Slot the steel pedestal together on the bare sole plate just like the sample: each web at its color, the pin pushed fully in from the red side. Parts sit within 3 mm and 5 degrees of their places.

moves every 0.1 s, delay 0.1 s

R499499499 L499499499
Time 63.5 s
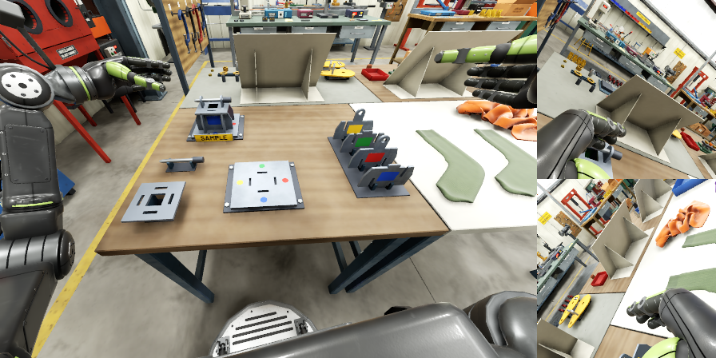C547 R578524329459524588591518538096t515488623i521606624m504606625r487607622l472604602e632550251 L440540363594525524523505403096t515512623i521394624m504394625r487393622l472396602e396586276

hold
Ri501500500r500489501l500498501
Ri502500500m501500500r500458494l502476507
Ri502500500m502500500r502437467l506446496
Rm502500500r503450448l507439468
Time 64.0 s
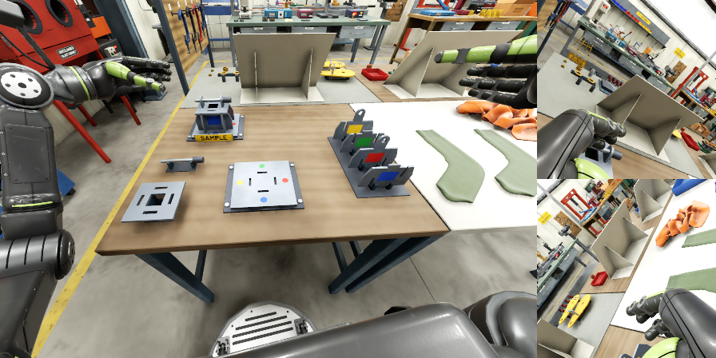C547 R578524329459524588591518538096t515488623i523605624m504606625r487577620l473589608e632550251 L440539363594525524524505403096t515512623i521394624m504394625r487393622l472396602e396586276

Rr502477457l505462455
Rl501489465
Rl500500486
Rr500500498l500501494
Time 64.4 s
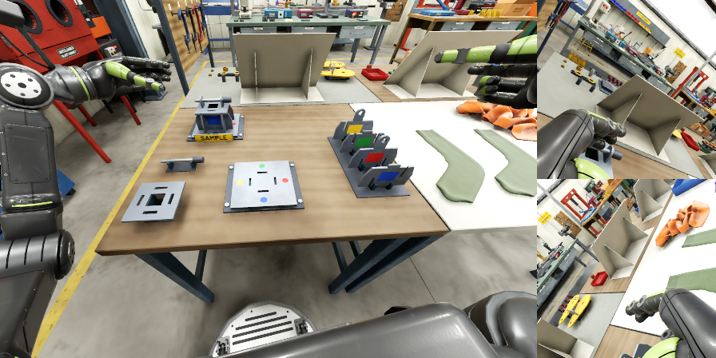C547 R578524329459524588591518538096t515488623i523606624m506606625r490539571l478538564e632550251 L440539363594525524524505403096t515512623i521394624m504394625r487393622l472396602e396586276

Rr500500498 B497504501
Rr500500498 B489514502
Rr500500498 B479527504
B471536506
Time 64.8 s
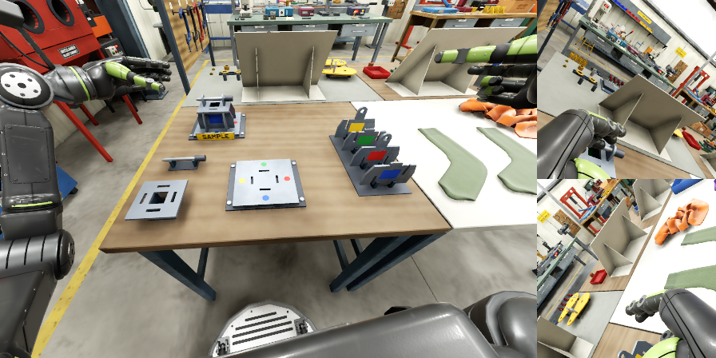C548 R578525328459524588591518538096t515488623i523606624m506606625r490539568l478539560e631550251 L439540363594525524523505403096t515512623i521394624m504394625r487393622l472396602e396586275

Rr500500498 B468539507
Rr500501499 B471537506
Rr500501499 B478528504
B488515502
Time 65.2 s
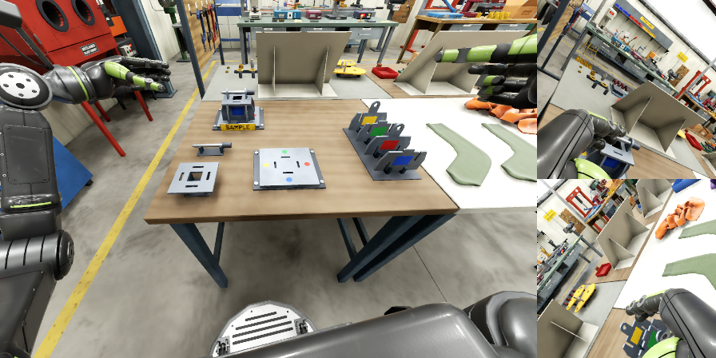C547 R578523329459523588591517538096t515488623i523606624m506606625r490540567l478539560e634550255 L440539363594524524524506403096t515512623i521394624m504394625r487393622l472396602e398586279

hold
hold
hold
hold
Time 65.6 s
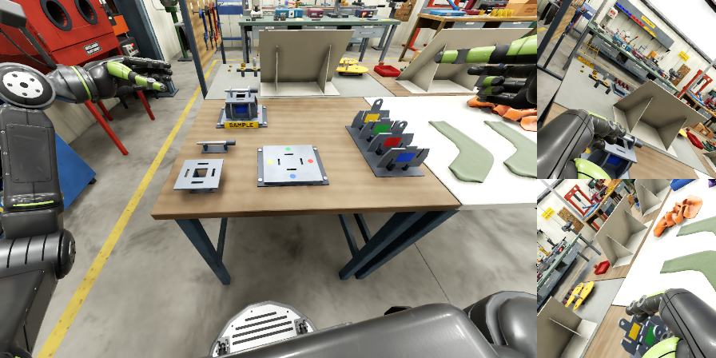C547 R578524329459524588591518538096t515488623i523606624m506606625r490540566l478539560e631550250 L440540363594525524523505403096t515512623i521394624m504394625r487393622l472396602e396586275

hold
hold
hold
hold
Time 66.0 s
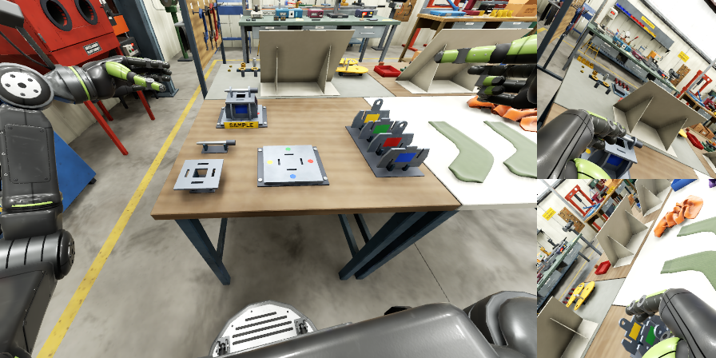C547 R578524329459524588591518538096t515488623i523606624m506606625r490540566l478539560e632550252 L440539363594525524524505403096t515512623i521394624m504394625r487393622l472396602e396586276

R502503505499497498500t500506501i500491501m500493500 L490499498500498500500
R504507511499493495500t500512501i500485501m500488500 L479499495500496500500
R507510517498489493500t500513501i501486501m500488500 L468499491500494500500
R509512521497487492500t500513500i501489500m500488500 L462499490500492500500
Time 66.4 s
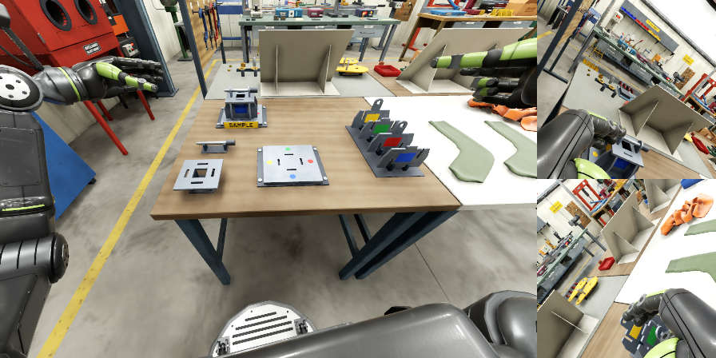C547 R579526332454527585589514544084t515497624i523593626m506597625r490540566l478539560e632549246 L434540362593525528527505404096t515512623i521394624m504394625r487393622l472396602e394586274

R510514524497486491500t500512500i500489500m500488500 L457499490500491500500
R511516525497485491500t500513500i500490500m500488500 L455499490500491500500
R512516526497484491500t500513500i500489500m500488500 L457499491500491500500
R512516526497485490500t500511500i500488500m500488500 L462499492500492500500
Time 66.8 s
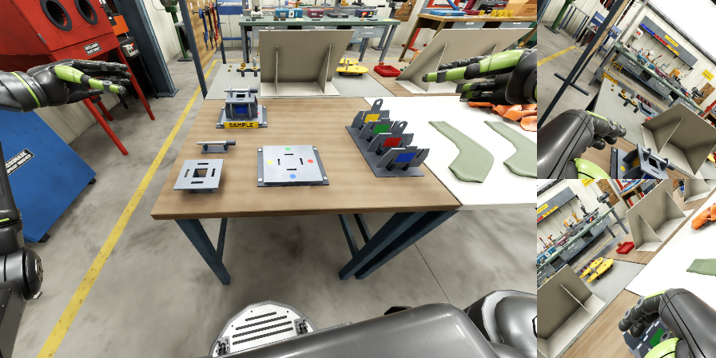C547 R583534342441538571578506562054t515512624i524580626m506582625r490540566l478539560e632548237 L415539359588525540540505409096t515512623i521394624m504394625r487393622l472396602e388586267

R511516526497485490500t500510500i500487500m500488500 L470499493500494500500
R510516527497485491500t500509500i500494500m500489500 L479499495500496500500
R510516527497485491500t500508500i500495500m500495500 L489500498500498500500
R510516526497485490500t500503500m500496500
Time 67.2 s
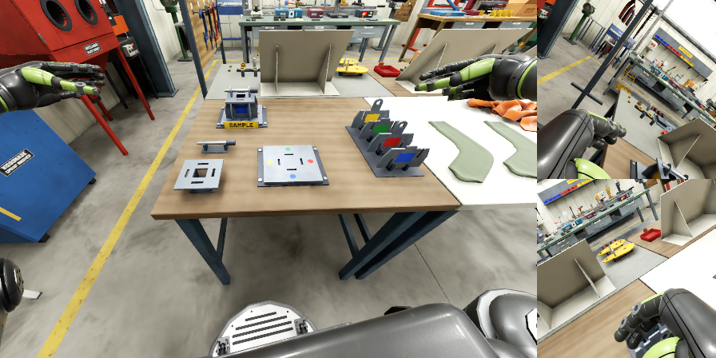C547 R588541353432549554563500578028t515524624i524568626m506568626r490540566l478539560e632548241 L404539357585525547547505412096t515512623i521394624m504394625r487393622l472396602e384586262

R510516526498485490500t500499500m500499500
R509516526497485491500t500504499i500497499m500496499r500500499l501500499
R509516526497485490500t500502500i500500499m500499500
R509515526497485490500
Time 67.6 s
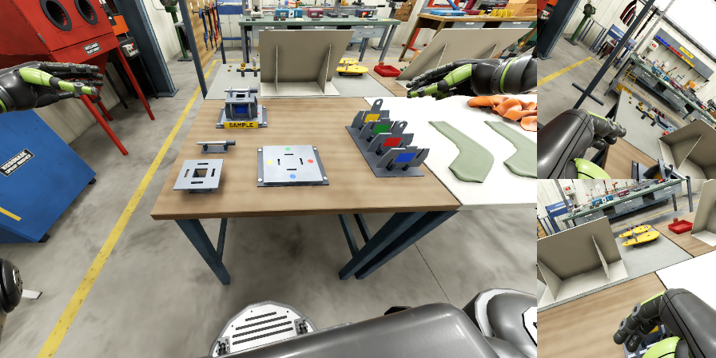C547 R592549364429561535543497590022t515528624i524564625m506565625r490540566l479539560e631551254 L403539357585525547548505412096t515512623i521394624m504394625r487393622l472396602e383586261

R509515526497485490500i500501500
R509516526498485490500
R508517526498485490500
R508518525497485490500
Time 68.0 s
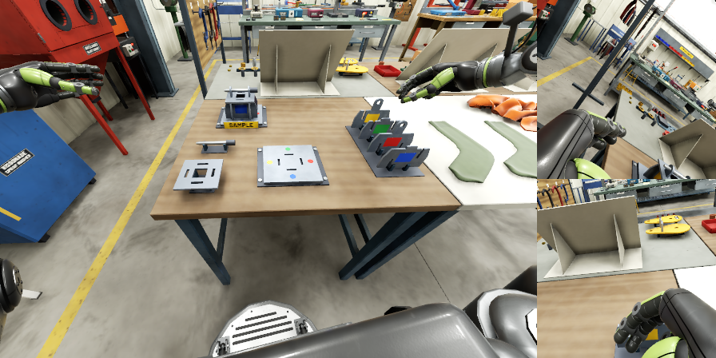C547 R596557375432572517520496598022t515528624i524565625m506565625r490540566l479539559e626556272 L403540357585525547548505412096t515512623i521394624m504394625r487393622l472396602e383586261

R507522524497486491500 L499499498
R506525522498487492500
R505525514499491494500
R502521506499495496500
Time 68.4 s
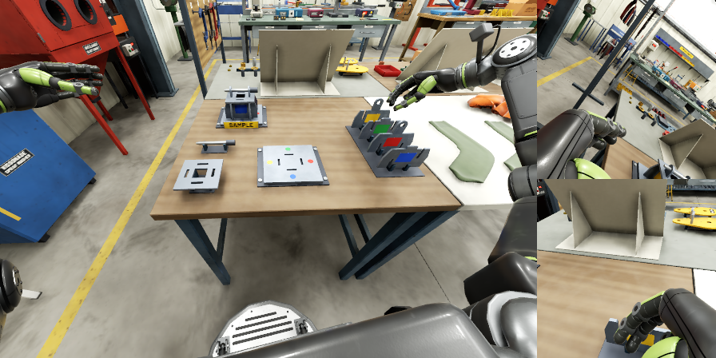C547 R599567384440580500499499600022t515528625i524565625m506565625r490540566l479539559e616557290 L403540357585525547548505412096t515512623i521394624m504394625r487393622l472396602e383586261

R502512501
hold
hold
hold
hold
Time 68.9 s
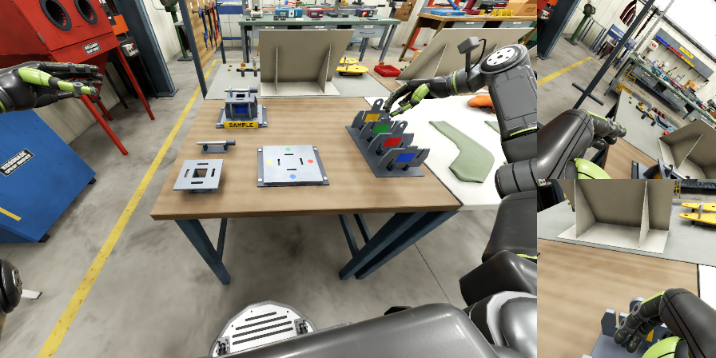C547 R600572385442581498496500600022t515528625i524565625m506565625r490540566l479539559e613558293 L403539357585525547547505412096t515512623i521394624m504394625r487393622l472396602e383586261

hold
R499497499
R499497498 L499498498
hold
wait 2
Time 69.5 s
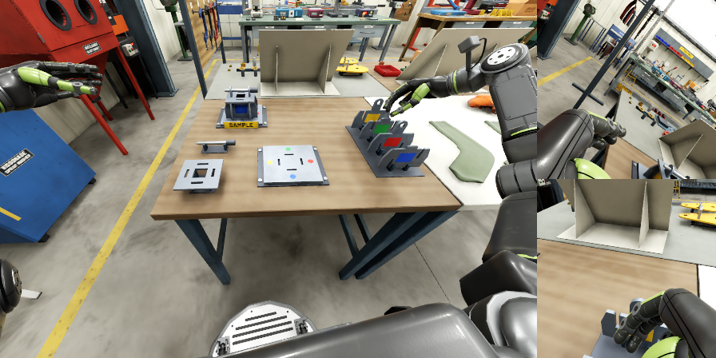C547 R600572385442581498497500600022t515528625i524565625m506565625r490540566l479539559e613558293 L403539356585525547547505412096t515512623i521394624m504394625r487393622l472396602e383586261

R500508499e502502497
R501518499t500506500i500496501m500495500e504505494
R501521499r500500501
R500518499i500495500m500495500
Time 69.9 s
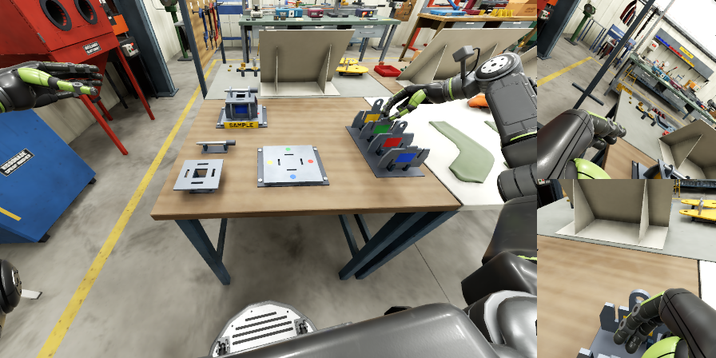C547 R600577385442581498497500600017t515531625i524563626m506563626r490540566l479539559e614559292 L403539356585525547547505412096t515512623i521394624m504394625r487393622l472396602e383585261

R499510499t500505500i500493500m500495500
Rt500505500i500493500m500495500
R499498499t500505500i500494500m500494500
Rt500505500i500493500m500494500
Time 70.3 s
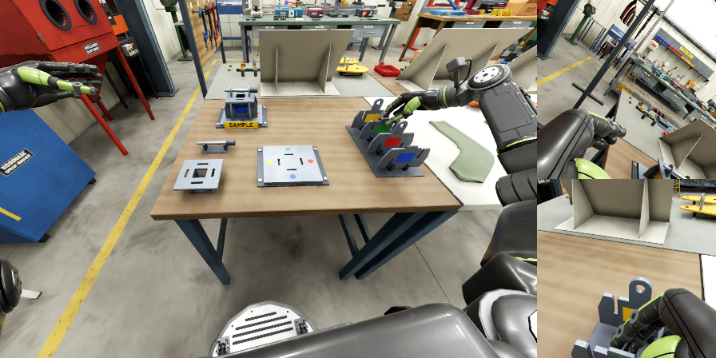C547 R600581385442581498497500600005t515537625i524556626m506556626r490540566l479539559e615561291 L403539356585525547547505412096t515512623i521394624m504394625r487393622l472396602e383585261

Rt500502499i499497499m500499499
Rt501510497i498495498m500497498r500500498
Rt502517493i498493497m500494496r500500497l500500498
Rt502520492i498491496m499492496
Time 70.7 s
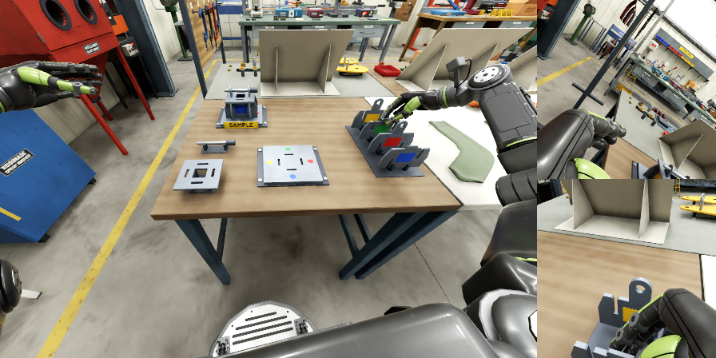C547 R600581385442581498497500600002t515537625i524554626m506555626r490540565l479539559e615561291 L403539356585525547547505412096t515512623i521394624m504394625r487393622l472396602e383586261

R500497499i498490496r500500497l501500497
R500487498t502519493i497489496m499491496r500500497
R499474498r500500497l501501498
R495460497r500500497l500500498
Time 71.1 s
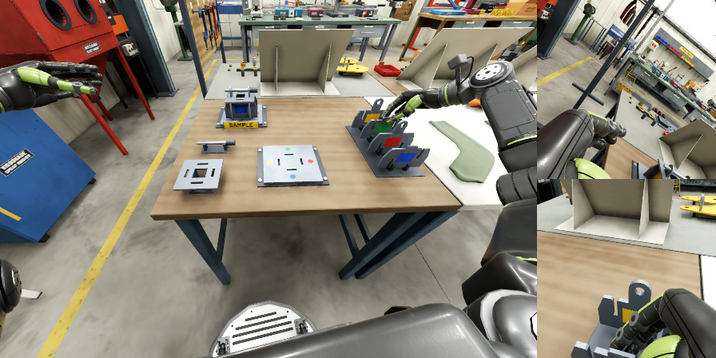C548 R600578385442581498497500600001t514538624i523554626m506555626r490540562l479539556e614561291 L403539356585525547547505412096t515512623i521394624m504394625r487393622l472396602e383585260

R488455495
R472467491m500491495r500501497l500500498
R456486486
R449499483
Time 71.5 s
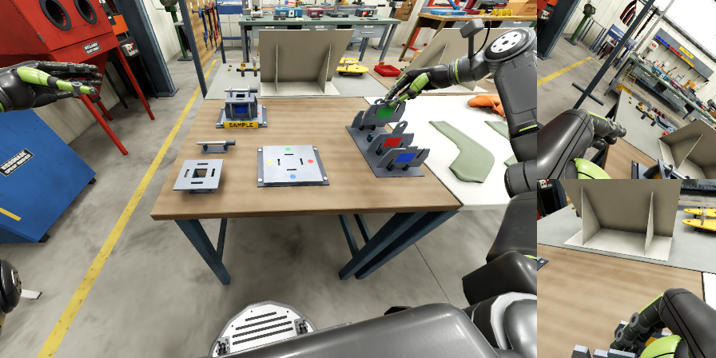C547 R592565383442581498497500600001t514538624i523554626m506555626r490540559l479540553e614556292 L403539356585525547547505412096t515512623i521394624m504394625r487393622l472396602e383585260

R448502483r500501498l500501498e509505488
R449503484e506502491
R449503484
R448504484500500500500t504519493r499501499l500501499
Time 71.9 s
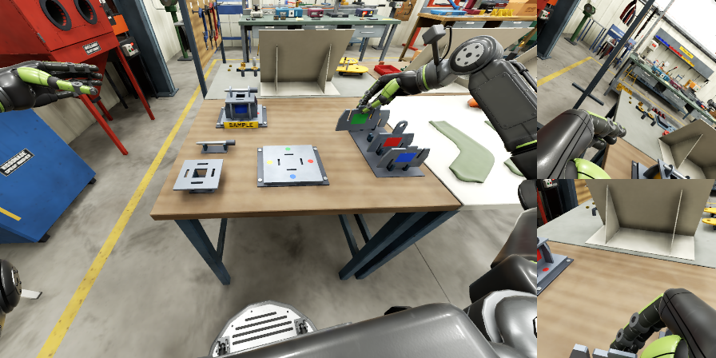C547 R570567376442581498497500600001t514538624i523553626m507555626r490541557l478541551e618559286 L403539356585525547547505412096t515512623i521394624m504394625r487393622l472396602e383586261

R448504484
R449504484
R449503484
R449503484
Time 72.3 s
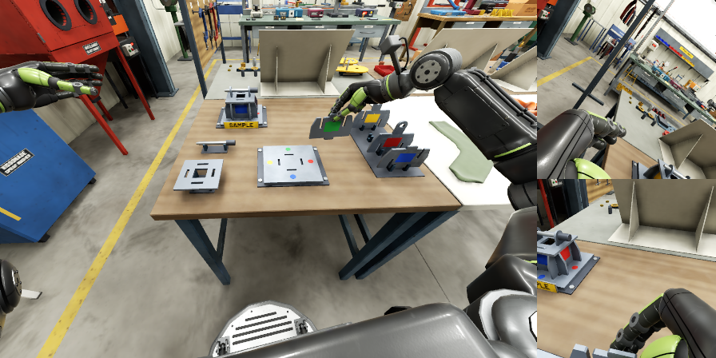C547 R548570370442582498497500600001t514538624i523554626m507555625r490542556l478541551e617560288 L403539356585525547547505412096t515512623i521394624m504394625r487393622l472396602e383586261

R450504484e487500516
R452505485
R456506486
R468509489
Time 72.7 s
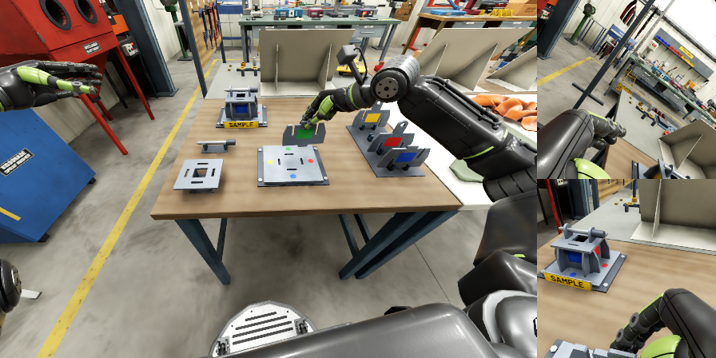C547 R526572364442582498497500600001t515538624i523554626m507555625r490542556l478541551e612561294 L403539356585525547547505412096t515512623i521394624m504394625r487393622l472396602e384585261

R481511493
R492507496
hold
hold
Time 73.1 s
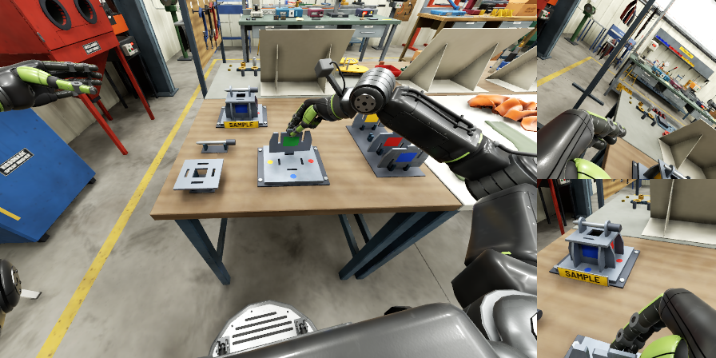C547 R519576361442582498497500600001t515538624i523554626m507555625r490542556l478541551e608563298 L403539356585525547547505412096t515512623i521394624m504394625r487393622l472396602e384585261

hold
hold
hold
R501498500500501500500
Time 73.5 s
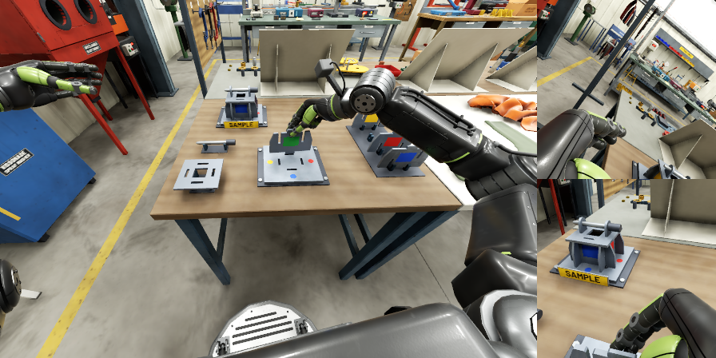C547 R519576361442582498497500600001t515538624i523554626m507555625r490542556l478541551e608563298 L403539356585525547547505412096t515512623i521394624m504394625r487393622l472396602e384585261

R501499500501502500500
hold
R501499499501501501500
R501498499501502501500
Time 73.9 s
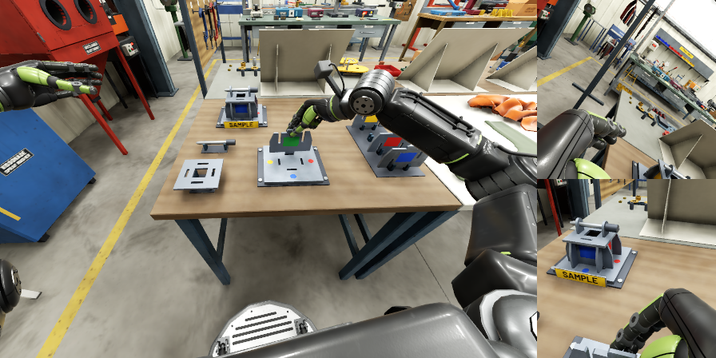C547 R519577362442581500498499600001t515538624i523554626m507554625r490542556l478541551e608563298 L403539356585525547547505412096t515512623i521394624m504394625r487393622l472396602e384585261

R500499499
R500499500500502500500
R500499500500502500500
R501498499501502500500
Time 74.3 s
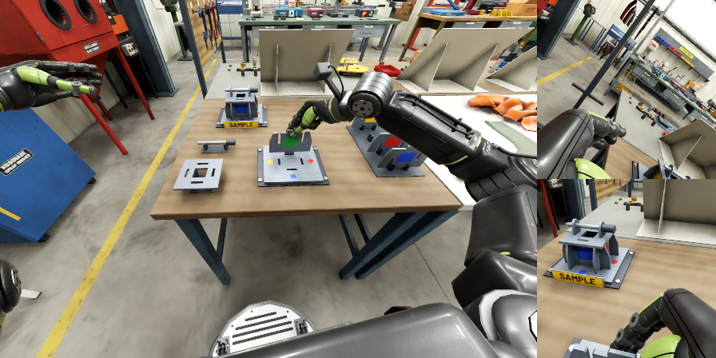C547 R519577362442581502501499600001t515538624i523554626m507554625r490542556l478541551e609564298 L403539356585525547547505412096t515512623i521394624m504394625r487393622l472396602e384585261

R501499499
R501500499501501501500
R501501499500501501500
R501502499500501500500
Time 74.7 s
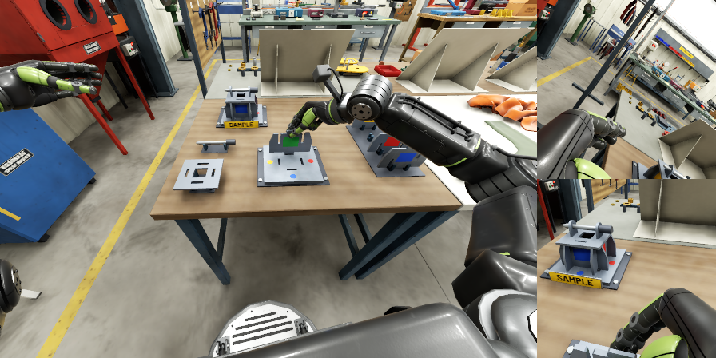C547 R519578362441581504503498600001t515538624i523554626m507554625r490542556l478541551e609564297 L403539356585525547547505412096t515512623i521394624m504394625r487393622l472396602e384585261

R501504500
R500504499
R500503499t505519492i499491496m499490495r500501500
hold
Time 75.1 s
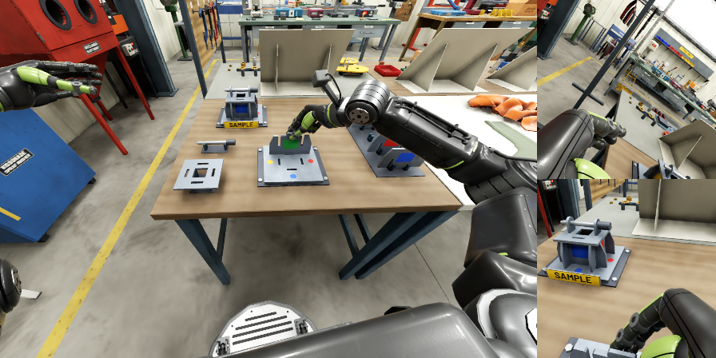C547 R519580362441581504504498600001t515538624i523554626m507554625r490542556l478541551e609565297 L403539356585525547547505412096t515512623i521394624m504394625r487393622l472396602e384585261

R501499499
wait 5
R501498499
hold
hold
R501499499t502510497i499495499m499495498
Rt499500500i500499500m500499500
Rt500498500i500502500m500502500
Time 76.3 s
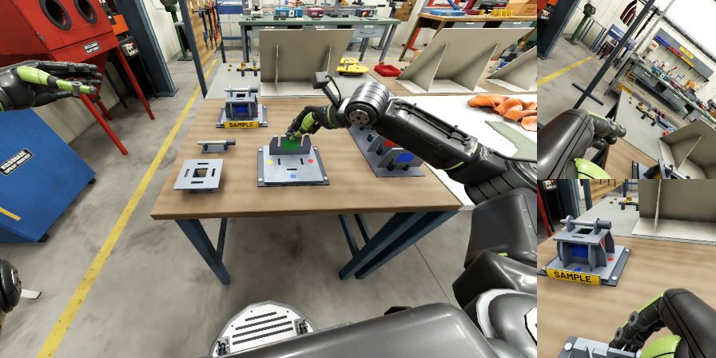C547 R519581362441581504504498600002t516538624i525554626m507555626r490543556l478541551e609565297 L403539356585525547547505412096t515512623i521394624m504394625r487393622l472396602e384585261

Rt500496500i500504500m500504500
R500500499t500495499i500510500m500507499r500499502l500499501
Rt500495500i499507500r500497503l501498505
Rt500498500i499503499m500503500r500498506l500499504
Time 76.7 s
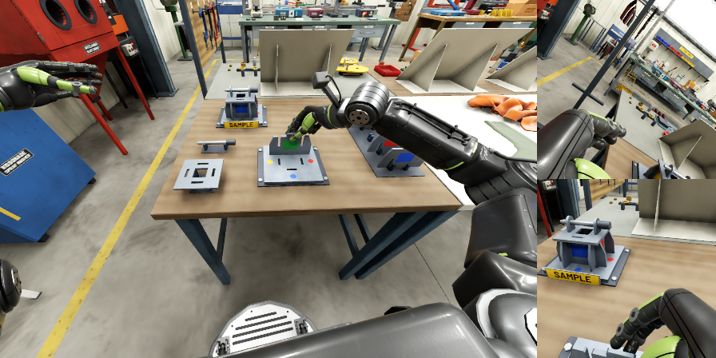C547 R519581362441581504504498600012t515533624i525561626m507560625r490542557l478541551e609565297 L403539356585525547547505412096t515512623i521394624m504394625r487393622l472396602e384585261

Rr500499504l501498504
Rt500501500l501499504
Rr500500502l501500504
Rm499500500r500500502
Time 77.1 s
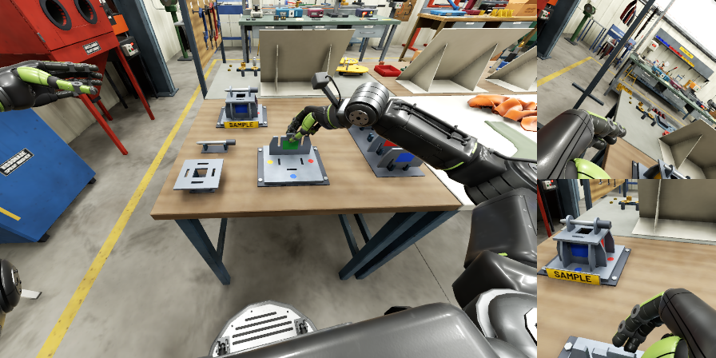C547 R519581362441581504504498600015t515532624i524561625m507562625r490540562l479539557e609565297 L403539356585525547547505412096t515512623i521394624m504394625r487393622l472396602e384585261

Rr500500502l500500502
Rr500500502
R501492499t500496500i500504500m500504500r500500502
R501481499r500500502
R509473504500500496500
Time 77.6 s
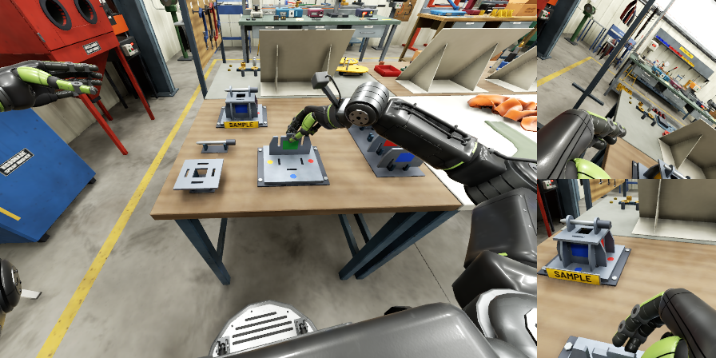C547 R519580362441581504504498600016t515531624i524562625m506563625r490540565l478539560e609565297 L403539356585525547547505412096t515512623i521394624m504394625r487393622l472396602e384585261

R522473511500500489500
R532479517500499484500
R536486519500499482500e496482505
R537491520500499481500e495484506
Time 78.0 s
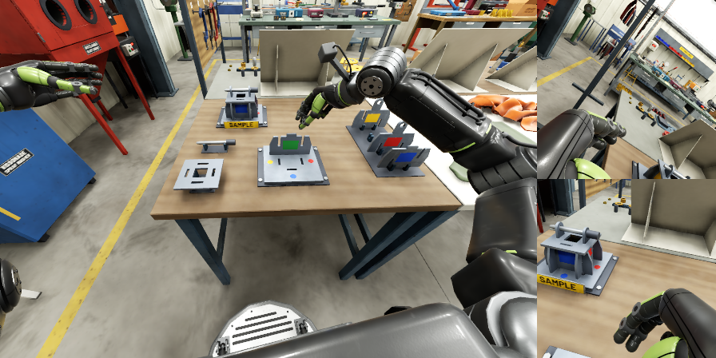C547 R528570367453588504503498600022t515528624i524565625m506566625r490540566l479539560e607559299 L403539356585525547547505412096t515512623i521394624m504394625r487393622l472396602e384585261

R538492520500499481500e494486505
R538493520500500481500e493488506
R537492520500500481500e492487506
R537494520500500481500
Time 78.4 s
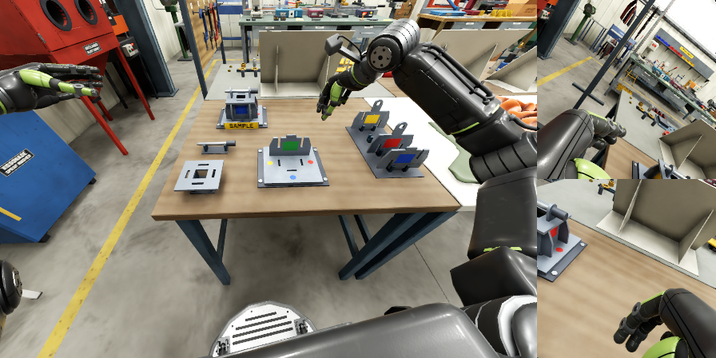C547 R545569376479598502501498600022t515528624i524565625m506566625r490540566l479539560e605554301 L403540356585525547548505412096t515512623i521394624m504394625r487393622l472396602e384586260

R537493520500499481500
R537492520500499481500
R537494520500499481500
R538494520501500481500
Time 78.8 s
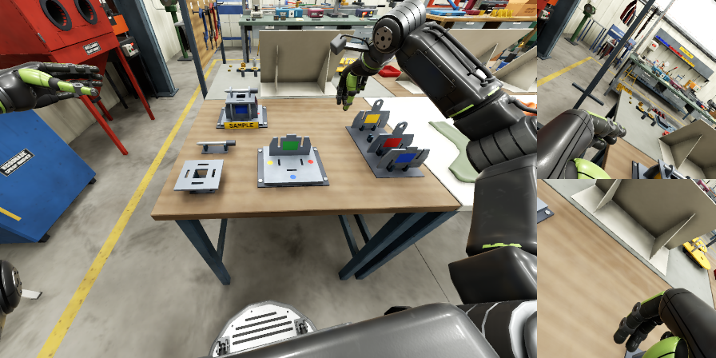C547 R562566385507600501499499600022t515528624i524565625m506566625r490540566l479539560e601549304 L403540356585525547547505412096t515512623i521394624m504394625r487393622l472396602e384586260

R537494520501500481500
R537494520501499481500
R537495520500499481500
R537496520500499481500e489491505
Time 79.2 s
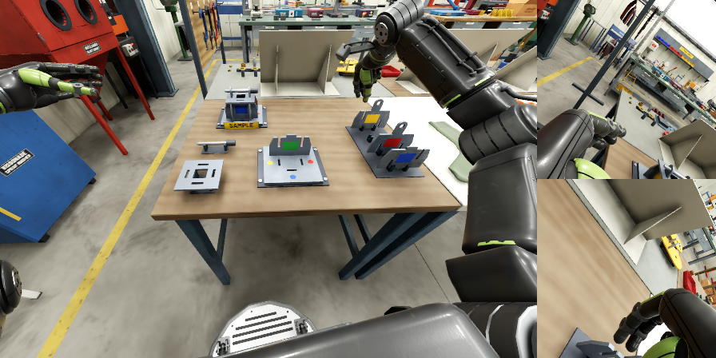C547 R579563394534594501498499600022t515528624i524565625m506566625r490540566l479539560e597545307 L403540356585525547548505412096t515512623i521394624m504394625r487393622l472396602e384586260

R535497519501499482500
R530500515501499485500
R520507511501500489500
R512509506501500493500
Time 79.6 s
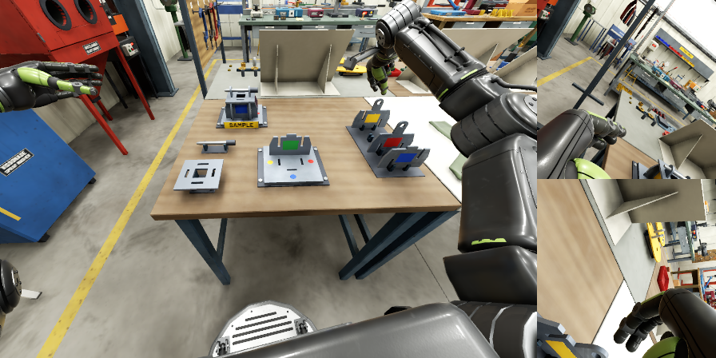C547 R595562402557582501497501600022t515528624i524565625m506566625r490540566l479539560e593542309 L403539356585525547548505412096t515512623i521394624m504394625r487393622l472396602e384586260

hold
hold
hold
hold
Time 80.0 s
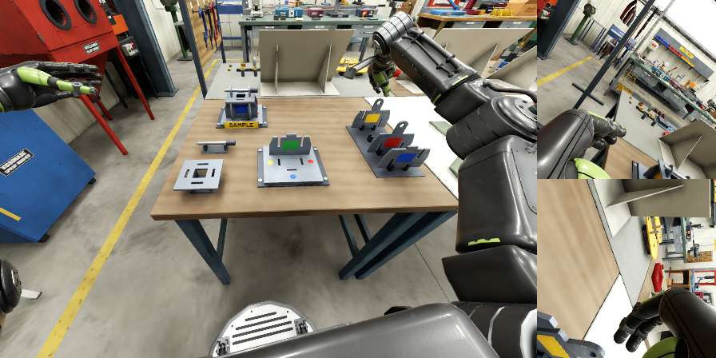C547 R598564404562579502497500600022t515528624i524565625m506566625r490540566l479539560e593544309 L403539356585525547547505412096t515512623i521394624m504394625r487393622l472396602e384586260

R499507499
R499516499
R500522499
R500525499t500506500i500496500m500495500
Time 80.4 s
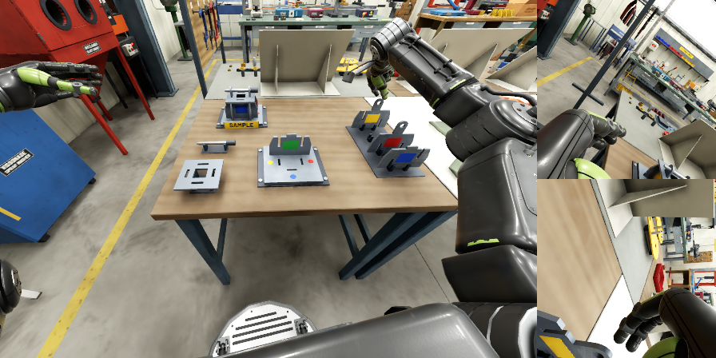C547 R598567404562579502497500600022t515528624i524565625m506566625r490540566l479539560e594545309 L403539356585525547547505412096t515512623i521394624m504394625r487393622l472396602e384586260

R499522499500500501500
R499516499i500495500m500495500
R500507499t500504500i500495500m500495500
Rt500504500i500495500m500495500
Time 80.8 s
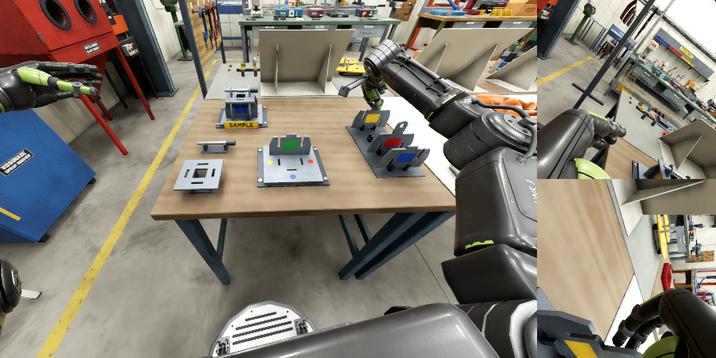C547 R598577404561579502497500600013t515534624i524561625m506561625r490540566l479539560e595550308 L403539356585525547547505412096t515512623i521394624m504394625r487393622l472396602e384586260

R500499499t500504500i500495500m500494500
R500499499t500504500i500495500m500494500
Ri500495500m500497500
Rt500503499i499499500m500498499
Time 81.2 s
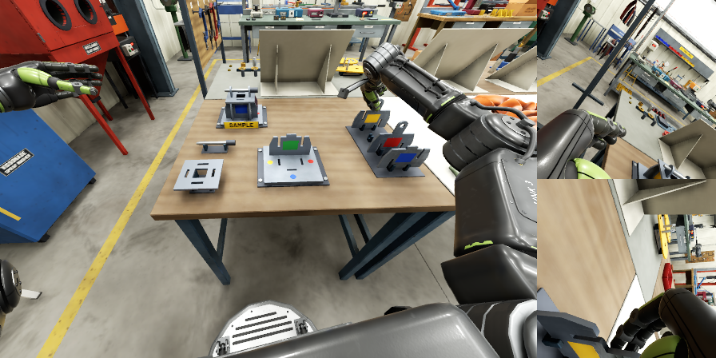C547 R598578404561579502497500600004t515537625i524556626m506555626r490540566l479539560e595550308 L403539356585525547547505412096t515512623i521394624m504394625r487393622l472396602e384586260

Rt501511496i498496498m500495497r500500498l500501498
Rt502518493i498493496m499492495r500500497l501500497
R500497499t502519492i498492496m499491495r500500497l501501497
R500487499i498491497m499491495r500500497l501501497
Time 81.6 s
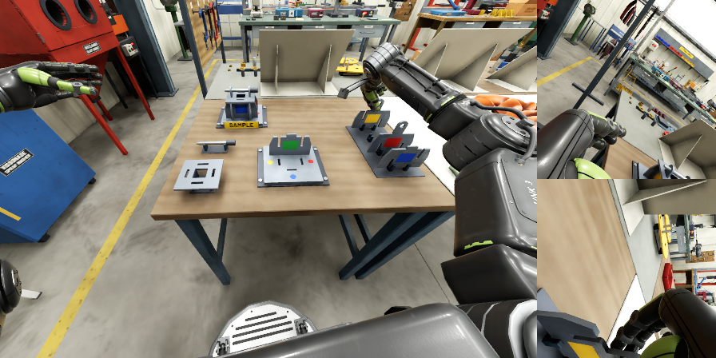C547 R598578404561579502497500600001t515538624i523555625m506554626r490540564l479539558e595550308 L403539356585525547547505412096t515512623i521394624m504394625r487393622l472396602e384586260

R499474498t502518493r500500497
R496460496500499500500r500500497l500500498
R491453493500496500500r500500497l500500498e495479499
R479461486501490500500e505484495
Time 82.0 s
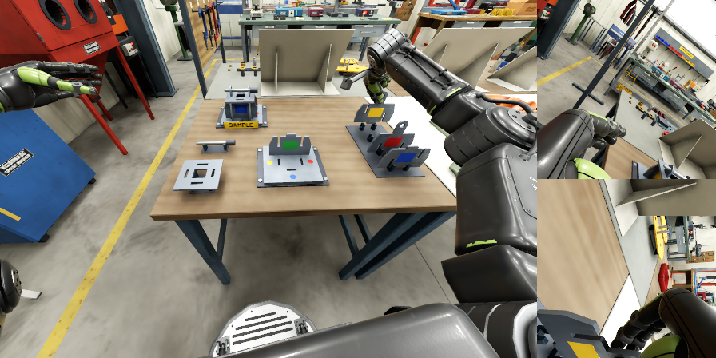C548 R597569403561579502496501600001t516539624i523555626m506554625r490540561l479540555e594547308 L403539356585525547547505412096t515512623i521394624m504394625r487393622l472396602e383586260

R469476479501485499500t501517494i498490496r500501497l500501498e516494488
R465488476500482499500
R464491475500481500500
R464493475500481500500t500517493r500501499l500501498
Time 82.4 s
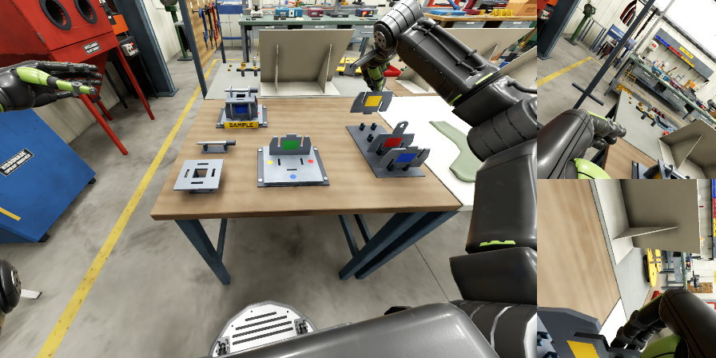C548 R586558397560578515476500597001t516539624i523555626m506554625r490541558l478541553e599543304 L403539356585525547547505412096t515512623i521394624m504394625r487393622l472396602e383585260

R464493475499482500500
R464493476499482500500
R464493476500482501500r499501499
R464493476500481501500
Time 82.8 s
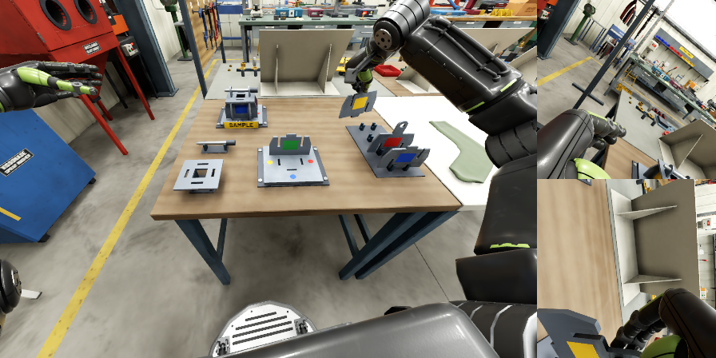C548 R570556387554578530451501587001t516539624i523555626m506554625r490542557l478542551e604544301 L403539356585525547547505412096t515512623i521394624m504394625r487393622l472396602e383586260

R464493476500481500500e504498496
R465493475500482500500e503498497
R465493475500482500500e501499499
R465494476499481500500e499500501
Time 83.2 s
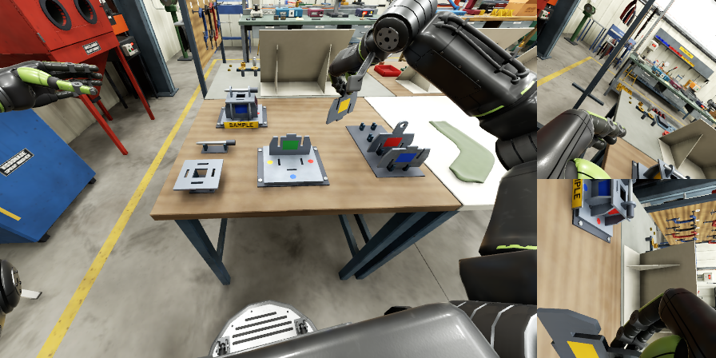C547 R555554378544578544429500570001t516539624i523555626m506554625r490542556l478542551e606544299 L403539356585525547547505412096t515512623i521394624m504394625r487393622l472396602e384586260

R465493477499482500500e497497502
R465493477500482501500
R465493476500482501500
R465493476500481500500
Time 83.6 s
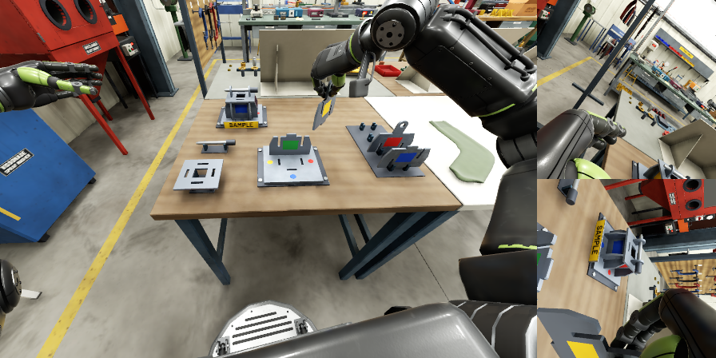C547 R539552369530579554412501548001t516539624i523555626m506554625r490542556l478542551e606543299 L403539356585525547547505412096t515512623i521394624m504394625r487393622l472396602e384585261

R466493477500481500500
R466494477500482500500
R466496477500482500500
R467500478500482500500
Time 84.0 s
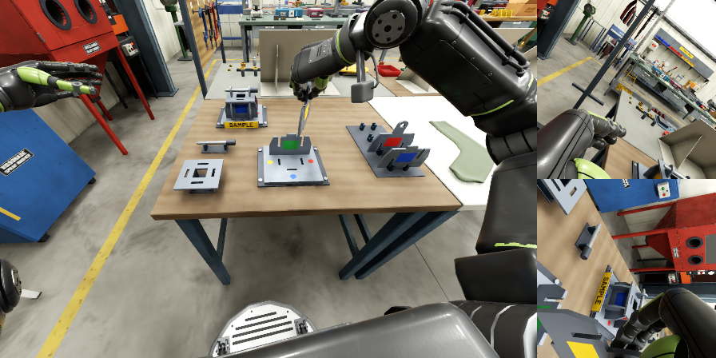C547 R523550359514579560403501522001t516539624i523555626m506554625r490542556l478542551e603543302 L403539356585525547547505412096t515512623i521394624m504394625r487393622l472396602e384585261

R471505480500484500500t499517493m500491496r500501500e493502506
R480511485500489500500e497503503
R489513491500494501500
R496509496500497501500
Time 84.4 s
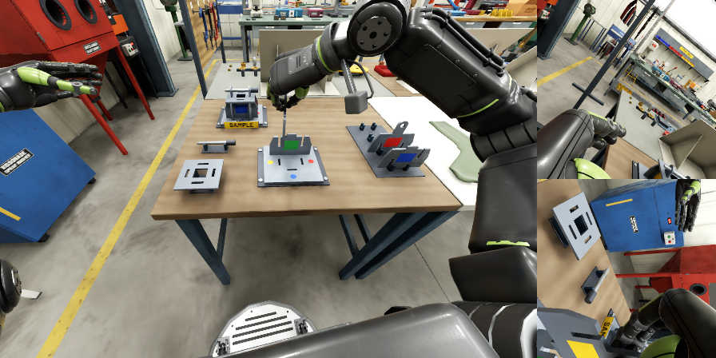C547 R510553352501579562400501500001t516539624i523555626m507554626r490543556l478542551e599543305 L403539356585525547547505412096t515512623i521394624m504394625r487393622l472396602e384585261

hold
hold
R501497498500500500500
R501498498500499500500
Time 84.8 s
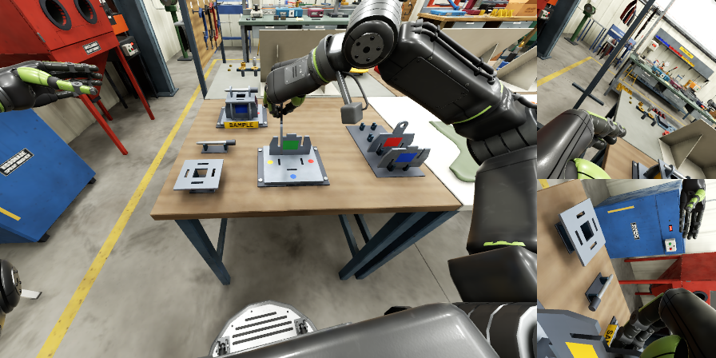C547 R509556351499579562400500497001t515539624i523555626m507554626r490543556l478542551e600545305 L403539356585525547547505412096t515512623i521394624m504394625r487393622l472396602e384585261

R502500499501497502500
R503502500502494504500
R504505499502494503500
R503509499502496502500
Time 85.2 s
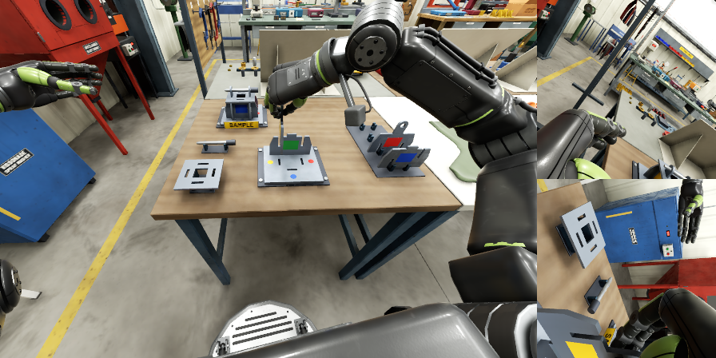C547 R509556351494578562400498493001t515539624i523555626m507554626r490543556l478542551e602547304 L403539356585525547547505412096t515512623i521394624m504394625r487393622l472396602e384585261

R502512499501498502500
R501515499500499501500
R500516498
R500515498
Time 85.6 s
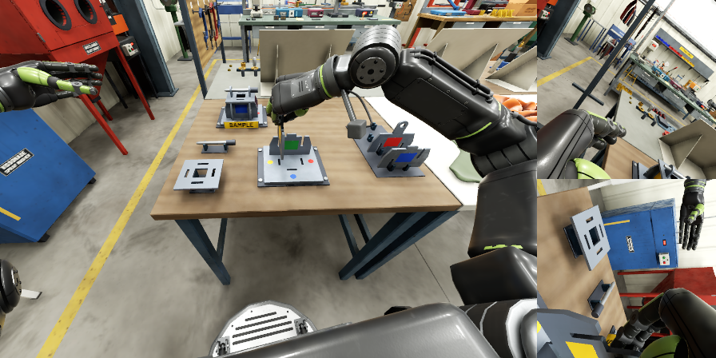C547 R510562351489577563401496489001t515539624i523555626m507554626r490543556l478542551e604551302 L403539356585525547547505412096t515512623i521394624m504394625r487393622l472396602e384585261

R501515499
R501515499
R500515498
R501513499
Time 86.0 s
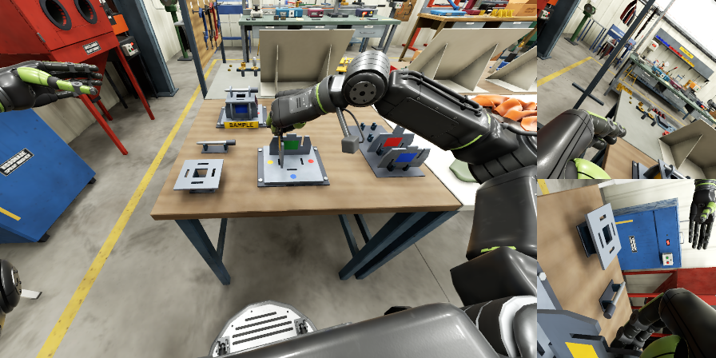C547 R510570351489577563401496488001t515539624i523555626m507554626r490543556l478542551e605555301 L403539356585525547547505412096t515512623i521394624m504394625r487393622l472396602e384585261

R501507499
hold
R500498498
hold
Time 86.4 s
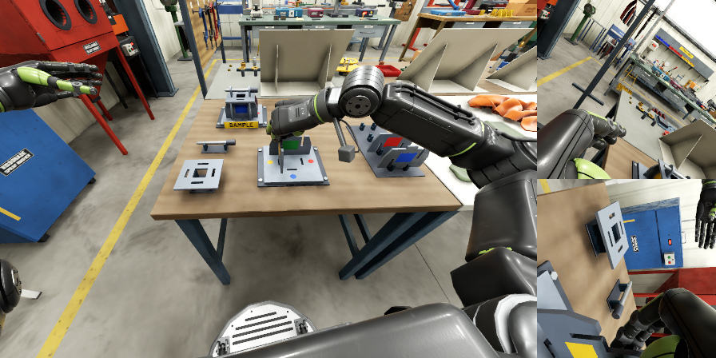C547 R510574351489577563401496489001t515539624i523555626m507554626r490543556l478542551e606556301 L403539356585525547547505412096t515512623i521394624m504394625r487393622l472396602e384585261

hold
R500499498501500500500
R500500497
R501501497501500501500
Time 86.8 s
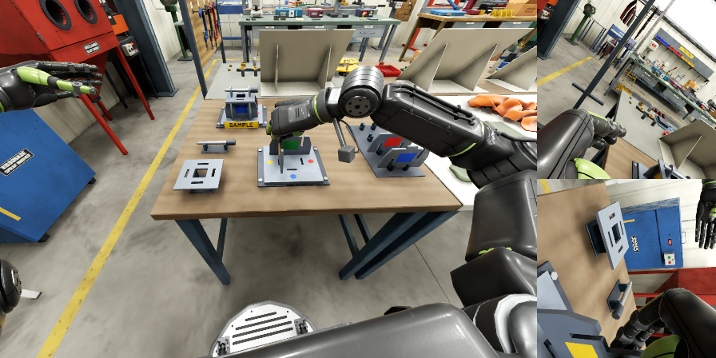C547 R510574351489577563401496488001t515539624i523555626m507554626r490543556l478542551e606557301 L403539356585525547547505412096t515512623i521394624m504394625r487393622l472396602e384585261

R501501498
R500502499
R500503499501500500500
R500503499
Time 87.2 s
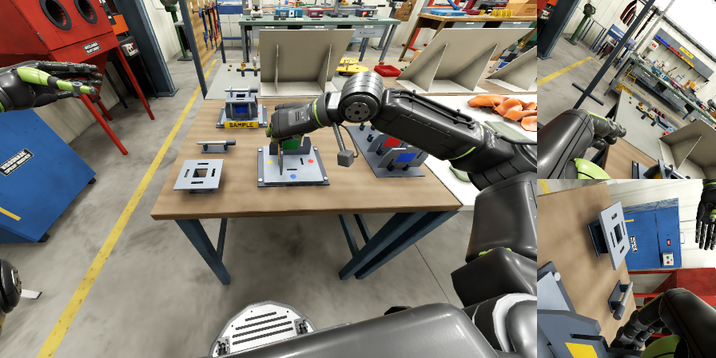C547 R510576351489576564401495488001t515539624i523555626m507554626r490543556l478542551e607557300 L403539356585525547547505412096t515512623i521394624m504394625r487393622l472396602e384585261

R501503499
hold
Rt499516494i499492497m498490495
hold
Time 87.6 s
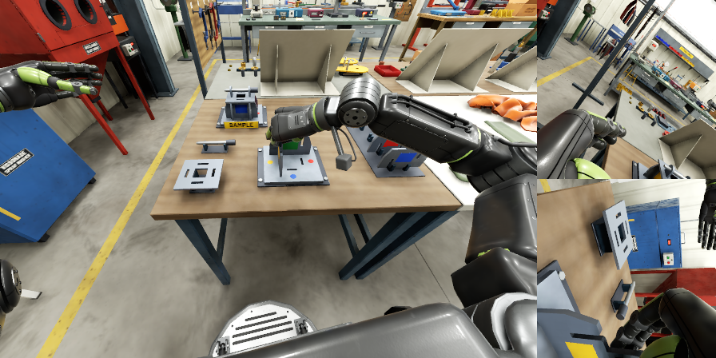C547 R510577351489576564401495488001t515539624i523555626m507554626r490543556l478542551e607558300 L403539356585525547547505412096t515512623i521394624m504394625r487393622l472396602e384585261

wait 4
R500498499
R500499499t499509497i499496499m500495498
Rt500501500i500499500m500499500
R501499499t500498500i500502500m500502500
Rt500496500i500504500m500504500
Rt500495499i500508500m500507499r500499502l500499501
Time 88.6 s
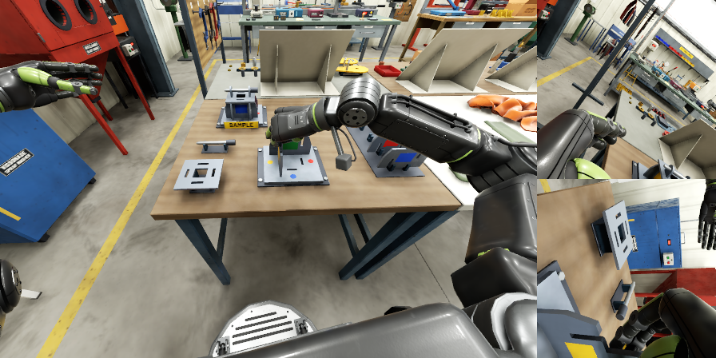C547 R510577351489576565401495488004t515537625i525555626m506555626r490543556l478542551e607558300 L403539356585525547547505412096t515512623i521394624m504394625r487393622l472396602e384585261

Rt500495500i500505500r500497503l500498504
Rt500498500r500498506l501497504
Ri499500500m500501500r500500504l501499505
Rr500500503
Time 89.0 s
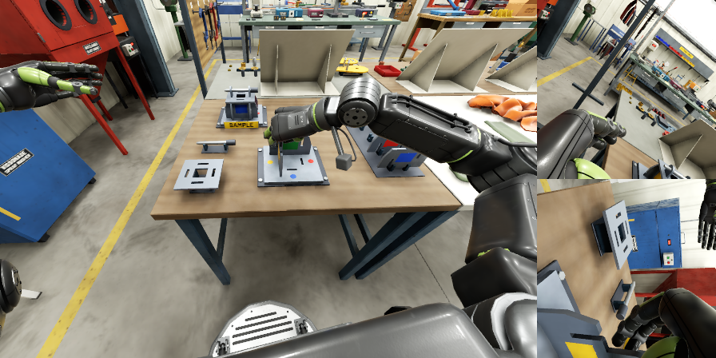C547 R510577351489576564401495488015t515532624i524562626m506562625r490540560l478540554e607558300 L403539357585525547547505412096t515512623i521394624m504394625r487393622l472396602e384585261

Rr500500502l500500502
Rr500500502l500500502
Rr500500502
Rr500500502l501500502
R500493499t500496500i500504500m500504500r500500502
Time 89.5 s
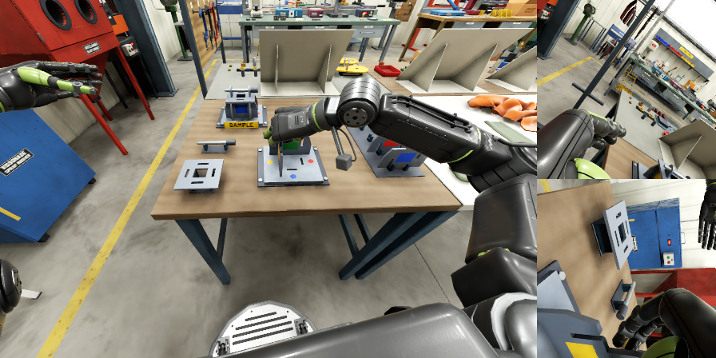C547 R510577351489576564401495488015t515532624i523562626m506562625r490541564l478539558e607558300 L403539357585525547547505412096t515512623i521394624m504394625r487393622l472396602e384585261

R501482499
R504471499499502501500
R511464499496505503500r500499501
R520466498493508506500
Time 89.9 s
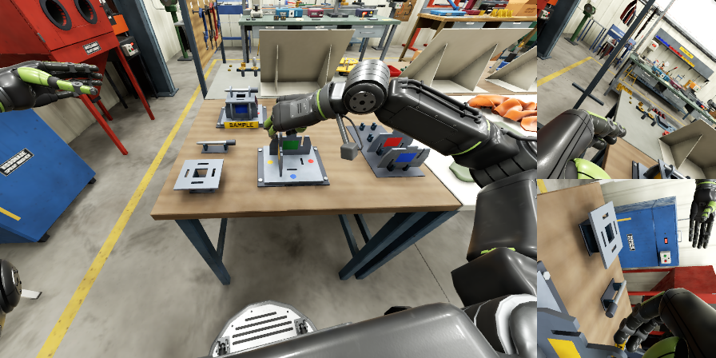C547 R511569351489576564401494491022t515528624i524565626m506566625r490541566l479539559e607556300 L403539356585525547547505412096t515512623i521394624m504394625r487393622l472396602e384585261

R527479498490510508500
R531491499489512509500
R532498500489513508500
R531501500489513508500
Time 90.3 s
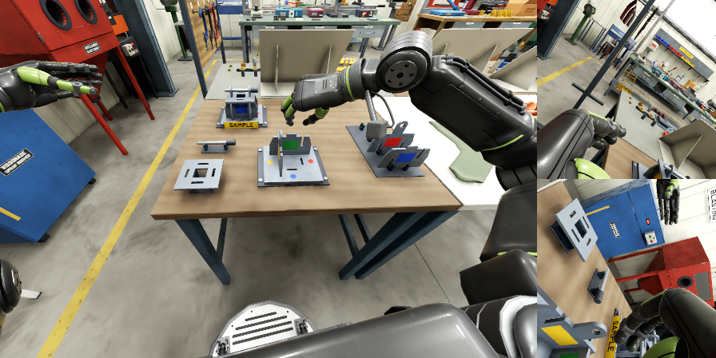C547 R522562350489584554402482508022t515528624i524566626m506566625r490540566l479539559e612554295 L403539356585525547547505412096t515512623i521394624m504394625r487393622l472396602e384585261

R531502499489513509500
R531503499489513509500
R532502499489512509500
R532503500489512509500
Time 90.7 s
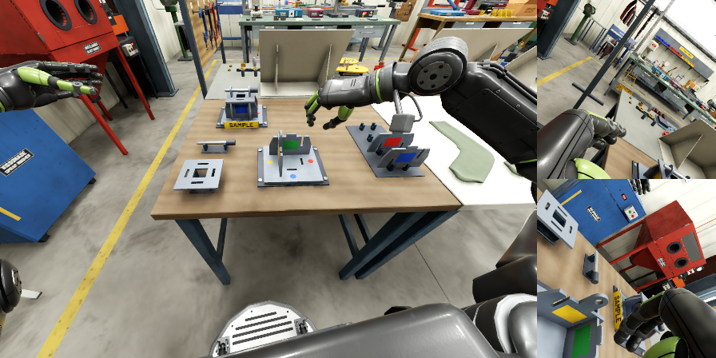C547 R535563350487590542409473530022t515528624i524566626m506566625r490540566l479539559e619555285 L403539357585525547547505412096t515512623i521394624m504394625r487393622l472396602e384585261

R531503499489513508500
R531503499489513508500
R532503499489513509500
R532503499489513509500
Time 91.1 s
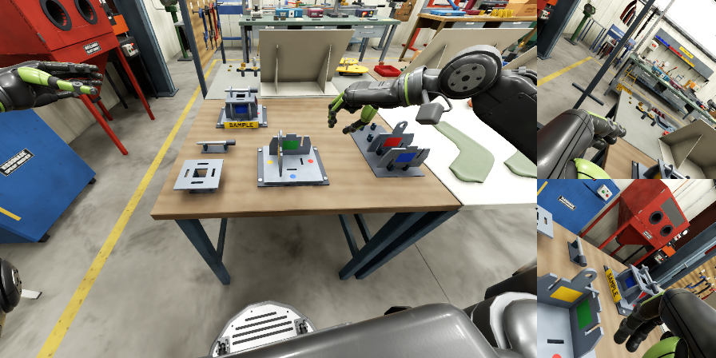C547 R549565349481594529421468552022t515528624i524566626m506566625r490540566l479539559e625555275 L403539357585525547547505412096t515512623i521394624m504394625r487393622l472396602e384585261

R531503499489512508500
R531503499489512508500
R531504499489513508500
R532503499489513508500
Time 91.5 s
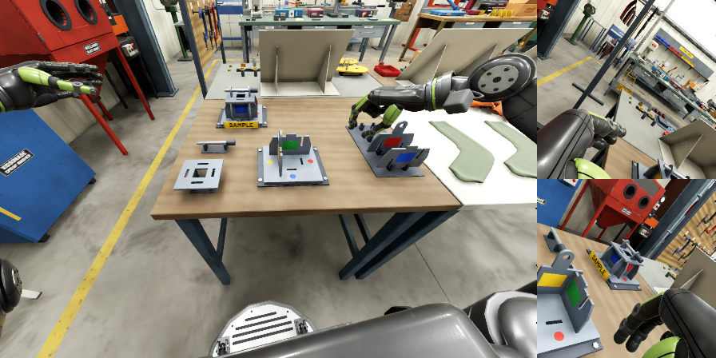C547 R562567349474595518437469571022t515528624i524566626m506566625r490540566l479539559e629554266 L403539357585525547547505412096t515512623i521394624m504394625r487393622l472396602e383585261

R532503499489513509500
R531504498489512509500
R531504498489512509500
R532503499489513508500
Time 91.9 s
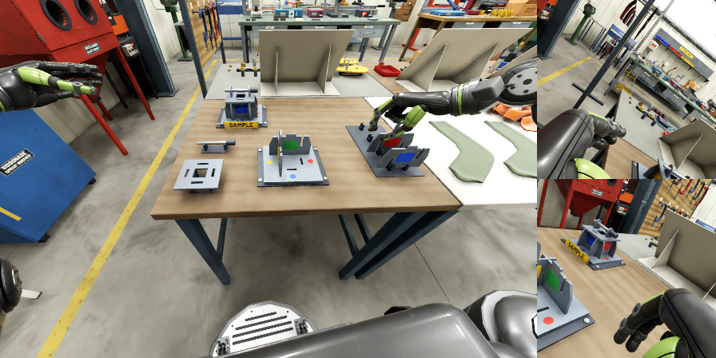C547 R575569348463593508455475586022t515528624i524566626m506566625r490540566l479539559e631553258 L403539357585525547547505412096t515512623i521394624m504394625r487393622l472396602e383585261

R532504499489513508500
R531504498489513508500
R531504498489513508500
R530504498489512508500e502501495
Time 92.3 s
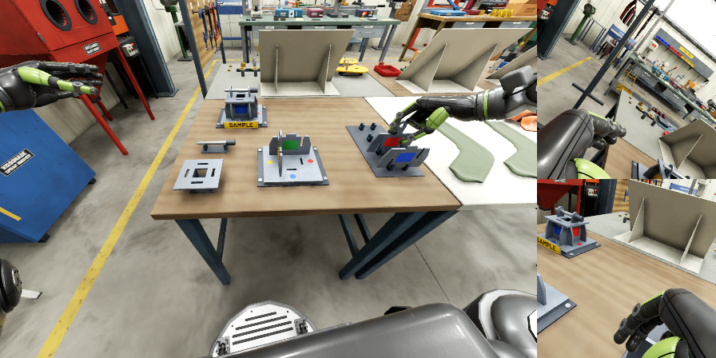C547 R589570348453588502476485596022t515528624i524566626m506566625r490540566l479539559e632552253 L403539357585525547547505412096t515512623i521394624m504394625r487393622l472396602e383585261

R528503499490511508500e501503496
R524502499492509507500
R520503499493508505500
R513501499495506503500
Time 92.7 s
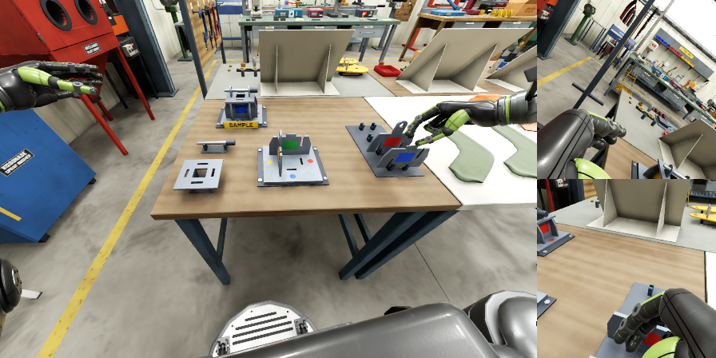C547 R600572347443582498492497600022t515528624i524566626m506566625r490540566l479539559e632553251 L403539357585525547547505412096t515512623i521394624m504394625r487393622l472396602e383585261

R506500499
R501499499
R499499499500500500500
hold
R498502499
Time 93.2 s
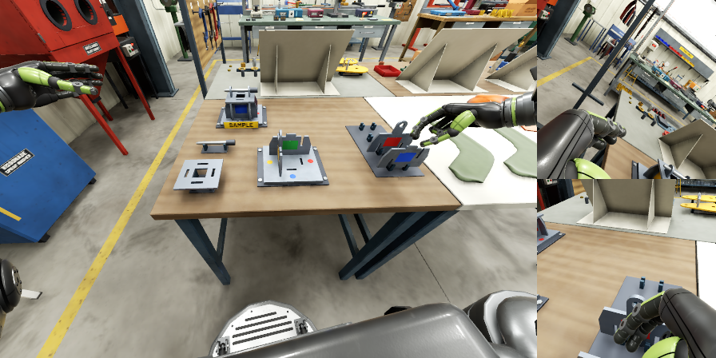C547 R602573347441581497496501600022t515528624i524566626m506566625r490540566l479539559e632552251 L403539357585525547547505412096t515512623i521394624m504394625r487393622l472396602e383585261

R496511500
R496517500t500505500i500493500m500495500
R497518500
R499513500i500493499m500495500
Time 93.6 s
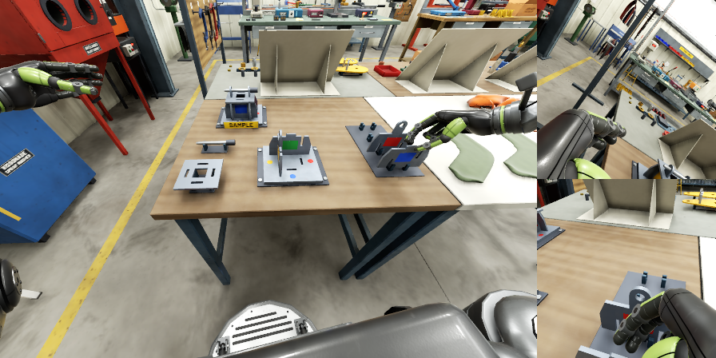C547 R601578347441581497496501600017t515530624i524562626m506563626r490540566l479539559e632552250 L403539357585525547547505412096t515512623i521394624m504394625r487393622l472396602e383585261

R500507499t500504500i500493499m500495500
Rt500504500i500494500m500495500
Rt500504500i500495500m500495500
Rt500504500i500495500m500495500
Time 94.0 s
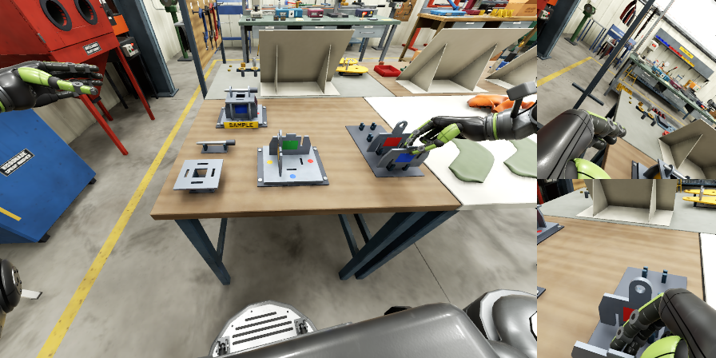C547 R601581347441581497496500600006t515535624i524555626m506557626r490540566l479539559e632552250 L403539357585525547547505412096t515512623i521394624m504394625r487393622l472396602e383585261

Rt500499500i500499500m500495500
Rt500504499i499497499m500499499r500500499
Rt501512496i498494497m500497497r500501498l500500499
Rt502519493i498491496m500494496r500500497l500500497
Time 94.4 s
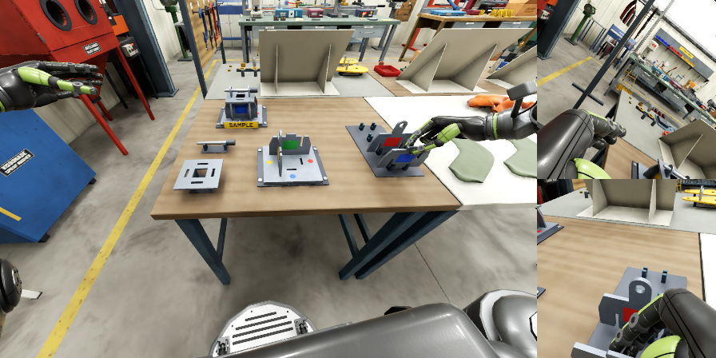C547 R601581347441581497496500600003t515535625i524553626m506554626r490540566l479539559e632552250 L403539357585525547547505412096t515512623i521394624m504394625r487393622l472396602e383585261

Rt502520493i498491496m500493496r500500497
Ri498490496r500500497l501501497
R499498499t502518493i497490496m499493496r500500497
R498498499r500500497l501501498
Rr500500497l500500498
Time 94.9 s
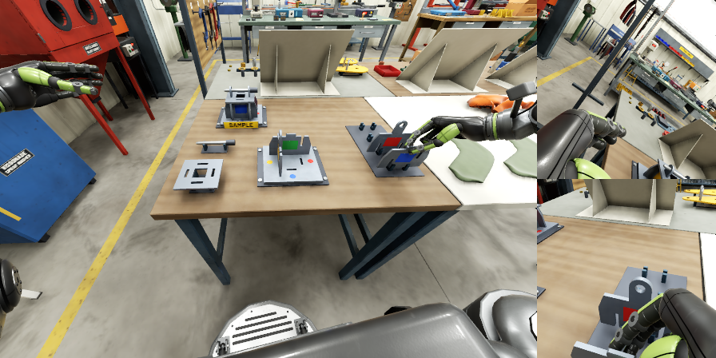C547 R601581347441581497496501600001t515537624i524553626m507554625r490540562l479540555e632552250 L403539357585525547547505412096t515512623i521394624m504394625r487393622l472396602e383585261

hold
Rr500501497l500500498
R499497499
R499488499
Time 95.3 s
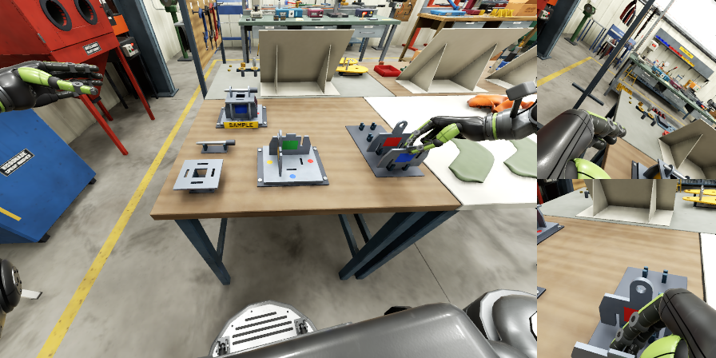C547 R601581347441581497496501600001t515538624i524553626m506554625r490541558l479540553e632552249 L403539357585525547547505412096t515512623i521394624m504394625r487393622l472396602e383585261

R499476499i498489496m499492497r500501499l500501499
R496462499
R492454498
R476461498r499501499l500501499
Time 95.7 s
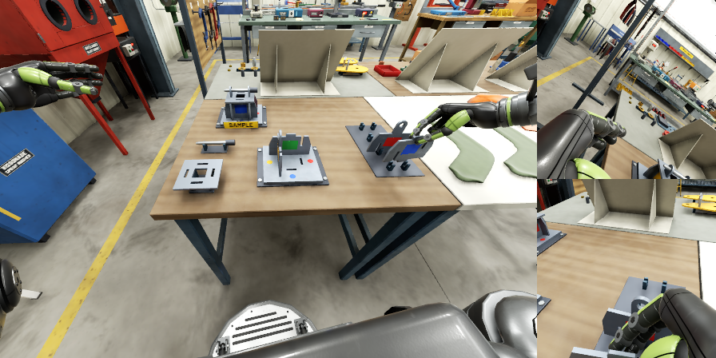C547 R600570347441581497496501600001t514538624i524552626m506555626r490542557l478541552e632552251 L403539357585525547547505412096t515512623i521394624m504394625r487393622l472396602e383585261

R459475497
R449486497500500500500
R447490497
R447492497
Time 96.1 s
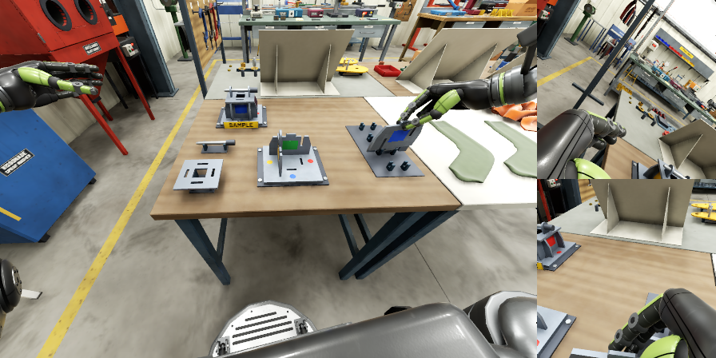C547 R583561347441581497497501600001t514538624i525552626m506555626r490542556l478542551e631553255 L403539357585525547547505412096t515512623i521394624m504394625r487393622l472396602e383585261

R447493496t505517494m500491495r500501500
R448493496500500500500
R448493496
R448492497e487501532
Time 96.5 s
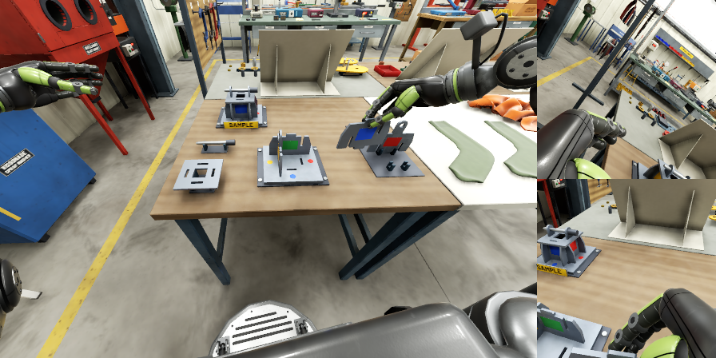C547 R560559346442581497496501600001t515537624i525552626m507554625r490543556l478542551e629554264 L403539357585525547547505412096t515512623i521394624m504394625r487393622l472396602e383585261

R447492497e485499534
R447493496e482497535
R448494496
R451494496
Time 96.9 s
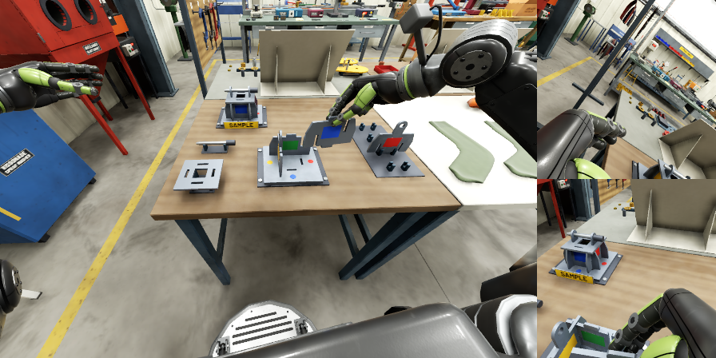C547 R538557345442581497496501600001t515537624i525552626m507554625r490543556l478542551e623553279 L403539357585525547547505412096t515512623i521394624m504394625r487393622l472396602e383585261

R454496496
R466502497
R478506498
R491505498
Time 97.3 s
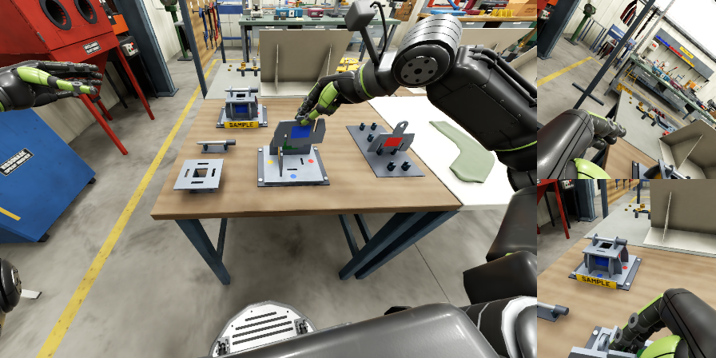C547 R521558344442581497496501600001t515537624i525552626m507554625r490543556l478542551e614552293 L403539356585525547548505412096t515512623i521394624m504394625r487393622l472396602e384585261

R498501499
Rt505518493
R501498499
R501498499500501500500
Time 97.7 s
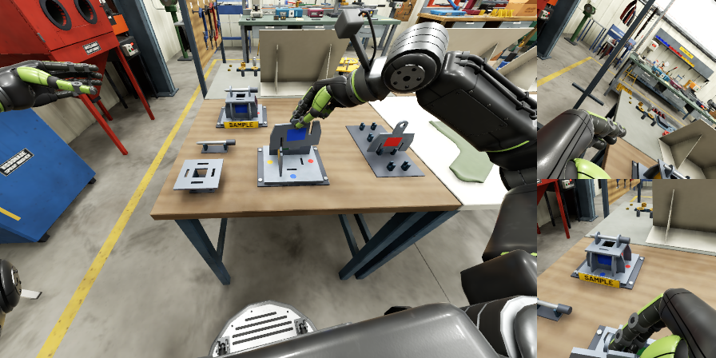C547 R519559344442581497496501600001t515537624i525552626m507554625r490543556l478542551e612553294 L403539356585525547547505412096t515512623i521394624m504394625r487393622l472396602e384585261

R501499499500504500500
R502500499501506499500
R502501499501508499500
R502501500501509499500
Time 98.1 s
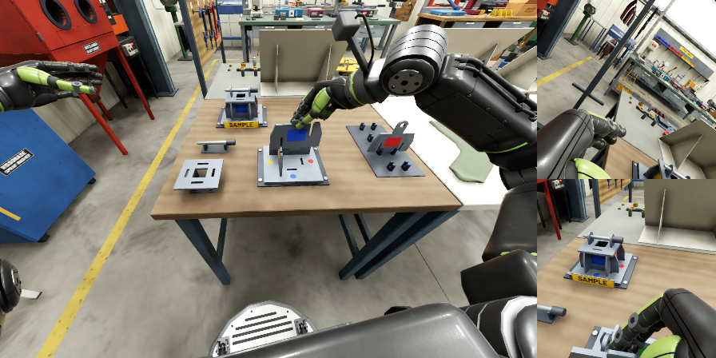C547 R519560344442582501503500600001t515537624i525552626m507554625r490543556l478542551e612553294 L403539356585525547547505412096t515512623i521394624m504394625r487393622l472396602e384585261

R502506500501507499500
R501511499
R501514499
R501514499500500500500
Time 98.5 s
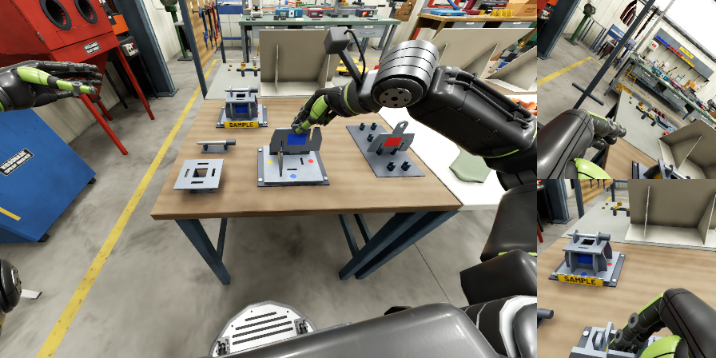C547 R520564345443582507511499599001t515537624i525552626m507554625r490543556l478542551e612554295 L403539356585525547547505412096t515512623i521394624m504394625r487393622l472396602e384585261

R501514499
R501514499
R500514499
R501514499
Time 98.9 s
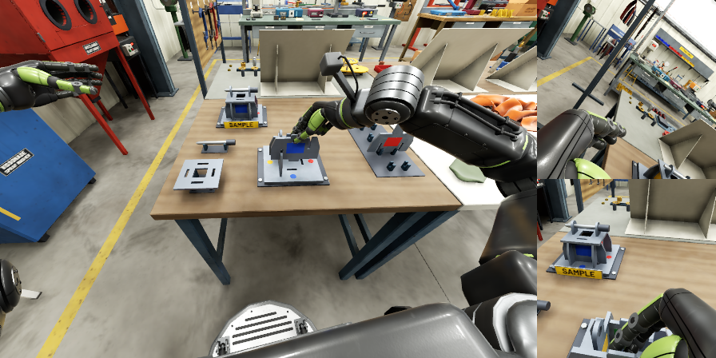C547 R520571345443582507511500599001t515537624i525552626m507554625r490543556l478542551e613556293 L403539356585525547547505412096t515512623i521394624m504394625r487393622l472396602e384585261

R501514499
R501512499e502502497
R500507499e502499498
hold
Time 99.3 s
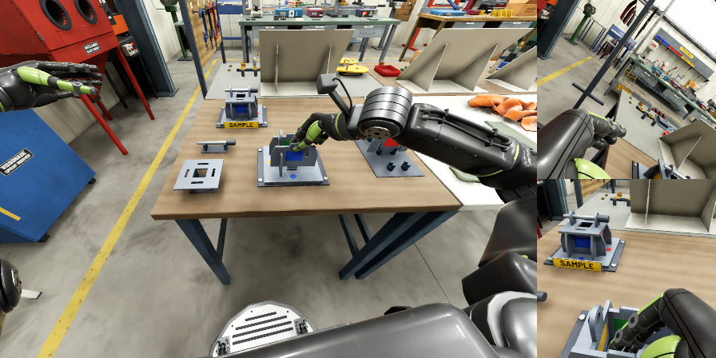C547 R520577345443582506511500599001t515537624i525552626m507554625r490543556l478542551e614559292 L403539356585525547547505412096t515512623i521394624m504394625r487393622l472396602e384586261

Rt506518493i496489495
hold
R501498499
hold
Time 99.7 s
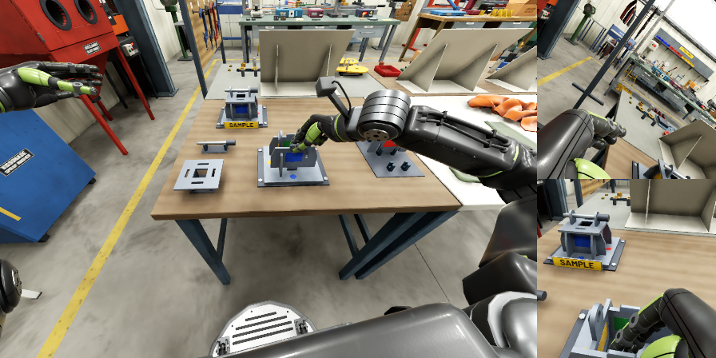C547 R520578345443582507511500599001t515537624i523552626m507554625r490543556l478542551e614559292 L403539356585525547547505412096t515512623i521394624m504394625r487393622l472396602e384586261

hold
R502498499
hold
hold
hold
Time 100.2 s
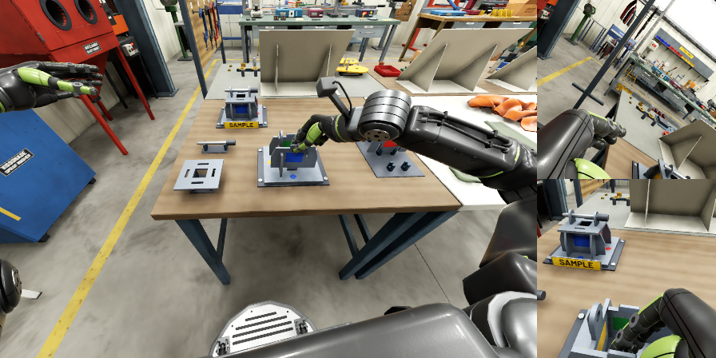C547 R520578345443582507511500599001t515537624i523552626m507554625r490543556l478542551e615559292 L403539357585525547547505412096t515512623i521394624m504394625r487393622l472396602e384586261

hold
R500498499501500499500
hold
R499498498501500499500
R499499498502500499500
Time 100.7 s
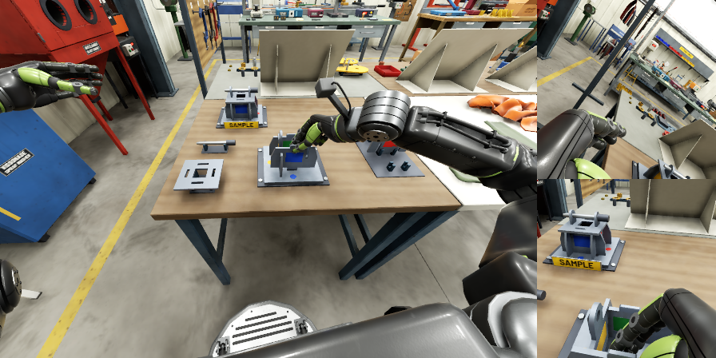C547 R520578345444583507511499599001t515537624i523552626m507554625r490543556l478542551e614559292 L403539356585525547547505412096t515512623i521394624m504394625r487393622l472396602e384586261

R500500498i498490496m499491495
R500502499500500499500
R501503499500500499500
R501503499
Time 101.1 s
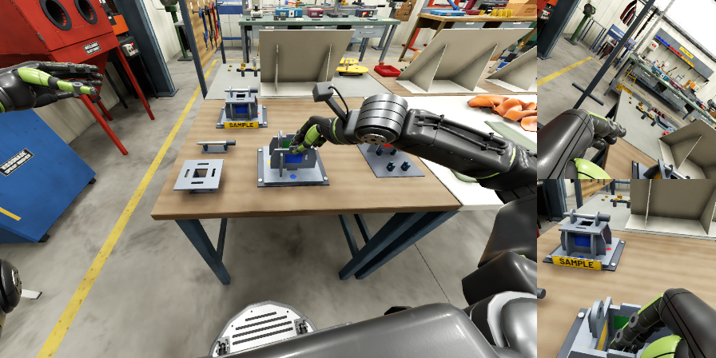C547 R519579344445583508511497599001t516537624i524552626m507554625r490543556l478542551e614559292 L403539356585525547547505412096t515512623i521394624m504394625r487393622l472396602e384586261

R501503499
R500502499
hold
R501499499
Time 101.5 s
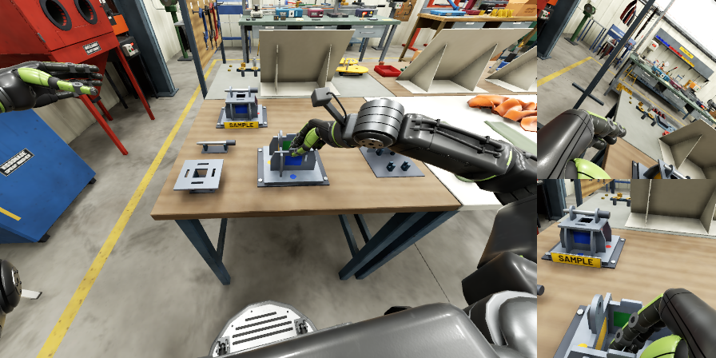C547 R519581344446584508511497599001t516537624i524552626m507554625r490543556l478542551e614560292 L403539357585525547547505412096t515512623i521394624m504394625r487393622l472396602e384586261

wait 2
R500499499t503510497i498494498m499495498
Rt500501500i500499500m500499500
Rt500498500i500502500m500502500
Rt500496500i500506501m500504500
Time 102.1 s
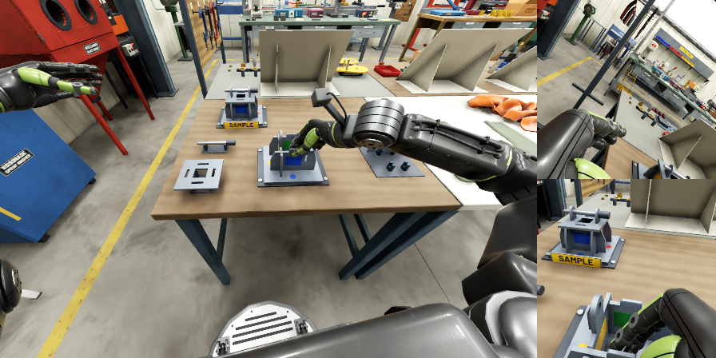C547 R519581344446583508511497599003t515536625i524553626m507555626r490543556l478542551e614560292 L403539357585525547547505412096t515512623i521394624m504394625r487393622l472396602e384586261

Rt500495499i500509500m500507499r500499502l500499501
Rt500495500r500498503l501498503
Rt500499500i500503499m500503500r500499503l501498506
Rr500499506l500499504
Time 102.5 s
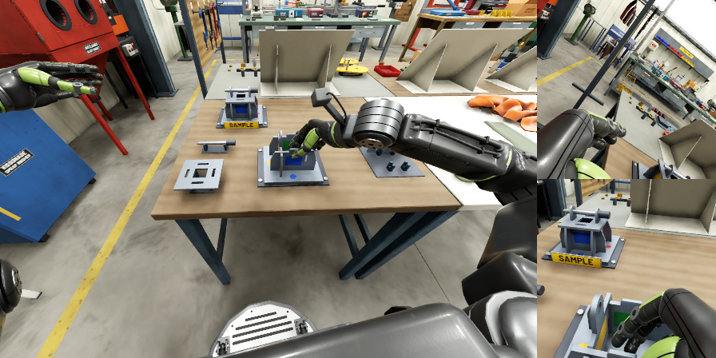C547 R519581344446584508511497599016t515531624i524562626m507562625r490541559l478541553e614560292 L403539357585525547547505412096t515512623i521394624m504394625r487393622l472396602e384586261

hold
Ri499500500r500499505l500500502
Rr500500502
Rr500500502
Rl501500501
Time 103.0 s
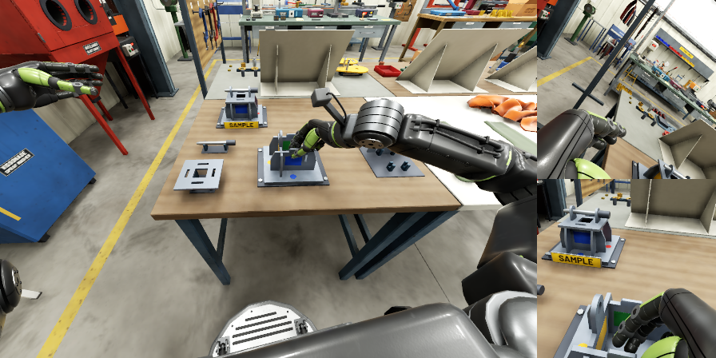C547 R519581344446584508511497599014t515532624i523561626m507562625r490541565l478540558e614560292 L403539357585525547547505412096t515512623i521394624m504394625r487393622l472396602e384586261

R501494499t500496500i500504500m500504500l501500501
R501483499
R508476501500500497500l500500501
R521475505500499490500l500499501
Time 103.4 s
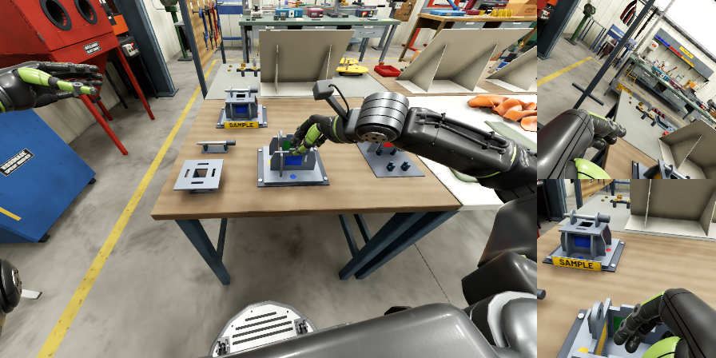C547 R520577344446584508511497599021t515529624i523565626m507565625r490541566l479540558e614559292 L403539357585525547547505412096t515512623i521394624m504394625r487393622l472396602e384586261

R532478509499499485500
R537484510499499483500
R538490510499498482500
R538493510499498482500
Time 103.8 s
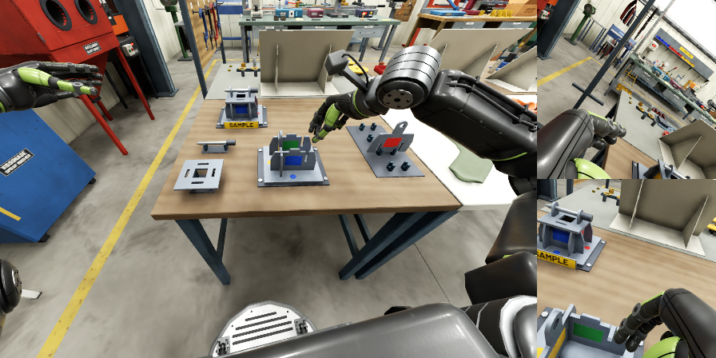C547 R534569348465594507508496600022t515528624i523565626m507566625r490541566l478539559e615554292 L403539357585525547547505412096t515512623i521394624m504394625r487393622l472396602e384586261

R538493510499499481500
R538493510499499481500
R538493511499499482500e501492498
R538494511499499482500e501493498
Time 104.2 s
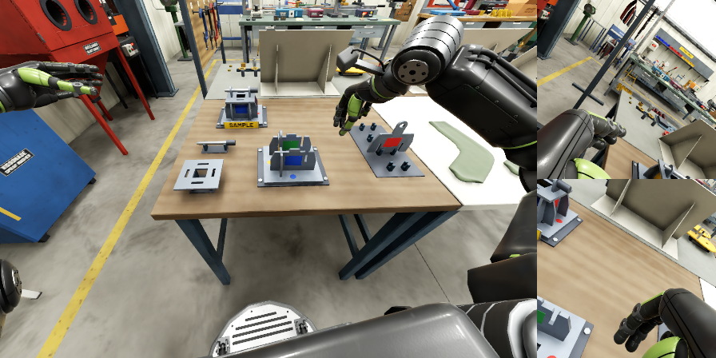C547 R552567353492600504504496600022t515528624i523565626m507566625r490541566l478539559e615551291 L403539357585525547547505412096t515512623i521394624m504394625r487393622l472396602e384586261

R538493510499499481500e500493499
R538494510499499481500
R538494510499499482500
R538495510499499482500
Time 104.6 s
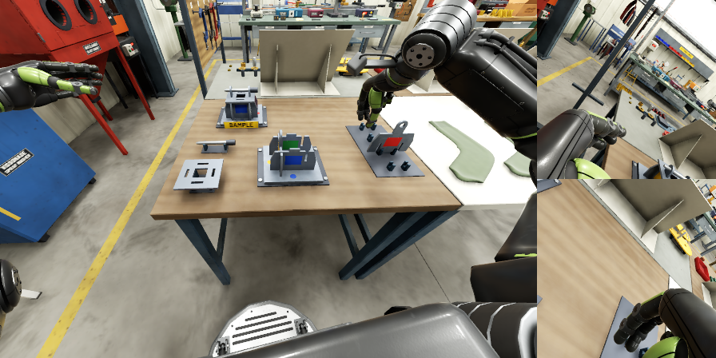C547 R569564358519598502502498600022t515528624i523565626m507566625r490541566l478539559e616548290 L403539357585525547547505412096t515512623i521394624m504394625r487393622l472396602e384585261

R538494510500498481500
R538494510500498481500
R537495510499499482500
R535497510499499483500
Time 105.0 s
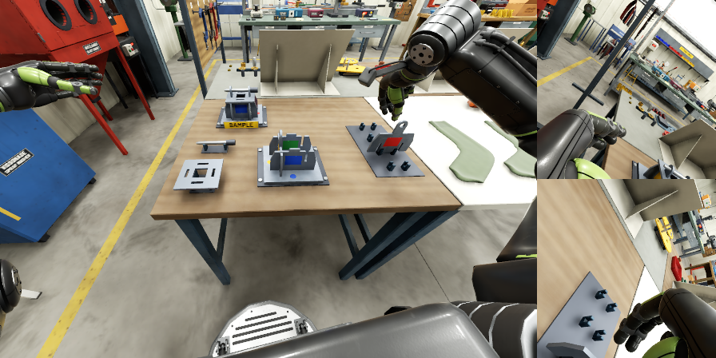C547 R587562363545589501499499600022t515528624i523565626m507566625r490541566l478539559e616547289 L403539357585525547547505412096t515512623i521394624m504394625r487393622l472396602e384585261

R530501508500499485500
R522506505500499489500
R513508503500500494500
R505504501
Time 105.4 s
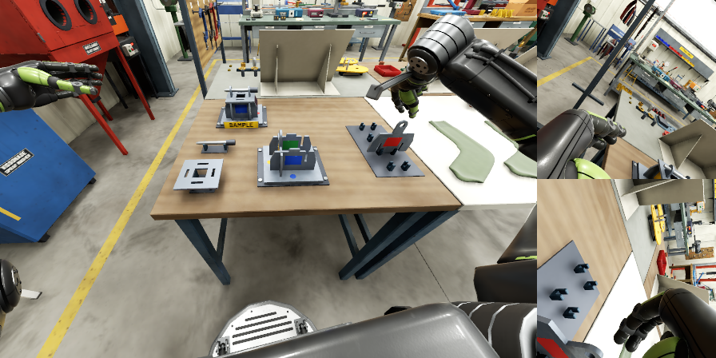C547 R599563366561579501497501600022t515528624i523565626m507566625r490541566l478539559e617548287 L403539357585525547547505412096t515512623i521394624m504394625r487393622l472396602e383585261

hold
R499499498
hold
R499503499500499500500
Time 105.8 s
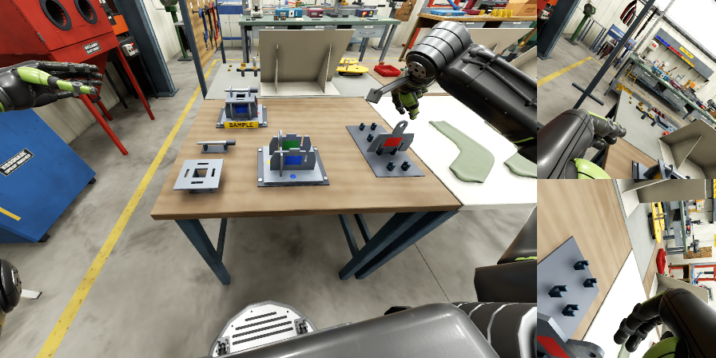C547 R600564366562579501498501600022t515528624i523565626m507566625r490541566l478539559e618549287 L403539357585525547547505412096t515512623i521394624m504394625r487393622l472396602e384585261

R499510499
R498518498
R498524498500499499500e503504496
R499524499t500505500i500494500m500495500e503504496
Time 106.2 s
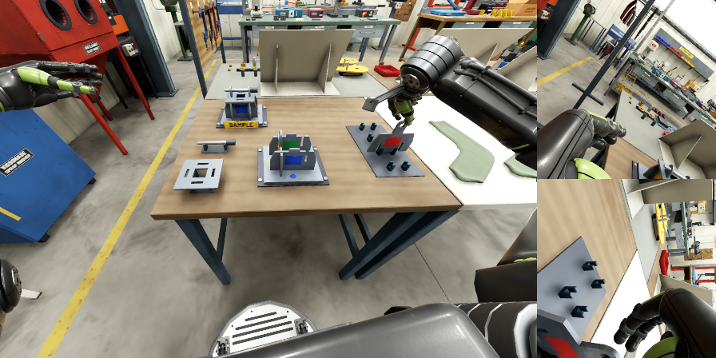C547 R599570366562579501497501600022t515528624i523565626m507566625r490541566l478539559e618550286 L403539357585525547547505412096t515512623i521394624m504394625r487393622l472396602e383585261

R500519499e503504496
R500513499i500494500m500495500
Rt500504500i500494500m500495500
Ri500494500m500495500
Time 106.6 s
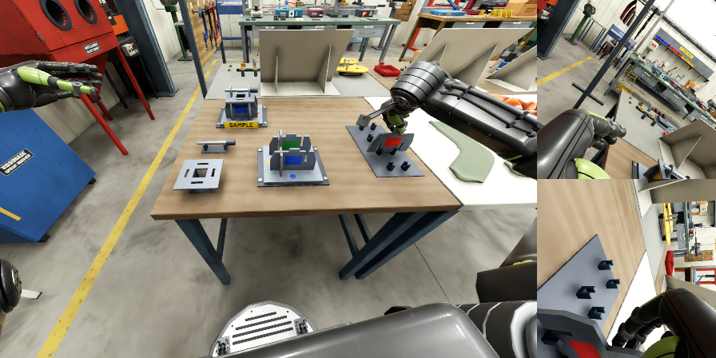C547 R599578366562578502496501600012t515533624i523559626m507560625r490541566l478539559e620552285 L403539357585525547547505412096t515512623i521394624m504394625r487393622l472396602e383585261

Rt500503500i500493499m500495499
R500499499t500504500i500494499m500494500
Rt500499500i500499499m500495500
Rt500501499i500498499m499500500
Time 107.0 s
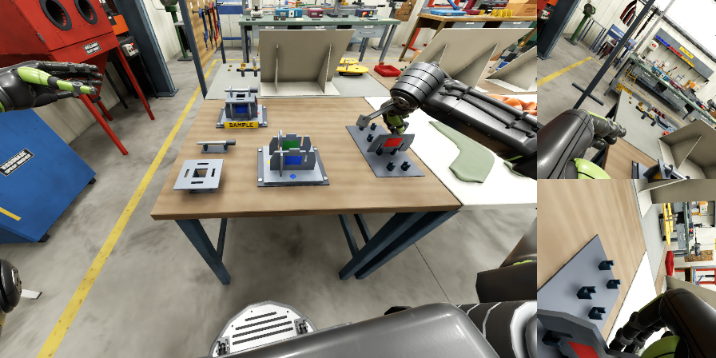C547 R599578366562578502496501600003t515535625i524554626m507554625r490541566l478539559e620552285 L403539357585525547547505412096t515512623i521394624m504394625r487393622l472396602e383585261

Rt500508497i499496498m499499498r500500499l501500499
Rt501516495i498493498m499496497r500500497l501500497
R500493499t502520493i497490497m500493496
R500483498t502518494i497490496r500500497l501500497
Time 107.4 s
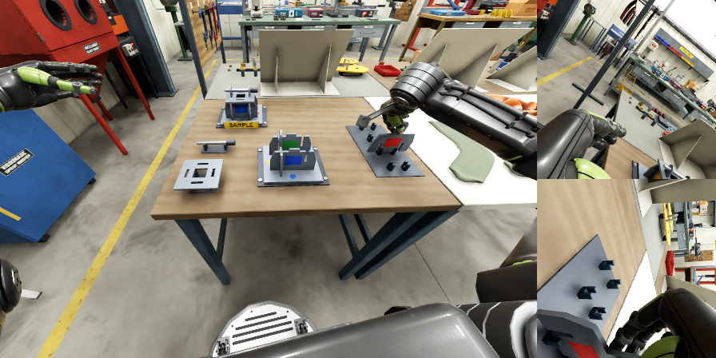C547 R599578366562578502496501600002t515537624i524554626m506553625r490540564l479539557e620552285 L403539357585525547547505412096t515512623i521394624m504394625r487393622l472396602e383585261

R498469498i497489495m500492496r500500497l501501497
R495455497501498500500m499492496
R489455496501494500500i498489496r500500497l500500498
R479469494500488500500t501517494i498490496l500500498
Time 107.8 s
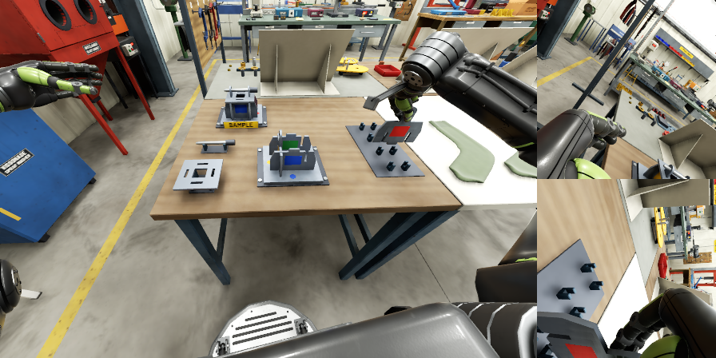C547 R598564365562578504494500600001t516537624i523553625m507553625r490540561l479540554e618549286 L403539356585525547547505412096t515512623i521394624m504394625r487393622l472396602e383585261

R473484492500483500500r500501497
R471491491500482500500
R471493491500482500500r500501498l500501499
R471494492500482500500
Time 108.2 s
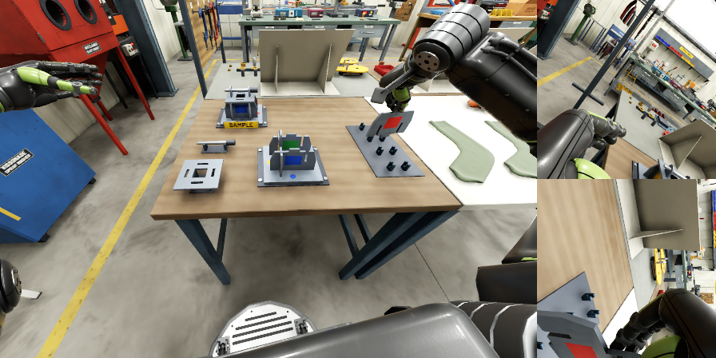C547 R586558363559579518470501595001t516537624i523553626m506553625r490541558l479540552e618547286 L403539356585525547547505412096t515512623i521394624m504394625r487393622l472396602e383585261

R471495492500482500500e502497497
R471495491500482500500r500501499l500501499
R472494491500482500500
R472495492500482500500
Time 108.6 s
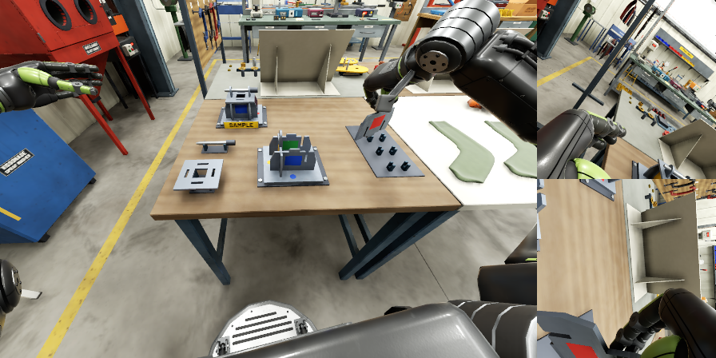C547 R574557361552578533445501584001t516537624i523553626m506553625r490542557l478541551e619547285 L403539356585525547547505412096t515512623i521394624m504394625r487393622l472396602e383586261

R472494492500482500500r499501499
R472494492500482500500
R472495492500481500500
R472495492500481500500
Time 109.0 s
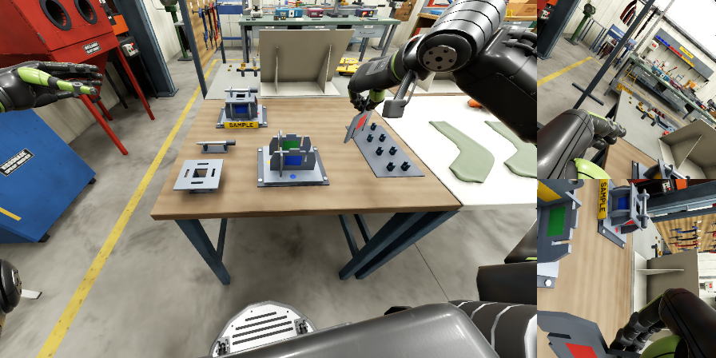C547 R561556358542578546425501566001t516537624i523553626m506553625r490543556l478542551e618547286 L403539356585525547547505412096t515512623i521394624m504394625r487393622l472396602e383586261

R472494492500482500500
R472494492500482501500
R473494492500482501500e497498504
R473495492500482500500e496496505
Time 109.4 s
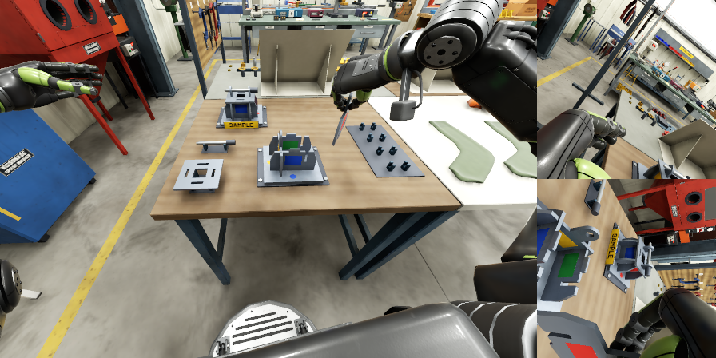C547 R548554356527579555410501543001t516537624i523553626m506553625r490543556l478542551e617547288 L403539356585525547547505412096t515512623i521394624m504394625r487393622l472396602e384585261

R473494492501482500500
R472494493500482500500
R473496493500482500500
R474497493500483500500
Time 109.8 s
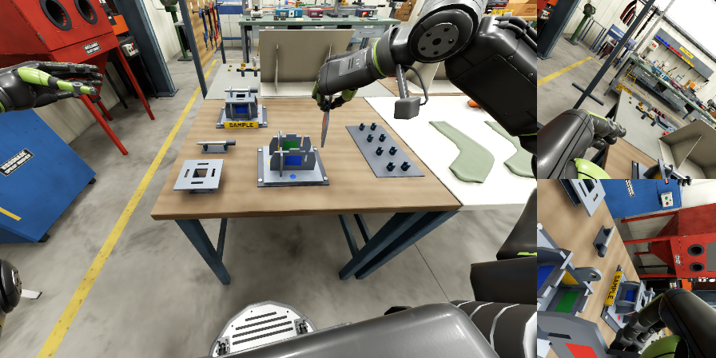C547 R536553354511579561402501517001t516537624i523553626m506553625r490543556l478542551e615546291 L403539356585525547547505412096t515512623i521394624m504394625r487393622l472396602e384586261

R479500494500486500500
R485505496500490501500
R492507497500494501500
R497504497500497500500
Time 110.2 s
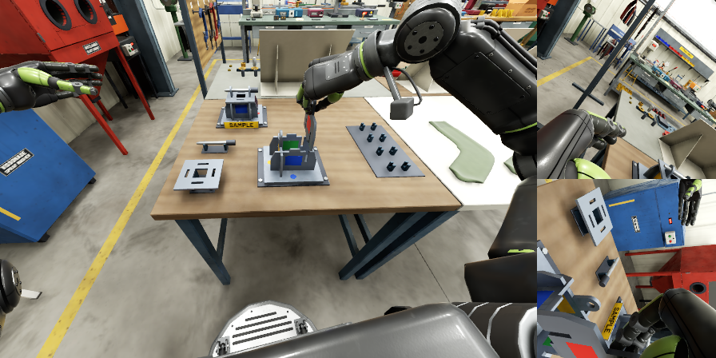C547 R527555352499579562400500499001t516537624i523553626m506553625r490543556l478542551e612547294 L403539356585525547547505412096t515512623i521394624m504394625r487393622l472396602e384586261

Rt500517493
hold
hold
R501501499502499501500
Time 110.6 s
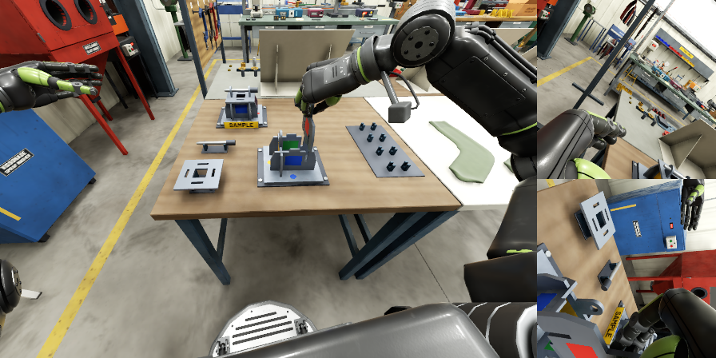C547 R527556352499579562400501497001t516537624i523553626m506553625r490543556l478542551e612547294 L403539356585525547547505412096t515512623i521394624m504394625r487393622l472396602e384586261

R502506499504498502500
R502510499503498501500
R501512499
R500513499
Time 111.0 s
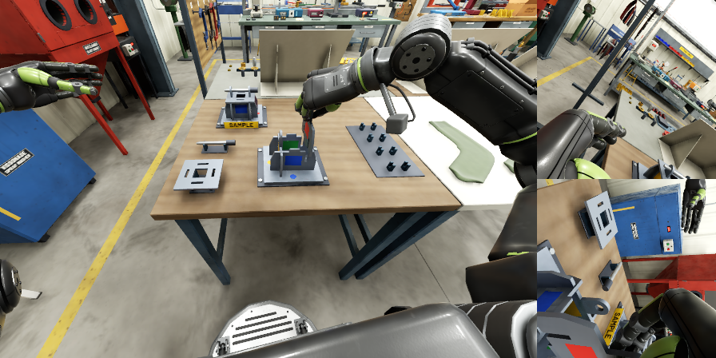C547 R527559352496577564400499495001t516537624i523553626m506553625r490543556l478542551e613549293 L403539356585525547547505412096t515512623i521394624m504394625r487393622l472396602e383586261

R500513499
R500512499
R501510499
R501505498
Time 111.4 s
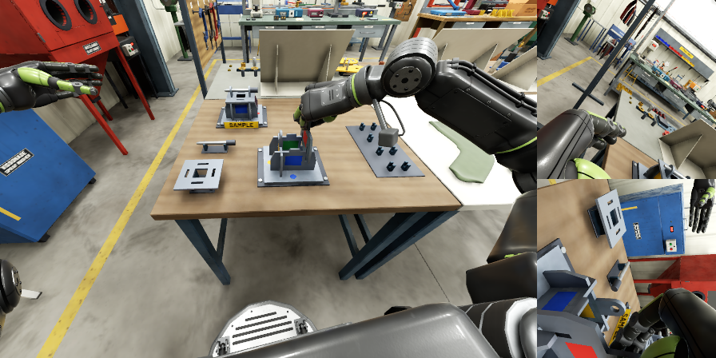C547 R527566352496577564400499495001t516537624i523553626m506553625r490543556l478542551e615552291 L403539356585525547547505412096t515512623i521394624m504394625r487393622l472396602e384586261

R500501498
hold
hold
hold
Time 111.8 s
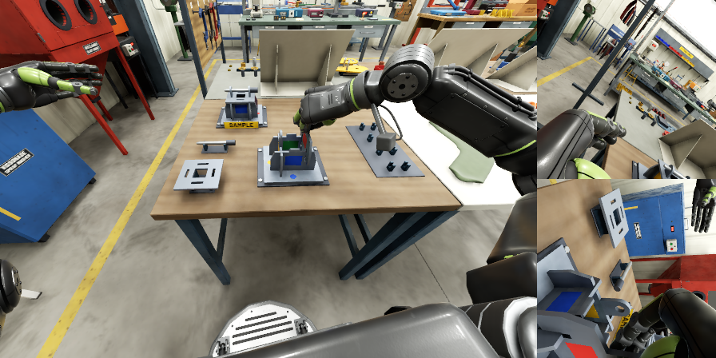C547 R527567352496577564400499495001t516537624i523553626m506553625r490543556l478542551e615553291 L403539356585525547547505412096t515512623i521394624m504394625r487393622l472396602e384586261

hold
hold
R500497499
hold
R500497498
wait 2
R501499498501500501500t499516494i498491497
R501501497500500502500
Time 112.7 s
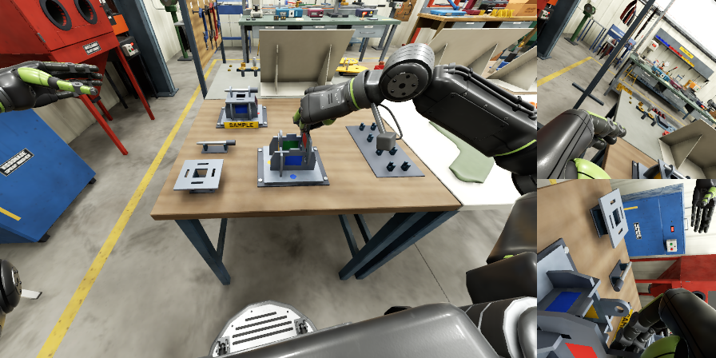C547 R527567352496577564400499495001t516537624i523553626m506553625r490543556l478542551e615553291 L403539356585525547547505412096t515512623i521394624m504394625r487393622l472396602e384586261

R501504497
R500507498500500501500
R500509499
R500510499
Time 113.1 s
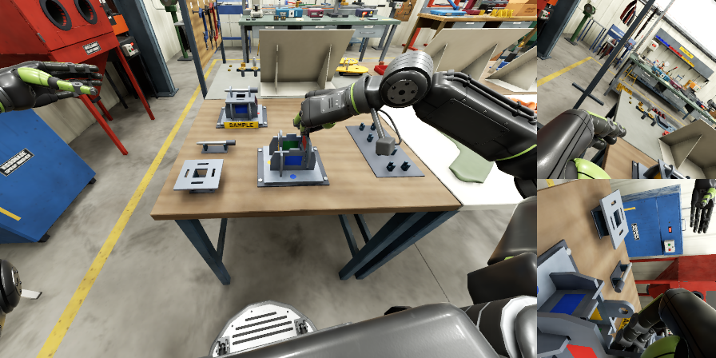C547 R527569351494577564400497495001t515537624i523553626m506553625r490543556l478542551e616554290 L403539356585525547547505412096t515512623i521394624m504394625r487393622l472396602e384586261

R501509499
R500509498
R500507499
R500506499e502499499
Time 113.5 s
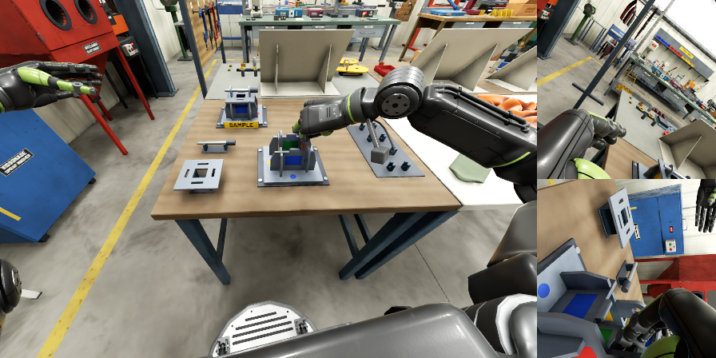C547 R527574351494577564400497495001t515537624i523553626m506553625r490543556l478542551e617555289 L403539356585525547547505412096t515512623i521394624m504394625r487393622l472396602e384586261

R500505499
R501504498
hold
R500499499
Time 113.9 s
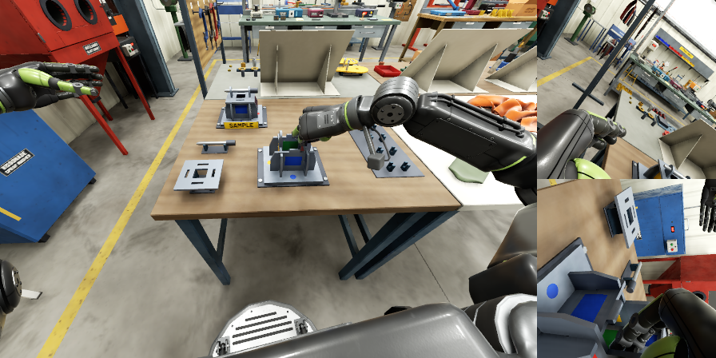C547 R527578351494577564400497495001t515537624i523553626m506553625r490543556l478542551e617556288 L403540356585525547547505412096t515512623i521394624m504394625r487393622l472396602e384586261

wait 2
R500500499t500512496i499493497m499494497
Rt500504499i500498499m500498499
Rt500499500i500501500m500501500
Rt500497500i500503500m500503500
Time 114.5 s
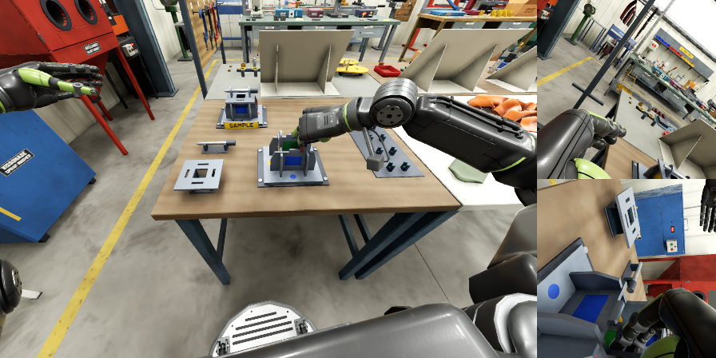C547 R527578352494576564400497495002t515536624i524553626m506554625r490543556l478542551e617556288 L403540357585525547547505412096t515512623i521394624m504394625r487393622l472396602e384586261

Rt500495500i500505500m500505500
Rt500495500i499509500m500507500r500500503l500499504
R501499499i500507500r500499503l500499503
Rt500501500i500503500r500498507l501498506
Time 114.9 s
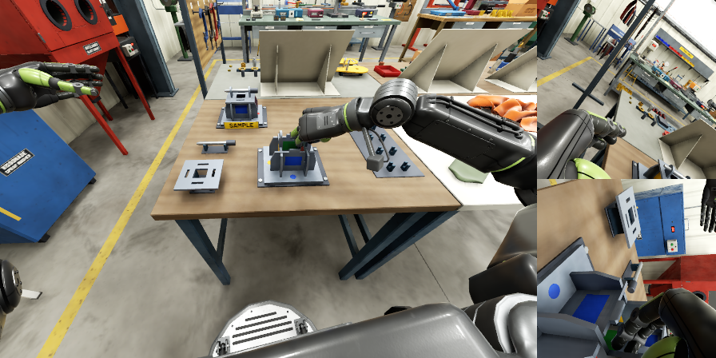C547 R527578352494576564400497495014t515531624i523560626m506560625r490542558l478541553e617556288 L403540357585525547547505412096t515512623i521394624m504394625r487393622l472396602e384586261

Rr500499504l501499503
Rr500500504l500500503
Rr500500502l500500502
Rr500500502
Rr500500502
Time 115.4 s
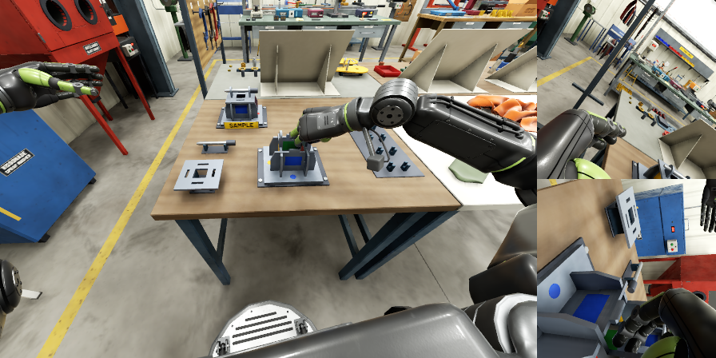C547 R527578352494576564400497495014t515532624i524561626m506562625r490541564l478539558e617556288 L403540357585525547547505412096t515512623i521394624m504394625r487393622l472396602e384586261

R500497499t500494500i500506500m500506500l501500501
R500487499t500484500i500515499m500515500r500499501
R499475499i500514500
R495464498499503501500
R489459497498506503500
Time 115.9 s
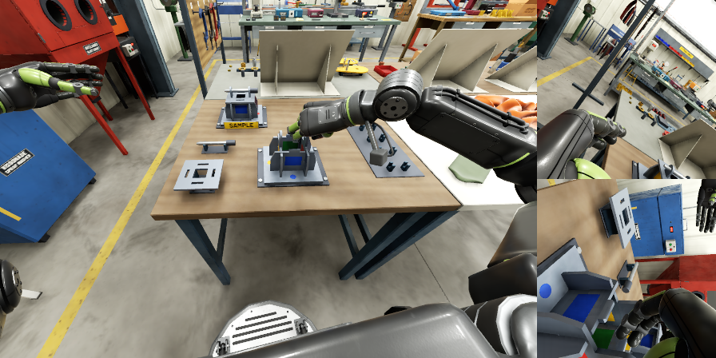C547 R527573352494576564400497495039t515520624i524574625m506574625r490540566l479539559e617555289 L403540357585525547547505412096t515512623i521394624m504394625r487393622l472396602e384586261

R480468496497511505500t500499500
R474482496496514507500e482486518
R471493496496516508500e481489518
R471499495496516508500
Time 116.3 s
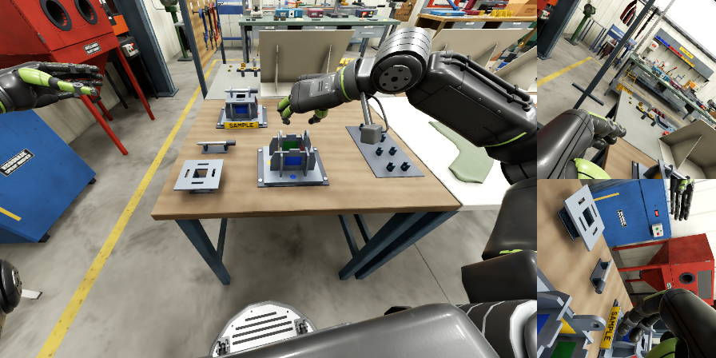C547 R519560351498579561401490510045t515516624i524576626m506577625r490540566l479539559e610549296 L403540357585525547548505412096t515512623i521394624m504394625r487393622l472396602e384586261

R471504495495516508500
R472505496495516508500
R472507495495516508500
R472509495496516508500
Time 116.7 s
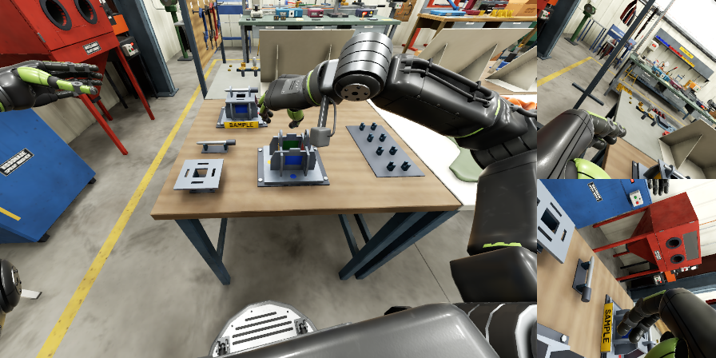C547 R507561349503583555408481534045t515516624i524576626m506577625r490540566l479539559e600546305 L403539357585525547548505412096t515512623i521394624m504394625r487393622l472396602e384585261

R472510495496516508500
R472510495495516508500
R472510496495516508500
R472510496496516508500
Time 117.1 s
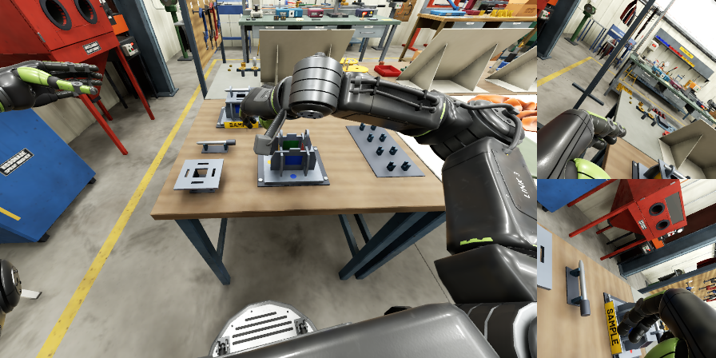C547 R495566347506587548421474556045t515516624i524576626m506577625r490540566l479539559e586547313 L403539356585525547548505412096t515512623i521394624m504394625r487393622l472396602e384585261

R472510496496516508500
R473510495495516508500e461502510
R473510495495516508500e459500507
R473510496495516508500
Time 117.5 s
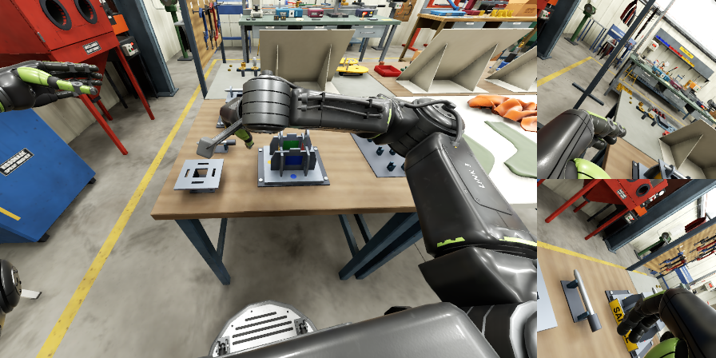C547 R482571346506591540441471575045t515516624i524576626m506577625r490540566l479539559e569548319 L403539356585525547548505412096t515512623i521394624m504394625r487393622l472396602e384585261

R473510496496516508500
R473510496496516508500
R473510495495516508500
R473510495495515508500
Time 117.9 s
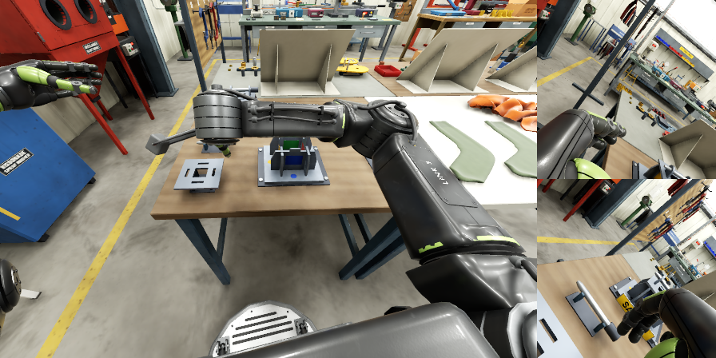C547 R470576344504594533464471589045t515516624i524576626m506577625r490540566l479539559e552550320 L403539356585525547548505412096t515512623i521394624m504394625r487393622l472396602e384585261

R475509496496515507500e464501495
R477509496496514506500e470492494
R482506496497511505500e476491494
R488504497498508504500e482495495
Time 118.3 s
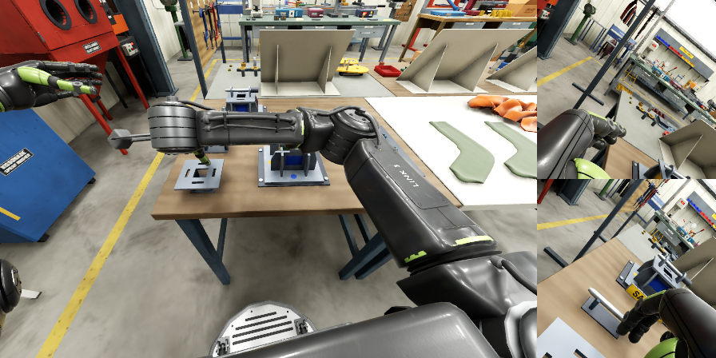C547 R459581342501597526488475596045t515516624i524576626m506577625r490540566l479539559e537551319 L403539356585525547548505412096t515512623i521394624m504394625r487393622l472396602e384585261

R494502498499504503500
hold
hold
hold
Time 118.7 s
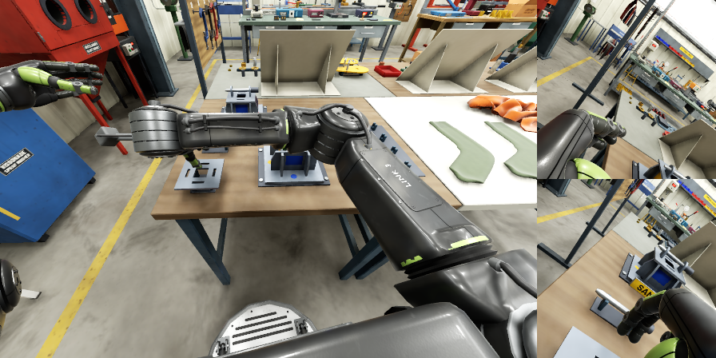C547 R455582342499597524496476597045t515516624i524576626m506577625r490540566l479539559e532549317 L404539356585525547547505412096t515512623i521394624m504394625r487393622l472396602e384585261

hold
hold
R502499500
hold
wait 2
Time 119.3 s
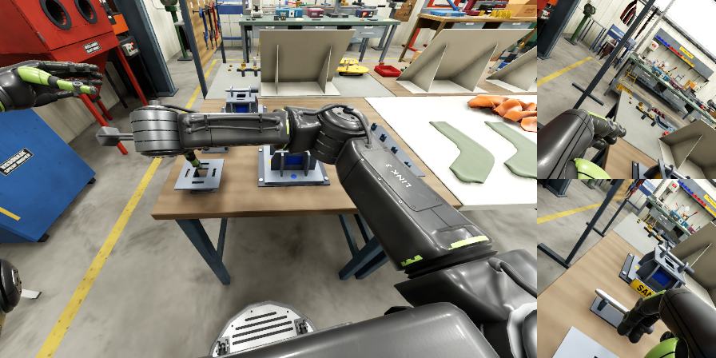C547 R455582342499597524496476597045t515516624i524576626m506577625r490540566l479539559e533550318 L404539356585525547547505412096t515512623i521394624m504394625r487393622l472396602e384585261

R500509501e497496499
R499518502500501499500e498496499
R500520502e496502499
R500517500
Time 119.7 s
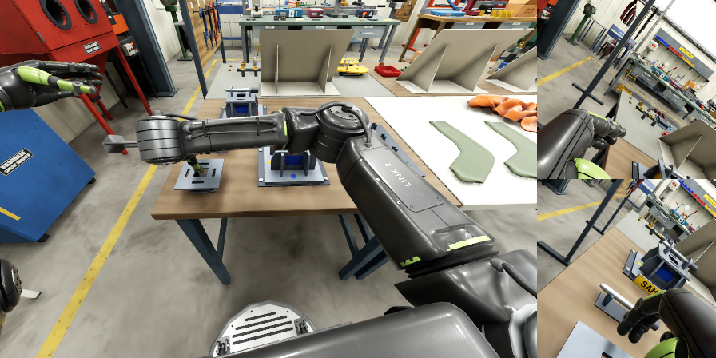C547 R455587343500597524497476597045t515516624i524576626m506577625r490540566l479539559e532549317 L404539356585525547547505412096t515512623i521394624m504394625r487393622l472396602e384585261

R501511499
hold
hold
hold
Rt500512500i500488500m500489500
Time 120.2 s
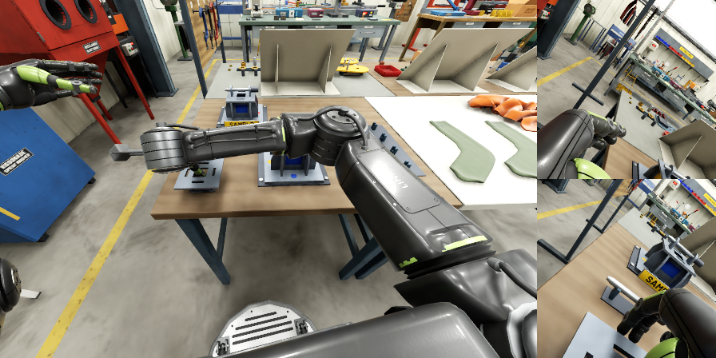C547 R455591343500597524497476597045t515516624i524576626m506577625r490540566l479539559e532550317 L404539356585525547547505412096t515512623i521394624m504394625r487393622l472396602e384585261

hold
Rt500502500i500499499m500501500
Rt501506498i499499498m500501498r500500499l500500499
Rt502516495i499495497m500496497r500500497l500500497
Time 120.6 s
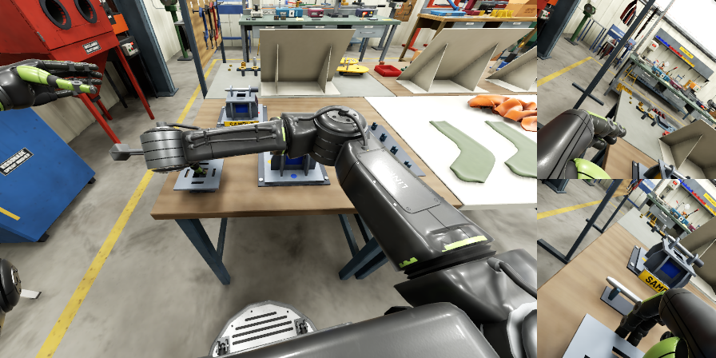C547 R455591343500597524497476597035t515522625i524571626m506572625r490540566l479539559e532550317 L404539356585525547547505412096t515512623i521394624m504394625r487393622l472396602e384585261

Rt502521494i499490498m500491497
Ri499490498r500500497
Rt501520494i499487497m499489497r500500497l501501498
Rl501501498
Rr500500497l501501498
Rt502521494i499488498r500501497l500500498
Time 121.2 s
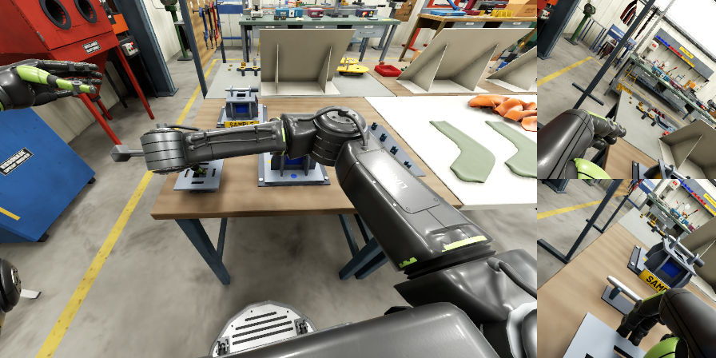C547 R455592343500597524497476597030t515525624i524570625m506570624r490540561l479540555e532551317 L404539356585525547547505412096t515512623i521394624m504394625r487393622l472396602e384585261

hold
Rr500501498l500500498
R501496499500500500500
hold
Ri498489497r500501499l500501499
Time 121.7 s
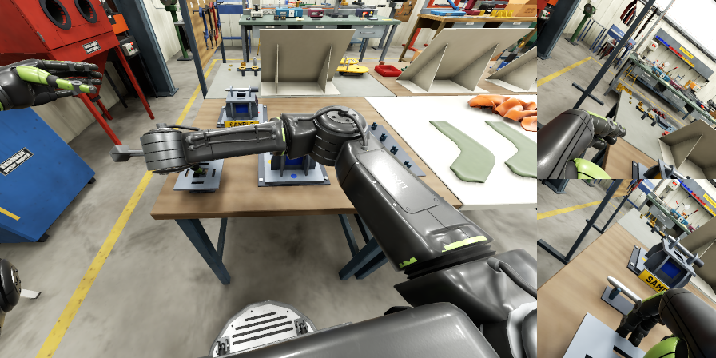C547 R455591343500597524497476597030t515525624i524569625m506570624r490541558l478540552e532550317 L404539356585525547547505412096t515512623i521394624m504394625r487393622l472396602e384585261

hold
hold
R503485499r500501499
R508472501
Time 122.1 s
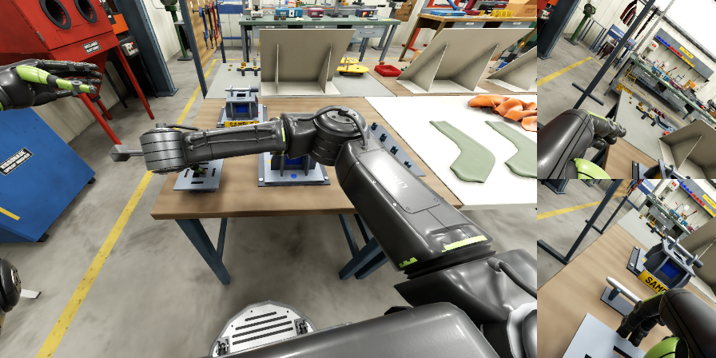C547 R455591343500597524497476597030t515525624i523569625m506570624r490542557l478541551e532550317 L404539356585525547547505412096t515512623i521394624m504394625r487393622l472396602e384585261

R520464505
R533462509
R543465512e540483505
R547470513e544484503
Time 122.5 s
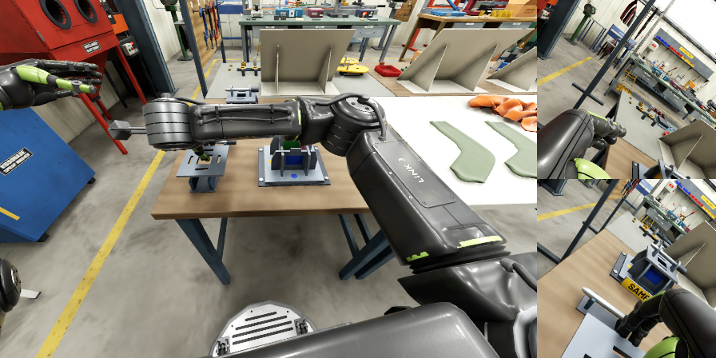C547 R462578345500597524497476597030t515525624i523569625m506570624r490543556l478541551e540544319 L404539356585524547547505412096t515512623i521394624m504394625r487393622l472396602e384585261

R549474514e547489501
R550477514t500522493e547493498
R551478515500500500500e549495495
R552480515e547499493
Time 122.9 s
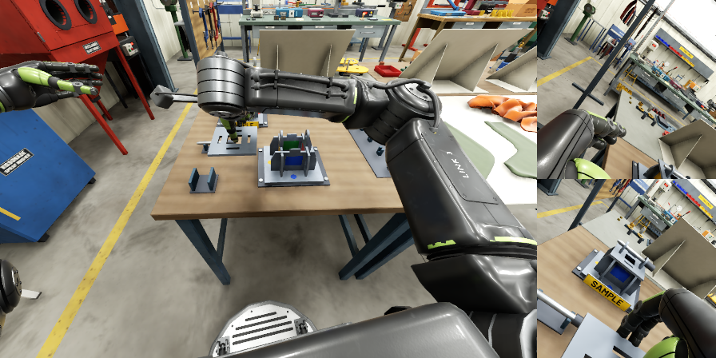C547 R483568351500597524497476597030t515525624i523569625m506570624r490543556l478541551e560540319 L403539356585525547547505412096t515512623i521394624m504394625r487393622l472396602e384585260

R552482515e546499490
R552486515e545500487
R551492515
R546500513
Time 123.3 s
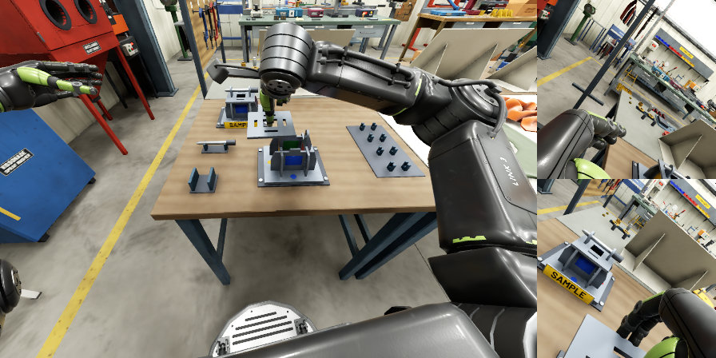C547 R504562358499597525497475597030t514525624i523569625m506570624r490543556l478541551e580540314 L403539356585525547547505412096t515512623i521394624m504394625r487393622l472396602e384585260

R532510509
R517515504
R506511500
hold
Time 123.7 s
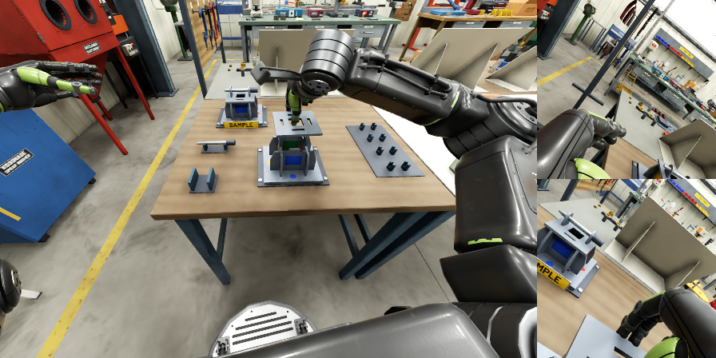C547 R518566362499597524497476597030t513525624i523569625m506570624r490543556l478541551e592545310 L403539356585525547547505412096t515512623i521394624m504394625r487393622l472396602e383585260

hold
R501497499
Rt503522494
R500500500499501500500
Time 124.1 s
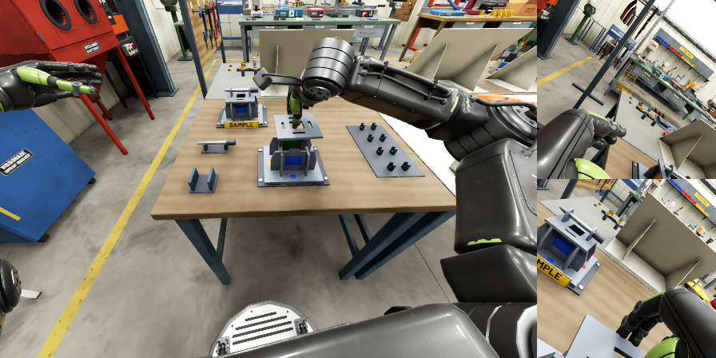C547 R519567362499597525497475597030t513525624i523569625m506570624r490543556l478541551e593545309 L403539356585525547547505412096t515512623i521394624m504394625r487393622l472396602e384585261

R500503500498502500500
R499504499498502501500
R499503499
R500503499
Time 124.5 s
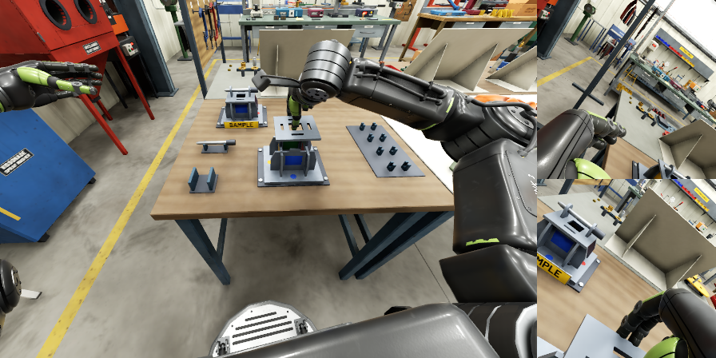C547 R519569363499597523499477597030t514524624i523569625m506570624r490543556l478541551e592546310 L403539356585525547547505412096t515512623i521394624m504394625r487393622l472396602e384585260

R501503499
hold
hold
hold
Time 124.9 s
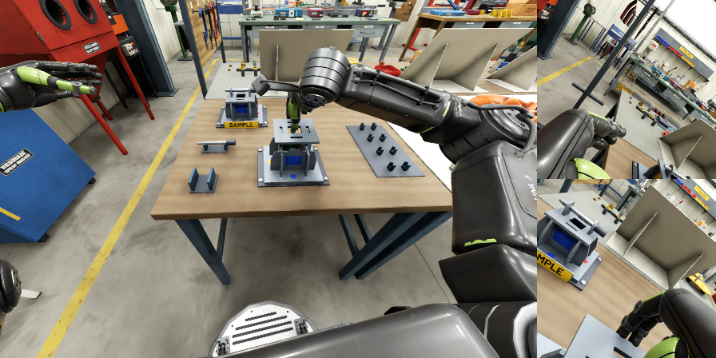C547 R518571363499597523499477597030t514524624i523569625m506570624r490543556l478541551e592547310 L403539356585525547547505412096t515512623i521394624m504394625r487393622l472396602e384585260

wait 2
R500499498
hold
R500498499499501500500
R501497499
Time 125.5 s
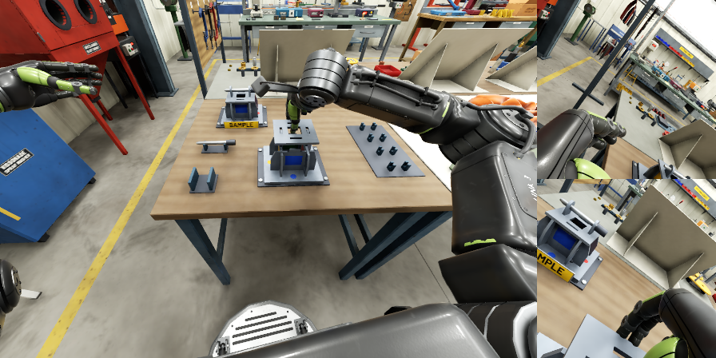C547 R518571362499597523499477597030t514524624i523569625m506570624r490543556l478541551e592547310 L403539356585525547547505412096t515512623i521394624m504394625r487393622l472396602e384585260

hold
R501498499
R501503499499499500500
R501509499
R501512499499499501500e505504498
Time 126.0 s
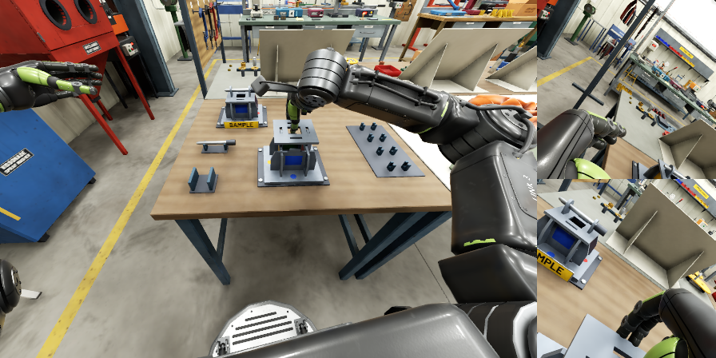C547 R518572363499597522500478597030t514525624i523569625m506570624r490543556l478541551e592548310 L403539356585525547547505412096t515512623i521394624m504394625r487393622l472396602e384585261

R501512499
R501510499
R501509498
R500506499
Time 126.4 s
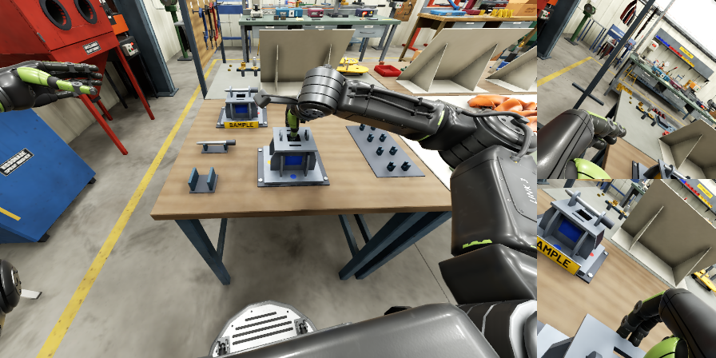C547 R518578363498598522499478598030t514524624i523569625m506570624r490543556l478541551e593550309 L403539356585525547547505412096t515512623i521394624m504394625r487393622l472396602e384585260

R500505499
hold
hold
hold
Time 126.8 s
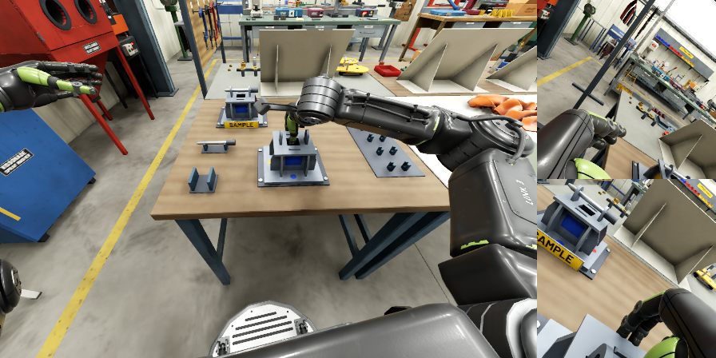C547 R518581363498598522499478598030t514525624i523569625m506570624r490543556l478541551e594551310 L403539356585525547547505412096t515512623i521394624m504394625r487393622l472396602e384585261

R501500499500500500500t501511497i500495499m500495498
Rt499500500i500499500m500499500
Rt500498500i500502500m500502500
R501499499t500496500i500503500m500503500
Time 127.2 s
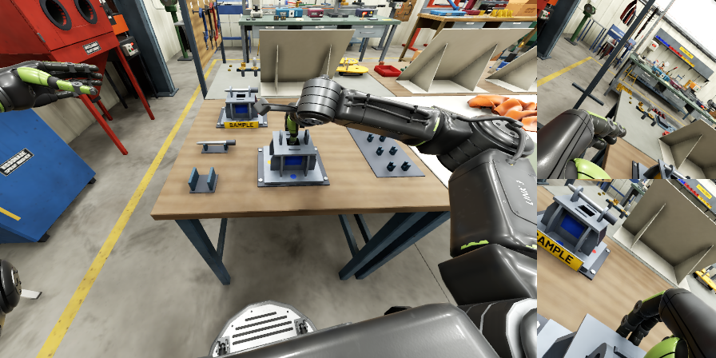C547 R518581363498597522499478597032t514523624i524570625m506571624r490543556l478541551e594552310 L403539356585525547547505412096t515512623i521394624m504394625r487393622l472396602e384585261

Rt500498500m500503500
Ri500502500
Rt501498500m500500501r500498503l501498502
Ri500501500m500500501r500498507l501498506
Ri500501500
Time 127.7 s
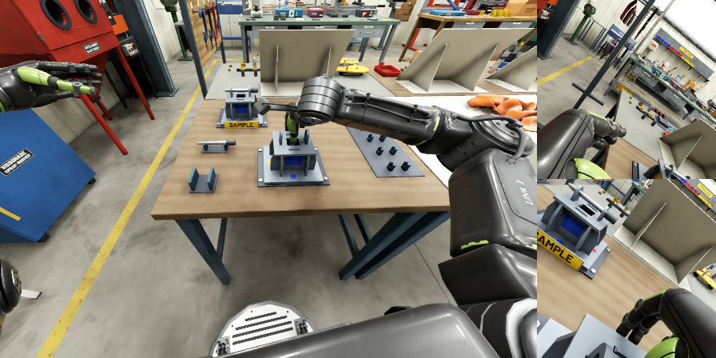C547 R518581363498598522499478598038t514521624i523573625m506574625r490542557l478541551e594551310 L403539356585525547547505412096t515512623i521394624m504394625r487393622l472396602e384585261

Rm500501500r500500503l500499503
Rr500500502l500500502
R501492499t501503500i500499500m500499500r500499503l500500503
R501480499t501510499i500495499m500495499r500500502l500500501
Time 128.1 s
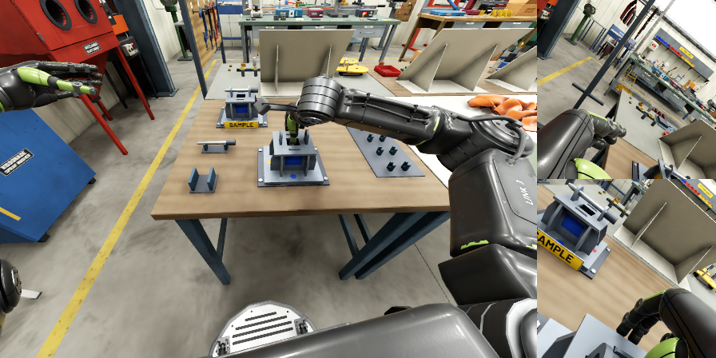C547 R518581363498598522499478598040t515519624i524574625m506574625r490541563l479539557e594551310 L403539356585525547547505412096t515512623i521394624m504394625r487393622l472396602e384585261

R495468500500500499500t500504500i500498500m500498500r500500502l500500501
R487459502500500498500t501512498i500495499m500496499r500500499l500500499
R472465504501501496500t501510498i500494499m500495499r500500497l501501498e465475513
R456482507501501493500t500496501i500501501m500500501r500500501l500500501e449479517
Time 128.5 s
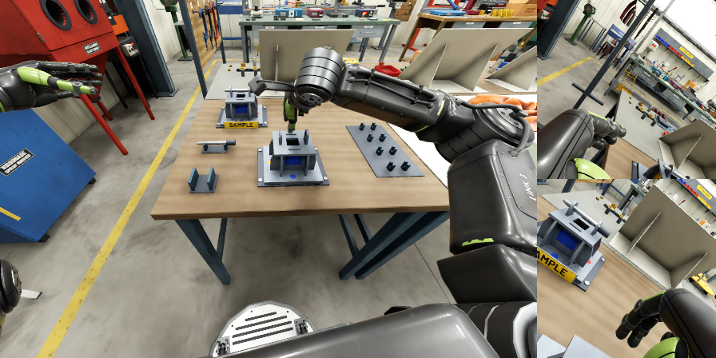C547 R516569363500598522499478598030t515526623i524571625m506571625r490540565l478539559e589546312 L403539356585525547547505412096t515512623i521394624m504394625r487393622l472396602e384586261

R447500509501501491500t499492502i500503501e439487517
R446512510502501491500l500500502e438495513
R448518509502501492500e439501508
R449520509502501493500e437505504
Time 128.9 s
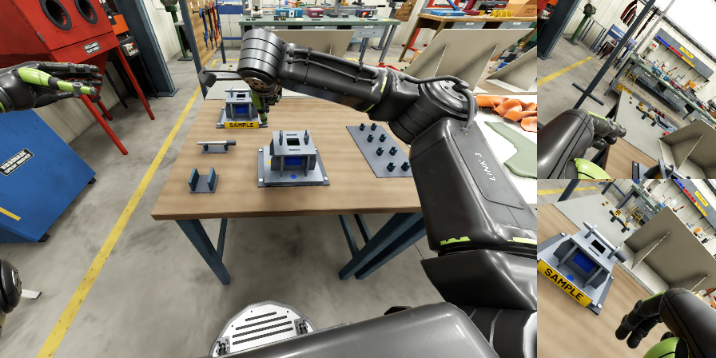C547 R495567368512597523497477597032t515523624i524571625m506571626r490540566l478539559e565539318 L403540356585525547548505412096t515512623i521394624m504394625r487393622l472396602e384586261

R452524509502501493500e440509500
R456528508502501493500e445510495
R466528506501501495500
R479525504501500497500
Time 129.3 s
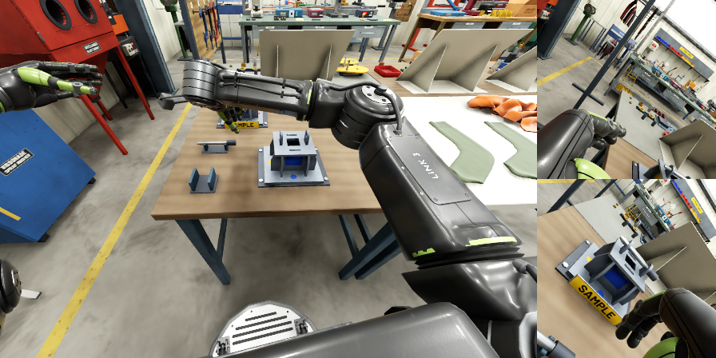C547 R475577372523594524496476597033t515523625i524571625m506571626r490540566l479539559e540542318 L403539356585525547548505412096t515512623i521394624m504394625r487393622l472396602e384585261

R491517502
R499508500
hold
hold
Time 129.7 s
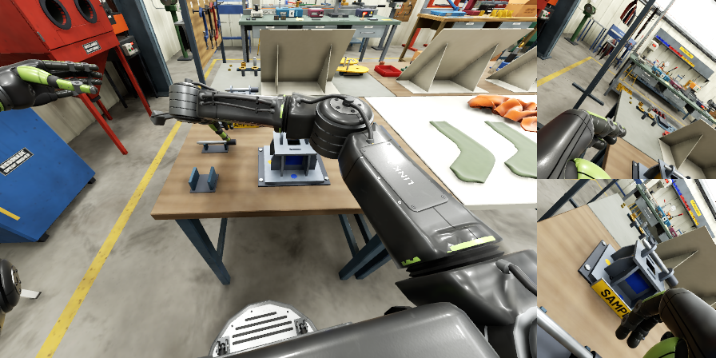C547 R469584373526593525496475597033t515523625i524571625m506571626r490540566l479539559e533546317 L404539356585525547547505412096t515512623i521394624m504394625r487393622l472396602e384585261

hold
R501509500
R502518502500500501500
R502521502
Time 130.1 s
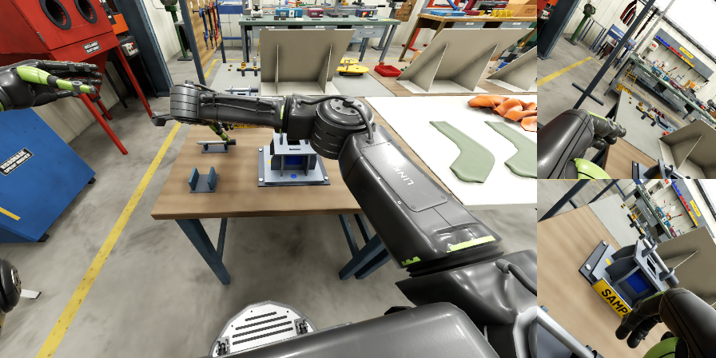C547 R469586373526593525496475597033t515523625i524571625m506571626r490540566l479539559e533547317 L404539356585524547547505412096t515512623i521394624m504394625r487393622l472396602e384585261

R501517500
R501510499
hold
hold
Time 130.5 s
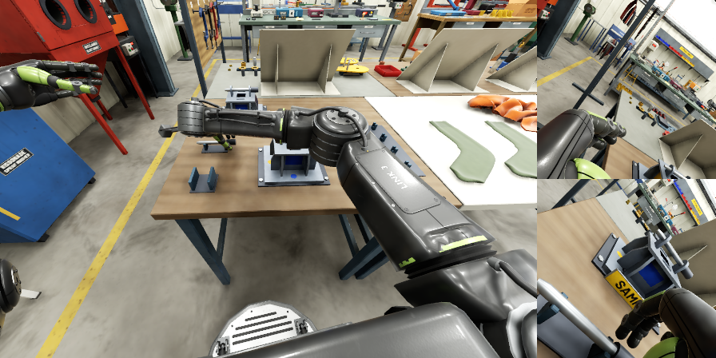C547 R469594374525594525496475597033t515523625i524571625m506571626r490540566l479539559e533551318 L404539356585525547547505412096t515512623i521394624m504394625r487393622l472396602e384585261

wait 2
Rt500507500i500494500m500493500
Rt500512500i500488500m500488500
Rt500503499i500498500m500498499
Rt501512497i499495499m500495498r500500498l500500499
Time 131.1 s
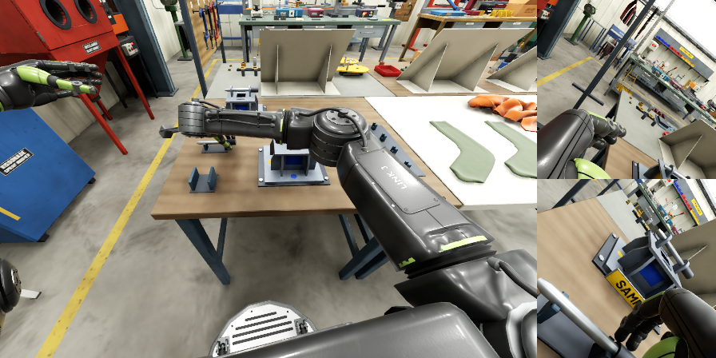C547 R469594374525594525496475597022t515528625i524565626m506565626r490540566l479539559e533551318 L404539356585525547547505412096t515512623i521394624m504394625r487393622l472396602e384585261

Rt502519493i499492497m500492496r500500497l500500497
Rt503526490i498487496m500487495l501500497
Rt503524491r500500497
Rm499488495r500500497l501501498
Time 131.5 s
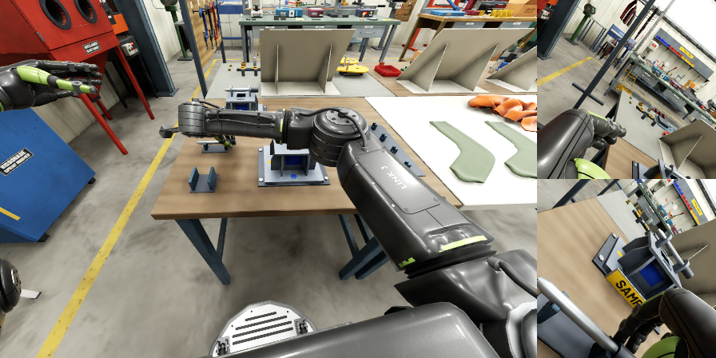C547 R469594374525594525496475597014t515533623i523563625m506563625r490540563l479539557e533551318 L403539356585525547547505412096t515512623i521394624m504394625r487393622l472396602e384585261

Rl500500498
Rr500500497l500500498
Rl500500498
R501496499r499500497l500501498
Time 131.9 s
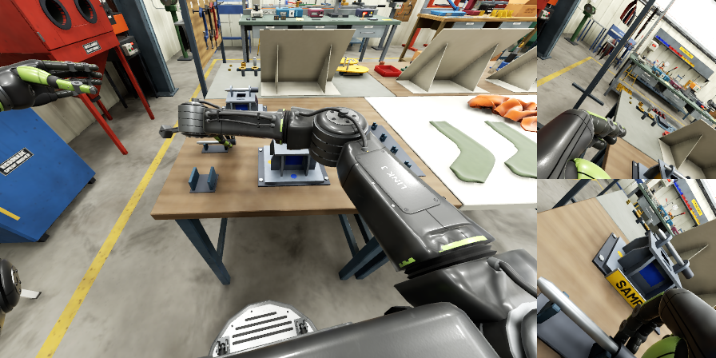C547 R469594374525594525496475597014t515533624i523563625m506562625r491540560l479540554e533551318 L404539356585525547547505412096t515512623i521394624m504394625r487393622l472396602e384585261

R501486499
R503474498r500501498l500501498
R512462497e510478500
R523456495500500501500
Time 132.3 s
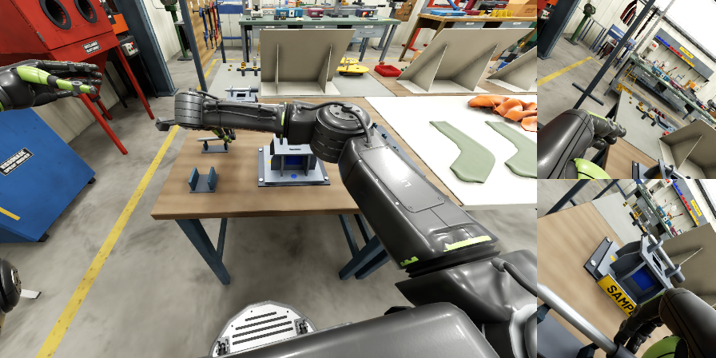C547 R470587373525594525496475597014t515533624i523563625m506562625r490541557l478541552e533549317 L404539356585524547547505412096t515512623i521394624m504394625r487393622l472396602e384585261

R536459492t502523491r499501499l500501499
R545467491500500501500
R551474490
R553479490500500502500i499489496r500502499e551491499
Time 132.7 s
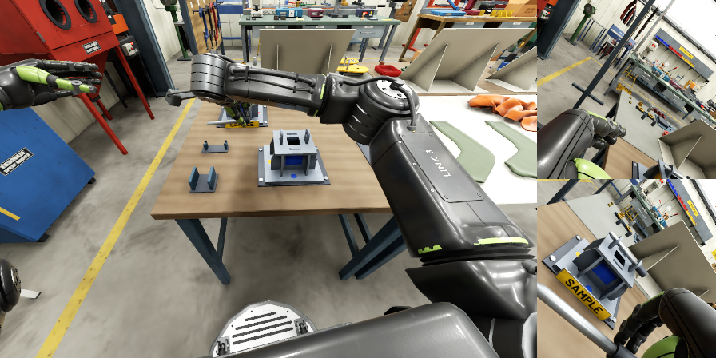C547 R485571370524594526496475597014t515533624i523563625m506562625r490542556l478542551e548540319 L404539356585525547547505412096t515512623i521394624m504394625r487393622l472396602e384585261

R554483489e552492495
R555485489e552494491
R555488489499501501500
R556488489
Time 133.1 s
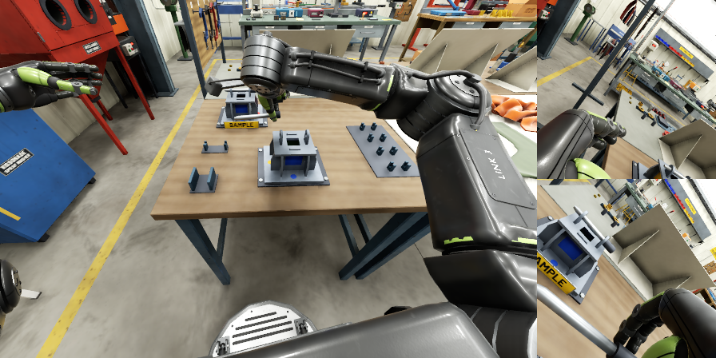C547 R508565366522594526496474597014t515533624i523562625m506562625r490543555l478542551e571537317 L403539356585525547547505412096t515512623i521394624m504394625r487393622l472396602e384585260

R556490489499500501500
R556491489500500501500
R556493489e549506473
R556495488500500501500e546506469
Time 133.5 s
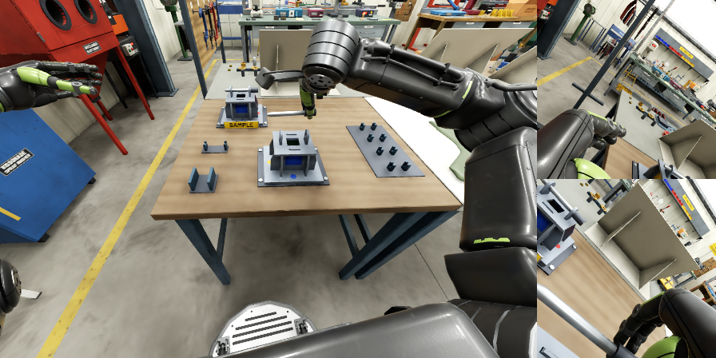C547 R531561361521594526497474597014t515533624i523562625m506562625r490543555l478542551e592539308 L403539356585525547547505412096t515512623i521394624m504394625r487393622l472396602e384585261

R556498488499500502500e545510465
R554503488e543513462
R547515489500501501500
R537524491500501501500
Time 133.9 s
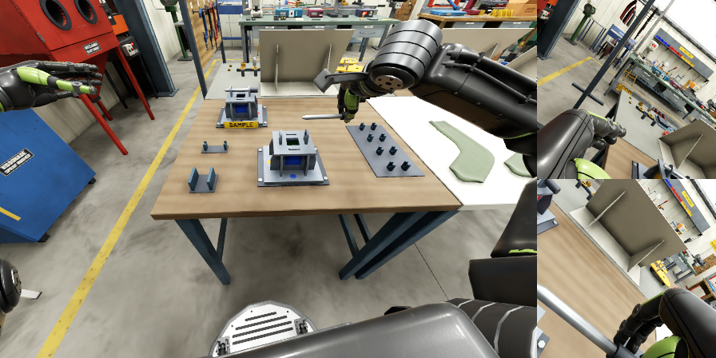C547 R554562356519595525498475597014t515533624i523562625m506562625r490543555l478542551e612543293 L403539356585525547547505412096t515512623i521394624m504394625r487393622l472396602e383585261

R520526494
R505523497
R498513498
hold
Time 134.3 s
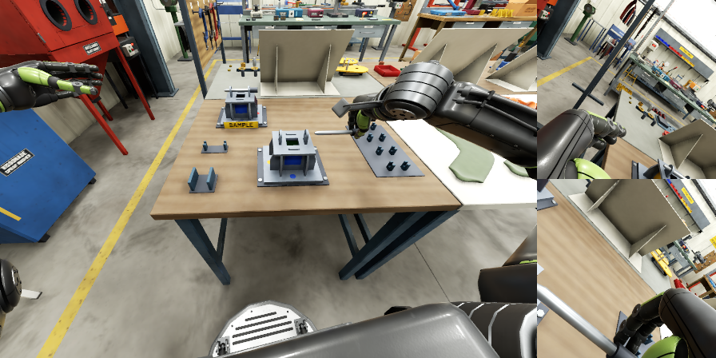C547 R561573354518595525498475597014t515533624i523562625m506562625r490543555l478542551e620549284 L403539357585525547547505412096t515512623i521394624m504394625r487393622l472396602e383585261

hold
R501498499
R500498499
R495498499500499502500
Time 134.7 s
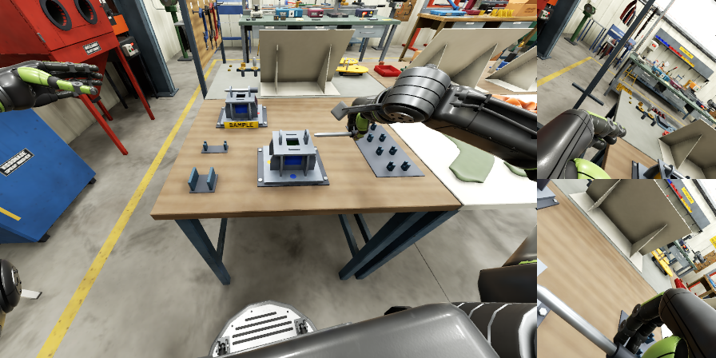C547 R562573354518595525499475597014t515533624i523562625m506562625r490543555l478542551e620550284 L403539357585525547547505412096t515512623i521394624m504394625r487393622l472396602e384585261

R490498498500498503500
R488498498500498502500
R488498498500498501500
R489498498
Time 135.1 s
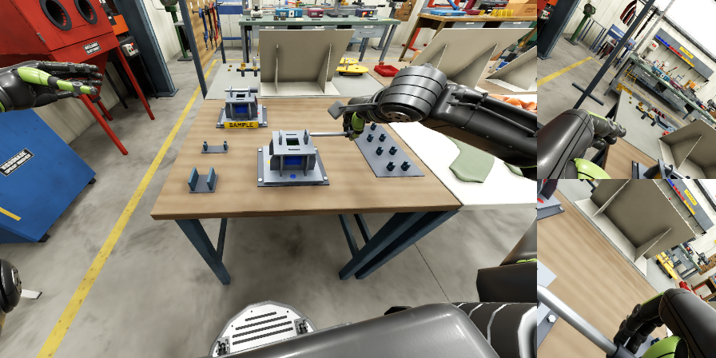C547 R557573354515596525497475597014t515533624i523562625m506562625r490543555l478542551e619549285 L403539357585525547547505412096t515512623i521394624m504394625r487393622l472396602e384585261

R491499498
R495499499
hold
R500498499
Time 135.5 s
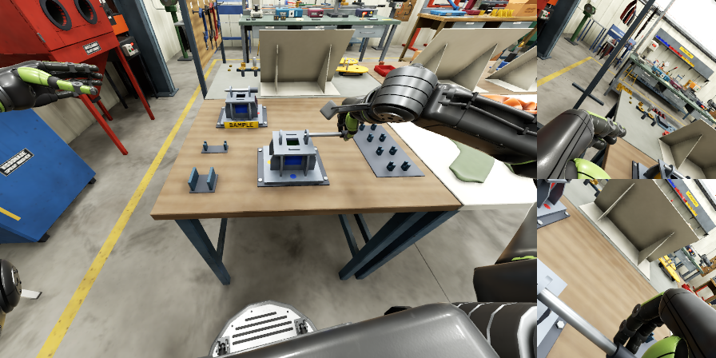C547 R554573354515596525496475597014t515533624i523562625m506562625r490543555l478542551e617549288 L403539357585525547547505412096t515512623i521394624m504394625r487393622l472396602e384585261

hold
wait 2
R494499499
R488499498
R483498498500501500500
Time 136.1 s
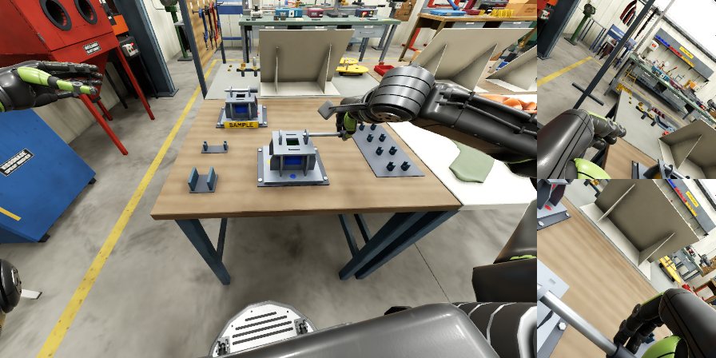C547 R552573354515596525496475597014t515533624i523562625m506562625r490543555l478542551e617549289 L403539357585525547547505412096t515512623i521394624m504394625r487393622l472396602e383585261

R480498498e487492515
R479498498e486493515
R480498498
R481499498
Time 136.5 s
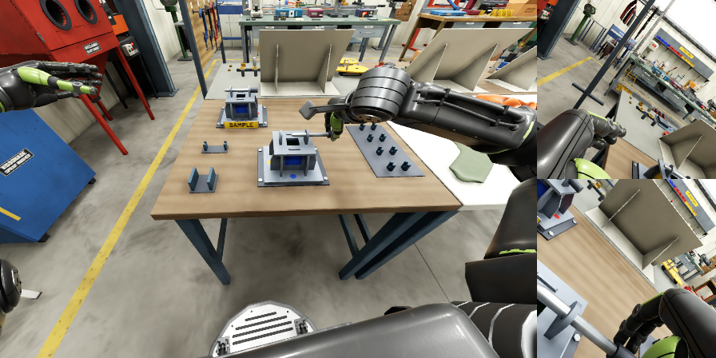C547 R544573353515596525497475597014t515533624i523562625m506562625r490543555l478542551e611546295 L403539357585525547547505412096t515512623i521394624m504394625r487393622l472396602e384585261

R483499498
R486499498
R489498499
R490498499
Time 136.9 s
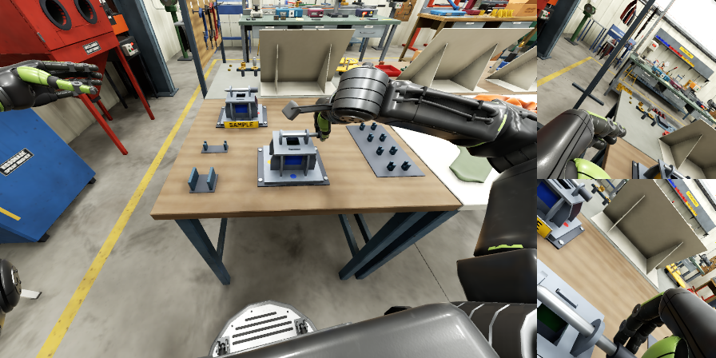C547 R537573353515596525497475597014t515533624i523562625m506562625r490543555l478542551e606546300 L403539356585525547547505412096t515512623i521394624m504394625r487393622l472396602e384585261

R489498498
R490499498
R492499499
R494499499
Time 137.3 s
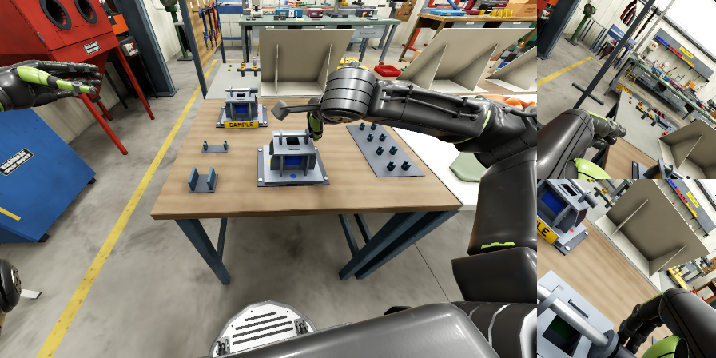C547 R533573353515596525497475597014t515533624i523562625m506562625r490543555l478542551e602545304 L403539356585525547547505412096t515512623i521394624m504394625r487393622l472396602e384585261

R495498499
hold
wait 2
R499499499t501518494i500492498m500491497
Rt500506498i500497499m500497499
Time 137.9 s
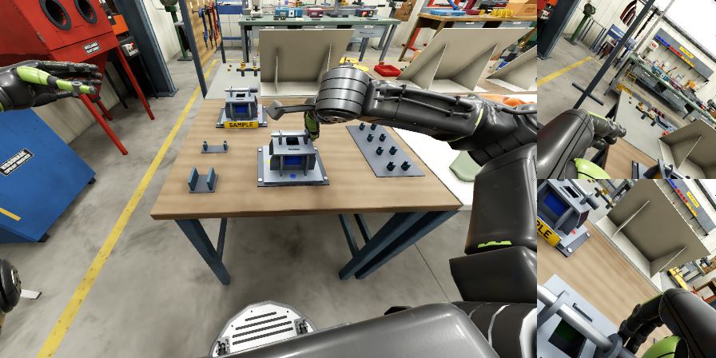C547 R531573353515596525497475597014t515533624i523562625m506562625r490543555l478542551e599545305 L403539356585525547547505412096t515512623i521394624m504394625r487393622l472396602e384585261

Rt500499500i500501500m500501500
Rt500497500i500503500m500503500
Rt500497500i500504500m500503500
hold
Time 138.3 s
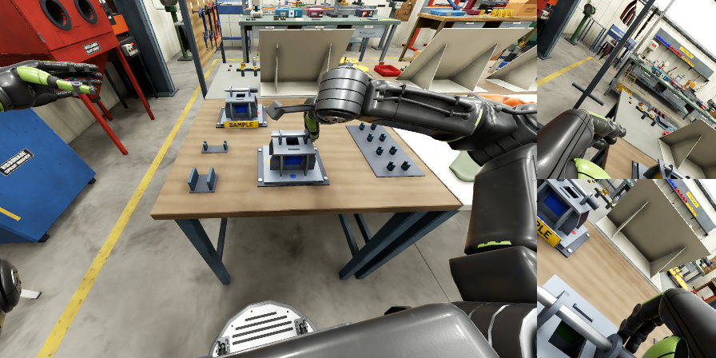C547 R531573353515596525497475597018t515531624i523564625m506564625r490543555l478542551e599545305 L403539356585525547547505412096t515512623i521394624m504394625r487393622l472396602e384585261

hold
hold
hold
hold
R504489496t500494500i500505500m500504500r500499502l500499501
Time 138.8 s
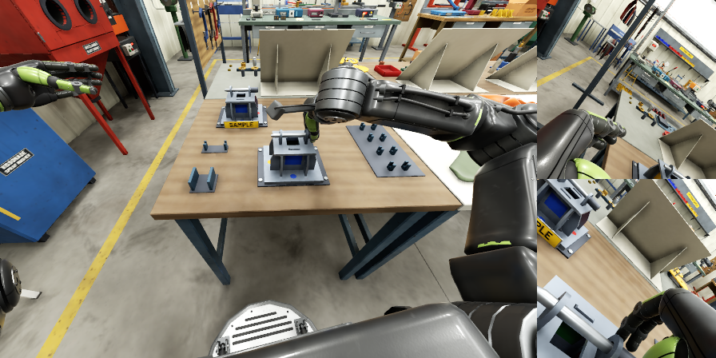C547 R531573353515596525497475597023t514529624i523568625m506566625r490543555l478542551e599545305 L403539356585525547547505412096t515512623i521394624m504394625r487393622l472396602e384585261

R507479493i500506500m500505500r500498506l501498505
R513470487i501504500r500498504l500498504e510485490
R518466483i501500500r500499507l501498506
R521466480r500499505
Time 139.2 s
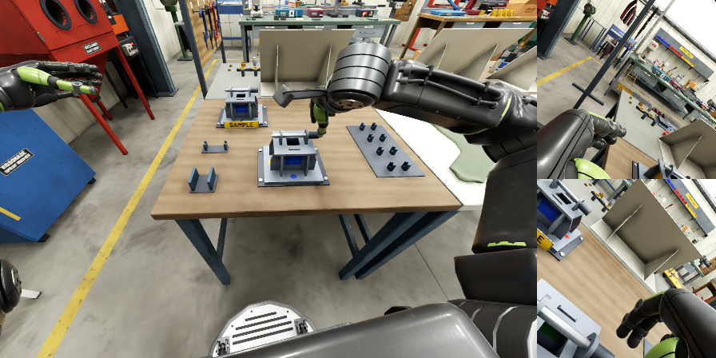C547 R535564349515596525497475597033t514523624i523573625m506571625r490541560l478540555e602542303 L403539356585525547547505412096t515512623i521394624m504394625r487393622l472396602e384586261

R521469480r500499505l501500504
R518475484r500500502l500500502
R513483489r500500501
R506491494
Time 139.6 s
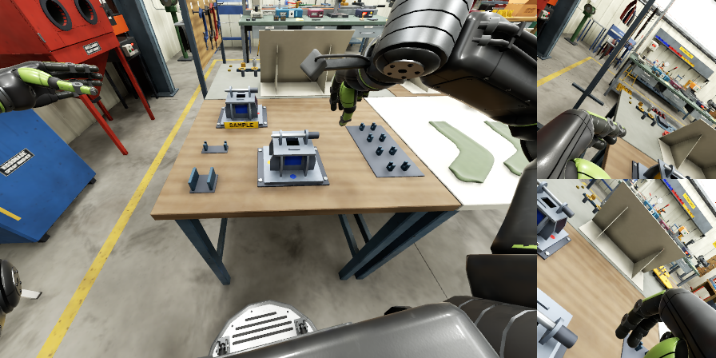C547 R542552342515596525497475597033t514523624i524571625m506571625r490540566l479539559e607537297 L403539357585525547547505412096t515512623i521394624m504394625r487393622l472396602e384586261

R502496497
hold
hold
hold
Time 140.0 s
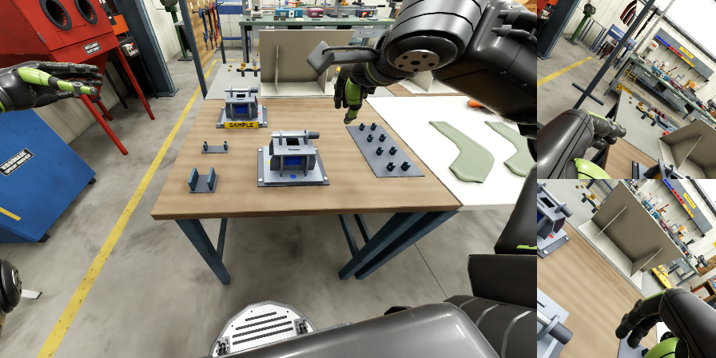C547 R543551341515596525497475597033t514523624i524571625m506571625r490540566l478539559e608537296 L403539357585525547547505412096t515512623i521394624m504394625r487393622l472396602e384586261

hold
hold
hold
hold
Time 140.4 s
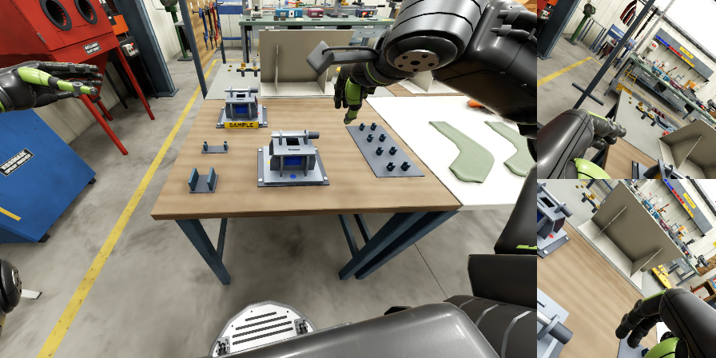C547 R543551341515596525497475597033t514523624i524571625m506571625r490540566l478539559e608537296 L403539357585525547547505412096t515512623i521394624m504394625r487393622l472396602e384586261

hold
hold
hold
hold
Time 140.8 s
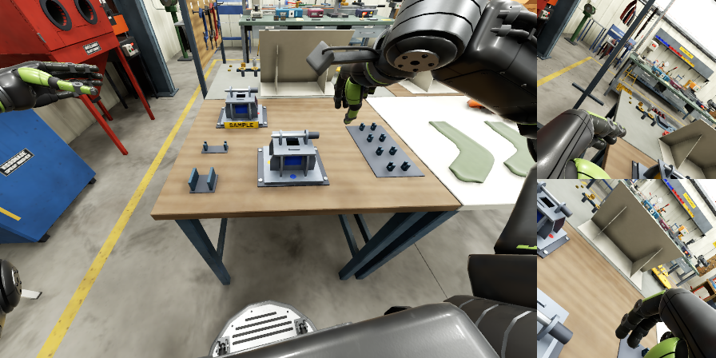C547 R543551341515596525497475597033t514523624i524571625m506571625r490540566l478539559e608537296 L403539357585525547547505412096t515512623i521394624m504394625r487393622l472396602e384586261

done
